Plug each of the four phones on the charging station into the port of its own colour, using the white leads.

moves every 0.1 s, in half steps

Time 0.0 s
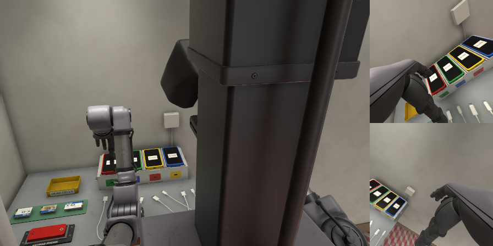C523 R524541480500600500479500598096t515488623i526605624m505606625r484606622l460602603e541558411 L433626467500600500521500402096t515512623i526395624m505394625r484394622l460398603e458642402

hold
Lm500502500
Lm500519499r501511501l500502501
Lm500544485r504542494l505524507
Lm500555462r505563467l511553495
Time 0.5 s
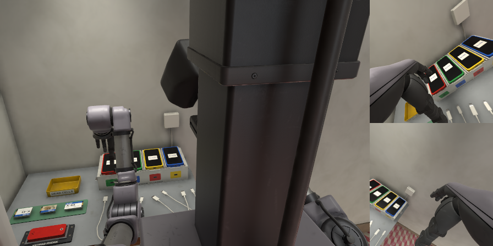C523 R524541480500600500479500598096t515488623i526605624m505606625r484606622l460602603e541558411 L433626467500600500521500402086t515512623i526395624m505428617r487424620l464413609e458642402

Li500501500m500541456r503550447l512560467
Lm500517469r501522458l507538454
Lr500504480l501510466
Li500499500m500501494r500501493l499498485
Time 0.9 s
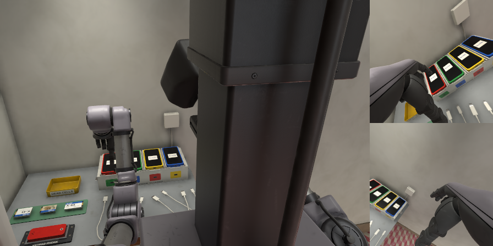C523 R524541480500600500479500598096t515488623i526605624m505606625r484606622l460602603e541558411 L433626467500600500521500402071t515512623i526396625m505456578r489461571l473463564e458642402

Li500501501m500500496r500499495l500499494
R497508506502500502500 L492502499500498500500t500497501i499508501r500499496
R492518515503498504500 L480504496498494500500t500493501i499512501
R487536525505496507500 L467508492498488498500t500490501i499512500l500500499
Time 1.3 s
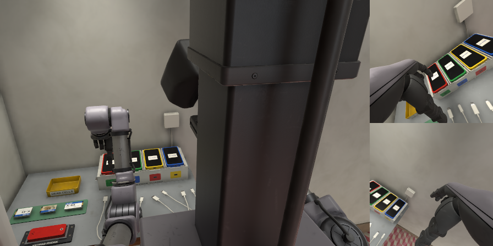C523 R523544482498600502478497598096t515488623i526605624m505606625r484606622l460602603e541561413 L430626467500600499524499403061t515507624i525406626m505456575r489460566l473463560e456642402

R484550530509496509500 L453512490498482498500t500489500i499510495
R486570531513496512500 L441514487498478498500t500490498i499510491
R489582525512494514500 L434514482496476498500t500490493i499510487
R494590517512496516500 L432514480496476498500t500490489i499509489
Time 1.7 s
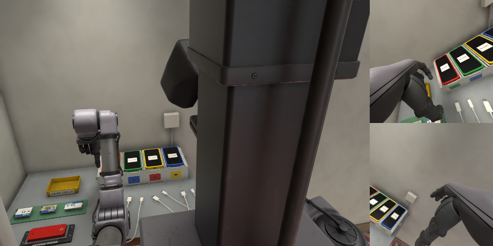C523 R520560489488599511475486596096t515488623i526605624m505606625r484606622l460602603e538583422 L417629463503600497540496408040t515493620i524420614m505456575r489460566l473462560e448644400

R501590506512498518500 L430514477498476498500t500490486i499509493
R509592495512498518500 L430512475498474498500t500490490i499510497
R514592486512498516500 L433510474498474498500t500490495i499507499
R519588476512500516500 L433510472500476500500t500489499i499505500
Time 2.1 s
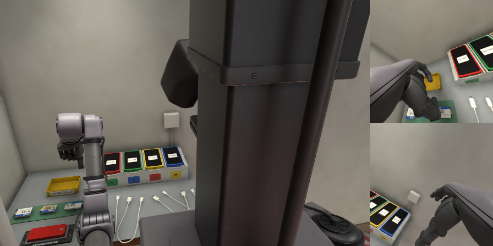C523 R522580488475595521477473594096t515488623i526605624m505606625r484606622l460602603e536611425 L402632458506600497556494418022t515480608i523431609m505456575r489460566l473462560e437645396

R524584467510502515500 L431508470500474500500t500495500i499505500
R527580459510502513500 L431506468500474500500t500498500
R530576453510502513500 L433506468500474500500t500499500
R528564455507502511500 L443504471500478500500t500498500
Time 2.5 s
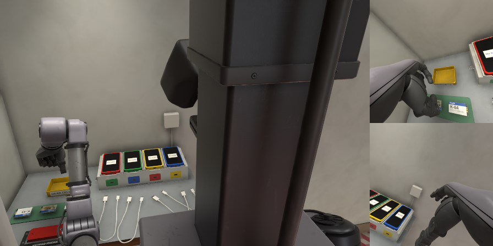C523 R527597479466589530482463591096t515488623i526605624m505606625r484606622l460602603e536636419 L387633451506600498571494430015t515475609i523435610m505456575r489460566l473462560e427646391

R525550461505502509500 L453502474500482500500t500497500
R519532472503502506500 L466500482500488502500t500499499i500502499m500500499
R512518483502502504500 L479500489500492502500t501494497i500506497m500500497r500500498l500500498
R507510491 L491500495t500500499i500499500m500501500r500499500l500500499
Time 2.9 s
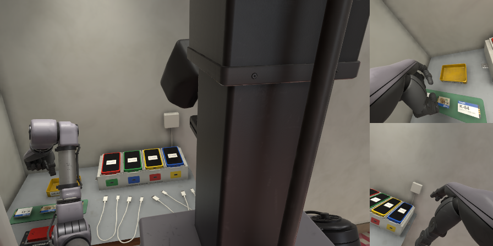C523 R531603473462587533486460590096t515488623i526605624m505606625r484606622l460602603e537647415 L380634448506600499577495436009t516471607i522439608m505456573r489460565l473462559e422646388

L498500500500498500500t500500501m500500501r500500501l500500501
R500500500 L500500500r500500501l500500501
hold
hold
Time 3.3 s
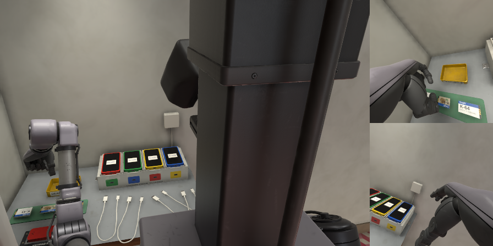C523 R531604473462587532485460590096t515488623i526605624m505606625r484606622l460602603e537647414 L380634448506600499577495437012t516472609i523435609m505456574r489460566l473462559e421646388

R500496500 L500498500
R500490500e498490500 L500490500e500488500
R500480500e498480498 L500478500e500476500
R500468500e498470498 L500468500e500466500
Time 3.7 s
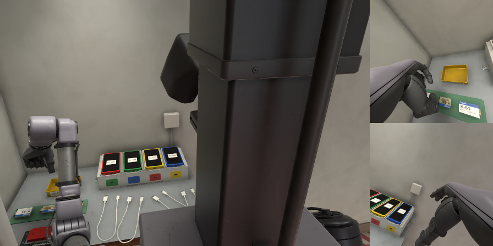C523 R531600473462587532486460590096t515488623i526605624m505606625r484606622l460602603e537645414 L380630448506600499577494437012t516472609i523435609m505456574r489460566l473462559e421644388

R500460500e500460500 L500460500e500460500
R500452500e500454502 L500452500e500454504
R500446500e499448506 L500446500e501448506
R500452502e500454502 L500454502e502454504
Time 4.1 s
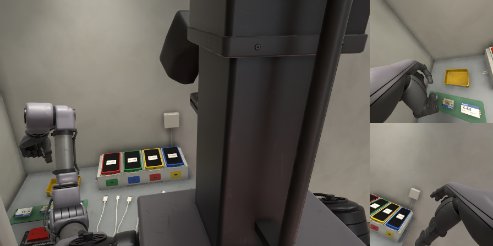C523 R531589473462587532485460590096t515488623i526605624m505606625r484606622l460602603e537634415 L380619448506600499577495437012t516472609i523435609m505456574r489460566l473462559e421634389

R500458502e500458500 L500458500e500458500
R500462500e500462498 L500462500e500460500
R500460498e500460500 L500458500e500458500
R500458500e500458500 L500458500e500458502
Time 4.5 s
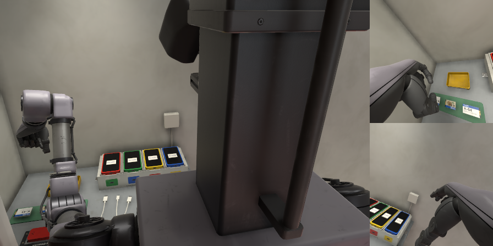C523 R531580473462587532485460591096t515488623i526605624m505606625r484606622l460602603e537625415 L380610448506600499577494437012t516472609i523435609m505456574r489460566l473462559e422624389

R500460500e500460500 L500460500e500460500
R500460500e500462500 L500460500e500460500
R500462500e500462498 L500462500e500460500
R500462500e500462498 L500462500e500460500
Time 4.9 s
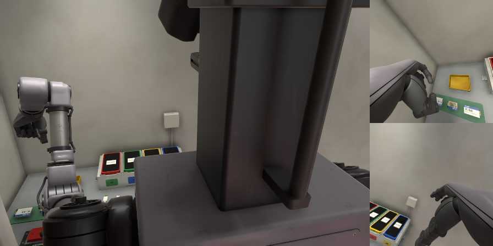C523 R531571473462587532485460591096t515488623i526605624m505606625r484606622l460602603e537616415 L380601448506600499577494437012t516472609i523435609m505456574r489460566l473462559e422615389

R500460500e500462498 L500462500e500460500
R500458500e500458500 L500458500e500458500
R500456500e500456500 L500456500e500456502
R500458500e500460500 L500458500e500458500
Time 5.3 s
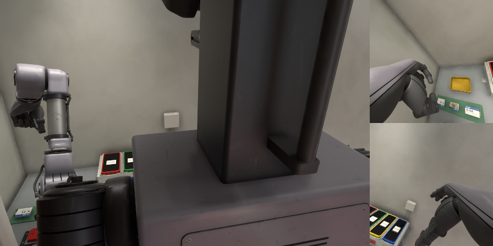C523 R531562473462587532485460590096t515488623i526605624m505606625r484606622l460602603e537607415 L380592448506600499577495437012t516472609i523435609m505456574r489460566l473462559e421606389

R500460500e500460500 L500460500e500458500
R500460500e500460498 L500460500e500460500
R500464500e498464498 L500464500e500462498
R500470500e499470494 L500470500e500468496
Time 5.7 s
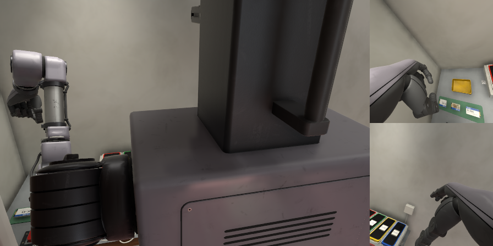C523 R531554473462587532486460590096t515488623i526605624m505606625r484606622l460602603e537598415 L380584448506600499577495437012t516472609i523435609m505456574r489460566l473462559e422597389

R500480500e499478494 L500480500e500476496
R500492500 L500492500
hold
hold
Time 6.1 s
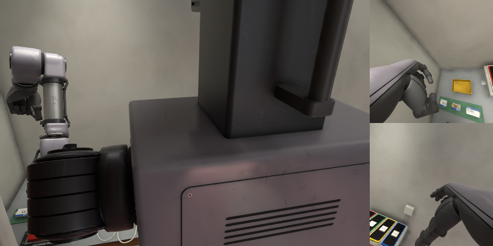C523 R531552473462587532485460591096t515488623i526605624m505606625r484606622l460602603e537596414 L380582448506600499577495437012t516472609i523435609m505456574r489460566l473462559e422594388

hold
R500498500
hold
B501497500
B503490500
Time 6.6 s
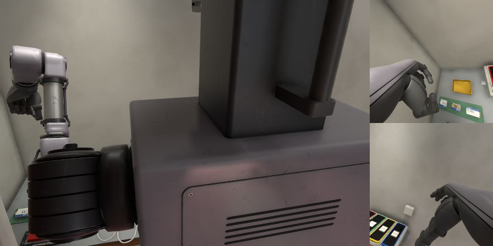C523 R531552473462587532486460591096t515488623i526605624m505606625r484606622l460602603e538595415 L381582448506600499577495437012t516472609i523435609m505456574r489460566l473462559e422594388

B506481500
B509472500
B512464500
B514457500
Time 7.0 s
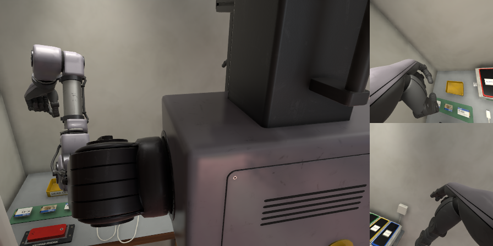C523 R544552480462587532486460590096t515488623i526605624m505606625r484606622l460602603e548595421 L393582455506600499577495437012t516472609i523435609m505456574r489460566l473462559e432594394

B515451500
B517445500
B519441500
B519439500
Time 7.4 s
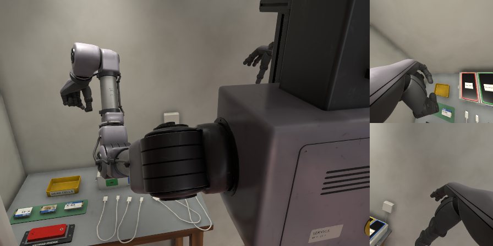C523 R567552493462587532485460590096t515488623i526605624m505606625r484606622l460602603e570595433 L416582468506600499577494437012t516472609i523435609m505456574r489460566l473462559e454594407

B520437500
L500500498 B521435500
B521436500
B520436500
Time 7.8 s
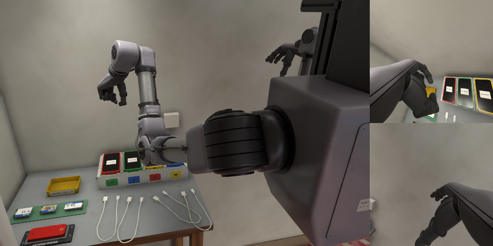C523 R593552508462587532485460590096t515488623i526605624m505606625r484606622l460602603e596595448 L442582483506600499577495437012t516472609i523435609m505456574r489460566l473462559e480594421

B519439500
B518443500
B516448500
B515453500
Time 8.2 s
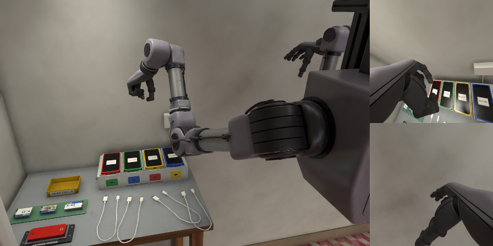C523 R615552521462587532485460590096t515488623i526605624m505606625r484606622l460602603e619595461 L465582496506600499577495437012t516472609i523435609m505456574r489460566l473462559e503594434

B513460500
B511467500
B508474500
B505483500
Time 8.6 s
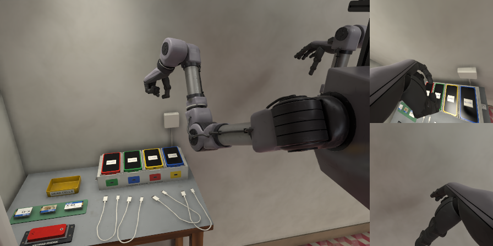C523 R628552528462587532485460590096t515488623i526605624m505606625r484606622l460602603e633595469 L477582503506600499577495437012t516472609i523435609m505456574r489460566l473462559e517594442

B502493500
hold
hold
hold
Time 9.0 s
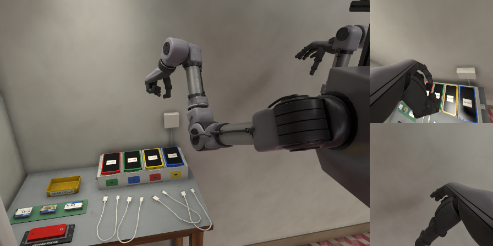C523 R628552528462587532485460591096t515488623i526605624m505606625r484606622l460602603e634595470 L477582503506600499577495437012t516472609i523435609m505456574r489460566l473462559e519594443

hold
hold
hold
L490516499500494498500
L478534495500488496500
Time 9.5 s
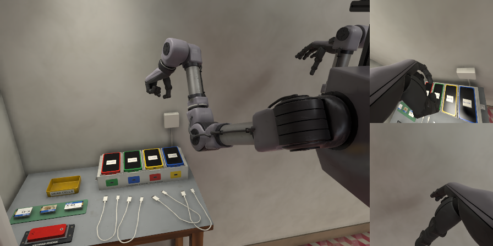C523 R628552528462587532485460590096t515488623i526605624m505606625r484606622l460602603e634595470 L477583503507600499578494438012t516472609i523435609m505456574r489460566l473462559e518595443

L467550490502482496500
L459564487502476496500
L452578480503472494500
L445584475505470495500
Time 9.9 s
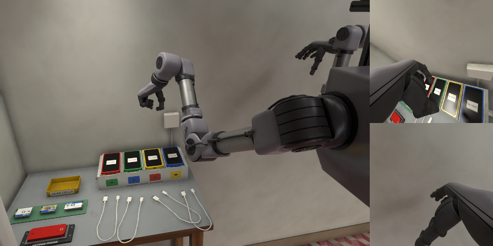C523 R628552528462587532485460590096t515488623i526605624m505606625r484606622l460602603e635595470 L468597500511599502588492452012t516472609i523435609m505456574r489460566l473462559e514601435

L441584469506468497500
L444582465506468497500
L444582461504468497500
L445578457504468498500
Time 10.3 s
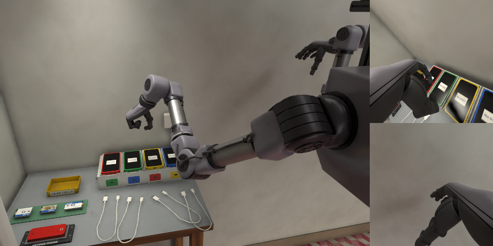C523 R628552528462587532485460591096t515488623i526605624m505606625r484606622l460602603e635595470 L456615493512599509596490475012t516472609i523435609m505456574r489460566l473462559e508608421

L443576451506468499500
L446572447508468499500
L444570443508468501500
L445564441508468501500
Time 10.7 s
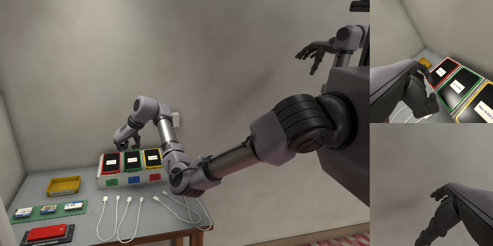C523 R628552528462587532485460591096t515488623i526605624m505606625r484606622l460602603e635595470 L443631482510598517599490498012t516472609i523435609m505456574r489460566l473462559e502612407

L443562435508468501500
L444558433508468503500
L446556431509470505500
L448556431509470505500
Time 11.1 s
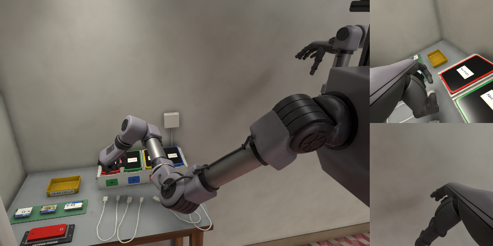C523 R628552528462587532485460590096t515488623i526605624m505606625r484606622l460602603e635595470 L430645468503597525597491522012t516472609i523435609m505456574r489460566l473462559e497612392

L452562434509472505500
L459566443507476505500
L476568465506486503500
L491562489
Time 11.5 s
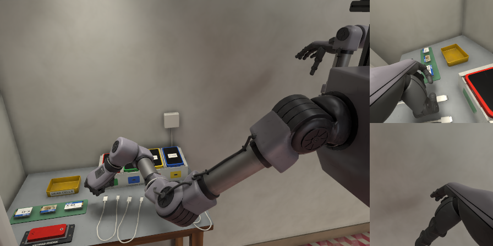C523 R628552528462587532485460591096t515488623i526605624m505606625r484606622l460602603e635595470 L421659456496595531592492537012t516472609i523435609m505456574r489460566l473462559e497613384

L500544500
L502526502
L500512500
hold
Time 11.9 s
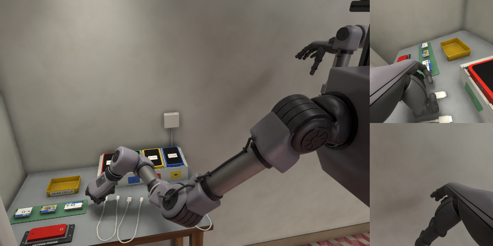C523 R628552528462587532485460590096t515488623i526605624m505606625r484606622l460602603e634595470 L421666456496595531592492537012t516472609i523435609m505456574r489460566l473462559e499615386

hold
hold
L503512504
L507526509
L509534511
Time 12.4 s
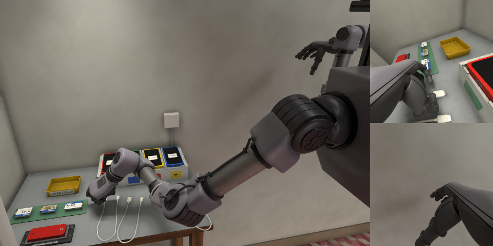C523 R628552528462587532485460590096t515488623i526605624m505606625r484606622l460602603e634595470 L422669457496595531592492537012t516472609i523435609m505456574r489460566l473462559e501617388

L505534509
L500526504
L500516502
L500510502
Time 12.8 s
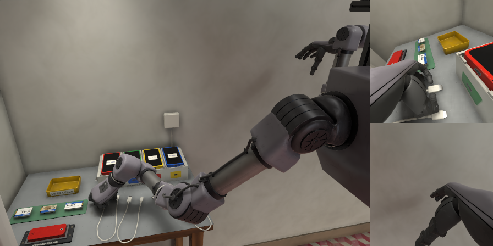C523 R628552528462587532485460590096t515488623i526605624m505606625r484606622l460602603e634595470 L423674458496595531592492537012t516472609i523435609m505456574r489460566l473462559e503618391

L500508500
L502510500i500500501
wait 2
L504508498t499499501i500498502
hold
Lt500498500i500500501
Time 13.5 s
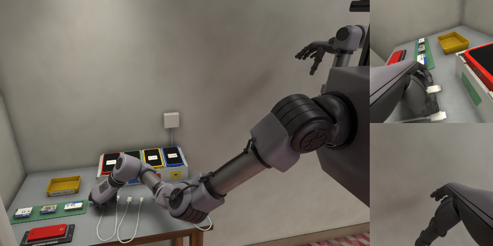C523 R628552528462587532485460590096t515488623i526605624m505606625r484606622l460602603e634595470 L422674458495595531592492537011t516472608i522436609m505456574r489460566l473462559e504618392

Lt500495500i500504501
hold
Li500504500
Lt500498500i500504500
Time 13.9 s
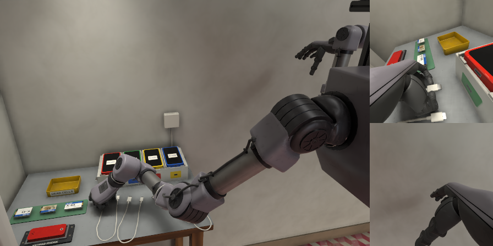C523 R628552528462587532486460590096t515488623i526605624m505606625r484606622l460602603e634595470 L422674458495595531592493537005t516468608i522439609m505456574r489460566l473462559e504618392

Lt500498500i500504500
Lt500501500i500501500
Lt501497498i500504498m500500497r500500498l500500498
Lt501493497i500507496r500500497
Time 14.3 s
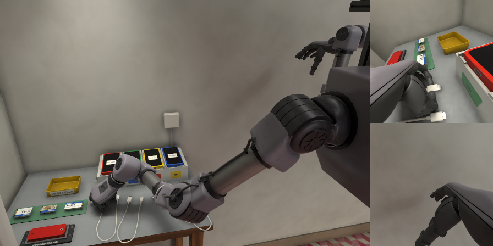C523 R628552528462587532486460590096t515488623i526605624m505606625r484606622l460602603e634595470 L422674458495595531592492537004t516468607i522441608m505456573r489460565l473462558e504618392

Lt501492497m500500497r500500497l500500497
Lt500491497i499508497m500500497r500500497
Lm500500497r500500497l500500498
L504506498t501491497m500500497r500500497l500500498
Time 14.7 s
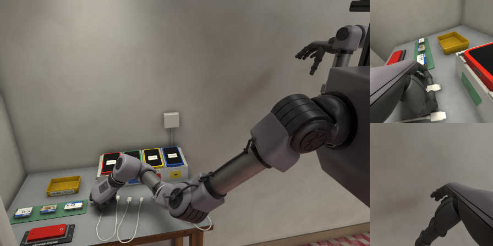C523 R628552528462587532485460590096t515488623i526605624m505606625r484606622l460602603e634595470 L422674458495595531592492537003t516467607i522441608m505456569r489460561l473462556e504618392

L504502498m500500497r500500497l500500498
L504496498
L502484498i499509496m500500497r500499497l500499498
L500472502500496500500t501495497i500506497m500500497l500499498
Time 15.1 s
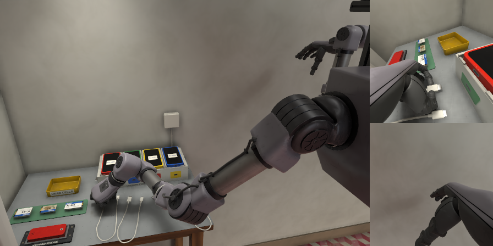C523 R628552528462587532485460591096t515488623i526605624m505606625r484606622l460602603e635595470 L423672458496595531592492538003t516467608i522441609m505456566r488459558l473462553e503618391

L505468511498488500500t501497499i500504499m500500497l500499498
L514474520498480500500m500499498r500499499
L521486525500472500500i500504498r500498499l500499499
L525494527500470500500
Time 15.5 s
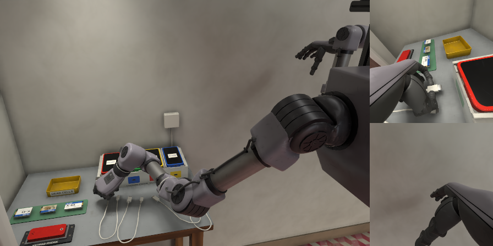C523 R628552528462587532486460590096t515488623i526605624m505606625r484606622l460602603e634595470 L426667462490595529584492553004t516467608i522442609m505455563r488457556l472461552e505618397

L521496527498474500500i500503498
L513496528498480500500
L505498523500490500500
L500500516t500495498i499505498r500500501
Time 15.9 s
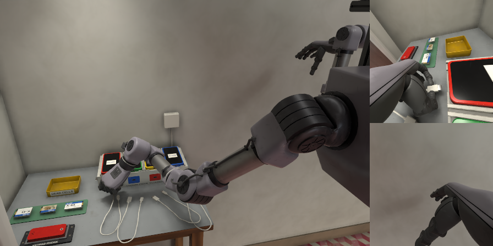C523 R628552528462587532485460590096t515488623i526605624m505606625r484606622l460602603e634595470 L428667467487595527577492563004t516467608i522442609m505455563r488457556l472460551e508617408

L497502506
hold
hold
hold
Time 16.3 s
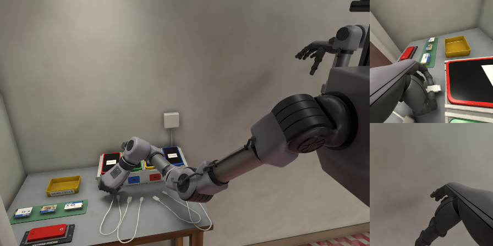C523 R628552528462587532485460590096t515488623i526605624m505606625r484606622l460602603e634595470 L428667468487595527578492563004t515467608i522442610m505455563r488457557l472460551e509617409

L499500508498496498500t502493497i500507496
L498500516498492498500t502492497r500500499
L498498518498494500500l500499500
L499500512i499508496
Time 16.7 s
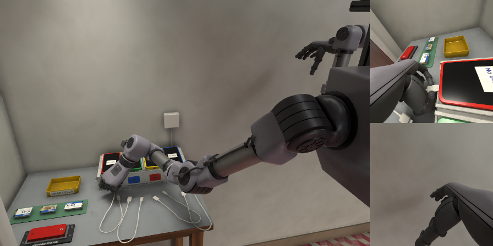C523 R628552528462587532486460590096t515488623i526605624m505606625r484606622l460602603e634595470 L427667471487596526575493566004t515467608i522442609m505455563r488457556l472460551e509614415

L501500506500500498500
L502500504502504496500
L498500502503514494500
L496500502503522492500
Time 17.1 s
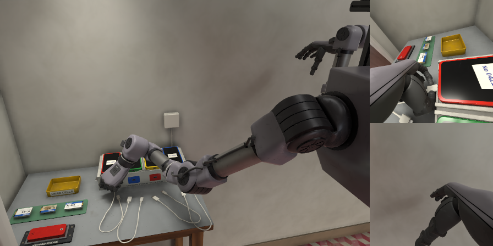C523 R628552528462587532485460591096t515488623i526605624m505606625r484606622l460602603e634595470 L428667471492596528579489560003t515467608i522442610m505455563r488457556l472460551e509614414

L493498505503522490500
L495498509503516488500t502491496l500500499
L496496516503506488500
L498496518503500490500t502490496i499510495
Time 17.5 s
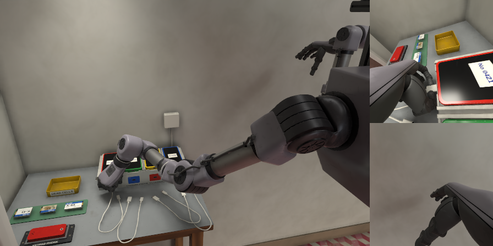C523 R628552528462587532485460591096t515488623i526605624m505606625r484606622l460602603e634595470 L427667472503595530583481553003t514466608i522442610m505455563r488457556l472460551e506612413

L500496520503496494500t503489495i499512493
L499496522502496498500t504487494i499513492
Lt506486493i499515491
L502496518t507485493i499516490
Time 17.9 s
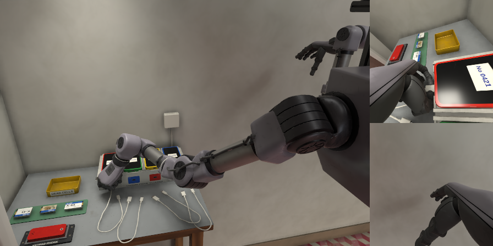C523 R628552528462587532485460591096t515488623i526605624m505606625r484606622l460602603e634595470 L427667473504595530581480555002t512465608i522442609m505455563r488457556l472460550e506610416

hold
hold
hold
L501498510500500500500t505489495i499513493
L501498508t502496498i500505498
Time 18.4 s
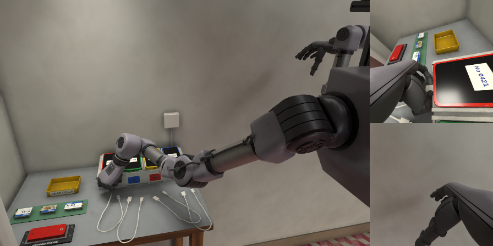C523 R628552528462587532485460591096t515488623i526605624m505606625r484606622l460602603e634595470 L427667474504595530581480555002t512465608i522442609m505455563r488457556l472460550e506610417

Lt500501500i500499500
L501498506
L502500504t500501500i500499500
L502502500t500501500
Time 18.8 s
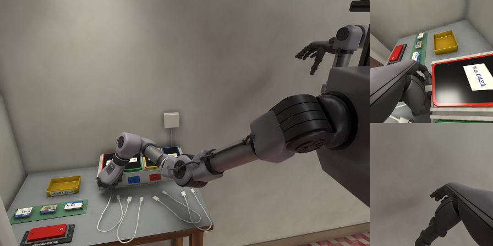C523 R628552528462587532486460590096t515488623i526605624m505606625r484606622l460602603e635595470 L427667474504595530581479554004t512466608i522439610m505455563r488457556l472460550e506610416

L502502496t500504500i500498500
L501502492t501507500i500494499m500501503r500501503l500501502
L502502486499504506500t502506500m500501507r500501505l501502505
L502502482499508510500t502503501i500496500m500502507r500501505l501502506
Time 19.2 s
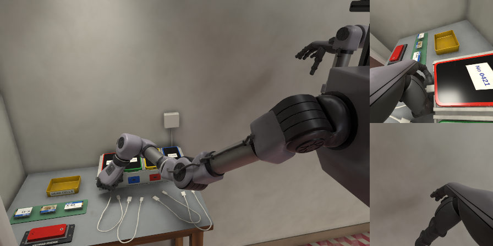C523 R628552528462587532485460590096t515488623i526605624m505606625r484606622l460602603e635595470 L427667473502595530582481553011t513472608i523435609m505456566r488458559l472461553e506612413

L502502480499510512500t502501501i500500501m500500506r500501505l500502505
L502500480501512512500m500500505r500501505l500501504
L502502480501512512500t501500500i500501500r500501504
L502502480501510512500l500500502
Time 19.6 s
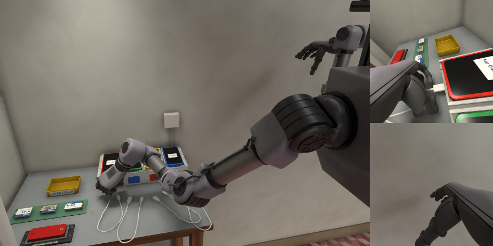C523 R628552528462587532485460591096t515488623i526605624m505606625r484606622l460602603e635595470 L427667468496595530588489546012t515473609i523434610m505457573r489459565l473463558e506617403

Lr500501501
L500500496
L500500500500500500500
hold
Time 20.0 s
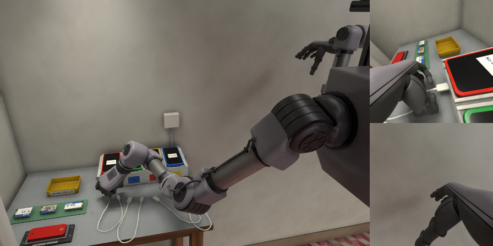C523 R628552528462587532485460590096t515488623i526605624m505606625r484606622l460602603e635595470 L427667467494595530589492544012t515473609i523435610m505457574r489460566l473463559e506618399

Lt500499500i500502500
L502500502t500495500i499505500
L503500504
Li499505500
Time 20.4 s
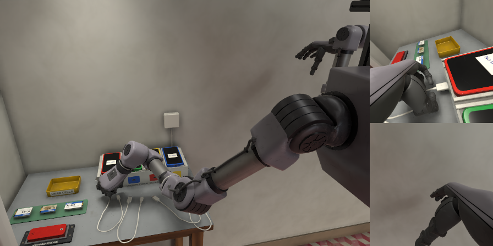C523 R628552528462587532485460590096t515488623i526605624m505606625r484606622l460602603e634595470 L428667467494595530589492544007t515469609i522439610m505457574r489460566l473463559e506619400

Lt500498500i499505500
Lt500498500i499505500
L500500502t500497500i499505500
L498498502t500496500i499505500
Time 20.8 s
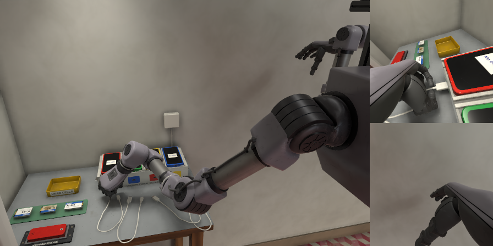C523 R628552528462587532485460590096t515488623i526605624m505606625r484606622l460602603e634595470 L428667467494595530589492544001t515466609i522445610m505457574r489460566l473463559e506619400

L498498504t500496500i499505500
L497496508t500496500i499505499
L501496512t500496500i499505499
L500496514t500495499i499505498
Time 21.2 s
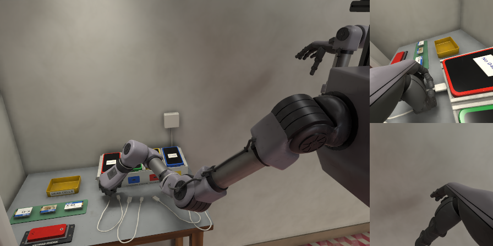C523 R628552528462587532485460591096t515488623i526605624m505606625r484606622l460602603e634595470 L427667468494595530589492544000t515462609i521449610m505457574r489460566l473463559e506618402

L500496518t501495499
L499494524t501494499
L499492528t501497498i500503498
Lt501495497i499506496m500500498r500500498l500500498
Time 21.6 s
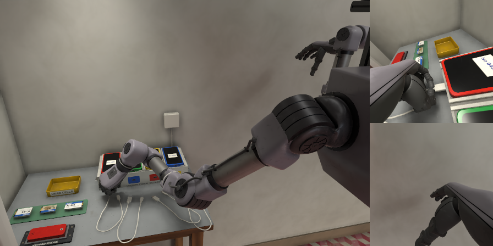C523 R628552527462587532485460591096t515488623i526605624m505606625r484606622l460602603e634595470 L427667468494596529589492545000t515460609i521449610m505457574r489460566l473463559e507617404

Lt502492495i499509494m500500497r500500497
Li499510494m500500497r500500497l500500497
Lm500500497r500500497
Li499510495m500500497r500500497l500500498
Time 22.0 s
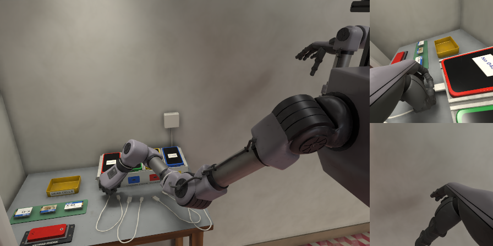C523 R628552527462587532485460591096t515488623i526605624m505606625r484606622l460602603e634595470 L427667468494596529589492545000t515459609i521449610m505457570r489460562l473463556e507617404

Li499509495l500500498
L500494516t501497497i500504497m500501500r500499500l500500499
L501498506t501506499i501494499m500500503r500500504l500500502
L500500500t500512500i501487500m500500505r500500505l500500504
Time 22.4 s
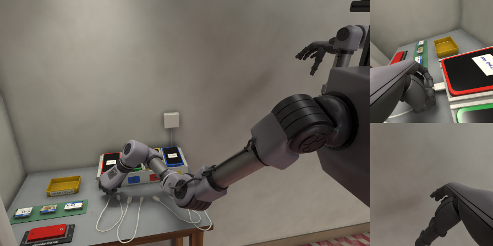C523 R628552528462587532486460591096t515488623i526605624m505606625r484606622l460602603e635595470 L428667469494595530589492544000t516462608i522446608m505457571r489460563l473463556e507618403

L500498498t500513501i501487501m500499505r500500504l500500504
L498496496i501488501r500500502
L499494494t500503500i500495500
L501482492i500499500
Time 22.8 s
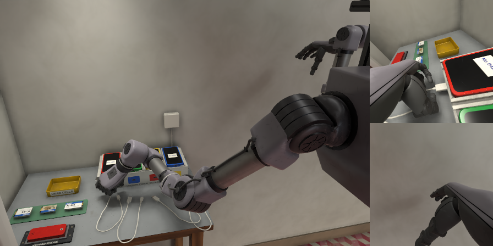C523 R628552528462587532486460591096t515488623i526605624m505606625r484606622l460602603e635595470 L428666468494595530589492544013t515472608i523433609m505456575r489460566l473463559e506618401

L505472491500502500500i500502500
L519468478500508500500
L538472466500516500500
L560488457500524500500
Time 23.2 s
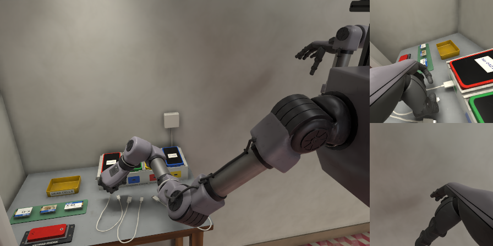C523 R628552528462587532485460591096t515488623i526605624m505606625r484606622l460602603e635595470 L433660462495595531593493537012t515472608i523435609m505456575r489460566l473463559e503618389

L574504455500528500500
L563522463500524498500
L543534477500514498500
L524530489500506498500
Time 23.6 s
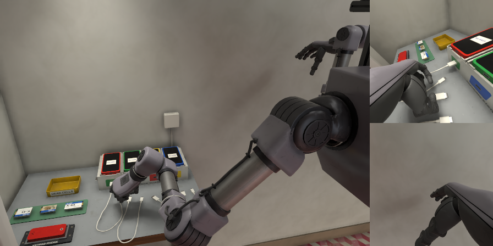C523 R628552528462587532485460591096t515488623i526605624m505606625r484606622l460602603e635595470 L445665455500595531597493523012t515472608i523435609m505456575r489460566l473463559e503618370

L511522495
L502512498
hold
hold
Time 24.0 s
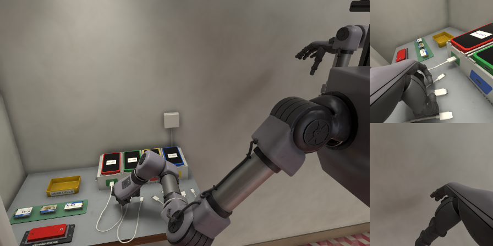C523 R628552528462587532485460590096t515488623i526605624m505606625r484606622l460602603e634595470 L446667455501595531597492523012t515472608i523435609m505456575r489460566l473463559e504619369

L502510504
L503522508
L505528513
L503528510
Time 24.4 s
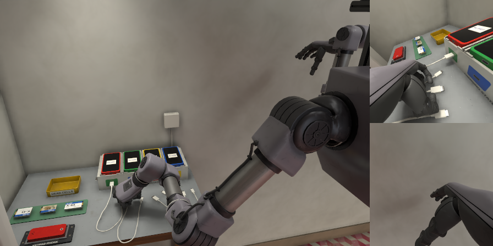C523 R628552528462587532485460590096t515488623i526605624m505606625r484606622l460602603e634595470 L447672457501595531597492523012t515472608i523435609m505456575r489460566l473463559e507622372

L501520506
L500514502
L500510500
L500508500
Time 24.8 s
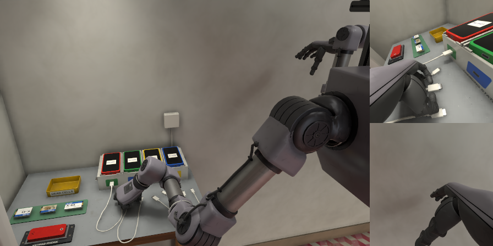C523 R628552528462587532485460590096t515488623i526605624m505606625r484606622l460602603e634595470 L447674457500595531597492523012t515472608i523435609m505456575r489460566l473463559e509624374

L500506500
hold
Li500499501
hold
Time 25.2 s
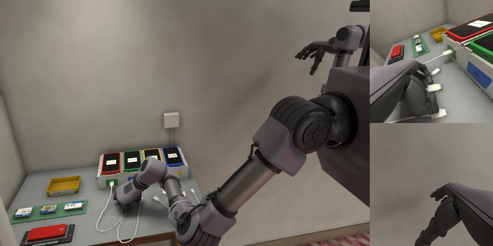C523 R628552528462587532485460590096t515488623i526605624m505606625r484606622l460602603e634595470 L447674457500595531597492523012t515473608i522436609m505456575r489460566l473463559e509624374

Lt500499500i500500501
Lt500496500i499504501
Lt500495500
Li500504500
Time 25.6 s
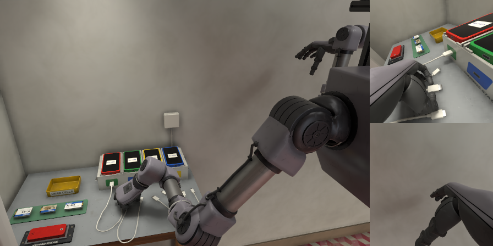C523 R628552528462587532486460590096t515488623i526605624m505606625r484606622l460602603e634595470 L446674457500595531597493523006t515469608i522439609m505456575r489460566l473463559e509624374

Lt500497500i499505500
hold
Lt500502500i500501500
Lt501497498i500504498m500500498r500500499l500500499
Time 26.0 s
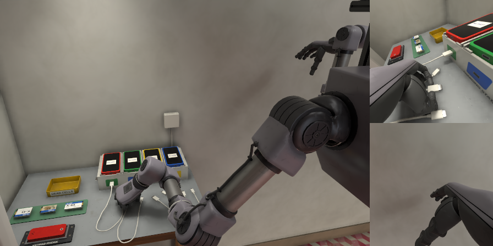C523 R628552528462587532486460590096t515488623i526605624m505606625r484606622l460602603e634595470 L446674457500595531597493523005t515468608i522441609m505456575r489460566l473463559e509624375

Lt501493497i499508496m500500497r500500497l500500497
Lt501490496i499509495m500500497
Li499509496m500500497r500500497l500500497
Lm500500497r500500497l500500498
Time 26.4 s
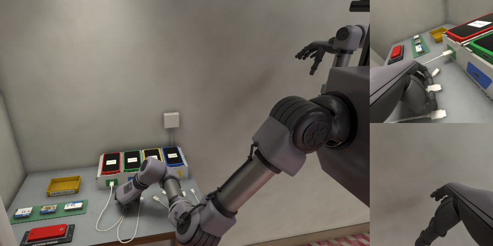C523 R628552528462587532485460590096t515488623i526605624m505606625r484606622l460602603e634595470 L446674457500595531597492523003t515467608i522442609m505456571r489460562l473463556e509624375

Lm500500497l500500498
L502500498t501490496m500500497r500500497l500500498
L504494498m500500497l500499498
L502482500t501492497m500500497r500499497l500499498
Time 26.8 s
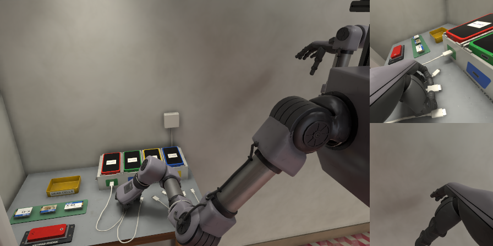C523 R628552528462587532485460590096t515488623i526605624m505606625r484606622l460602603e634595470 L447673457501595531597492523003t515467608i522442609m505456567r489460559l473462553e509624374

L500470504500498500500t501495498i499506497m500500497l500499498
L503470512500488500500t502496499i500505498m500500497r500499498
L508480521500478500500m500499498r500499499l500499499
L513490528498470500500r500498499
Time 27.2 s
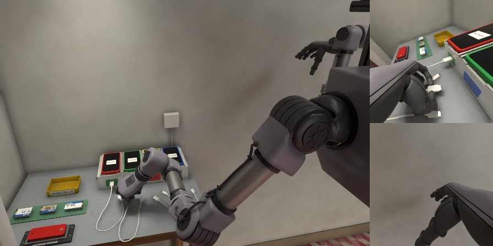C523 R628552528462587532486460590096t515488623i526605624m505606625r484606622l460602603e634595470 L448668460497595531594492534004t515468608i522442610m505455563r488458557l473461552e509624378

L512496532498466500500t501495498l500499500
L512496534500466500500t501494497i500505497l500499500
L512496536500468500500t501495498i500504498
L510498533498474500500
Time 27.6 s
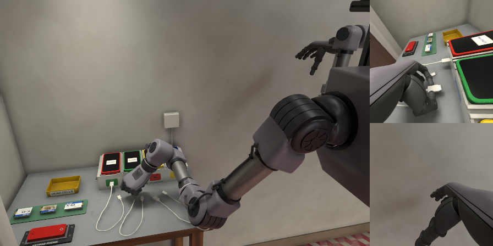C523 R628552528462587532486460590096t515488623i526605624m505606625r484606622l460602603e634595470 L450667468490595529582492556004t515467608i522442610m505455563r488457556l472460551e516627395

L506498531498480500500
L501500524
L498500518500496500500
hold
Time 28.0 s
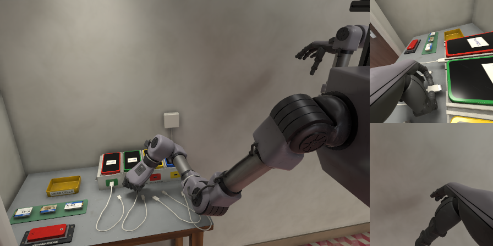C523 R628552528462587532485460590096t515488623i526605624m505606625r484606622l460602603e634595470 L450667473488595527578492562004t515467608i522442610m505455563r488457556l472460551e519626405

L498500502
hold
hold
L499500508t501494498i500506497
L498500514498498500500t501492497i499507496
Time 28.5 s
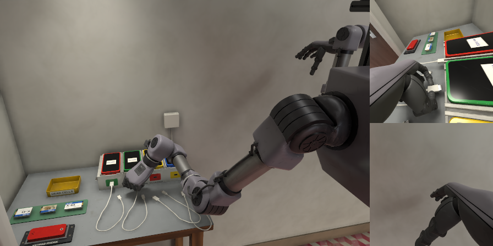C523 R628552528462587532485460591096t515488623i526605624m505606625r484606622l460602603e634595470 L450667473488595527578492562004t515467608i522442610m505455563r488457556l472460551e519626406

L498498514
L499500512i499508496
L499500506500502498500l500500499
L500500502502504496500
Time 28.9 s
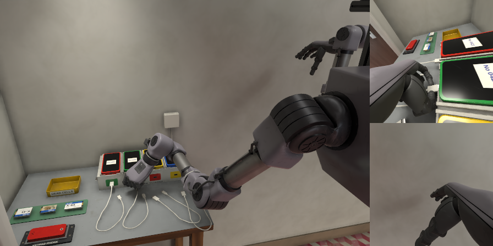C523 R628552528462587532485460591096t515488623i526605624m505606625r484606622l460602603e634595470 L450667475489596526578492562003t515467608i522442610m505455563r488457556l472460551e520624409

L498500502503514494500
L496500503503522492500
L493498507503522488500
L493496511504516486500t502492496i499509495m500500499
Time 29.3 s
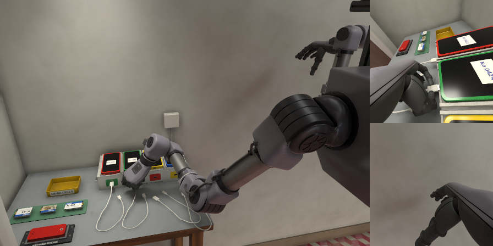C523 R628552528462587532485460591096t515488623i526605624m505606625r484606622l460602603e634595470 L449667476498596529584486552003t514467608i522442610m505455563r488457556l472460551e516624406

L496496516505506489500t502490496i499510495
L498496518505498491500t503489495i499512493
L500496520503496494500t504487494i499513492
L501494522t505486494i499515491
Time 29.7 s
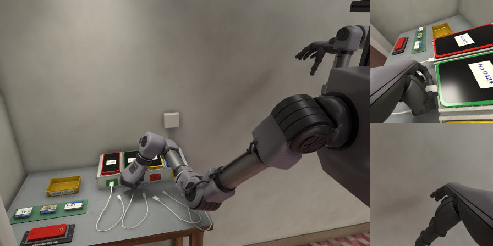C523 R628552528462587532485460591096t515488623i526605624m505606625r484606622l460602603e634595470 L449667477505595531584479551002t512465607i522442609m505455562r488457556l472460551e514622407

L501494522502498500500t507485493i499516490
L502496520t507486493
hold
hold
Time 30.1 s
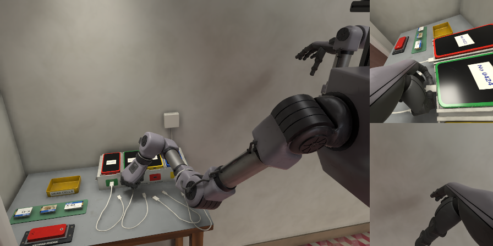C523 R628552527462587532485460591096t515488623i526605624m505606625r484606622l460602603e634595470 L449667477505595531583479552001t511464608i522442609m505455562r488457556l472460551e514622408

L502496516500500500500t506489495i499513493
L501496512t502496499i500505498
L501498510t500501500i500500501
Li500499500
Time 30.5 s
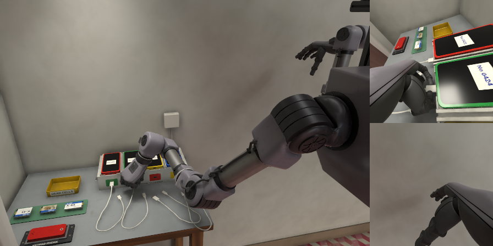C523 R628552528462587532486460591096t515488623i526605624m505606625r484606622l460602603e635595470 L448667477505595531583479552002t511465608i522441610m505455562r488457556l472460551e514622408

L501500506t500502500
L502502498i500499499
L501502492t500503500i500498499
L501502490t502506500i501494499m500501503r500501503l500501502
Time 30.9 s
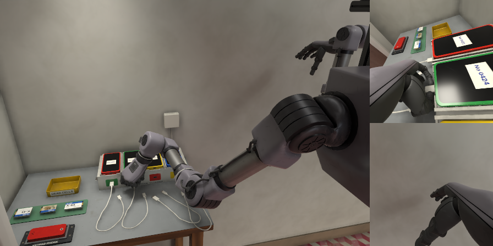C523 R628552528462587532486460591096t515488623i526605624m505606625r484606622l460602603e635595470 L449667478505595531583479551005t511467608i522439610m505455562r488457556l472460551e514622408

L502502486499502506500t503506501m500502507r500501505l500501504
L504502482499506510500t503504500i500497500m500501509r500501505l500501505
L504502480499508512500t502502500r500501505l500501505
L504500482500508514500t502501500m500500505r500501504l500501504
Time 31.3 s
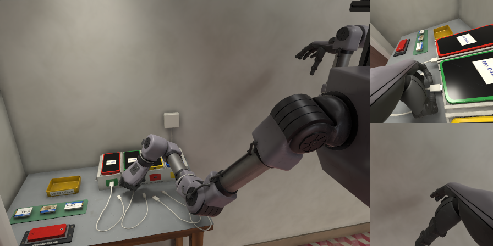C523 R628552528462587532485460591096t515488623i526605624m505606625r484606622l460602603e635595470 L449667474500595530586485548012t514472608i523434609m505457571r488459562l473461556e515624402

L504500484500508514500m500500503r500501504l500501503
L504502484499508512500l500501502
L501502490
L500500496l500500501
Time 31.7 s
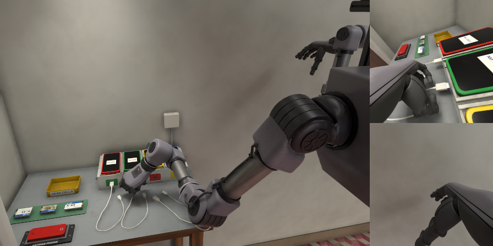C523 R628552528462587532485460591096t515488623i526605624m505606625r484606622l460602603e635595470 L450667471494595530589492544013t515473608i523434609m505457574r489459566l473463559e516627396

hold
hold
L500502500t500498500i500501500
L498504498t500495500i500505500
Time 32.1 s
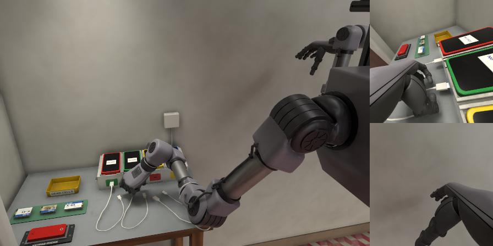C523 R628552528462587532485460590096t515488623i526605624m505606625r484606622l460602603e634595470 L449668471494595530589492544011t515472608i523435609m505457574r489459566l473462560e516627396

hold
L500500500i500505500
L500500502t500498500i500505500
Li500505500
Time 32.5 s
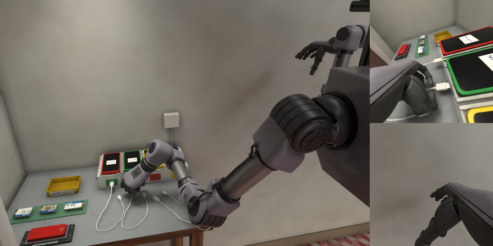C523 R628552528462587532485460590096t515488623i526605624m505606625r484606622l460602603e634595470 L449668471494595530589492544003t515468608i522442609m505457574r489459566l473462560e516627396

L502498502t500498500i500505500
L502496502t500497500i500505500
L501494508t500496500i500505500
L501494512t500496500i500505500
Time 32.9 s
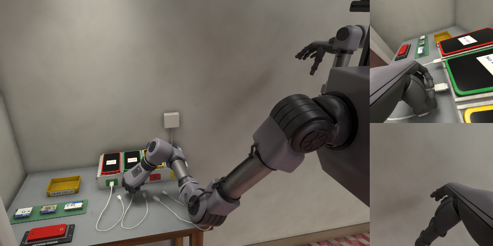C523 R628552528462587532485460591096t515488623i526605624m505606625r484606622l460602603e634595470 L450667471494595530589492544000t516464608i521447610m505457574r489459566l473462560e516627397

L500496518t500496500i500505499
L497496524t500496500i500505499
L496492530t500496500i500505498
L498490536504502500500t500496500i500502499
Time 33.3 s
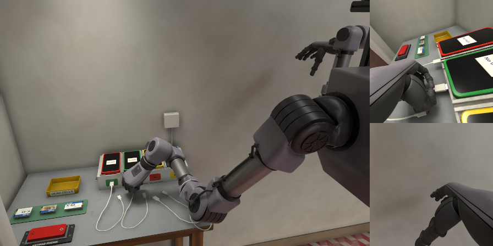C523 R628552527462587532485460591096t515488623i526605624m505606625r484606622l460602603e634595470 L449667472494596528589492545000t515460609i521448611m505457574r489459566l473462560e517626400

L500490534t500499499i500504498
Lt501497498i500507496m500500498r500500498l500500498
Lt501495497i499512494m500500497r500500497
Lt501495497i499512493m500500497r500500497l500500497
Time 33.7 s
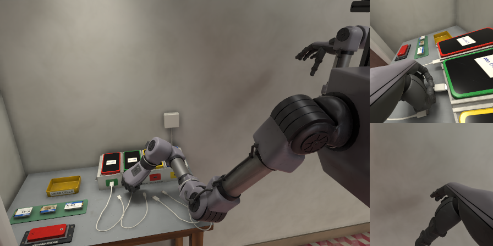C523 R628552527462587532485460591096t515488623i526605624m505606625r484606622l460602603e634595470 L449667472494596528589492545000t516456607i521446611m505457572r489459563l473462558e517626401

Lm500500497r500500497
Lt500500499i499509495m500500497r500500497l500500498
L500492532t500498499i499510495m500500497r500500497l500500498
L498492532t501496498i499509496m500500497r500500497l500500498
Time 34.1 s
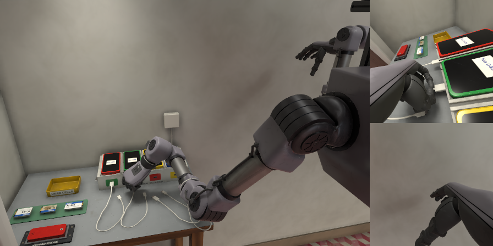C523 R628552527462587532485460591096t515488623i526605624m505606625r484606622l460602603e634595470 L449667473494596529589492545000t515458606i521449609m505457568r489459560l473462555e517626401

L496492534m500500497r500499497l500500498
L496490536m500500497l500499498
Lm500500497r500499498l500499498
Lm500499498r500499498l500499498
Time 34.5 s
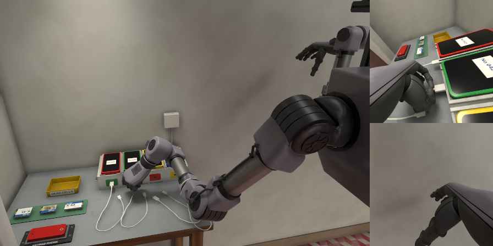C523 R628553527462587532485460591096t515488623i526605624m505606625r484606622l460602603e634595470 L449667473494596529589492545000t515458606i521449609m505456564r488458556l473461552e517626402

Lm500499498
Lm500499499r500499499l500499499
L498492534i499508496
L498494520t501500500i500503498m500500502r500500502l500500501
L499498508t500508502i501493500m500501507r500501505l500501504
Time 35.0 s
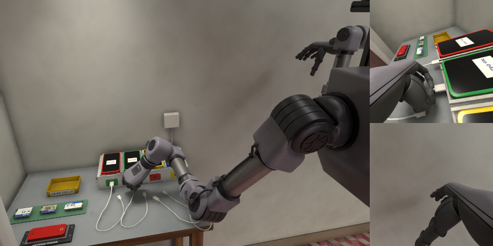C523 R628552527462587532486460591096t515488623i526605624m505606625r484606622l460602603e635595470 L449666473494595530589492544000t515458606i521449609m505456564r488457557l472461552e517626400

L500500502t500513502i501487501m500501507r500502509l500502507
L500500498t500515503i501486501m500500506l500501507
L498496496t500509501i501487502m500500506r500501505
L499494494t500503500i501494500m500500504
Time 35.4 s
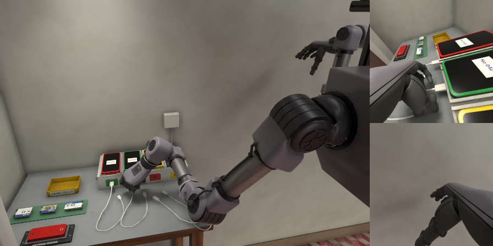C523 R628552528462587532486460591096t515488623i526605624m505606625r484606622l460602603e635595470 L449666473494595531590492544013t516472609i523433610m505456573r489459565l473462560e516626398

L501484494i500499500
L505474491500498500500i500502500
L514468486500492500500
L525472479500484500500
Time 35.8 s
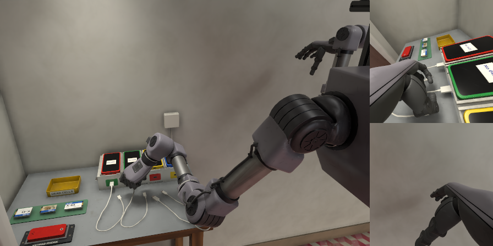C523 R628552528462587532485460591096t515488623i526605624m505606625r484606622l460602603e635595470 L451660470492595530587492548012t516472608i523434610m505456574r489460566l473462560e515626395

L535484478500476500500i500501500
L539496479498470500500
L543502481498470500500
L545504481500468500500
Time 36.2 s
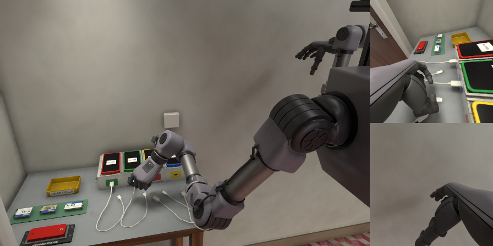C523 R628552528462587532485460590096t515488623i526605624m505606625r484606622l460602603e634595470 L460659465486595528575492566011t516472608i523435610m505456574r489460566l473462560e520629396

L543506479500468500500
L541504481500470500500
L543506481500470498500
L545512479498470498500
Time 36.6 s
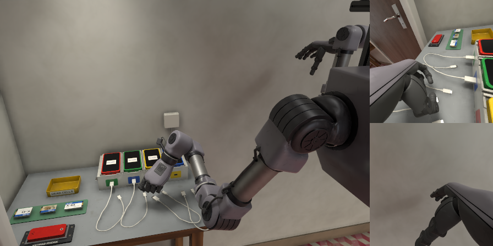C523 R628552528462587532485460590096t515488623i526605624m505606625r484606622l460602603e634595470 L469660460480595524557491582011t516472608i523435610m505456574r489460566l473462560e526632397

L541522481498476500500
L532532486500486500500
L519528490
L509518493
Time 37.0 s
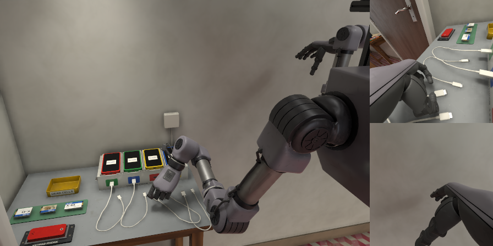C523 R628552528462587532485460591096t515488623i526605624m505606625r484606622l460602603e634595470 L475666457477595522550492586011t516472608i523435610m505456574r489460566l473462560e532634397

L504510497
L502504500
hold
hold
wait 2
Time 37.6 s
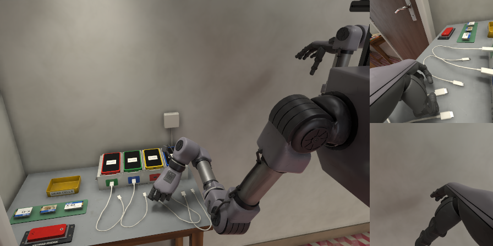C523 R628552528462587532485460590096t515488623i526605624m505606625r484606622l460602603e634595470 L475667457478595522550492586011t516472608i523435610m505456574r489460566l473462560e533635396

L496510503500498500500
L491522507
L491528509
L493528507
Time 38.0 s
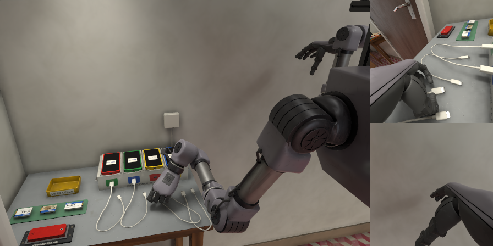C523 R628552528462587532485460590096t515488623i526605624m505606625r484606622l460602603e634595470 L474671458478595522549492587011t516472608i523435610m505456574r489460566l473462560e533634398

L496522503500498500500
L498512502
L498508500500500500500
L500508500
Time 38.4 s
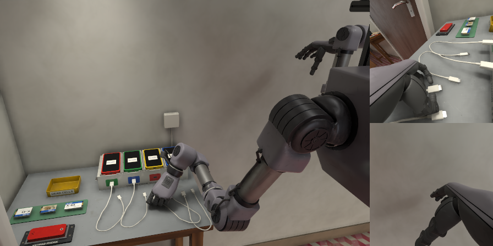C523 R628552528462587532485460590096t515488623i526605624m505606625r484606622l460602603e634595470 L473674459477595521548492587011t516472608i522435609m505456574r489460566l473462560e533634399

hold
Li500499501
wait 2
Lt500497500i500502501
Lt500495500i500504501
hold
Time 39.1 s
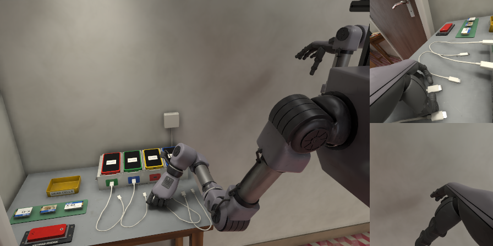C523 R628552528462587532485460591096t515488623i526605624m505606625r484606622l460602603e634595470 L473674459477595521548492587008t516470608i522437609m505456574r489460566l473462560e533634399

Li500504500
Lt500498500i500504500
Lt500503500i500499500
Lt500499499i500502499m500500499l500500499
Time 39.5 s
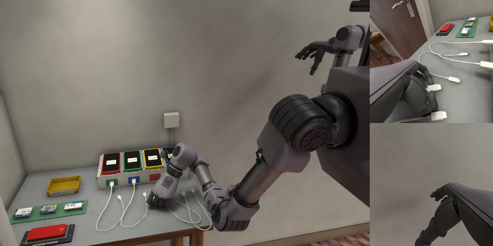C523 R628552528462587532485460590096t515488623i526605624m505606625r484606622l460602603e634595470 L473674459477595521548492587005t516468608i522440609m505456574r489460566l473462560e533634399

Lt501495497i500505497m500500497r500500497l500500497
Lt501492497i500508497
L502504500m500500497r500500497
Lt500492497i499508497m500500497r500500497l500500498
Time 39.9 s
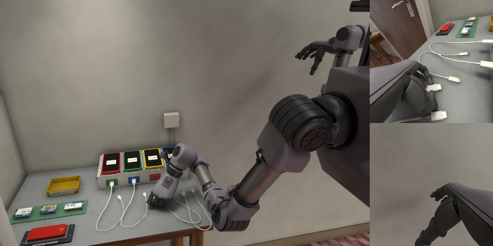C523 R628552528462587532485460590096t515488623i526605624m505606625r484606622l460602603e634595470 L473675459477595521548492587003t516467607i522441608m505456571r489460563l473462557e533634399

Lt501491497m500500497l500500498
L502500500m500500497r500500497l500500498
L502496500m500500497r500499497l500500498
L500488500
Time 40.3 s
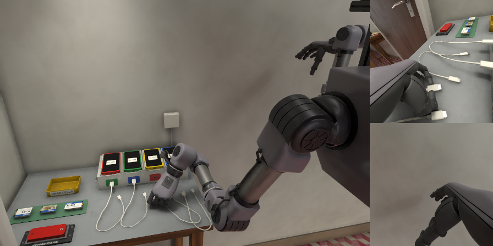C523 R628552528462587532485460590096t515488623i526605624m505606625r484606622l460602603e634595470 L473674459478595521548492587003t516467608i522441609m505456567r488459559l473462555e533634399

L498476500t501494498i500506498m500500497r500499497l500499498
L497470508500506500500t500496499i500504499m500500497r500499498l500499498
L497474522500516500500m500499498
L500482532498524500500l500499499
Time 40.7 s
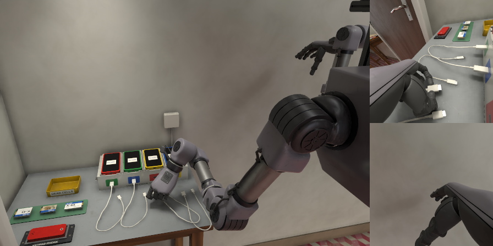C523 R628552528462587532485460590096t515488623i526605624m505606625r484606622l460602603e634595470 L473669461479595523553492584003t515467608i522441609m505456564r488458556l473461552e532634399

L499492538498530500500
L497496540500532500500
L497496540500530500500
L497496540500526500500
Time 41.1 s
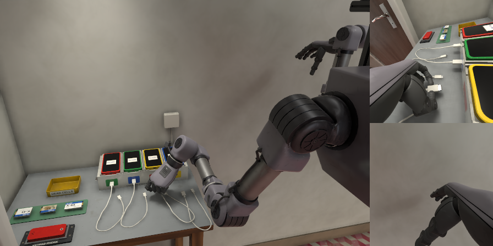C523 R628552528462587532485460591096t515488623i526605624m505606625r484606622l460602603e634595470 L473667470485595526571493570004t515467608i522441609m505455564r488458556l472460552e533633402

L497498538500522500500
L496500532500514500500
L497500522
L499500512
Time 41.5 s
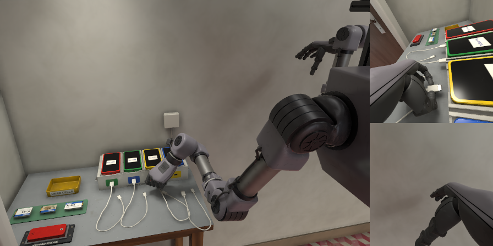C523 R628552528462587532485460590096t515488623i526605624m505606625r484606622l460602603e634595470 L472667477488596527578493562004t515467608i522441609m505455564r488458556l472460552e534632407

L500500504502500500500
L498500500
hold
hold
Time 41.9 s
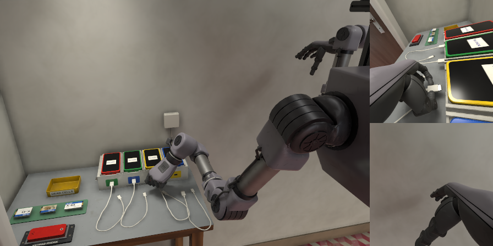C523 R628552528462587532485460590096t515488623i526605624m505606625r484606622l460602603e634595470 L472667477488595528578492562004t515467608i522441609m505455564r488458556l472460552e534632407

hold
L499500508498496500500t502495498i500505498
L498500516498490500500t502493497i500507496
L500500518
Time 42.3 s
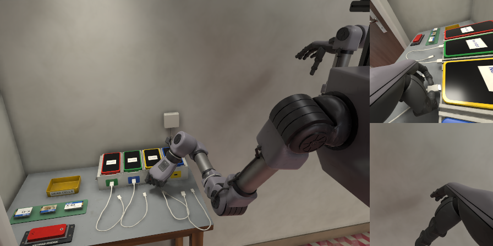C523 R628552528462587532486460590096t515488623i526605624m505606625r484606622l460602603e634595470 L472667479487596526575493565004t516467608i522442609m505455564r488458556l472460552e534631410

L499500512t501492497i499508496m500500499r500499500l500499499
L501500506500502498500
L502500502500506496500
L500500502503514494500
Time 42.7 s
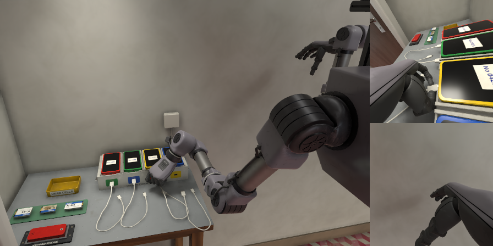C523 R628552528462587532485460590096t515488623i526605624m505606625r484606622l460602603e634595470 L472667480489596527577491563003t515467608i522442609m505455563r488457556l472459551e534630412

L496500503503522490500
L493498505503522488500t502492497
L493496511503516488500t502490496i499510495
L494496515503506488500t503488495i499512494
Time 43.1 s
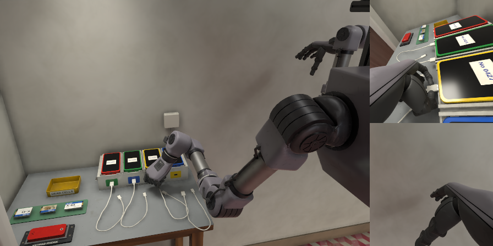C523 R628552528462587532485460591096t515488623i526605624m505606625r484606622l460602603e634595470 L471667481501596530584483552003t514466608i522442610m505455563r488457556l472459551e530630408

L496494518503498490500t503487494i499513492
L497494522503496494500t505486493i499515491
L497494524t506485492i499516490
L497494522502498500500
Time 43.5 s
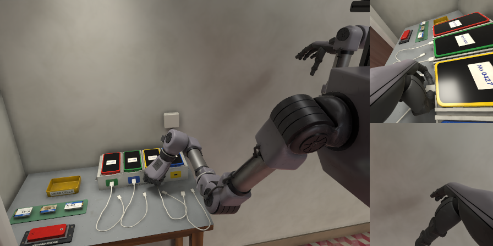C523 R628552527462587532485460591096t515488623i526605624m505606625r484606622l460602603e634595470 L471667482504595530582480554001t512465608i522442609m505455563r488457556l472459551e528629410

hold
hold
L498494516t503493497i499509496
L499496512500500500500t500501500i500501500
Li500499500
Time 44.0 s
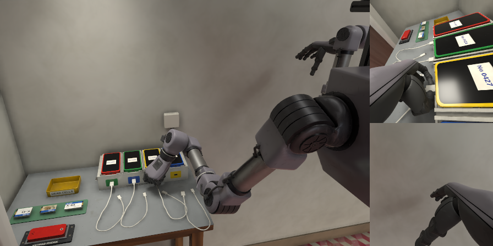C523 R628552528462587532485460591096t515488623i526605624m505606625r484606622l460602603e634595470 L471667482504595530581480554002t512465608i522441609m505455563r488457556l472459551e528628410

L501498508
L502502500t501501500i500499499
L503504494t500502500
L501502492t500505500i500496500m500500501
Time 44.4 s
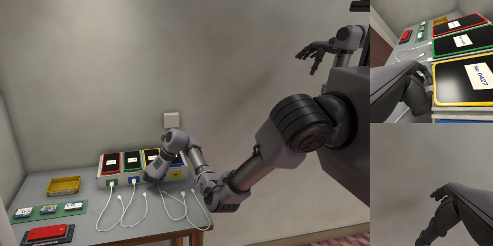C523 R628552528462587532486460591096t515488623i526605624m505606625r484606622l460602603e635595470 L471667483504595530582480554004t512466608i522439609m505455563r488457556l472459551e529629410

L501502490t501506500i500495500m500501505r500502504l500502504
L502502486499504506500t502505500m500501506r500503507l500501504
L502500484501510510500t502503501m500500506l500501504
L502502482501510512500t502501501m500500506r500501505l500501504
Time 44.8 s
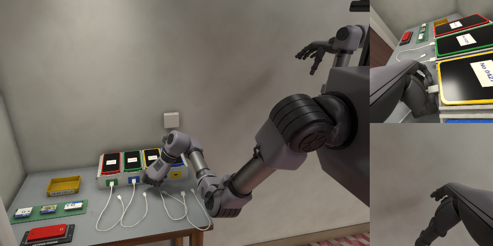C523 R628552528462587532485460590096t515488623i526605624m505606625r484606622l460602603e634595470 L471667480501595530584483551012t514472608i523435609m505456569r489460562l473461555e529630406

L502500480500510514500m500500505r500500503l500501504
L504500482501510512500l500501504
L504502484499510510500m500500502r500500501
L501502490499506506500r500500501
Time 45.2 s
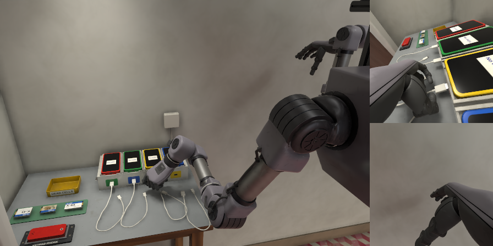C523 R628552528462587532485460591096t515488623i526605624m505606625r484606622l460602603e635595470 L472667476495595530589491545012t515473609i523434609m505456574r489460565l473462559e531633399

hold
hold
hold
L504498500496500516500
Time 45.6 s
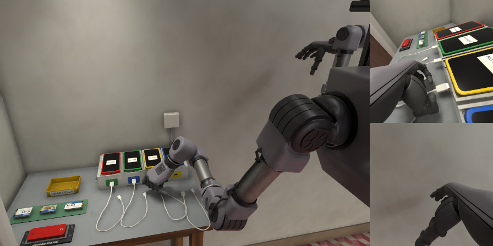C523 R628552528462587532485460590096t515488623i526605624m505606625r484606622l460602603e634595470 L471667476492595530589493544012t515473609i523434609m505456574r489460566l473462560e531634399

L506498499494500532500
L512500501493500537500
L510500501492500533500
L504500500496500520500
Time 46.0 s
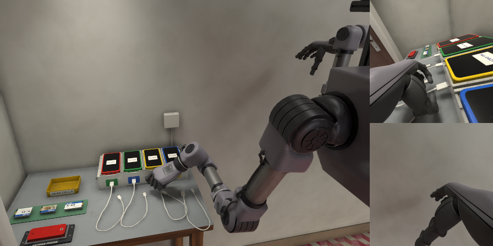C523 R628552528462587532485460591096t515488623i526605624m505606625r484606622l460602603e634595470 L473667475470592525588517544012t515473609i523434609m505456574r489460566l473462560e540636399

L500500500499500508500
hold
hold
L498502500504500484500t501498500i500501500
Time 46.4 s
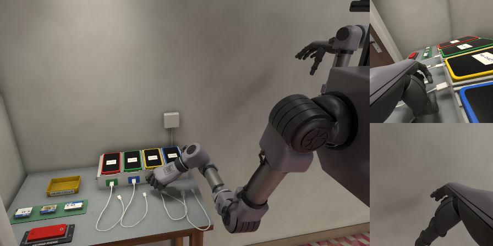C523 R628552528462587532485460590096t515488623i526605624m505606625r484606622l460602603e634595470 L472667475470592525588517544012t515473609i523434609m505456574r489460566l473462560e541636399

L496504500508500471500t500495500i499505500
L494504499508500465500
L496506500506500464500t500497500i500505500
L498504500502500480500t500498500i499505500
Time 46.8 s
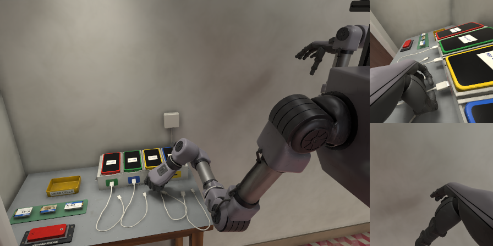C523 R628552528462587532485460590096t515488623i526605624m505606625r484606622l460602603e634595470 L472668475492595530589493544005t515468609i522440609m505456574r489460566l473462560e533634398

L500500502501500492500i499505500
Lt500498500i499505500
Lt500497500i499505500
L498498500t500496500i499505500
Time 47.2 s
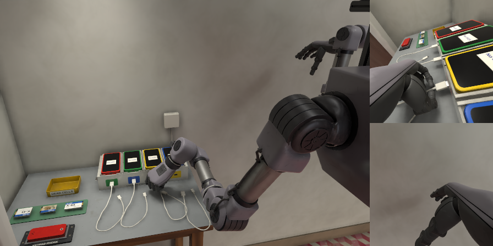C523 R628552528462587532485460590096t515488623i526605624m505606625r484606622l460602603e635595470 L472668476494595530589492544000t515465609i521447610m505456574r489460566l473462560e532634399

L498496500t500496500i499505500
L498494502t500496500i500503500
L496494503t500495500i500504499
L497494508t501495499i500505498
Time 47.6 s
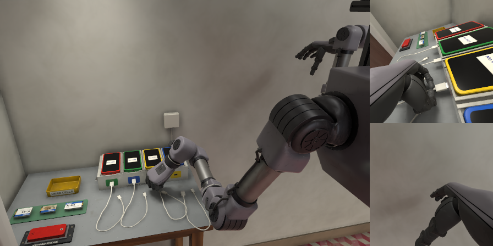C523 R628552528462587532485460591096t515488623i526605624m505606625r484606622l460602603e634595470 L472667476494595530589492544000t515462610i521450610m505456574r489460566l473462560e532634399

L497494512t501494499
L498494516t501498499i500501499
L498494520t501495497i499504497m500500499r500500499l500500499
L497494526t502492495i500507495m500500497r500500497l500500497
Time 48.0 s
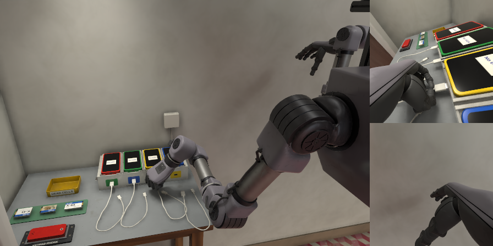C523 R628552527462587532485460591096t515488623i526605624m505606625r484606622l460602603e634595470 L471667476494596529589492545000t514460609i521449610m505456574r489460565l473462559e532633401

L496492530t502491495i499509495
L496490534i499509495m500500497r500500497
L495488538m500500497r500500497l500500498
L496488536m500500497l500500498
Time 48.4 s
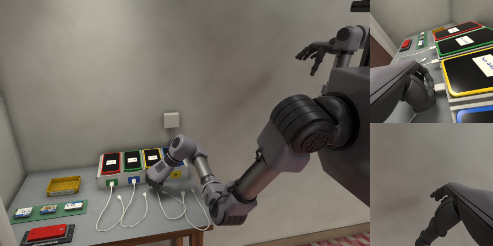C523 R628552527462587532485460591096t515488623i526605624m505606625r484606622l460602603e634595470 L471667478494596528589492545000t515459609i521449609m505456570r489460561l473462556e532632403

Lm500500497r500500497l500500498
Lm500500497l500500498
Lm500500497r500499497l500499498
L496490530
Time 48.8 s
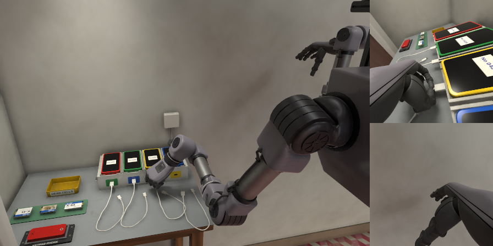C523 R628552527462587532485460591096t515488623i526605624m505606625r484606622l460602603e634595470 L471667478494596529589492545000t515459609i521449609m505456566r488459558l473461553e532632404

L498494518t502497497i500503497m500500501r500500501l500500501
L499498506t501506499i501493499m500500505r500501505l500501504
L500498500t500512501i501487500m500501507r500501506l500501505
L500498498t500513502i501487501m500500506r500501506l500501505
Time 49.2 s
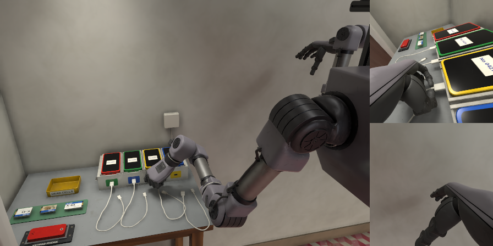C523 R629552528462587532486460591096t515488623i526605624m505606625r484606622l460602603e635595470 L471667478494595530589492544003t515467609i522440609m505457571r489460563l473462558e532633401

L498498496t500508501i501488502m500500504r500500504
L501494494i500496500l500500501
L503484494
L505474491i500502500
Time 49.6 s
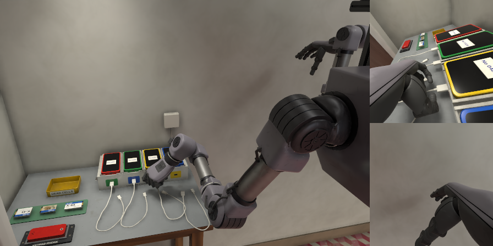C523 R628552528462587532486460591096t515488623i526605624m505606625r484606622l460602603e635595470 L472664477494595530589492544012t515472609i523434609m505457574r489460566l473463559e531633400

L520470482
L540470473
L564486467
L581500465
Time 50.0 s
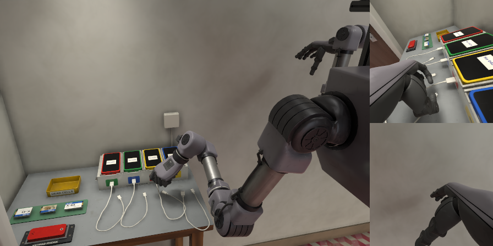C523 R628552528462587532485460591096t515488623i526605624m505606625r484606622l460602603e635595470 L482659470494595530589492544012t515472609i523435610m505457574r489460566l473463559e535636395

L587506464
L583512466
L564524473
L542532483
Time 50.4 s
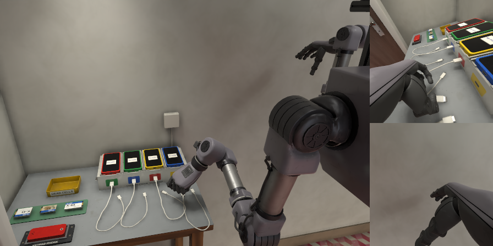C523 R628552528462587532485460591096t515488623i526605624m505606625r484606622l460602603e634595470 L498663464494595530589492544012t515472609i523435610m505457574r489460566l473463559e552640389

L523528491
L513520495
L504510498
hold
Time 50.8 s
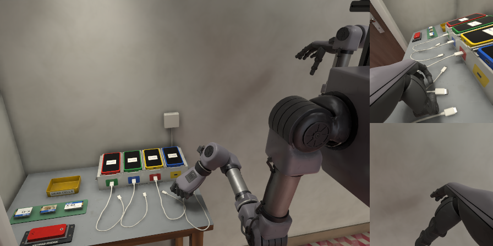C523 R628552528462587532485460590096t515488623i526605624m505606625r484606622l460602603e634595470 L500667463494595530589492544012t515472609i523435610m505457574r489460566l473463559e556641386

hold
hold
L498502502500504500500
L495506505500510500500
L495510507500514500500
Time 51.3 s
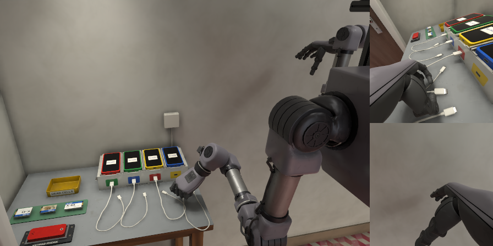C523 R628552528462587532485460590096t515488623i526605624m505606625r484606622l460602603e634595470 L500667463495595530591492541012t515472609i523435610m505457574r489460566l473463559e555641386

L495514507500518500500
L495522507500516500500
L495528507500510500500
L499524506
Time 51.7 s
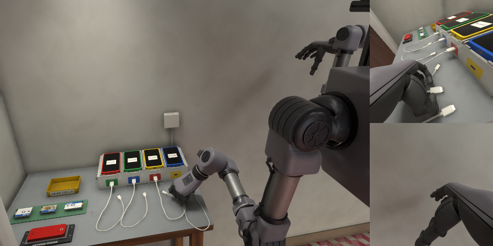C523 R628552528462587532485460591096t515488623i526605624m505606625r484606622l460602603e634595470 L499672465498595530595492531012t515472609i523435610m505457574r489460566l473463559e554641383

L500516502
L500510500
L500508500
hold
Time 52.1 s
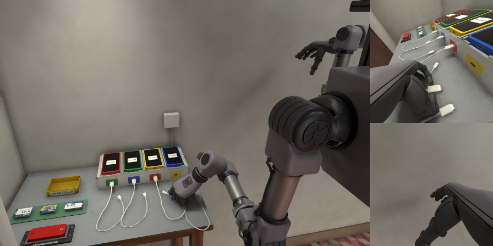C523 R628552528462587532485460590096t515488623i526605624m505606625r484606622l460602603e634595470 L499674465498595531595492531011t515472608i522436609m505457574r489460566l473463559e554641383

hold
Lt500499500i500501501
Lt500496500i500504501
hold
Lt500496500i500505500
Lt500497500i500505500
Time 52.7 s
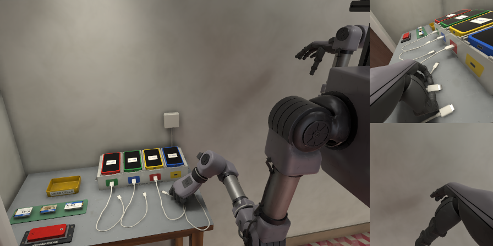C523 R628552528462587532485460590096t515488623i526605624m505606625r484606622l460602603e634595470 L499674465498595531595492531006t516469608i522440609m505457574r489460566l473463559e554641383

hold
Lt500500499i500501499
Lt501496497i500504497m500500497r500500498l500500498
Lt501492496i499507495r500500497
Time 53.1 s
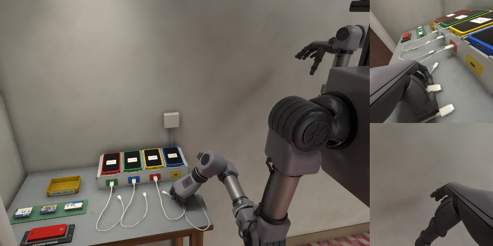C523 R628552528462587532485460590096t515488623i526605624m505606625r484606622l460602603e634595470 L499674466498595531595492531004t516469608i522442608m505457573r489460566l473463559e554641383

Lm500500497l500500497
Lt501491497i499508497m500500497r500500497
Lm500500497r500500497l500500498
Lm500500497l500500498
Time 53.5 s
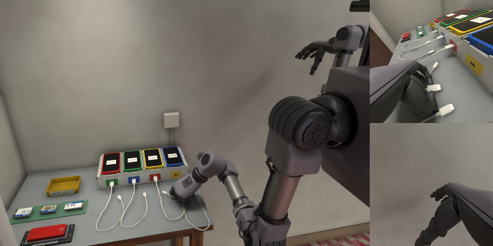C523 R628552528462587532485460590096t515488623i526605624m505606625r484606622l460602603e634595470 L499674466498595531595492531003t515468607i522442608m505457569r489460562l473463556e554641383

L502500498i499508497m500500497r500500497l500500498
L502494498
L500482500t501493497i499507497m500500497r500499497l500499498
L498472504t502496498i500504498m500500497l500499498
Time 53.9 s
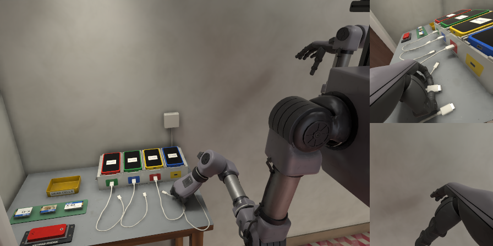C523 R628552528462587532485460591096t515488623i526605624m505606625r484606622l460602603e634595470 L499673465498595531595492531003t515468608i522443609m505457566r489460558l473462554e554641383

L494472513500492500500t502497499i500503499m500499498r500499498
L493476523500482500500m500499499r500499499l500499499
L492484533500474500500t501496499r500498499
L489492537500472500500l500499499
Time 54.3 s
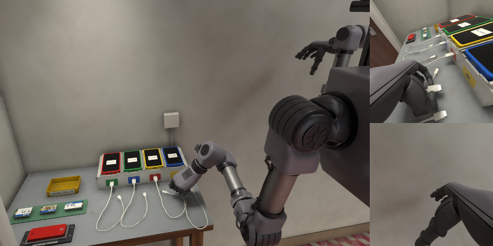C523 R628552528462587532486460590096t515488623i526605624m505606625r484606622l460602603e634595470 L498668470495595530590492542004t516468608i522442609m505456564r488458556l473461552e553640392

L489496537498472500500
L489496537498472502500
L489498537500478502500
L492500533500484500500
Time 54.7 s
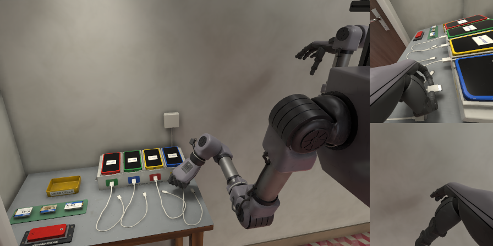C523 R628552528462587532486460590096t515488623i526605624m505606625r484606622l460602603e634595470 L495667478488595528580493559004t515468608i522442609m505456564r488457556l472460551e552636406

L493500525
L496500516
L499500506
hold
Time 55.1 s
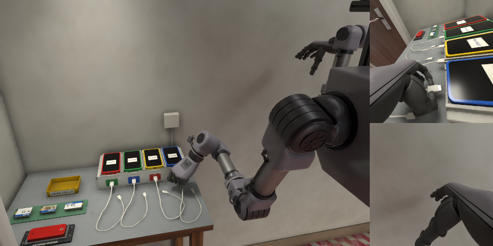C523 R628552528462587532485460590096t515488623i526605624m505606625r484606622l460602603e634595470 L494667482488595527578492562004t515468608i522442609m505456564r488457556l472460551e551635410

hold
hold
L497500508500496500500t501494497i500505497
L496500516498494500500t501493497i499506497
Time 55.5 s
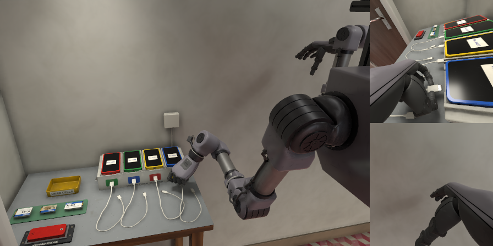C523 R628552528462587532485460591096t515488623i526605624m505606625r484606622l460602603e634595470 L494667483487595527577493563004t515468608i522443609m505456564r488457556l472460551e551634411

L498498518t501492497i499507497m500499499l500499500
L499500512
L499500506502502498500
L502500504502504496500t502492497
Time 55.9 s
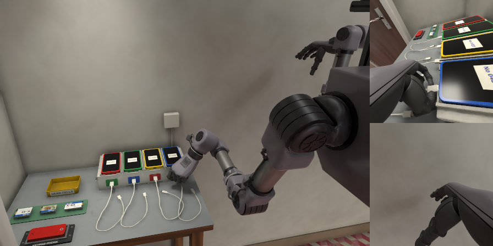C523 R628552528462587532485460591096t515488623i526605624m505606625r484606622l460602603e634595470 L494667485488595527577492563004t515467608i522443609m505455563r488457556l472460551e551633414

L500500504503514494500i499508496
L496500503503522492500t502490496i499510495
L493498505503522490500t503489495i499512494
L493496511503516488500t503487494i499513492
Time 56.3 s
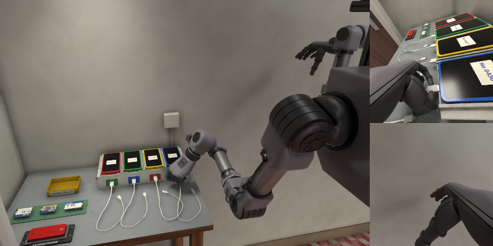C523 R628552528462587532485460591096t515488623i526605624m505606625r484606622l460602603e634595470 L493667485498595530584486552003t514467608i522443609m505455563r488457556l472460551e548634411

L494496515503508488500t504485493i499514491
L496494518503500490500t505484492i499516490
L497494522503496494500
L499494524502496498500
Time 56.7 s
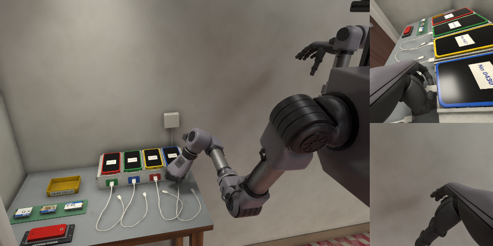C523 R628552527462587532485460591096t515488623i526605624m505606625r484606622l460602603e634595470 L493667486503595530583480552002t512466608i522443609m505455563r488457556l472460551e545633412

L499494522
L500494520
hold
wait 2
L500494516502500500500t504492497i499509496
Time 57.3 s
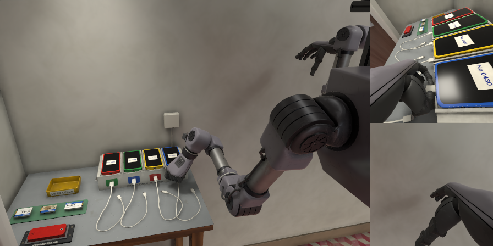C523 R628552527462587532485460591096t515488623i526605624m505606625r484606622l460602603e634595470 L492667487503595530583480553002t512465608i522442609m505455563r488457556l472460551e545633413

L501496512500500500500t500501500i500501500
Li500499500
L499498508t500501500
L500502500t500501500i500500499
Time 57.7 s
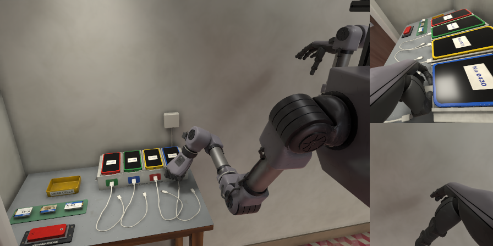C523 R628552528462587532486460590096t515488623i526605624m505606625r484606622l460602603e635595470 L492666488503595531583480553004t512467608i522440610m505455563r488457556l472460551e545632413

L501504494t500502500i500500499
L501502494t500506500i500495499m500500501
L501502492t502506500i501493500m500501505r500502504l500502504
L502502486500504504500t503504501i501495501m500501506r500503506l501503505
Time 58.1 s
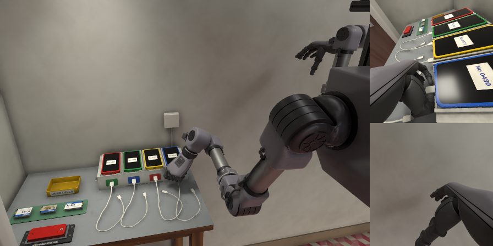C523 R628552528462587532485460590096t515488623i526605624m505606625r484606622l460602603e635595470 L492667487503595530583480553011t512472608i522436609m505455564r488458557l472460552e545633412

L504502482499506510500m500500506r500503507l501502506
L506502483501508512500t502500500m500500506r500501506l500501504
L506500483501510512500t501500500m500501505l500500503
L502500482499508512500
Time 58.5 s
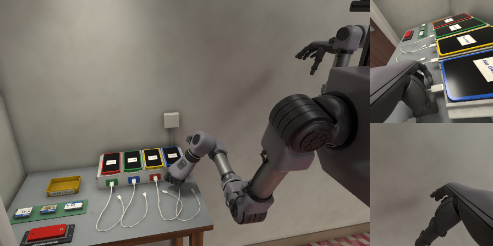C523 R628552528462587532485460591096t515488623i526605624m505606625r484606622l460602603e635595470 L493667483497595530587487547013t515473608i523434610m505456572r489460565l473462558e548636406

L502500482499508510500r500500501
L503502490501506506500m500500501
hold
hold
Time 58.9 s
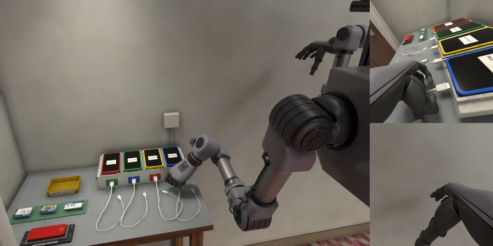C523 R628552528462587532485460591096t515488623i526605624m505606625r484606622l460602603e635595470 L494667480494595531589492544012t515473609i523434610m505457574r489460566l473462559e550637403

hold
L502498500496500516500
L504498498492498531500
L508500499492498535500
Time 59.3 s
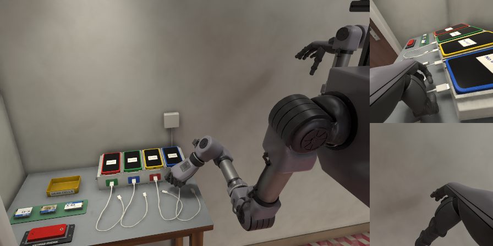C523 R628552528462587532485460590096t515488623i526605624m505606625r484606622l460602603e634595470 L493667480483595528589503545012t515473609i523434610m505457574r489460566l473462559e554637403

L506500501492500533500
L502500500495502522500
hold
hold
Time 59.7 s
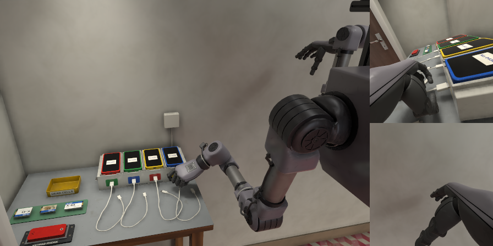C523 R628552528462587532485460591096t515488623i526605624m505606625r484606622l460602603e634595470 L494667480468592524588519544012t515473609i523434610m505457574r489460566l473462559e558638403

hold
L500502500504500484500t501498500i500502500
L498504500508498471500t500495500i499505500
L494502499508498465500i499505500
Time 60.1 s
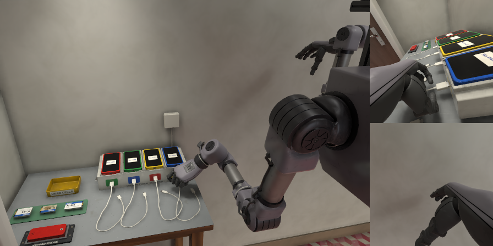C523 R628552528462587532485460590096t515488623i526605624m505606625r484606622l460602603e635595470 L494668480478594527589508545009t516471609i522437610m505457574r489460566l473462559e556638403

L496504500506500466500i500505500
L500502502505502478500t500498500i499505500
L500500502t500498500i499505500
Lt500497500i499506500
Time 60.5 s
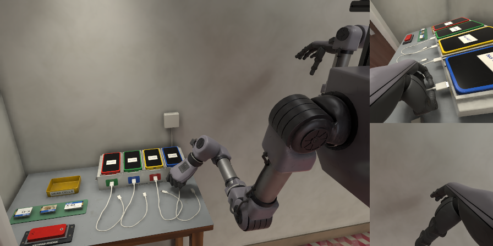C523 R628552528462587532485460590096t515488623i526605624m505606625r484606622l460602603e635595470 L494668480494595531589492544002t515467609i522443610m505457574r489460566l473462559e551637403

Lt500497500i499506500
L500498502t500496500i499505500
L500496502t500496500i499505499
L500496502t500496500i499506498
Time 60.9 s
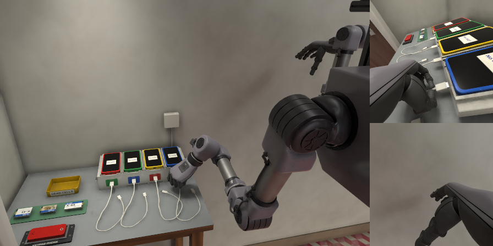C523 R628552528462587532485460591096t515488623i526605624m505606625r484606622l460602603e634595470 L494668480494595530589492544000t515463609i521449610m505457574r489460566l473462559e551637403

L498494504t500495500
L497494508t501494499
L497494512t501494499i500501499
L498494518t501497498i500503498
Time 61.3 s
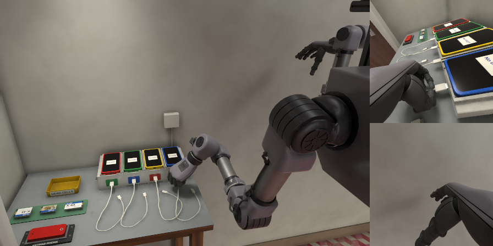C523 R628552528462587532485460591096t515488623i526605624m505606625r484606622l460602603e634595470 L493667481494595530589492544000t514461610i521450611m505457574r489460566l473462559e550637404

L497494526t502494496i500506495m500500498r500500498l500500499
L494492534t502492495i499510494m500500497r500500497l500500497
L493488537502500500500t502491495i499510494m500500497
L494488534m500500497r500500497
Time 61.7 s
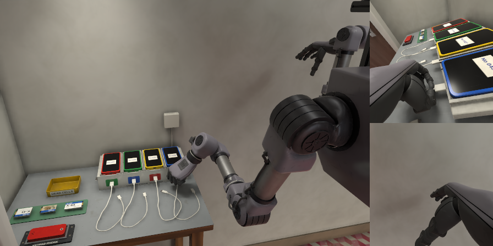C523 R628552527462587532485460591096t515488623i526605624m505606625r484606622l460602603e634595470 L493667482494596529589492545000t515460609i521450609m505456572r489460563l473462557e550636407

Lm500500497r500500497l500500498
Lm500500497l500500498
Lm500500497r500500497l500500498
Lm500500497l500499498
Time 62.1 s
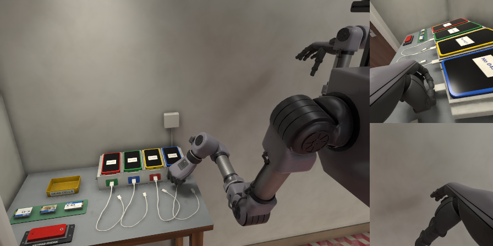C523 R628553527462587532485460591096t515488623i526605624m505606625r484606622l460602603e634595470 L493667482494596529589492545000t515460609i521450609m505456568r489460560l473462554e550636407

Lm500500497r500499497l500499498
L496490530t502492496i499509495
L498494518t502497497i500503497m500500501r500500501l500501501
L499498506t501505499i501494499m500500506r500501506l500501505
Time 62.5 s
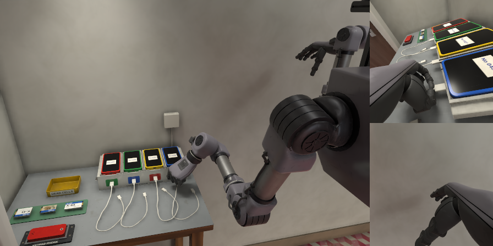C523 R628552527462587532485460591096t515488623i526605624m505606625r484606622l460602603e634595470 L493667482494595529589492545000t515460609i521450609m505456565r488459558l473462553e550636407

L500500500t501509499i501488500m500500509r500501508l500501505
L500498498t501510501i501488501m500500506l500500505
L500498496i501489502m500500503
L501494494i500496500m500500501
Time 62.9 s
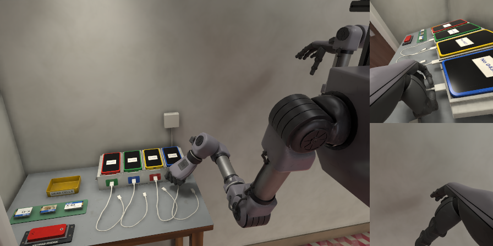C523 R628552528462587532486460591096t515488623i526605624m505606625r484606622l460602603e635595470 L493666482494595530589492544008t516470608i522437610m505457573r489460565l473462559e550636405

L501480492t499500500i500501500
L495470487i500502500r500500501
L477470477500496500500t500499500
L452474464500494500500
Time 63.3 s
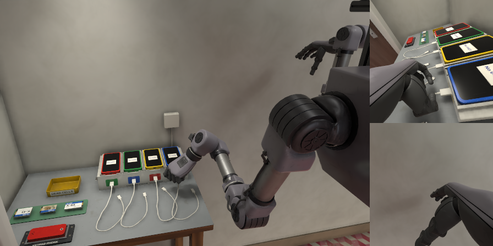C523 R628552528462587532485460590096t515488623i526605624m505606625r484606622l460602603e635595470 L491661479493595530589492545008t515470609i522437610m505457574r489460566l473462559e547637403

L429486455500492500500
L415498451500490500500
L409504451500488500500
L415510453498490500500
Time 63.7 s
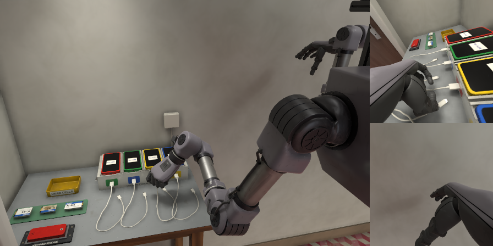C523 R628552528462587532485460590096t515488623i526605624m505606625r484606622l460602603e635595470 L473660469491595530585492552008t516470609i522437610m505457574r489460566l473462559e530634394

L434522464498494500500
L453532474500496500500
L476528485
L487520492
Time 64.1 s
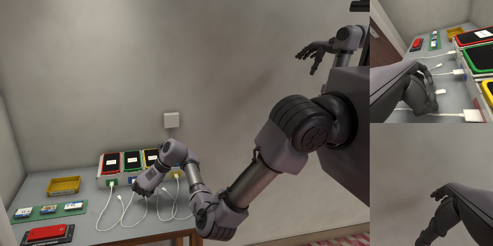C523 R628552528462587532485460591096t515488623i526605624m505606625r484606622l460602603e635595470 L462665462491595529583491555008t516470609i522437610m505457574r489460566l473462559e521631388

L494510497
hold
L502500500
hold
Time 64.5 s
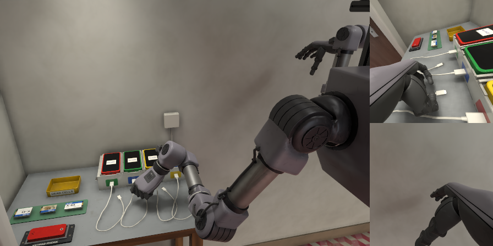C523 R628552528462587532485460590096t515488623i526605624m505606625r484606622l460602603e634595470 L462667462490595529583492555008t516470609i522437610m505457574r489460566l473462559e521631388

L500502502
L497512506
L497520510
L497528512500502502500
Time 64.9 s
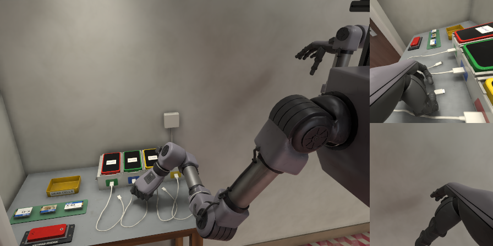C523 R628552528462587532485460590096t515488623i526605624m505606625r484606622l460602603e634595470 L461669463490595529583492555008t516470609i522437610m505457574r489460566l473462559e522632389

L497528510
L499522506
L500512502
L500508500
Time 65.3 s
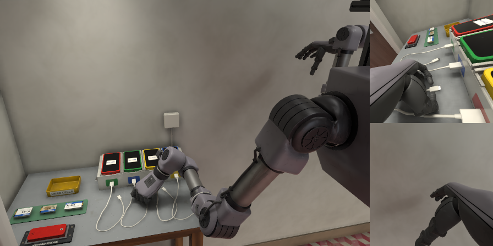C523 R628552528462587532485460590096t515488623i526605624m505606625r484606622l460602603e634595470 L461674465490595529584492554008t516470609i522437610m505457574r489460566l473462559e524632391

L500508500
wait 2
Li500501500
Lt500497500i500504500
hold
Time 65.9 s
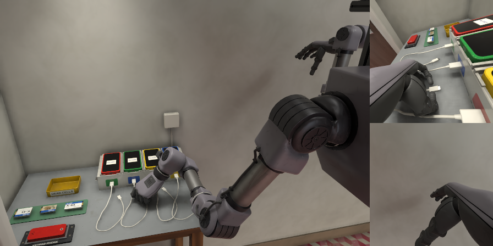C523 R628552528462587532485460590096t515488623i526605624m505606625r484606622l460602603e634595470 L461674465489595529584493554006t516469608i522439609m505457574r489460566l473462559e524632391

Lt500496500i500504500
Li500504501
Li500504501
Lt500497501i500502501
Lt500498499i500502499r500500499
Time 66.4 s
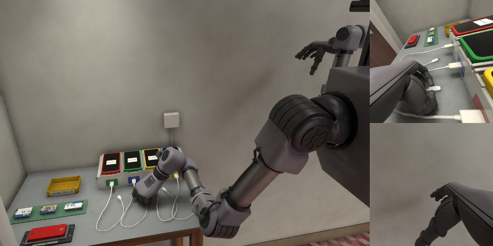C523 R628552528462587532485460590096t515488623i526605624m505606625r484606622l460602603e634595470 L460674465489595529584493554001t516466608i522444610m505457574r489460566l473462559e524632391

Lt500494497i499506496m500500497r500500497l500500498
Lt501490495i499510494
Lm500500497r500500497l500500497
Lm500500497r500500497
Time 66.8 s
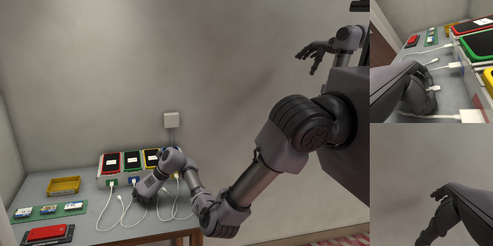C523 R628552528462587532485460590096t515488623i526605624m505606625r484606622l460602603e634595470 L461674465489595529584493554000t516465608i522444609m505457571r489460563l473462557e524632391

Lm500500497r500500497l500500498
L500500498m500500497r500500497l500500498
L500492498
L500480500t501492497i500508496m500500497r500499497l500499498
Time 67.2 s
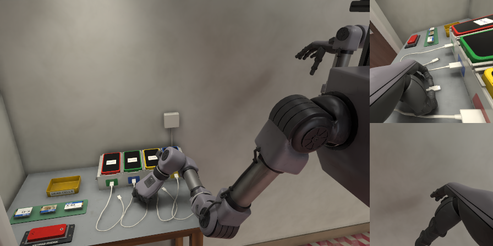C523 R628552528462587532485460590096t515488623i526605624m505606625r484606622l460602603e634595470 L461674465490595529584492554000t516465608i522444609m505456568r489460560l473462555e524632391

L502466502t500494498i499506498m500500497l500499498
L509452505t500495498i500505498m500500497l500499498
L523446511500498498500m500499498r500499499l500499498
L549458524498494498500
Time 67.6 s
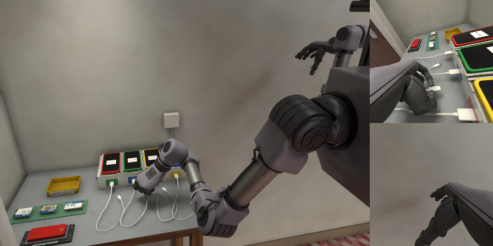C523 R628552528462587532485460591096t515488623i526605624m505606625r484606622l460602603e634595470 L463664466490595529584492554000t515466608i522444610m505456564r488459557l473461552e523631392

L574472535496494500500t501494497i500506496m500499499r500499499l500499499
L586482541498494500500t501493497i499507496r500499499
L586482541498492498500t501492496i499508495r500499499
L580482538496492498500t501490496i499509495
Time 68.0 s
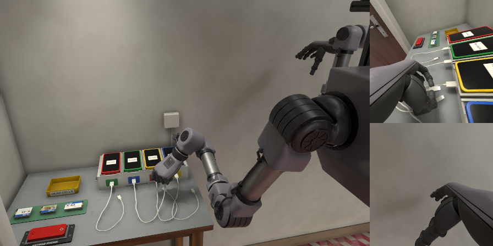C523 R628552528462587532485460591096t515488623i526605624m505606625r484606622l460602603e634595470 L481659474489596527580492559001t515466608i522444610m505455563r488458556l472460551e538634404

L574484539498494500500t501489495i499510494
L558488537498496500500
L536494533t501493497i499507496m500500499
L515496524500498500500t501495498i500504497
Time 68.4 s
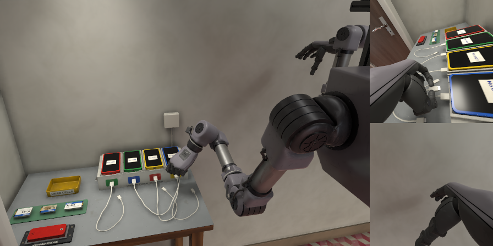C523 R628552528462587532485460590096t515488623i526605624m505606625r484606622l460602603e634595470 L493656482489596525578493562001t515465609i522444610m505455563r488457556l472460551e549633414

L502498514
L499500508m500500501
hold
hold
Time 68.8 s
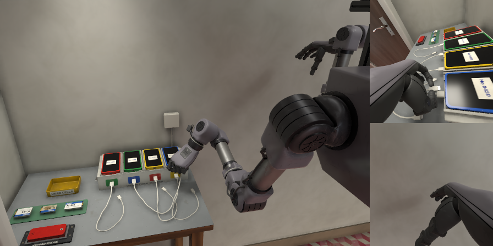C523 R628552528462587532485460590096t515488623i526605624m505606625r484606622l460602603e634595470 L494656484488596525578493562001t515465609i522444610m505455563r488457556l472460551e550632416

hold
L497500506496500500500t501495497i500506497r500500501
L496500514494502499500t501493496i499507496
L496500516
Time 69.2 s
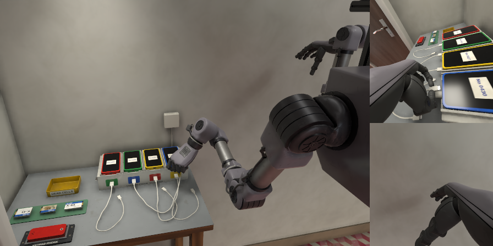C523 R628552528462587532486460590096t515488623i526605624m505606625r484606622l460602603e635595470 L493656486489597523578495562001t516465608i522444610m505455563r488457557l472460551e549631418

L499500512t501492497i499508496r500500499
Lm500500499
L502500502500504500500
L500500502500514500500
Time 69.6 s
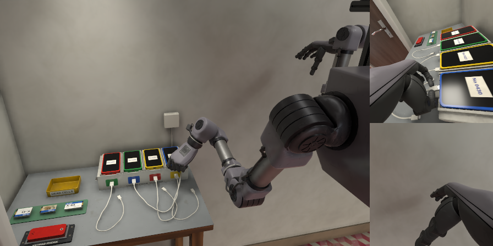C523 R628552528462587532485460590096t515488623i526605624m505606625r484606622l460602603e634595470 L493656487489597523580495560000t515465608i522444610m505455563r488457556l472460551e549630419

L498500502500522498500
L495498505500524496500
L493496509502518496500
L495496511t502491495i499509494
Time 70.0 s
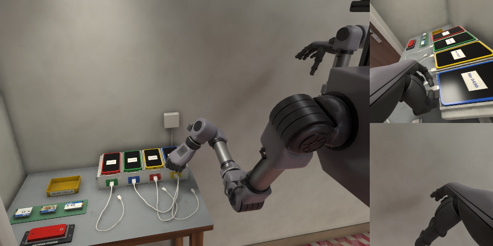C523 R628552528462587532485460591096t515488623i526605624m505606625r484606622l460602603e634595470 L492656487495597525588492547000t514465608i522444610m505455562r488457556l472460551e548632416

L496496516502500498500t502489495i499511493
L496496516500496496500t503488494i499513492
L496496516t504487493i499514491
L498496514t505485492i499516489
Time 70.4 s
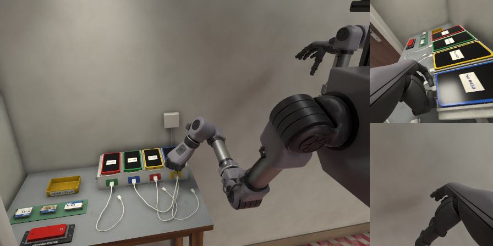C523 R628552528462587532485460591096t515488623i526605624m505606625r484606622l460602603e634595470 L492656489497597524587491549000t513464608i522444610m505455562r488457556l472460551e547631418

hold
L499496512
hold
Lt504488494i499513492
L499496510t502496498i500505497
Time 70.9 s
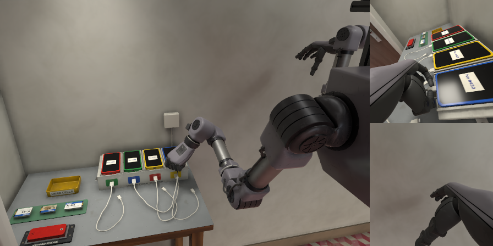C523 R628552528462587532485460591096t515488623i526605624m505606625r484606622l460602603e634595470 L492656489497597524587491549000t513464608i522444610m505455562r488457556l472460551e547631418

L499498508500500500500t500501500i500499500
L499498506
L500498504t500502500i500499500
Lt500502500i500499500
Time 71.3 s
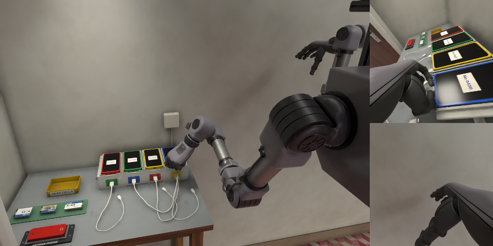C523 R628552528462587532486460590096t515488623i526605624m505606625r484606622l460602603e635595470 L492655490497597525587491549001t513465608i522442610m505455562r488457556l472460551e547630418

L500502496t500504500i500497500
L501502494t501506500i501494499m500501503r500501503l500501502
L501502492t502504500m500501506r500502506l500501504
L502502486502502502500r500503507l500501504
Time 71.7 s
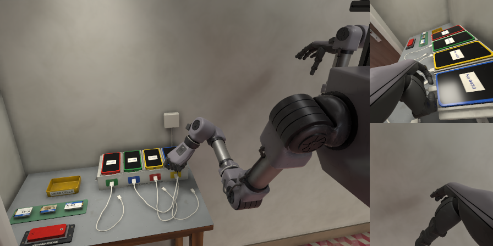C523 R628552528462587532485460590096t515488623i526605624m505606625r484606622l460602603e634595470 L492656488496597525587491549009t514470608i522437609m505456567r488459560l473461554e547631417

L504504480505504505500t501500501m500500506r500501506l500501505
L505504476507506505500m500500506r500500504l500501504
L505504476507506505500t501500500m500500505r500500503l500501503
L502502486505504505500t501500500
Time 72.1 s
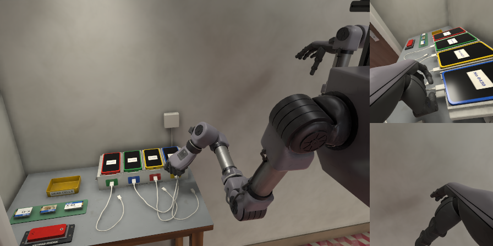C523 R628552528462587532485460591096t515488623i526605624m505606625r484606622l460602603e635595470 L493656483494595530589492545009t515470608i522436609m505456573r489460565l473462559e548635410

Lr500500501l500500501
hold
hold
Lt500499500i500501500
L502500500t500495500i500505500
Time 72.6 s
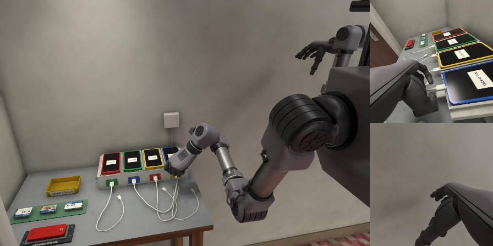C523 R628552528462587532485460590096t515488623i526605624m505606625r484606622l460602603e634595470 L493656483493595530589492544009t516470608i522436609m505456574r489460566l473462559e549635408

hold
Li500505500
Lt500498500i500505500
L500500502t500498500i500505500
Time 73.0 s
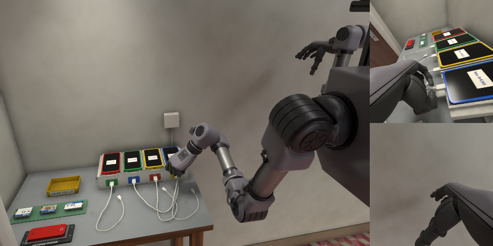C523 R628552528462587532485460590096t515488623i526605624m505606625r484606622l460602603e634595470 L493656483493595530589492544001t516466608i522443610m505456574r489460566l473462559e549635409

Lt500497500i500505500
L500498504t500497500i500505500
L499496508t500496500i500505500
L499494512t500496500i500505499
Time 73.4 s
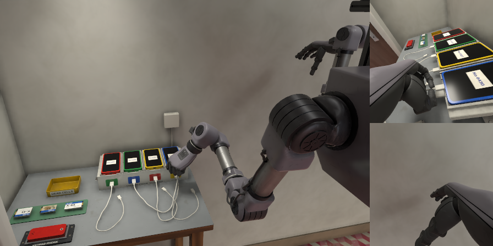C523 R628552528462587532485460591096t515488623i526605624m505606625r484606622l460602603e634595470 L493656484493595530589492544000t516462609i521448610m505456574r489460566l473462559e549635410

L499494512t500496500i500505498
L498494514t500495499
L498494518t500494499
L498492520t501498498i500503498
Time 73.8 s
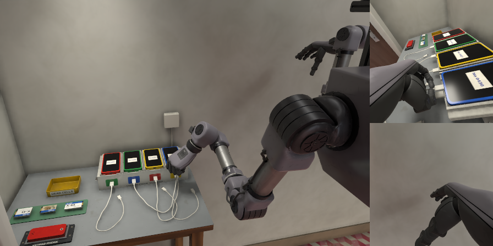C523 R628552527462587532485460591096t515488623i526605624m505606625r484606622l460602603e634595470 L493656484493595529589492545000t515460610i521448611m505456574r489460566l473462559e549634411

L497492522t501495497i500506497m500500499r500500499l500500499
Lt501492495i499509494m500500497r500500497l500500497
Lt501491495i499510494
Lm500500497r500500497
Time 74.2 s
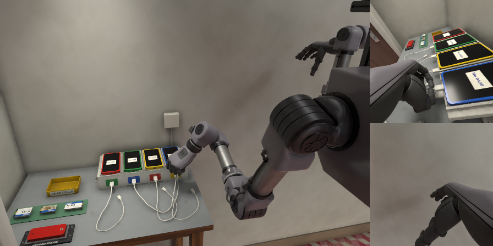C523 R628552527462587532485460591096t515488623i526605624m505606625r484606622l460602603e634595470 L493656484493595529589493545000t515459609i521448610m505456571r489460564l473462557e549634411

Lm500500497r500500497l500500498
L498494520i499510495l500500498
L499496512t501496497i500505496m500501500r500500499l500500499
L500498504t500504499i500496499m500500503r500500503l500500502
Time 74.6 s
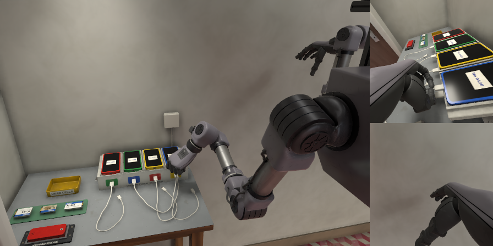C523 R628552527462587532485460591096t515488623i526605624m505606625r484606622l460602603e634595470 L493656484493595530589492545000t515460609i521448610m505456569r489460561l473462555e549634411

L500500500t500510500i501490500m500500505r500500505l500500504
L500500498t500511500i501489500l500500504
L498496496i501490501m500500503
L499492494t500503500i500497500m500500501
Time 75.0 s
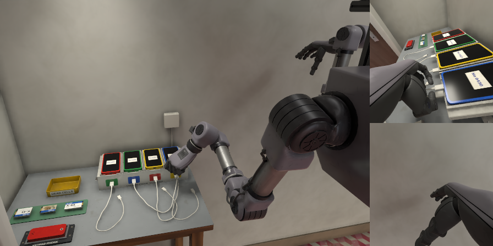C523 R628552528462587532486460591096t515488623i526605624m505606625r484606622l460602603e635595470 L493655484493595530589492544008t515470608i522437610m505457574r489460566l473462559e549635410

L501484492
L499474490i500502500
L482470482500496500500i500501500
L457472473500490500500
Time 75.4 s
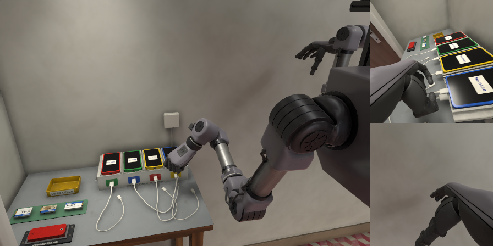C523 R628552528462587532485460590096t515488623i526605624m505606625r484606622l460602603e635595470 L491650481493595530589492545009t515471608i522437610m505457574r489460566l473462559e547635409

L432484466500486500500
L418498464500482500500
L412506461498480500500
L410506461500482500500
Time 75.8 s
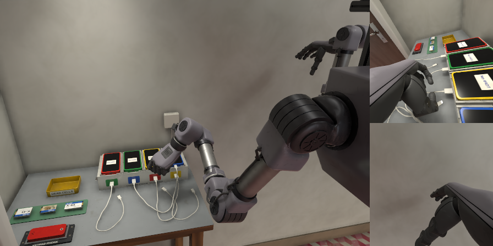C523 R628552528462587532485460590096t515488623i526605624m505606625r484606622l460602603e635595470 L474649474489595529582492556009t515470608i522437610m505457574r489460566l473462559e530632404

L410506463500482500500
L412506463500480500500
L412506463500480500500
L414512463500482500500
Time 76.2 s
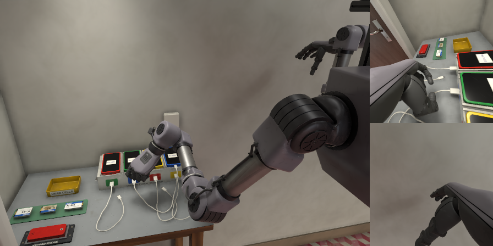C523 R628552528462587532485460590096t515488623i526605624m505606625r484606622l460602603e635595470 L454651465486595527573492568009t515470608i522437610m505457574r489460566l473462559e515625399

L425534469500488500500
L439556474500492502500
L458564481
L475556487
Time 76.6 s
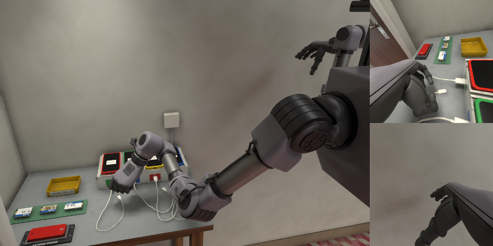C523 R628552528462587532485460591096t515488623i526605624m505606625r484606622l460602603e635595470 L440661459484595526568492573009t515470608i522437610m505457574r489460566l473462559e510622397

L487540492
L492524497
L496510500
hold
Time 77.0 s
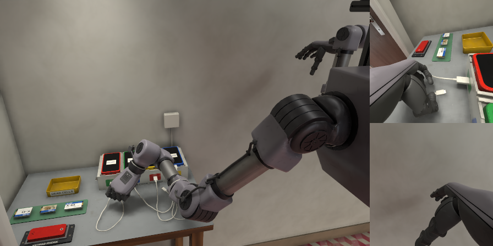C523 R628552528462587532485460590096t515488623i526605624m505606625r484606622l460602603e634595470 L438667458483595526568492573009t515470608i522437610m505457574r489460566l473462559e510623397

hold
L498510504
L495522509500498500500
L495528511
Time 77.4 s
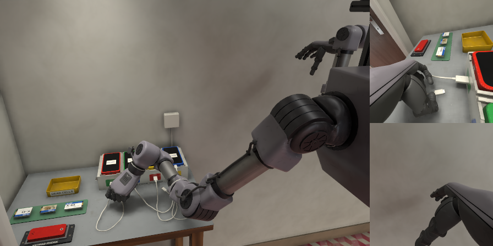C523 R628552528462587532485460591096t515488623i526605624m505606625r484606622l460602603e634595470 L437669459483595526568492573009t515470608i522437610m505457574r489460566l473462559e511623399

L495528509
L498522504
L498512502
L500510502
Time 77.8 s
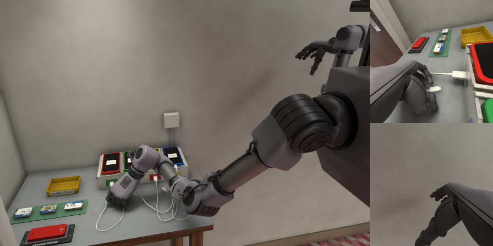C523 R628552528462587532485460590096t515488623i526605624m505606625r484606622l460602603e634595470 L436674460483595526568492573009t515470608i522437610m505457574r489460566l473462559e512623402

L500508502
hold
L502506500
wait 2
Lt501497501i500502501
Lt500496501i499504501
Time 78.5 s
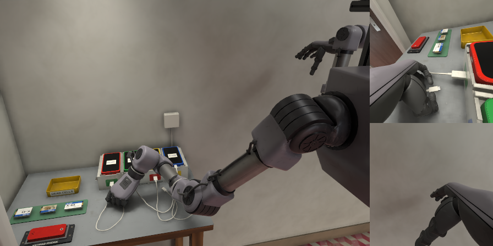C523 R628552528462587532485460590096t515488623i526605624m505606625r484606622l460602603e634595470 L436674461483595526568492573008t515470608i522438609m505457574r489460566l473462559e513623402

hold
Lt500497500i500505500
Lt500497500i500505500
Li500505500
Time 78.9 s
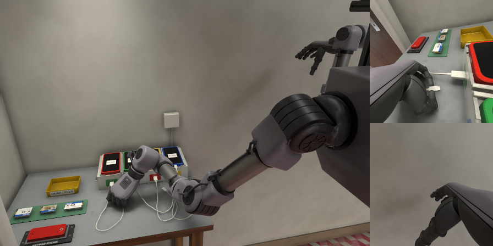C523 R628552528462587532485460590096t515488623i526605624m505606625r484606622l460602603e635595470 L436674461483595526568492573001t516466608i522444609m505457574r489460566l473462559e513623402

Lt500501500i500501500
Lt501495498i500505497m500500498r500500499l500500499
Lt501491496i499508495m500500497r500500497l500500497
Lt501490496i499509495m500500497
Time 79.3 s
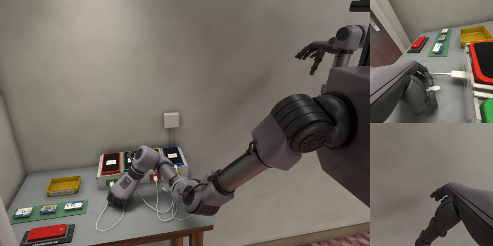C523 R628552528462587532485460590096t515488623i526605624m505606625r484606622l460602603e634595470 L436674461483595526568492573000t516466608i522445609m505457572r489460564l473462558e513623402

Lt501490496m500500497r500500497
Lm500500497r500500497l500500498
L502502498m500500497l500500498
L502498498i499509495m500500497r500500497l500500498
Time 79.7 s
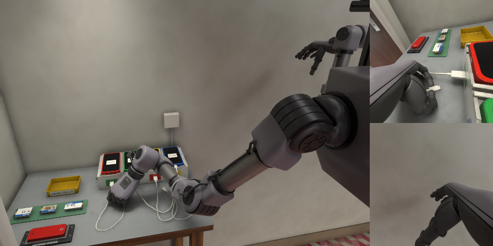C523 R628552528462587532485460590096t515488623i526605624m505606625r484606622l460602603e634595470 L436674461483595526568492573000t516466608i522445609m505456568r489460560l473462555e513623402

L502488498m500500497l500500498
L500474500t501493497i500507496m500500497r500499497l500499498
L502458504500502500500t501495498i500505498m500500497l500499498
L511440511498504498500m500499498l500499498
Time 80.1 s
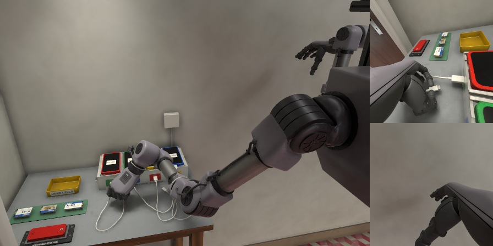C523 R628552528462587532485460590096t515488623i526605624m505606625r484606622l460602603e634595470 L437667461483595526568492573000t515466608i522445610m505456564r488459557l473461553e511622401

L529440524496510498500r500499499
L554448541496518498500m500499499l500499499
L561466548496518498500t501494497i500506496r500499499
L545476546498514498500t501493497i500507496r500499499
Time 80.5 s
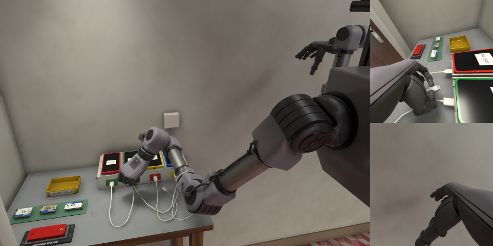C523 R628552528462587532485460591096t515488623i526605624m505606625r484606622l460602603e634595470 L448657470488596525576493565001t515466608i522445610m505455563r488458556l472460551e514623403

L526484537498510500500t501492496i499508495
L507492525t501491496i499509495
L500500514t501494498i500506497m500500499l500499499
Lt501495498i500505497
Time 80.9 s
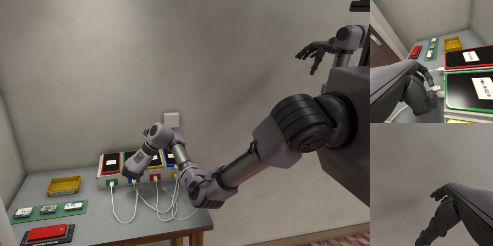C523 R628552528462587532485460590096t515488623i526605624m505606625r484606622l460602603e634595470 L450656475489596525578493562001t515466608i522445610m505455563r488457556l472460551e517623409

hold
Lm500500501l500500501
Lr500500501
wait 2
L497500508494500497500
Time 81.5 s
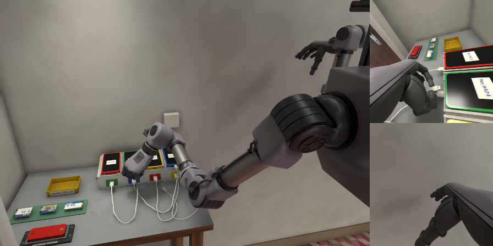C523 R628552528462587532485460591096t515488623i526605624m505606625r484606622l460602603e634595470 L450656474489596524578493562001t515466608i522445610m505455563r488457557l472460551e517623409

L496500516489500495500
L496498518490500497500
L499500512
L502502504500502500500
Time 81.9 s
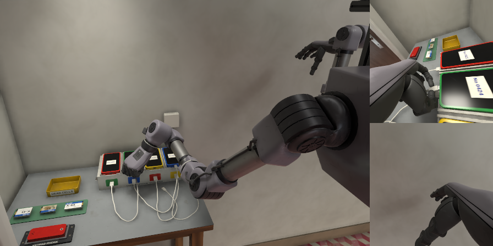C523 R628552528462587532485460590096t515488623i526605624m505606625r484606622l460602603e634595470 L449656477491598519578495562001t515466608i522445610m505455563r488457557l472460551e518620416

L502500502502506500500
L500498502500514500500
L498498504500522498500
L498500504500518498500
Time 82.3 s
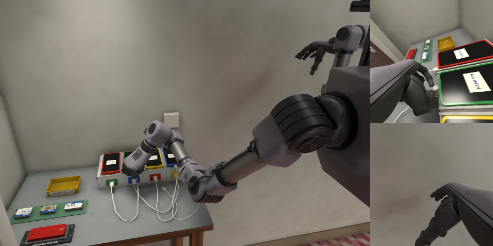C523 R628552528462587532485460591096t515488623i526605624m505606625r484606622l460602603e634595470 L449656477494598520585494553000t515465608i522445610m505455563r488457557l472460551e517621413

L498500504
L498498504502502500500
L500498504502502500500
Lt502494497i500507496r500500499
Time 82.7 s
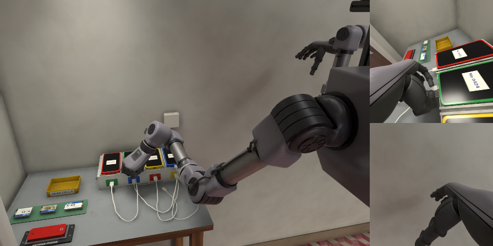C523 R628552528462587532485460591096t515488623i526605624m505606625r484606622l460602603e634595470 L449656478494598521586494551000t515465608i522445610m505455563r488457557l472460551e516621412

Lt502492497i499508496
Lt502490495i499510494
L497498506500504498500t503488494i499512492m500500499l500500499
L495498507500508498500
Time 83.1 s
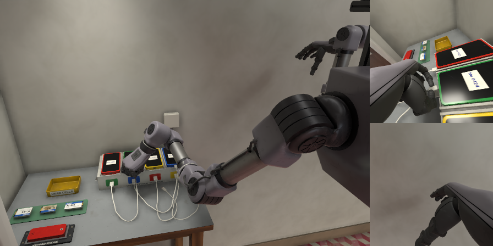C523 R628552528462587532485460591096t515488623i526605624m505606625r484606622l460602603e634595470 L449656478496598521587493549000t515465608i522444610m505455563r488457556l472460551e516621412

L495498507502506498500
Lt503488494
hold
L499498506500500500500
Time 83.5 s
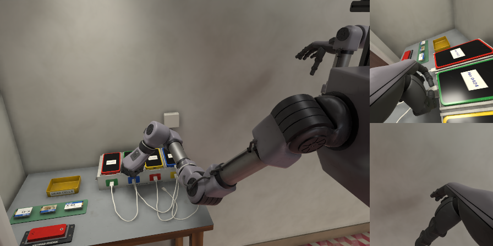C523 R628552528462587532485460591096t515488623i526605624m505606625r484606622l460602603e634595470 L448656478497598521588493547000t514465608i522444610m505455562r488457556l472460551e516621411

L499498506
Lt504486493i499514491
Lt504484492i499516490
Lt504483491i499516489
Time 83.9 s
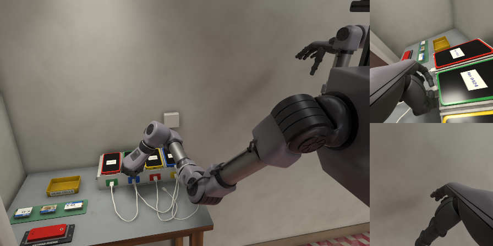C523 R628552528462587532485460591096t515488623i526605624m505606625r484606622l460602603e634595470 L448656478497598521588493547000t514465608i522445610m505455562r488457556l472460551e516621411

L499496510500498498500
L498496516500496498500
L498496518502496498500
L498496518
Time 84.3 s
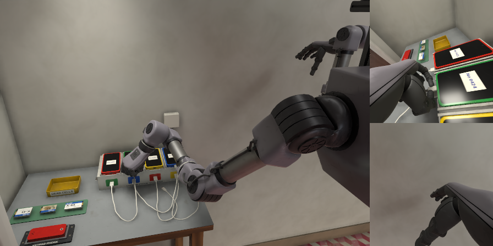C523 R628552528462587532485460591096t515488623i526605624m505606625r484606622l460602603e634595470 L448656479498598521587492549000t513464608i522445610m505455562r488457556l472460551e516620413

hold
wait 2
Lt505489495i499512493
L499498508500500500500t502497498i500504498
L499498506t500501500i500499500
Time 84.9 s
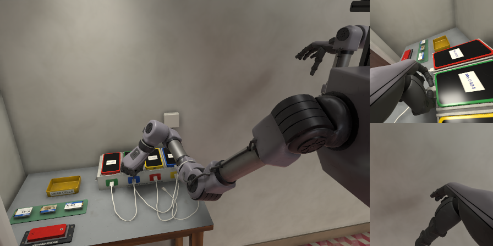C523 R628552528462587532485460591096t515488623i526605624m505606625r484606622l460602603e634595470 L448656479498598521587491549000t512463608i522445610m505455562r488457556l472460551e516620414

hold
L500498504t500501500i500499500
L502502500t500502500
L501502494t500504500i500497500
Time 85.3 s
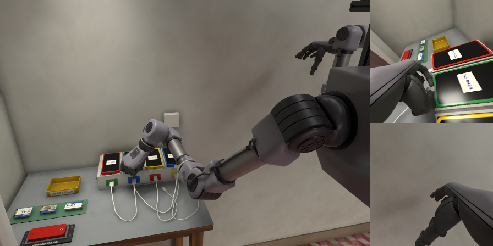C523 R628552528462587532486460590096t515488623i526605624m505606625r484606622l460602603e635595470 L448655480498598521587491549001t512465608i522443610m505455562r488457556l472460551e516620414

L501502492t501506500i501492499m500501504r500501503l500501503
L502504484504502502500t503504500m500502507r500501505l500501504
L503504478509506505500i501496500m500501509r500501505l500501504
L503504472513506508500i500500501r500501506l500501505
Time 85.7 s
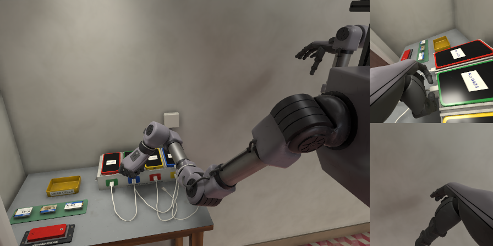C523 R628552528462587532485460590096t515488623i526605624m505606625r484606622l460602603e635595470 L448656477496597524588492547009t514470608i522435609m505457569r488458560l472461554e515622408

L503502474513506508500i500501500m500499504r500501505
L504502486m500500502r500501504l500501504
Lm500500502l500501502
hold
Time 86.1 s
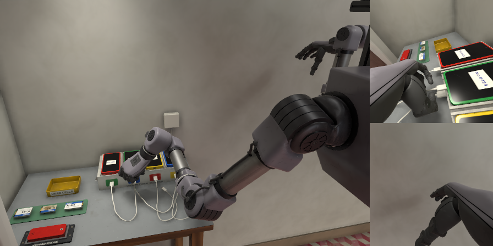C523 R628552528462587532485460591096t515488623i526605624m505606625r484606622l460602603e635595470 L449656474494595530589492544009t515470608i522436609m505457573r489460565l473462559e514624400

hold
L502500500t501499500i500502500
Lt501496500i500505500
hold
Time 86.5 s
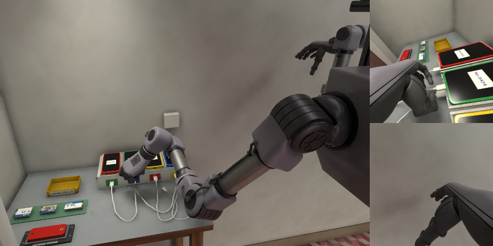C523 R628552528462587532485460590096t515488623i526605624m505606625r484606622l460602603e634595470 L449656474494595530589492544006t515469608i522439609m505457574r489460566l473462559e514624400

Li500505500
Lt500498500i500505500
Lt500498500i500505500
L500500502t500497501i500505500
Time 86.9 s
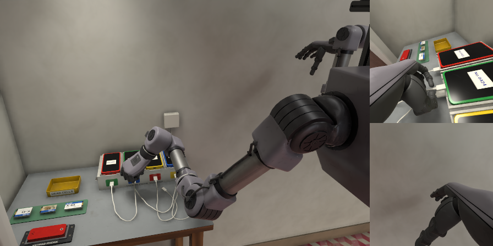C523 R628552528462587532485460590096t515488623i526605624m505606625r484606622l460602603e634595470 L449656474494595530589492544000t516466608i522445610m505457574r489460566l473462559e514624400

L500498504t500497501i500505500
L501496508t500496500
L501494512t500496500i500505499
L501496512t500495499i500505498
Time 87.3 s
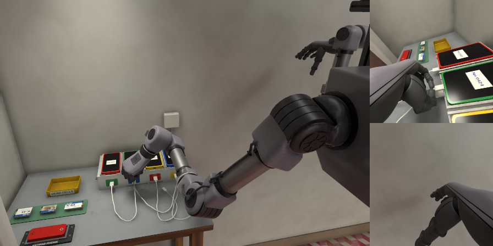C523 R628552528462587532485460591096t515488623i526605624m505606625r484606622l460602603e634595470 L449656475494595530589492545000t516462609i521449610m505457574r489460566l473462559e514624402

L498494514
L498494518t500499499i500501499
L500494520t500497498i500504498m500500499
L500494520t500494497i499507496m500500497r500500497l500500498
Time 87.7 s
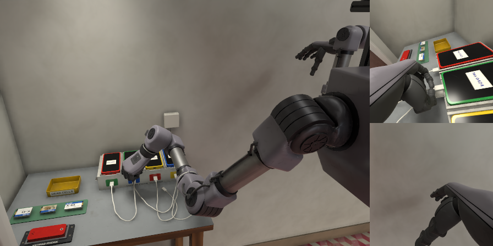C523 R628552527462587532485460591096t515488623i526605624m505606625r484606622l460602603e634595470 L449656475494596529589492545000t516461609i521448610m505457574r489460566l473462559e515624403

Lt501492496i499509495
Lm500500497r500500497l500500497
Lm500500497r500500497
Ll500500498
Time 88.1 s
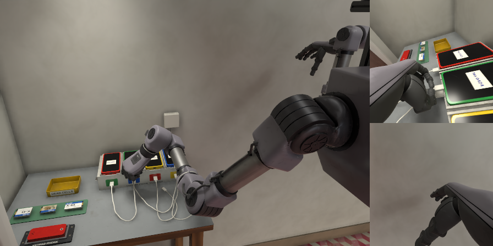C523 R628552527462587532485460591096t515488623i526605624m505606625r484606622l460602603e634595470 L449656475494596529589492545000t516460608i521448610m505456570r489460562l473462556e515624403

L499496512t501497497i500504496m500500499r500500499l500500499
L500498504t500504499i500496499m500500503r500500503l500500502
L500500500502502500500t500509500i501490500m500500505r500500505l500500504
L500498496t500510501i501489501
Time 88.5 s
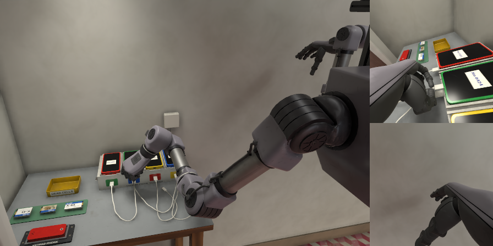C523 R628552528462587532486460591096t515488623i526605624m505606625r484606622l460602603e635595470 L449656475494595530589492544000t516463607i522444609m505457572r489460564l473462558e514624401

L498496496i501490501
L500494496i500497500m500500501r500500501
L503484494
L505474491500498500500
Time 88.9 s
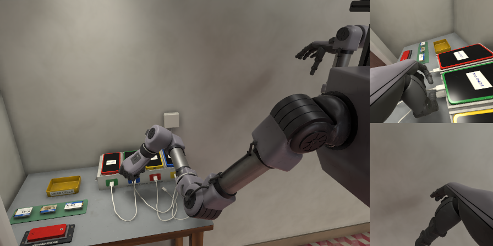C523 R628552528462587532486460590096t515488623i526605624m505606625r484606622l460602603e635595470 L449654474494595530589492544009t516470608i522436610m505457574r489460566l473462559e513624400

L517470490500492500500i500501500
L533472490500486500500
L551486494500478500500
L563500498498472500500
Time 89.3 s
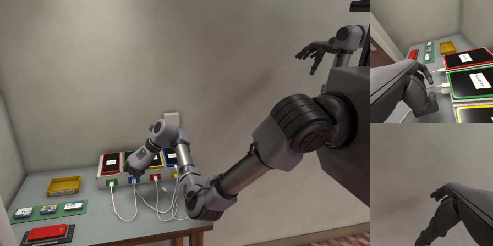C523 R628552528462587532485460591096t515488623i526605624m505606625r484606622l460602603e634595470 L456649472490595530584492553009t516471608i522437610m505457574r489460566l473462559e516626400

L568506500498470500500
L566508500500470500500
L567512498500468500500
L564518500500470500500
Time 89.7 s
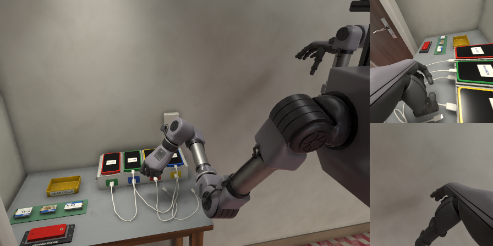C523 R628552528462587532485460591096t515488623i526605624m505606625r484606622l460602603e634595470 L470650471484595527570492571009t516471608i522437610m505457574r489460566l473462559e529630407

L558538501500478500500
L546558500500486498500
L531564498498492498500
L516552498
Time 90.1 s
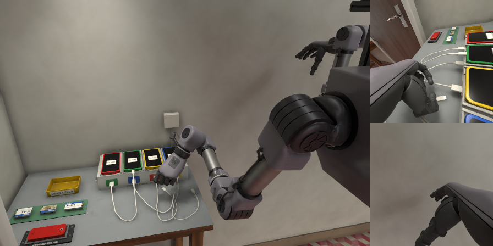C523 R628552528462587532485460591096t515488623i526605624m505606625r484606622l460602603e634595470 L481661471481595524560492579009t516471608i522437610m505457574r489460566l473462559e539633408

L508536501
L504522500
L502510500
hold
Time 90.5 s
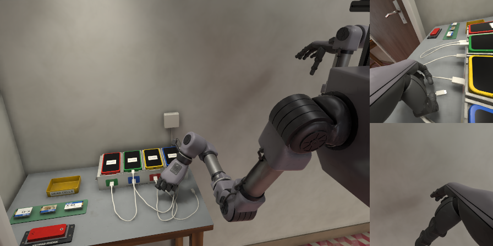C523 R628552528462587532485460590096t515488623i526605624m505606625r484606622l460602603e634595470 L482667471481595524560492579009t516471608i522437610m505457574r489460566l473462559e541634408

L500500500
hold
L500502500
L498510504
L493520507500498500500
L493528509
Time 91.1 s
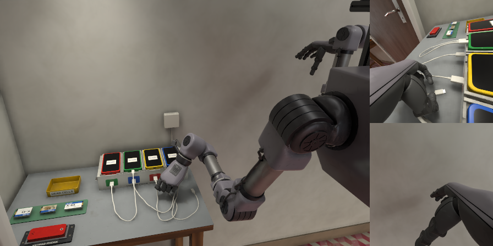C523 R628552528462587532485460591096t515488623i526605624m505606625r484606622l460602603e634595470 L481669472481595524560492580009t516471608i522437610m505457574r489460566l473462559e540633408

L493528509
L497522506
L500514502
L500510500
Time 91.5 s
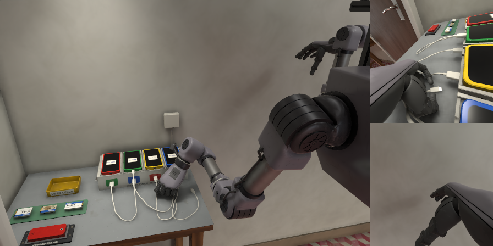C523 R628552528462587532485460590096t515488623i526605624m505606625r484606622l460602603e634595470 L480674473481595524559492580009t516471608i522437610m505457574r489460566l473462559e541633409

L500508500
L500506500
hold
Lt500499500i500499501
hold
Li500500501
Lt500496500i500504501
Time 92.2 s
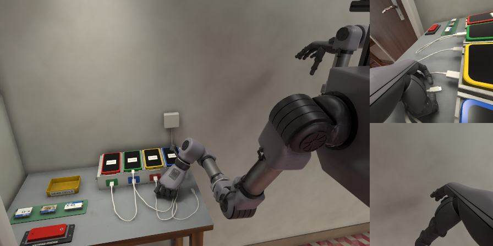C523 R628552528462587532485460590096t515488623i526605624m505606625r484606622l460602603e634595470 L480674473481595524559492580008t516470608i522438609m505457574r489460566l473462559e541633409

hold
Lt500496500i500504500
Lt500497500i500504500
Li500504500
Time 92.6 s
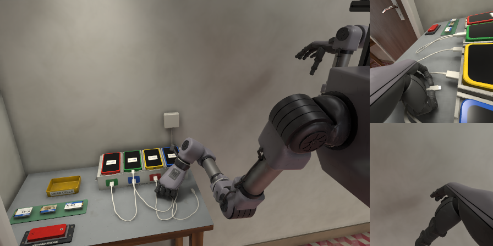C523 R628552528462587532485460590096t515488623i526605624m505606625r484606622l460602603e634595470 L480674473481595524559492580001t516466608i522443609m505457574r489460566l473462559e541633409

Lt499498501i500499501
Lt500498499i500502499m500500499
Lt500494497i499506497m500500497r500500497l500500498
L500506498500500500500t501491496i499510495
Lm500500497r500500497l500500497
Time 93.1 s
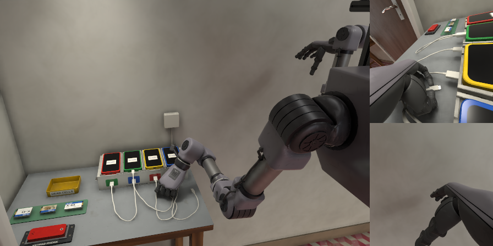C523 R628552528462587532485460590096t515488623i526605624m505606625r484606622l460602603e634595470 L480674473481595524559492580000t516465608i522443609m505457572r489460564l473462558e541633409

Lm500500497r500500497
L502504500m500500497l500500498
L502500500m500500497r500500497l500500498
L502494498
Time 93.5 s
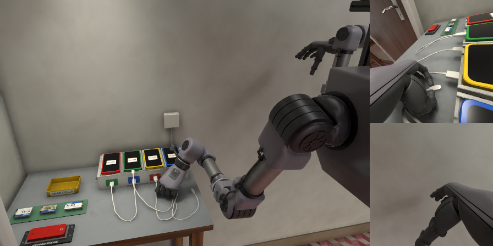C523 R628552528462587532485460590096t515488623i526605624m505606625r484606622l460602603e634595470 L480674473481595524559492580000t516465608i522444609m505456568r489460560l473462555e541633409

L500482498m500500497r500499497l500499498
L498468500t501493497i500507497m500500497l500499498
L498448502t500496498i499505498m500500497r500499498l500499498
L500432500m500499498r500499498l500499498
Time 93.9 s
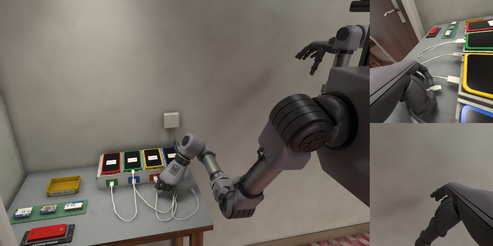C523 R628552528462587532485460590096t515488623i526605624m505606625r484606622l460602603e634595470 L480667473481595524560492580000t516465608i522444610m505456565r488459557l473461553e540633410

L500418500r500499499
L492412499t501494498i500506497m500499499r500499499l500499499
L460434495500504500500t501493497i499507496
L429460491498510500500t501494498i500506497
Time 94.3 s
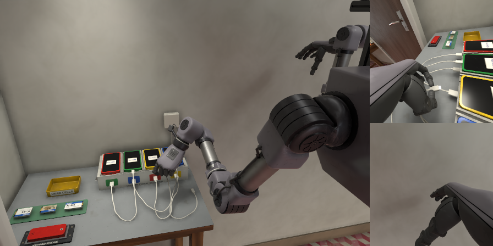C523 R628552528462587532485460590096t515488623i526605624m505606625r484606622l460602603e635595470 L477650473481595525561492579001t515465608i522444610m505455563r488458556l472460551e534630412

L411482487498514500500t501495498i500505497
L407496487498514500500
L407502485498514498500
L403500486498514498500t501494497i500506497
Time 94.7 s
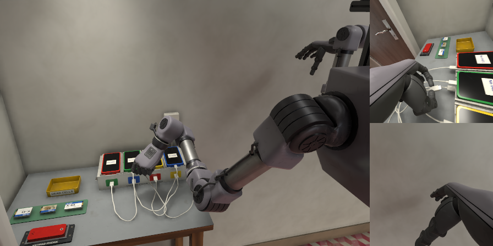C523 R628552528462587532485460590096t515488623i526605624m505606625r484606622l460602603e635595470 L457649470485596525569492572001t515465608i522444610m505455563r488457556l472460551e518625408

L403498486500514500500t501492497i499507496
L405500487500514500500t501491496i499508495
L407504487500514500500i499509495
L414510494500512500500t501490495i499510494
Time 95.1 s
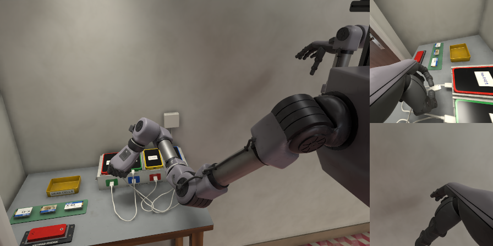C523 R628552528462587532485460590096t515488623i526605624m505606625r484606622l460602603e635595470 L436649467489596525576492565000t515465608i522444610m505455563r488457556l472460551e507617405

L443524505500508502500
L474536515
L496532514
L499520510
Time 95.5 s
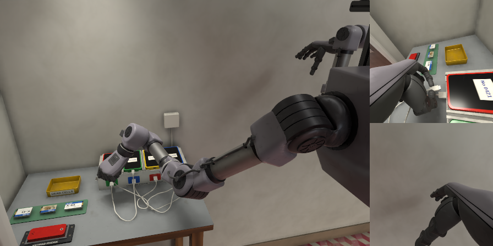C523 R628552528462587532485460590096t515488623i526605624m505606625r484606622l460602603e634595470 L428655469489596525578492562000t515465608i522444610m505455563r488457556l472460551e506614409

L498508504t501493497i500507496
Lt501495498i500504498
hold
hold
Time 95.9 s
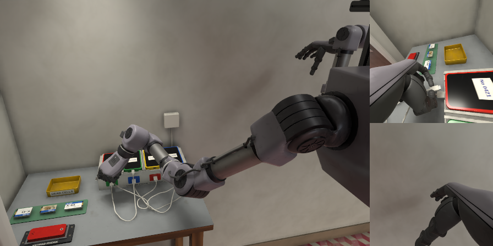C523 R628552528462587532485460590096t515488623i526605624m505606625r484606622l460602603e634595470 L427656470489596526578493562001t515465608i522444610m505455563r488457556l472460551e506614410

L499500506496502498500
L498500514492504497500
L498498516494502497500
L499500510
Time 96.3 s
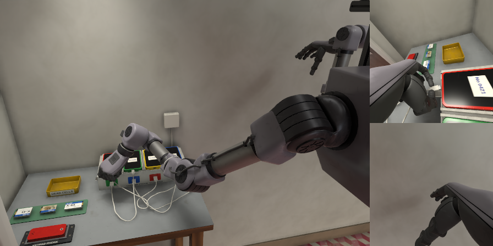C523 R628552528462587532485460590096t515488623i526605624m505606625r484606622l460602603e634595470 L427656472491597522579494561000t516465608i522444610m505455563r488457556l472460551e507612415

L500500504500502500500
L502500504500506500500
L500498504500514500500
L498498502502522498500
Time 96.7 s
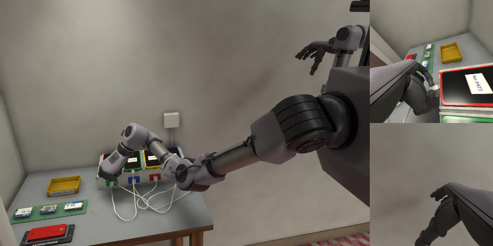C523 R628552528462587532485460590096t515488623i526605624m505606625r484606622l460602603e634595470 L427656472492597522582494557000t515465608i522444610m505455563r488457556l472460551e507612414

L496500502502518498500
L498500504500508498500t500496498
Li500505497
L500498502500502500500t501495498i500506497
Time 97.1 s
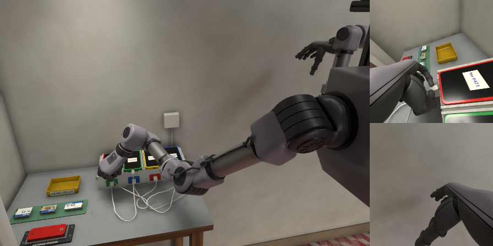C523 R628552528462587532485460591096t515488623i526605624m505606625r484606622l460602603e634595470 L427656473495597523587492550000t515465608i522444610m505455563r488457556l472460551e506613412

L500500502t501494497i499507496
Lt502493496i500508495
L500500502t502496498i500505497
Lt502495498i500506497
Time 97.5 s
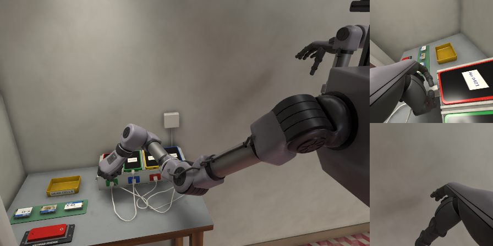C523 R628552528462587532485460591096t515488623i526605624m505606625r484606622l460602603e634595470 L427656473495597523587492549000t514465608i522444610m505455563r488457556l472460551e506613412

Lt502493497i499508496
L498498504500504498500t502491496i499509495
L495498505500508498500t502489495i499510494
Lt503488494i499512492
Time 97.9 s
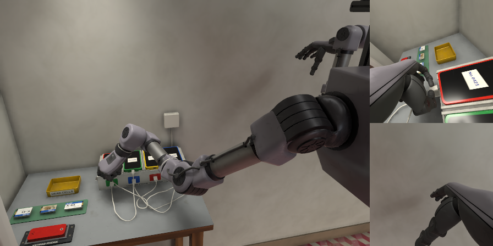C523 R628552528462587532485460591096t515488623i526605624m505606625r484606622l460602603e634595470 L427656473497597523588491546000t514465608i522444610m505455563r488457556l472460551e505612411

hold
hold
L497498506t504486493i499514491
Lt504484492i499515490
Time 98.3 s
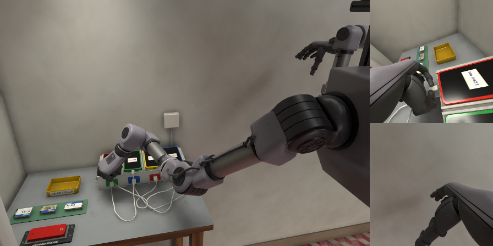C523 R628552528462587532485460591096t515488623i526605624m505606625r484606622l460602603e634595470 L427656473497597523588491546000t514465608i522444610m505455563r488457556l472460551e505612411

L497498512502500498500t504483491i499516489
L496496516502498498500
L498496518502496498500
L498496518
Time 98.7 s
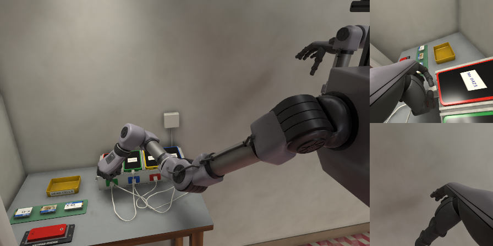C523 R628552528462587532485460591096t515488623i526605624m505606625r484606622l460602603e634595470 L426656473498597524587490548000t512464608i522444610m505455563r488457556l472460551e505611413

hold
hold
hold
hold
L499496510500500500500t504492496i499509495
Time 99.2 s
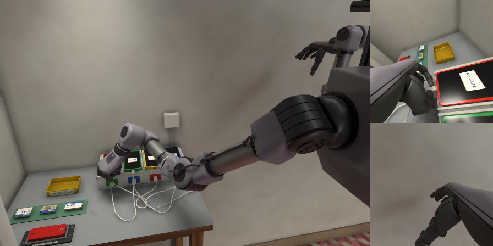C523 R628552528462587532485460591096t515488623i526605624m505606625r484606622l460602603e634595470 L426656474498597524587490548000t512463608i522444610m505455563r488457556l472460551e505611414

L499496508t500501500i500501500
Li500499500
L499498506t500501500
L500502500t500501500i500499500
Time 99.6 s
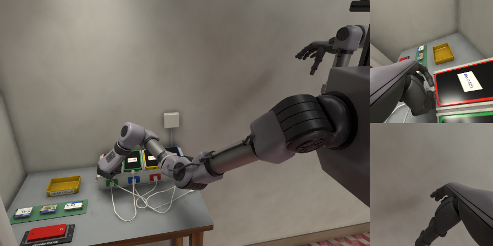C523 R628552528462587532486460590096t515488623i526605624m505606625r484606622l460602603e635595470 L426655475498597524587490548000t511464608i522443610m505455563r488457556l472460551e505611415

Lt500502500i500498500
L501502494t501506500i501494500m500500501
L501502492t503508501i501494500m500501505r500502505l500501504
L502502484504502502500t503505501m500500506r500501505
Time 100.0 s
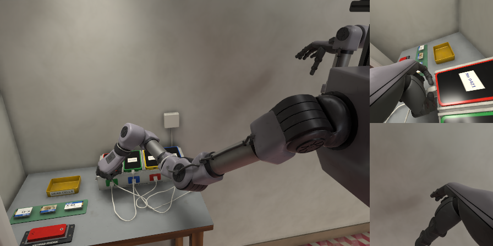C523 R628552528462587532485460590096t515488623i526605624m505606625r484606622l460602603e635595470 L426656474498597524587490548008t512470608i522438610m505456565r488458557l472460552e505611413

L503502478507504507500t502501500m500500506r500500506l500501505
L503502472507504507500t501499500m500500506r500501505l500501504
L505502476507504507500t501499500m500501505r500501504l500501504
L502500486505504505500r500501503
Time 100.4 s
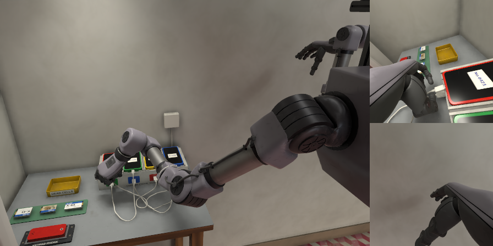C523 R628552528462587532485460591096t515488623i526605624m505606625r484606622l460602603e635595470 L427656469494595529589492545010t515471608i522436610m505456573r489460564l473462558e504616401

hold
L500500502
hold
L500500500500500502500
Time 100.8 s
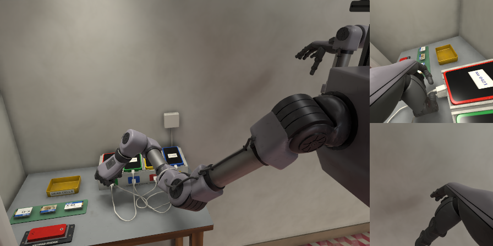C523 R628552528462587532485460590096t515488623i526605624m505606625r484606622l460602603e635595470 L427656469494595530589492544009t515471609i522436610m505457574r489460566l473462559e503616400

L502500498496500516500
L506500501492500529500
L510502501492500535500
L508500501494500534500
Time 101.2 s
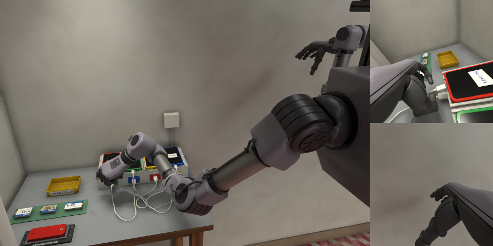C523 R628552528462587532485460590096t515488623i526605624m505606625r484606622l460602603e634595470 L427656469477594526589510544009t515471609i522436610m505457574r489460566l473462559e508620399

L504500500497500522500
hold
hold
hold
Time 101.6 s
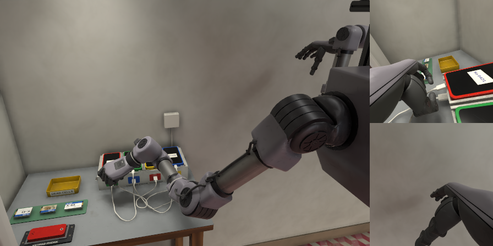C523 R628552528462587532485460590096t515488623i526605624m505606625r484606622l460602603e634595470 L427656469468591525588519544009t515471609i522436610m505457574r489460566l473462559e510622399

L498500500502500484500t500499500i500503500
L498502500506500468500t500495500i499506500
L494502499508500465500
L496504500506500466500i499506499
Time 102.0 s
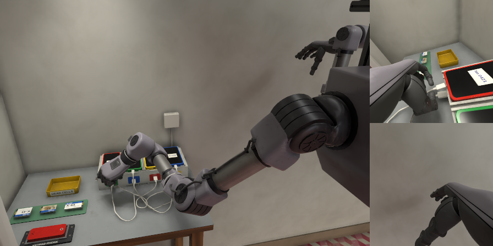C523 R628552528462587532485460590096t515488623i526605624m505606625r484606622l460602603e634595470 L427657469485595529590501544003t515467609i522441610m505457574r489460566l473462559e506619399

L500502500505500478500t500498500i499506499
L500500502t500498500i499506500
Lt500497500i499505500
Lt500496500i499505499
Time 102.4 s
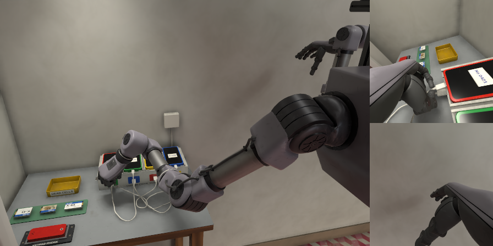C523 R628552528462587532485460591096t515488623i526605624m505606625r484606622l460602603e634595470 L428657469494595530589492544000t515464609i521448610m505457574r489460566l473462559e504616400

L500498500t500496500i499505499
L498496502t500495499
L498496502t500494499i500502499
L498494504t501497498i500503497
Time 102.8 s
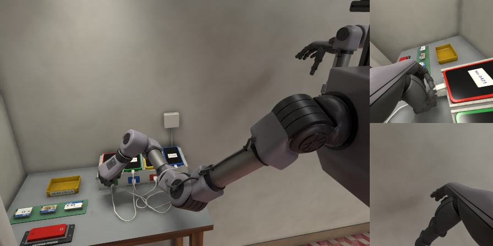C523 R628552528462587532485460591096t515488623i526605624m505606625r484606622l460602603e634595470 L427657469494595530589492544000t515462610i521450611m505457574r489460566l473462559e504616400

L497494508t501494497i499506496m500500498r500500499l500500499
L499494512t501492495i499509494m500500497r500500497l500500497
L500494516500500500500t502492496i499509494m500500497
L500494518m500500497r500500497
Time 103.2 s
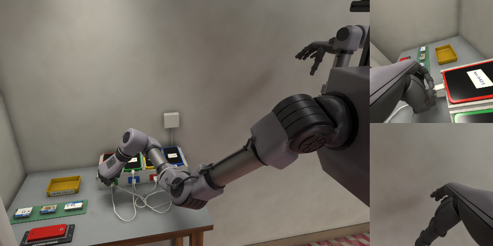C523 R628552528462587532485460591096t515488623i526605624m505606625r484606622l460602603e634595470 L427656470494595530589492544000t514461608i521451609m505457571r489460563l473462557e504616402

L497494524m500500497r500500497l500500498
L497494526m500500497l500500498
L497494524m500500497r500500497l500500498
L499492522m500500497l500499498
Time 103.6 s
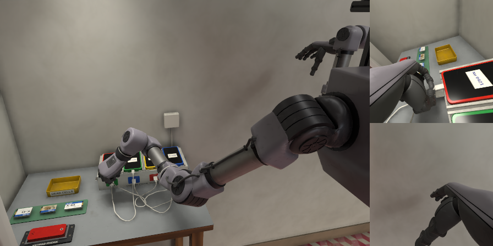C523 R628552527462587532485460591096t515488623i526605624m505606625r484606622l460602603e634595470 L427656470494595529589492545000t514461608i521451609m505456567r489460560l473462555e504615404

L499492522m500500497r500499497l500499498
Lm500500497l500499498
L500494520
L499496512t502497498i500503497m500500501r500500501l500500501
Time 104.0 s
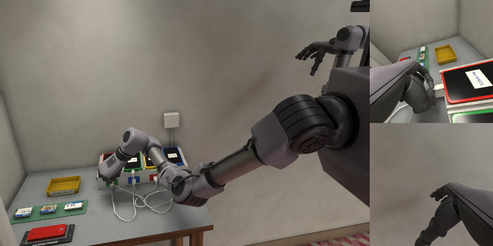C523 R628552527462587532485460591096t515488623i526605624m505606625r484606622l460602603e634595470 L427656470494595529589492545000t514461608i521451609m505456564r488459557l472461552e504615404

L500498504t501504500i500494500m500500506r500501506l500501504
L500498500t501509500i501487500m500499508l500501505
L500498498t501510501i501487501m500499507r500501506l500501505
L500498496i501489501m500500505r500500504l500501504
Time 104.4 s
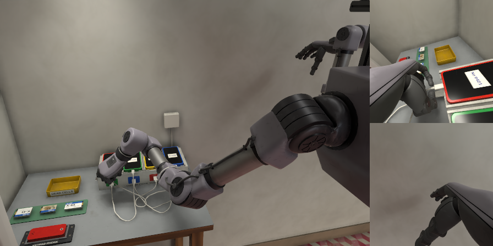C523 R628552528462587532486460591096t515488623i526605624m505606625r484606622l460602603e635595470 L427656471494595531589492544005t515468608i522440609m505456571r489460563l473462557e504616402

L501494494t500502500i500496500
L501482492i500501500
L505472493500502500500i500502500
L521470492500510500500
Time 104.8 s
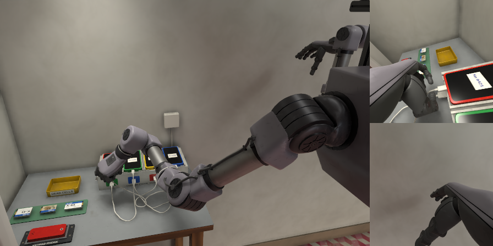C523 R628552528462587532485460590096t515488623i526605624m505606625r484606622l460602603e635595470 L428652469494595531590492544008t515470608i522437609m505456574r489460566l473463560e502615399

L543474491498518500500
L561486495498526500500
L572498501500532498500
L576504503500534498500
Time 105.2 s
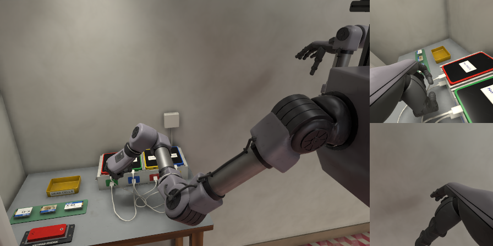C523 R628552528462587532485460591096t515488623i526605624m505606625r484606622l460602603e635595470 L440648468499595530596492527008t515470608i522437609m505456574r489460566l473463560e502617387

L576504503500536498500
L576504505500536498500
L574504505500534500500
L574504505500534498500
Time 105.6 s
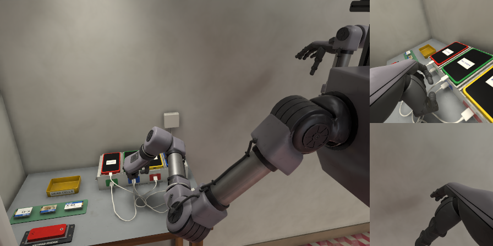C523 R628552528462587532485460591096t515488623i526605624m505606625r484606622l460602603e635595470 L457649469507595529600493501008t515470608i522437609m505456574r489460566l473463560e504620377

L578504505500536498500
L576504505502534498500
L576504505502534498500
L576504503500536500500
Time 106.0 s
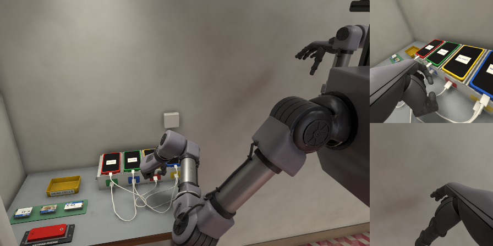C523 R628552528462587532485460591096t515488623i526605624m505606625r484606622l460602603e634595470 L474650469515595527596492475008t515470608i522437609m505456574r489460566l473463560e508623371

L574504505500534500500
L578506505500534498500
L578512505500532498500
L574534505500524498500
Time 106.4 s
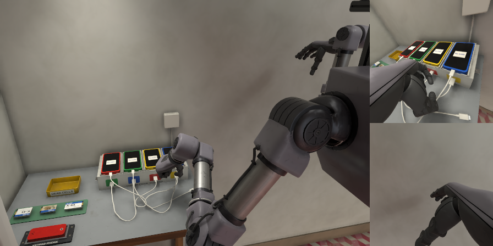C523 R628552528462587532485460591096t515488623i526605624m505606625r484606622l460602603e634595470 L491651470521595522587492451008t515470608i522437609m505456574r489460566l473463560e516628369

L568558504500516500500
L552562502500508500500
L536554500
L520536500
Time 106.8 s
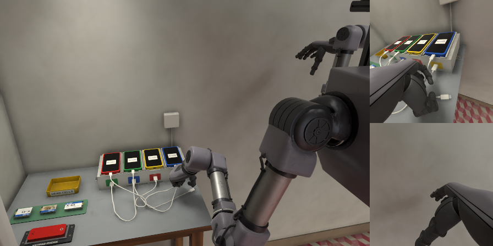C523 R628552528462587532485460591096t515488623i526605624m505606625r484606622l460602603e634595470 L503664471523595521583492445008t515470608i522437609m505456574r489460566l473463560e534636370

L512522501
L506510501
hold
hold
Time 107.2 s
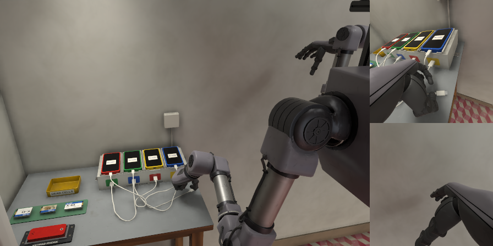C523 R628552528462587532485460590096t515488623i526605624m505606625r484606622l460602603e634595470 L505667471523595521583492445008t515470608i522437609m505456574r489460566l473463560e538638370

hold
L504508502500506500500
L507518505500510500500
L509528507500512498500
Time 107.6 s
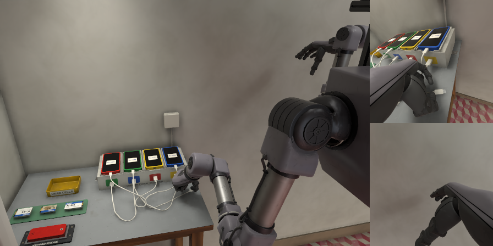C523 R628552528462587532485460591096t515488623i526605624m505606625r484606622l460602603e634595470 L506669471524595520580492441008t515470608i522437609m505456574r489460566l473463560e538638370

L509530507500512500500
L507524505
L504516502500502500500
L502510502
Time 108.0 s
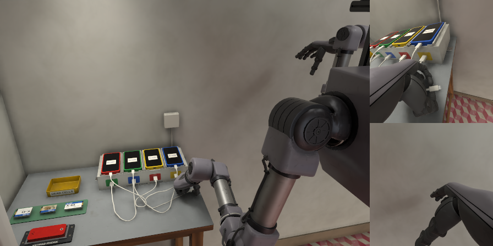C523 R628552528462587532485460590096t515488623i526605624m505606625r484606622l460602603e634595470 L508674472525595518577492437008t515470608i522437609m505456574r489460566l473463560e540638370

L500508500
L500506500
hold
Lt500500501
Li500498502
Li500500502
Lt500496501i500504501
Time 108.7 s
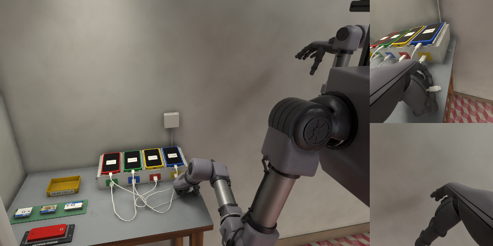C523 R628552528462587532485460590096t515488623i526605624m505606625r484606622l460602603e634595470 L507674473524595519577493437007t516470608i522439609m505456574r489460566l473463560e540638370

hold
Lt500496500i500505500
Lt500497500i500505500
Lt499500500i500505500
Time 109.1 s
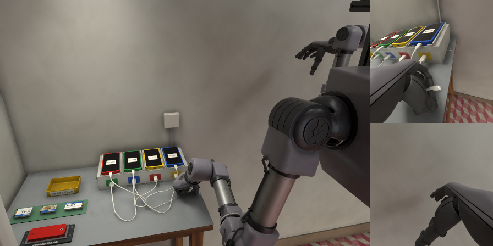C523 R628552528462587532485460590096t515488623i526605624m505606625r484606622l460602603e635595470 L507674473524595519577493437001t516466608i522444610m505456574r489460566l473463560e540638370

Lt500499499i500502499
Lt501494498i500506497m500500497r500500498l500500498
Lt501490496i499509495r500500497
Lt501490496m500500497l500500497
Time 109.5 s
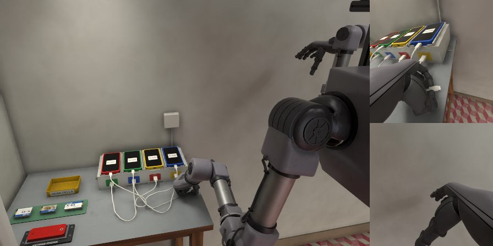C523 R628552528462587532485460590096t515488623i526605624m505606625r484606622l460602603e634595470 L507674473525595519577492437000t516466608i522445609m505456572r489460564l473463558e540638370

Lm500500497r500500497
Lm500500497r500500497l500500498
Lm500500497l500500498
L500500498m500500497r500500497l500500498
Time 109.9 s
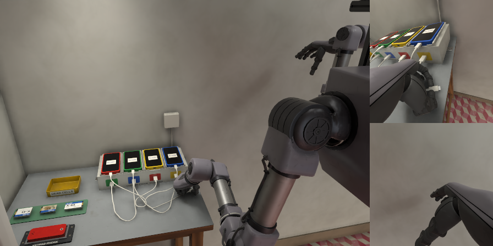C523 R628552528462587532485460590096t515488623i526605624m505606625r484606622l460602603e634595470 L507674473525595519577492437000t515466608i522445609m505456568r489460560l473463555e540638370

L500494498
L500482498m500500497r500499497l500499498
L500466500t502493497i500505497m500500497l500499498
L500448502t502496498i500503499r500499498l500499498
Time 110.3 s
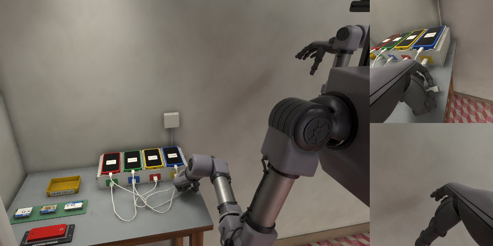C523 R628552528462587532485460590096t515488623i526605624m505606625r484606622l460602603e634595470 L508669472525595518578492437000t514466608i522446608m505456564r488459557l473462553e539638370

L498430502m500499498r500499499
L498416502500498500500m500499499r500499499l500499499
L494414501498494500500t501494497i499504498
L484434500498484500500t501493497i499505497r500499500l500499499
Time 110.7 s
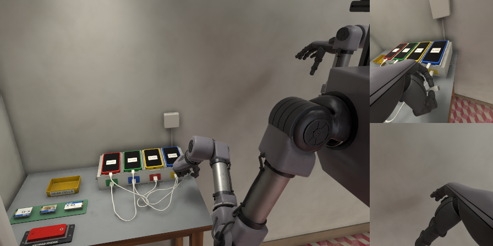C523 R628552528462587532485460590096t515488623i526605624m505606625r484606622l460602603e634595470 L506651473524595519580492440000t515466608i522446609m505455563r488458556l472461552e533636374

L474464501498472500500t501492497i499506497r500499500l500499499
L471486503500466500500t502493497i500505497
L471496503500466500500t502494497i500504498
L471500503498466500500t502495497
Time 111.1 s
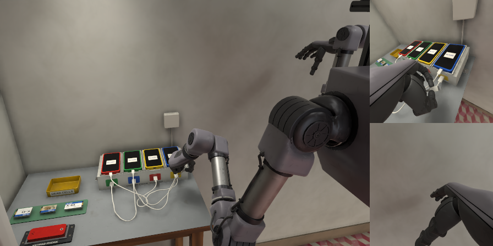C523 R628552528462587532485460590096t515488623i526605624m505606625r484606622l460602603e634595470 L500648473519595524592491462000t515466609i522446609m505455563r488457556l472460551e532636379

L469500502498466500500t501496497i500503498
L471500503498466502500
L472500501498466502500t501495498
L471502503500468502500i500503499
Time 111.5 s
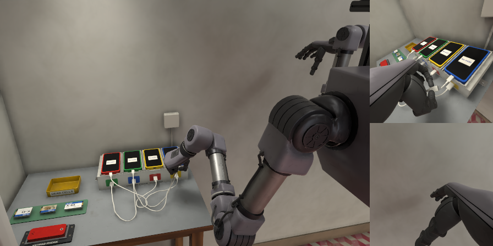C523 R628552528462587532485460590096t515488623i526605624m505606625r484606622l460602603e634595470 L493648474512596527599491487000t515466608i522446609m505455563r488457556l472460551e534637386

L469500502500466502500
L471500503498466500500
L471500503498466500500m500500501
L469500502500466502500
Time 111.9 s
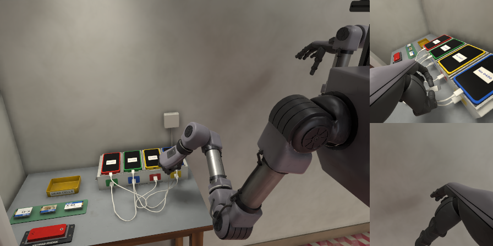C523 R628552528462587532485460590096t515488623i526605624m505606625r484606622l460602603e634595470 L486648474504596529599492513000t515466609i522446609m505455563r488457556l472460551e534636393

L469500502498466502500
L471500503498466500500
L471500505500466500500
L469500502500466502500
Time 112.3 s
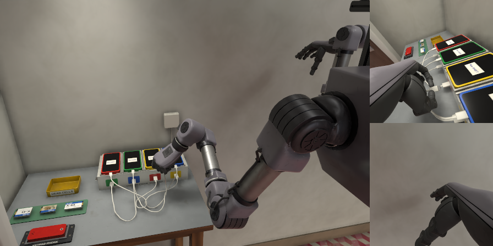C523 R628552528462587532485460590096t515488623i526605624m505606625r484606622l460602603e634595470 L479648475497596528592492538000t515466609i522446609m505455564r488457556l472460551e532634400

L469500502498466502500
L471504507498468500500
L473512509498470500500
L478524513500478500500
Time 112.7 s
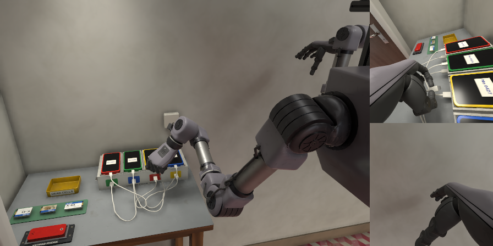C523 R628552528462587532486460590096t515488623i526605624m505606625r484606622l460602603e634595470 L473650476490596526580492559000t515466609i522446609m505455564r488457556l472460551e530630408

L488534517500488500500
L494530513
L497518508
L498508504
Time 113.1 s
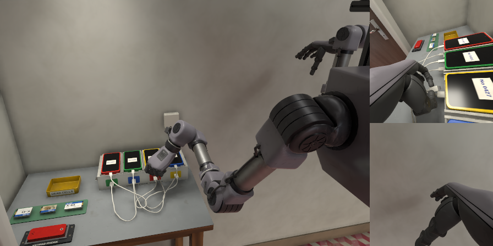C523 R628552528462587532485460590096t515488623i526605624m505606625r484606622l460602603e634595470 L471656479489596525578492562000t515466609i522446609m505455564r488457556l472460551e531629411

hold
hold
Ll500500501
hold
L500500500501498494500
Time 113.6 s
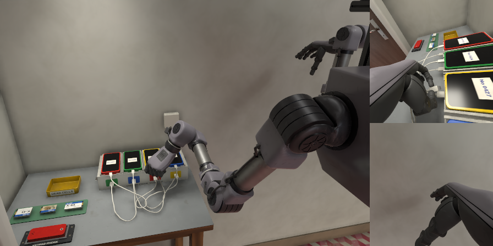C523 R628552528462587532485460590096t515488623i526605624m505606625r484606622l460602603e634595470 L472656479490596525578492562000t515466609i522446609m505455564r488457556l472460552e531629411

L500500500503498488500
L498498502504498480500
L498500502505498474500
L498500502508498471500i500504498
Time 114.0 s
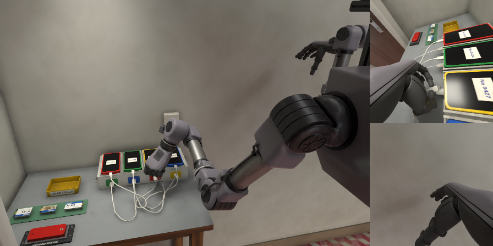C523 R628552528462587532485460590096t515488623i526605624m505606625r484606622l460602603e635595470 L472656479505596529575478563000t515466609i522446609m505455564r488457556l472460552e526627412

L498498502508498469500t501494497i500505497m500500499l500500499
L498498502506498470500t501493497i500506497
L498498504505498476500t501492496i500507496
L497500506504500486500t501493497i500506497
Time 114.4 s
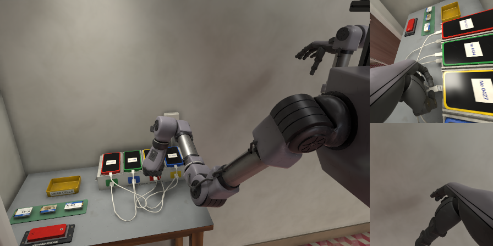C523 R628552528462587532485460590096t515488623i526605624m505606625r484606622l460602603e635595470 L472656480522592533568461562000t515466609i522446609m505455563r488457556l472460551e519623411

L497500508501500492500t501494497i500504498
L499500510t501496498i500503499
L499500510
L501500506502502500500i500503498
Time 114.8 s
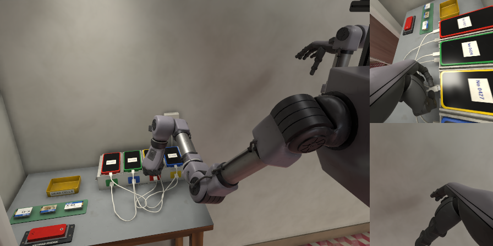C523 R628552528462587532485460591096t515488623i526605624m505606625r484606622l460602603e634595470 L472656482525591533567459562000t514466609i522446609m505455563r488457556l472460551e518622413

L502500504502506500500t501495498i500504498
L498500504500514500500t501496498
L496498503500522500500
L498498504500518498500t501495497i500505497
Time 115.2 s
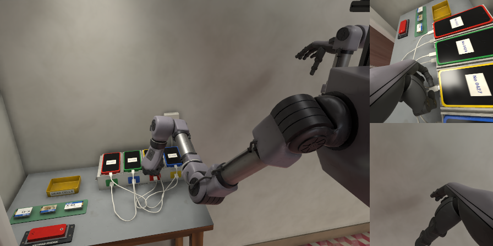C523 R628552528462587532485460591096t515488623i526605624m505606625r484606622l460602603e634595470 L472656482529591531573459554000t515465609i522445609m505455563r488457556l472460551e517622412

L498498504500508498500t501494497
Lt501493497i499507496
L500498504502502500500t502492496
Lt502491496i499509495
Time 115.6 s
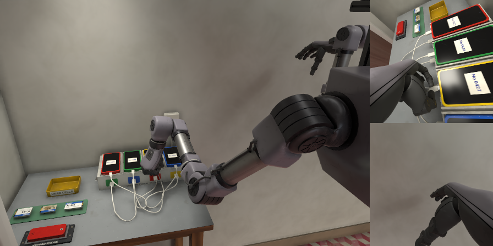C523 R628552528462587532485460591096t515488623i526605624m505606625r484606622l460602603e634595470 L472656482530590530574458552000t514465608i522445609m505455563r488457556l472460551e517621412

hold
hold
L500498500500496502500
L500500498500490504500
L502500496500482502500
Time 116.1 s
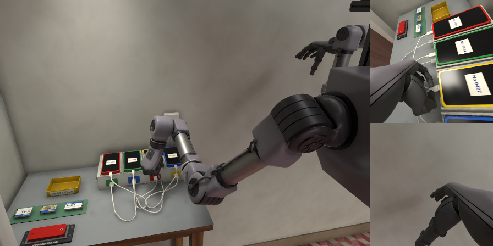C523 R628552528462587532485460590096t515488623i526605624m505606625r484606622l460602603e635595470 L472656482528591531573459555000t514465609i522446609m505455563r488457556l472460551e517622411

L503500494500478500500t502493497i500506497
L500500496498486500500t502496497i500503498
L500500498
hold
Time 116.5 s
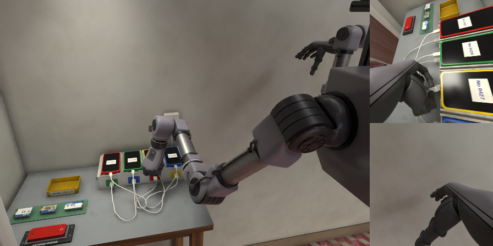C523 R628552528462587532485460590096t515488623i526605624m505606625r484606622l460602603e634595470 L472656481525591533567459562000t514466609i522446609m505455563r488457556l472460551e518622412

hold
L498500502496504502500
L498498504492508503500
L497498506491508505500
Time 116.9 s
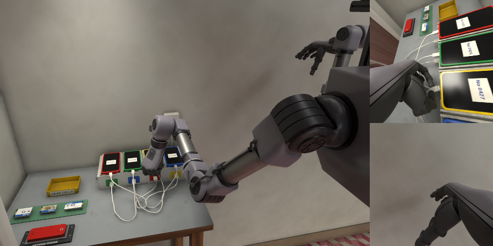C523 R628552528462587532485460591096t515488623i526605624m505606625r484606622l460602603e634595470 L471656482525592530569462561000t514466608i522446609m505455563r488457556l472460551e518621414

L500500504495504505500
L500500502500504502500
L500500502500510502500
L498498502497518506500
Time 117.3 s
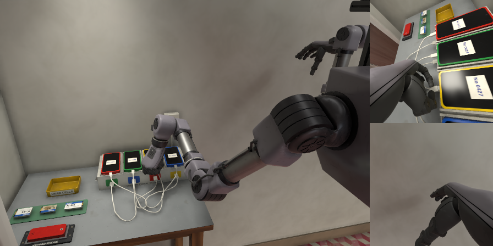C523 R628552528462587532485460591096t515488623i526605624m505606625r484606622l460602603e634595470 L471656482524593527573465559000t515466608i522446609m505455563r488457556l472460551e520622415

L498498502497522508500
L498500502502520496500
L496500503504516484500
L494498503503508490500t501495498i500505498
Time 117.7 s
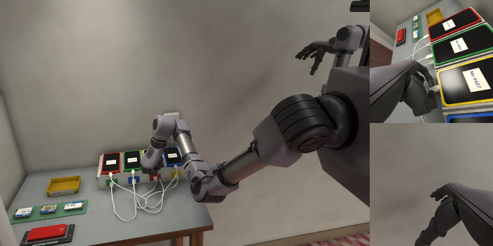C523 R628552528462587532485460591096t515488623i526605624m505606625r484606622l460602603e634595470 L471656482530593523580463547000t515466608i522445609m505455563r488457556l472460551e518621414

L497498506500502502500t501494498i499506497
L501500506499500506500t502493497
Lt502491497i499507496
Lt502491496i499508495
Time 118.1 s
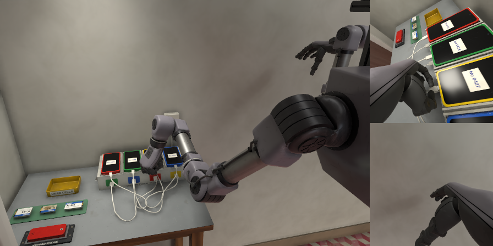C523 R628552528462587532485460591096t515488623i526605624m505606625r484606622l460602603e634595470 L471656482528593523581464546000t514466608i522446609m505455563r488457556l472460551e518621414

Lt502490496i499509495
Lt503490495
L500498504
hold
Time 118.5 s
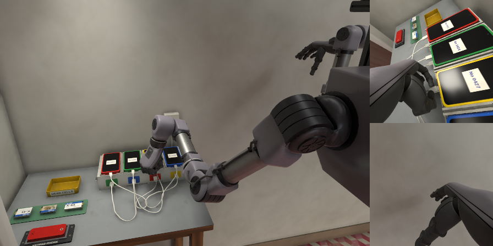C523 R628552528462587532485460591096t515488623i526605624m505606625r484606622l460602603e634595470 L471656482528593523581464546000t514465609i522446609m505455563r488457556l472460551e518621414

hold
hold
hold
hold
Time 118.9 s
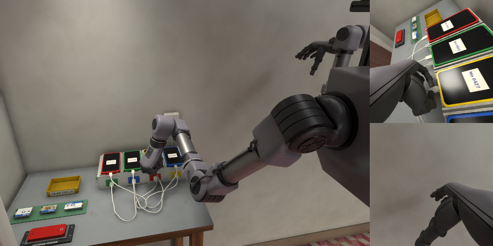C523 R628552528462587532485460591096t515488623i526605624m505606625r484606622l460602603e634595470 L471656482528593523581464546000t514465609i522446609m505455563r488457556l472460551e518621414

hold
hold
hold
hold
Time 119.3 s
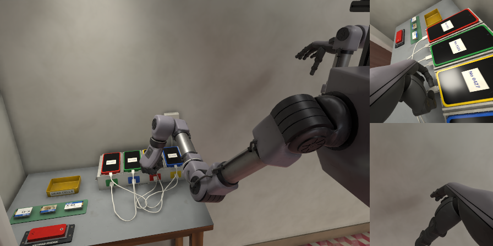C523 R628552528462587532485460591096t515488623i526605624m505606625r484606622l460602603e634595470 L471656482528593523581464546000t514465609i522446609m505455563r488457556l472460551e518621414

hold
L499500506503500492500
L497500510504498486500t503489494i499510493
L496498514503496488500t504489494
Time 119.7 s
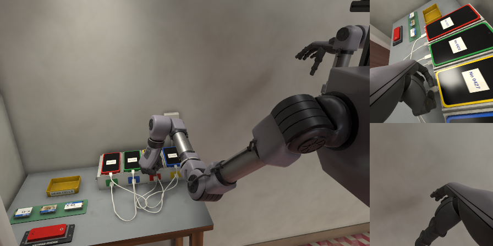C523 R628552528462587532485460591096t515488623i526605624m505606625r484606622l460602603e634595470 L470656482534591524578459547000t513465608i522446609m505455563r488457556l472460551e516620414

L498496518503496494500
L498494520502496498500i499510494
L499494522502496498500
hold
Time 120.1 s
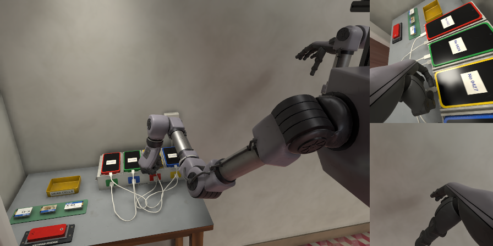C523 R628552528462587532485460591096t515488623i526605624m505606625r484606622l460602603e634595470 L470656483535590525576456549000t512465608i522446609m505455563r488457556l472460551e516619416

hold
hold
L498496516503498492500t507487493i499512492
L500496516506498487500t507485492i499514491
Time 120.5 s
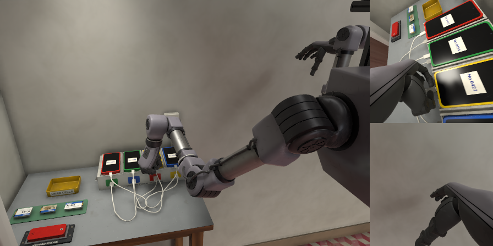C523 R628552528462587532485460591096t515488623i526605624m505606625r484606622l460602603e634595470 L470656484539588526574453549000t512465608i522445609m505455563r488457556l472460551e515618416

L498494516502504496500
L496494516499508506500i499515490
L498494518502504504500t507484491
L498494518504496497500
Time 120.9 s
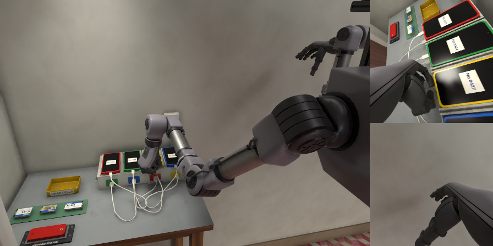C523 R628552527462587532485460591096t515488623i526605624m505606625r484606622l460602603e634595470 L470656484539588525575453547000t512464608i522445609m505455563r488457556l472460551e515618416

hold
hold
hold
hold
L501496512500500500500t506488494i499511493
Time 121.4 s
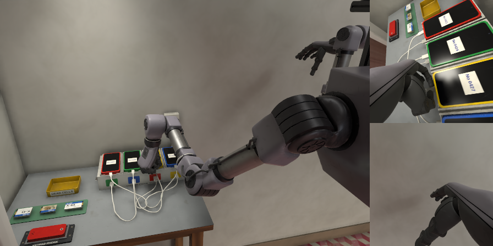C523 R628552528462587532485460591096t515488623i526605624m505606625r484606622l460602603e634595470 L470656484540588527574452548000t512464608i522445609m505455563r488457556l472460551e514617416

L501496510t502496498i499504498
L499498508t500501500i500499500
L499498506
Lt500502500i500499500
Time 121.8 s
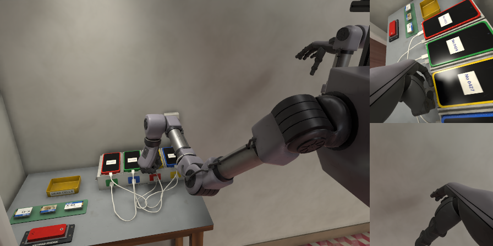C523 R628552528462587532486460591096t515488623i526605624m505606625r484606622l460602603e635595470 L470655485540588526574452548000t512465608i522444609m505455563r488457556l472460551e514617416

L500500502i500499500
L500500500t500504500i500497500
L500502496500500502500t501506500i501492500m500501503r500501503l500501502
L501502490500500514500t503504500i501491501m500501507r500501505l501502505
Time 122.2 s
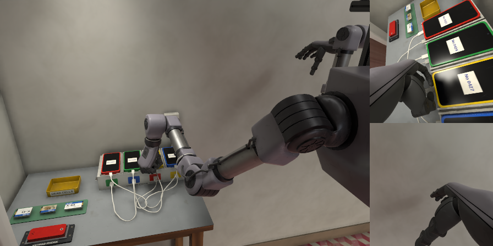C523 R628552528462587532486460590096t515488623i526605624m505606625r484606622l460602603e635595470 L470655484540588527574452548005t512469608i522441609m505456564r488457557l472460551e514618415

L506502487503502527500i501495500m500502507r500501505l501502506
L508502485502502532500i500499500m500500506r500501505l500501505
L508502487502502532500t501500500i500501500m500500505r500501504l500500504
L505502489504502533500r500502504
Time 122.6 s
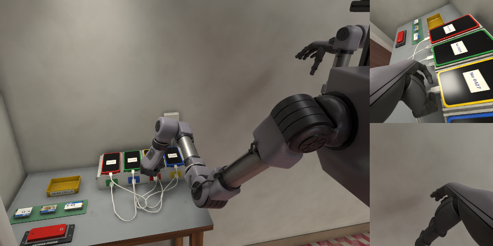C523 R628552528462587532485460591096t515488623i526605624m505606625r484606622l460602603e635595470 L471656481519594528583469546009t515471608i522436609m505457572r489459563l473462558e520625409

L506502487504502533500
L506502485502500532500
L506502487502500531500
L503502492502502518500
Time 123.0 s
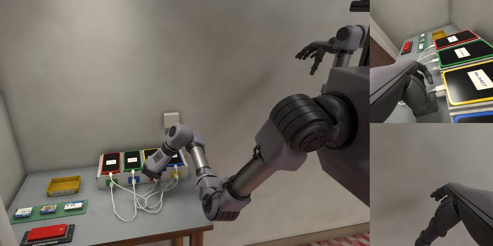C523 R628552528462587532485460591096t515488623i526605624m505606625r484606622l460602603e634595470 L471656479496595530589489545009t515471608i522436609m505457574r489460566l473462559e528631404

hold
L498500502500500502500
hold
hold
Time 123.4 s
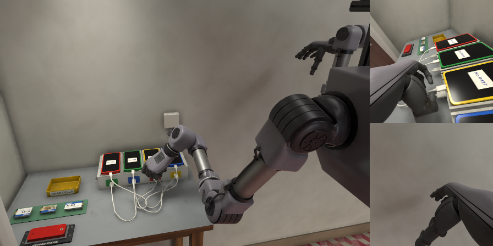C523 R628552528462587532485460590096t515488623i526605624m505606625r484606622l460602603e634595470 L471656478493595530590492544009t515471608i522436609m505457574r489460566l473462559e529632403

L502502500t501499500i500501500
L504502500t501496500i500504500
L504500500t500496500
L502500500t500496500i500504500
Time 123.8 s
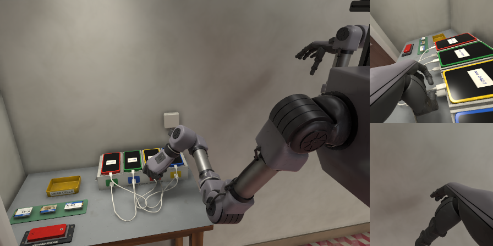C523 R628552528462587532485460590096t515488623i526605624m505606625r484606622l460602603e634595470 L471657478493595530589492544005t516468608i522440609m505457574r489460566l473462559e530632403

Li500504500
L500500502t500498500i500504500
L500498502t500497500i500505500
L498496504t500497500i500505500
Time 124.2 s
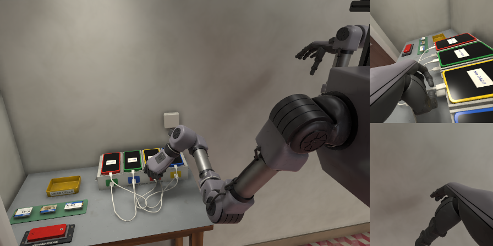C523 R628552528462587532485460590096t515488623i526605624m505606625r484606622l460602603e634595470 L471656479493595530589492544000t516465608i522444609m505457574r489460566l473462559e530632403

L497496508t500496500i500505500
L497494510t500496500i500505500
L499494512t500496500i500504499
L498496516t500495500i499505499
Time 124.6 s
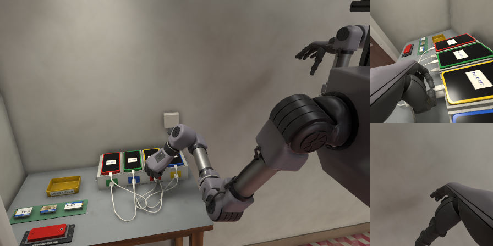C523 R628552528462587532485460591096t515488623i526605624m505606625r484606622l460602603e634595470 L471656479493595529589492544000t515462609i521448610m505457574r489460566l473462559e530631405

L498496520t500495499i500501499
L499494522t500494499
Lt501498498i500503498
Lt501496497i500506497m500500499r500500499l500500499
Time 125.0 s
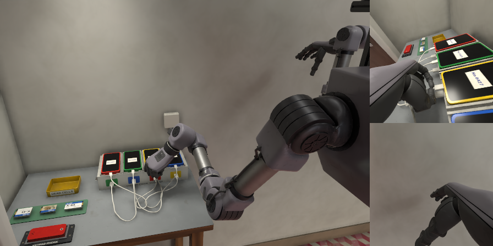C523 R628552527462587532485460591096t515488623i526605624m505606625r484606622l460602603e634595470 L471656480493595529589493545000t515459609i521446610m505457574r489460566l473462559e530631406

Lt501494496i499509496m500500497r500500497l500500497
L498494520t501492495i499510495
Lm500500497r500500498
L499496512t501498497i500504497m500500499
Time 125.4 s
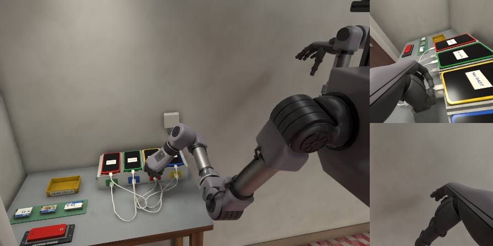C523 R628552527462587532485460591096t515488623i526605624m505606625r484606622l460602603e634595470 L471656480493595529589493545000t515459609i521447610m505457571r489460563l473462556e530631406

L500498504t500509500i501492499m500500502r500500502l500500502
L502500500t500516500i501485500m500500504r500500503l500500503
L502500496t500516501i502484501
L501498494i501488500
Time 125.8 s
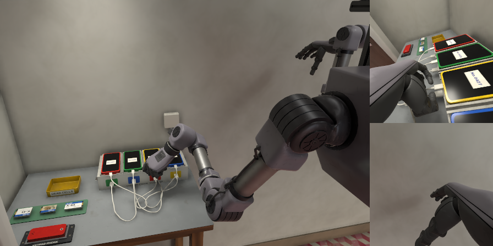C523 R628552528462587532486460590096t515488623i526605624m505606625r484606622l460602603e635595470 L471656480493595530589492544012t515473609i523434610m505457574r489460565l473462559e530631404

L498494496i500496500
L501484494t500501500
L503472490
L513464479502498500500i500501500
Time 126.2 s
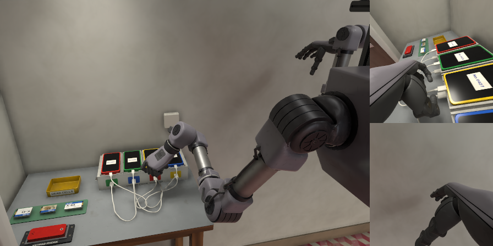C523 R628552528462587532485460590096t515488623i526605624m505606625r484606622l460602603e635595470 L471652478493595530589492544018t515477609i523430610m505457574r489460566l473462559e529631403

L522460466504496500500
L540464450506496501500
L552470440510494501500
L558474436510492501500
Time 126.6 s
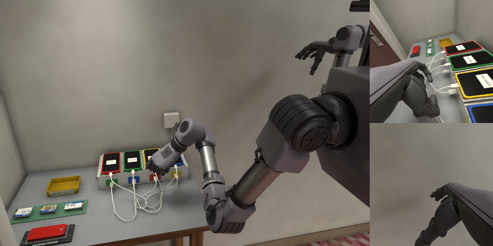C523 R628552528462587532485460591096t515488623i526605624m505606625r484606622l460602603e635595470 L479644468491593535588491547018t515477609i523431609m505457574r489460566l473462559e530634394

L558476436510492501500
L549480447510494501500
L537484458506496503500
L523488473504498500500
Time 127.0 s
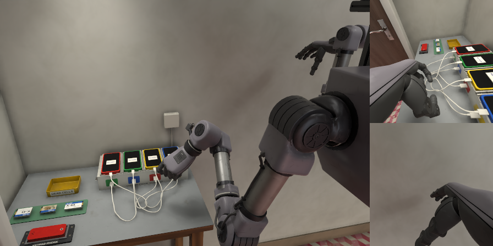C523 R628552528462587532485460591096t515488623i526605624m505606625r484606622l460602603e635595470 L489639457488590541586489550018t515477609i523431609m505457574r489460566l473462559e537638384

L516494484502498500500
hold
hold
L500500500
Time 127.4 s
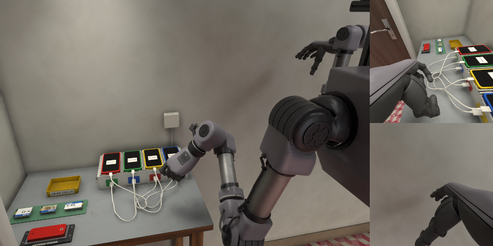C523 R628552528462587532485460590096t515488623i526605624m505606625r484606622l460602603e634595470 L492638455487590542585489551018t515477609i523431609m505457574r489460566l473462559e539638383

hold
hold
hold
hold
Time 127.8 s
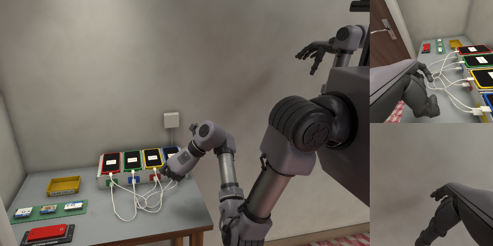C523 R628552528462587532485460590096t515488623i526605624m505606625r484606622l460602603e634595470 L492638454487590542586489551018t515477609i523431609m505457574r489460566l473462559e539638383

hold
hold
hold
hold
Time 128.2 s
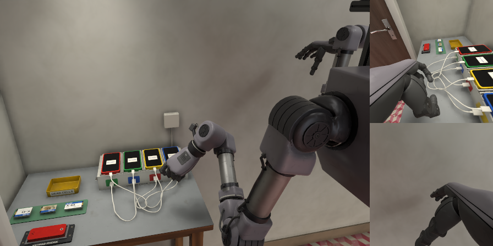C523 R628552528462587532485460590096t515488623i526605624m505606625r484606622l460602603e634595470 L492638454487590542586489551018t515477609i523431609m505457574r489460566l473462559e539638383

done
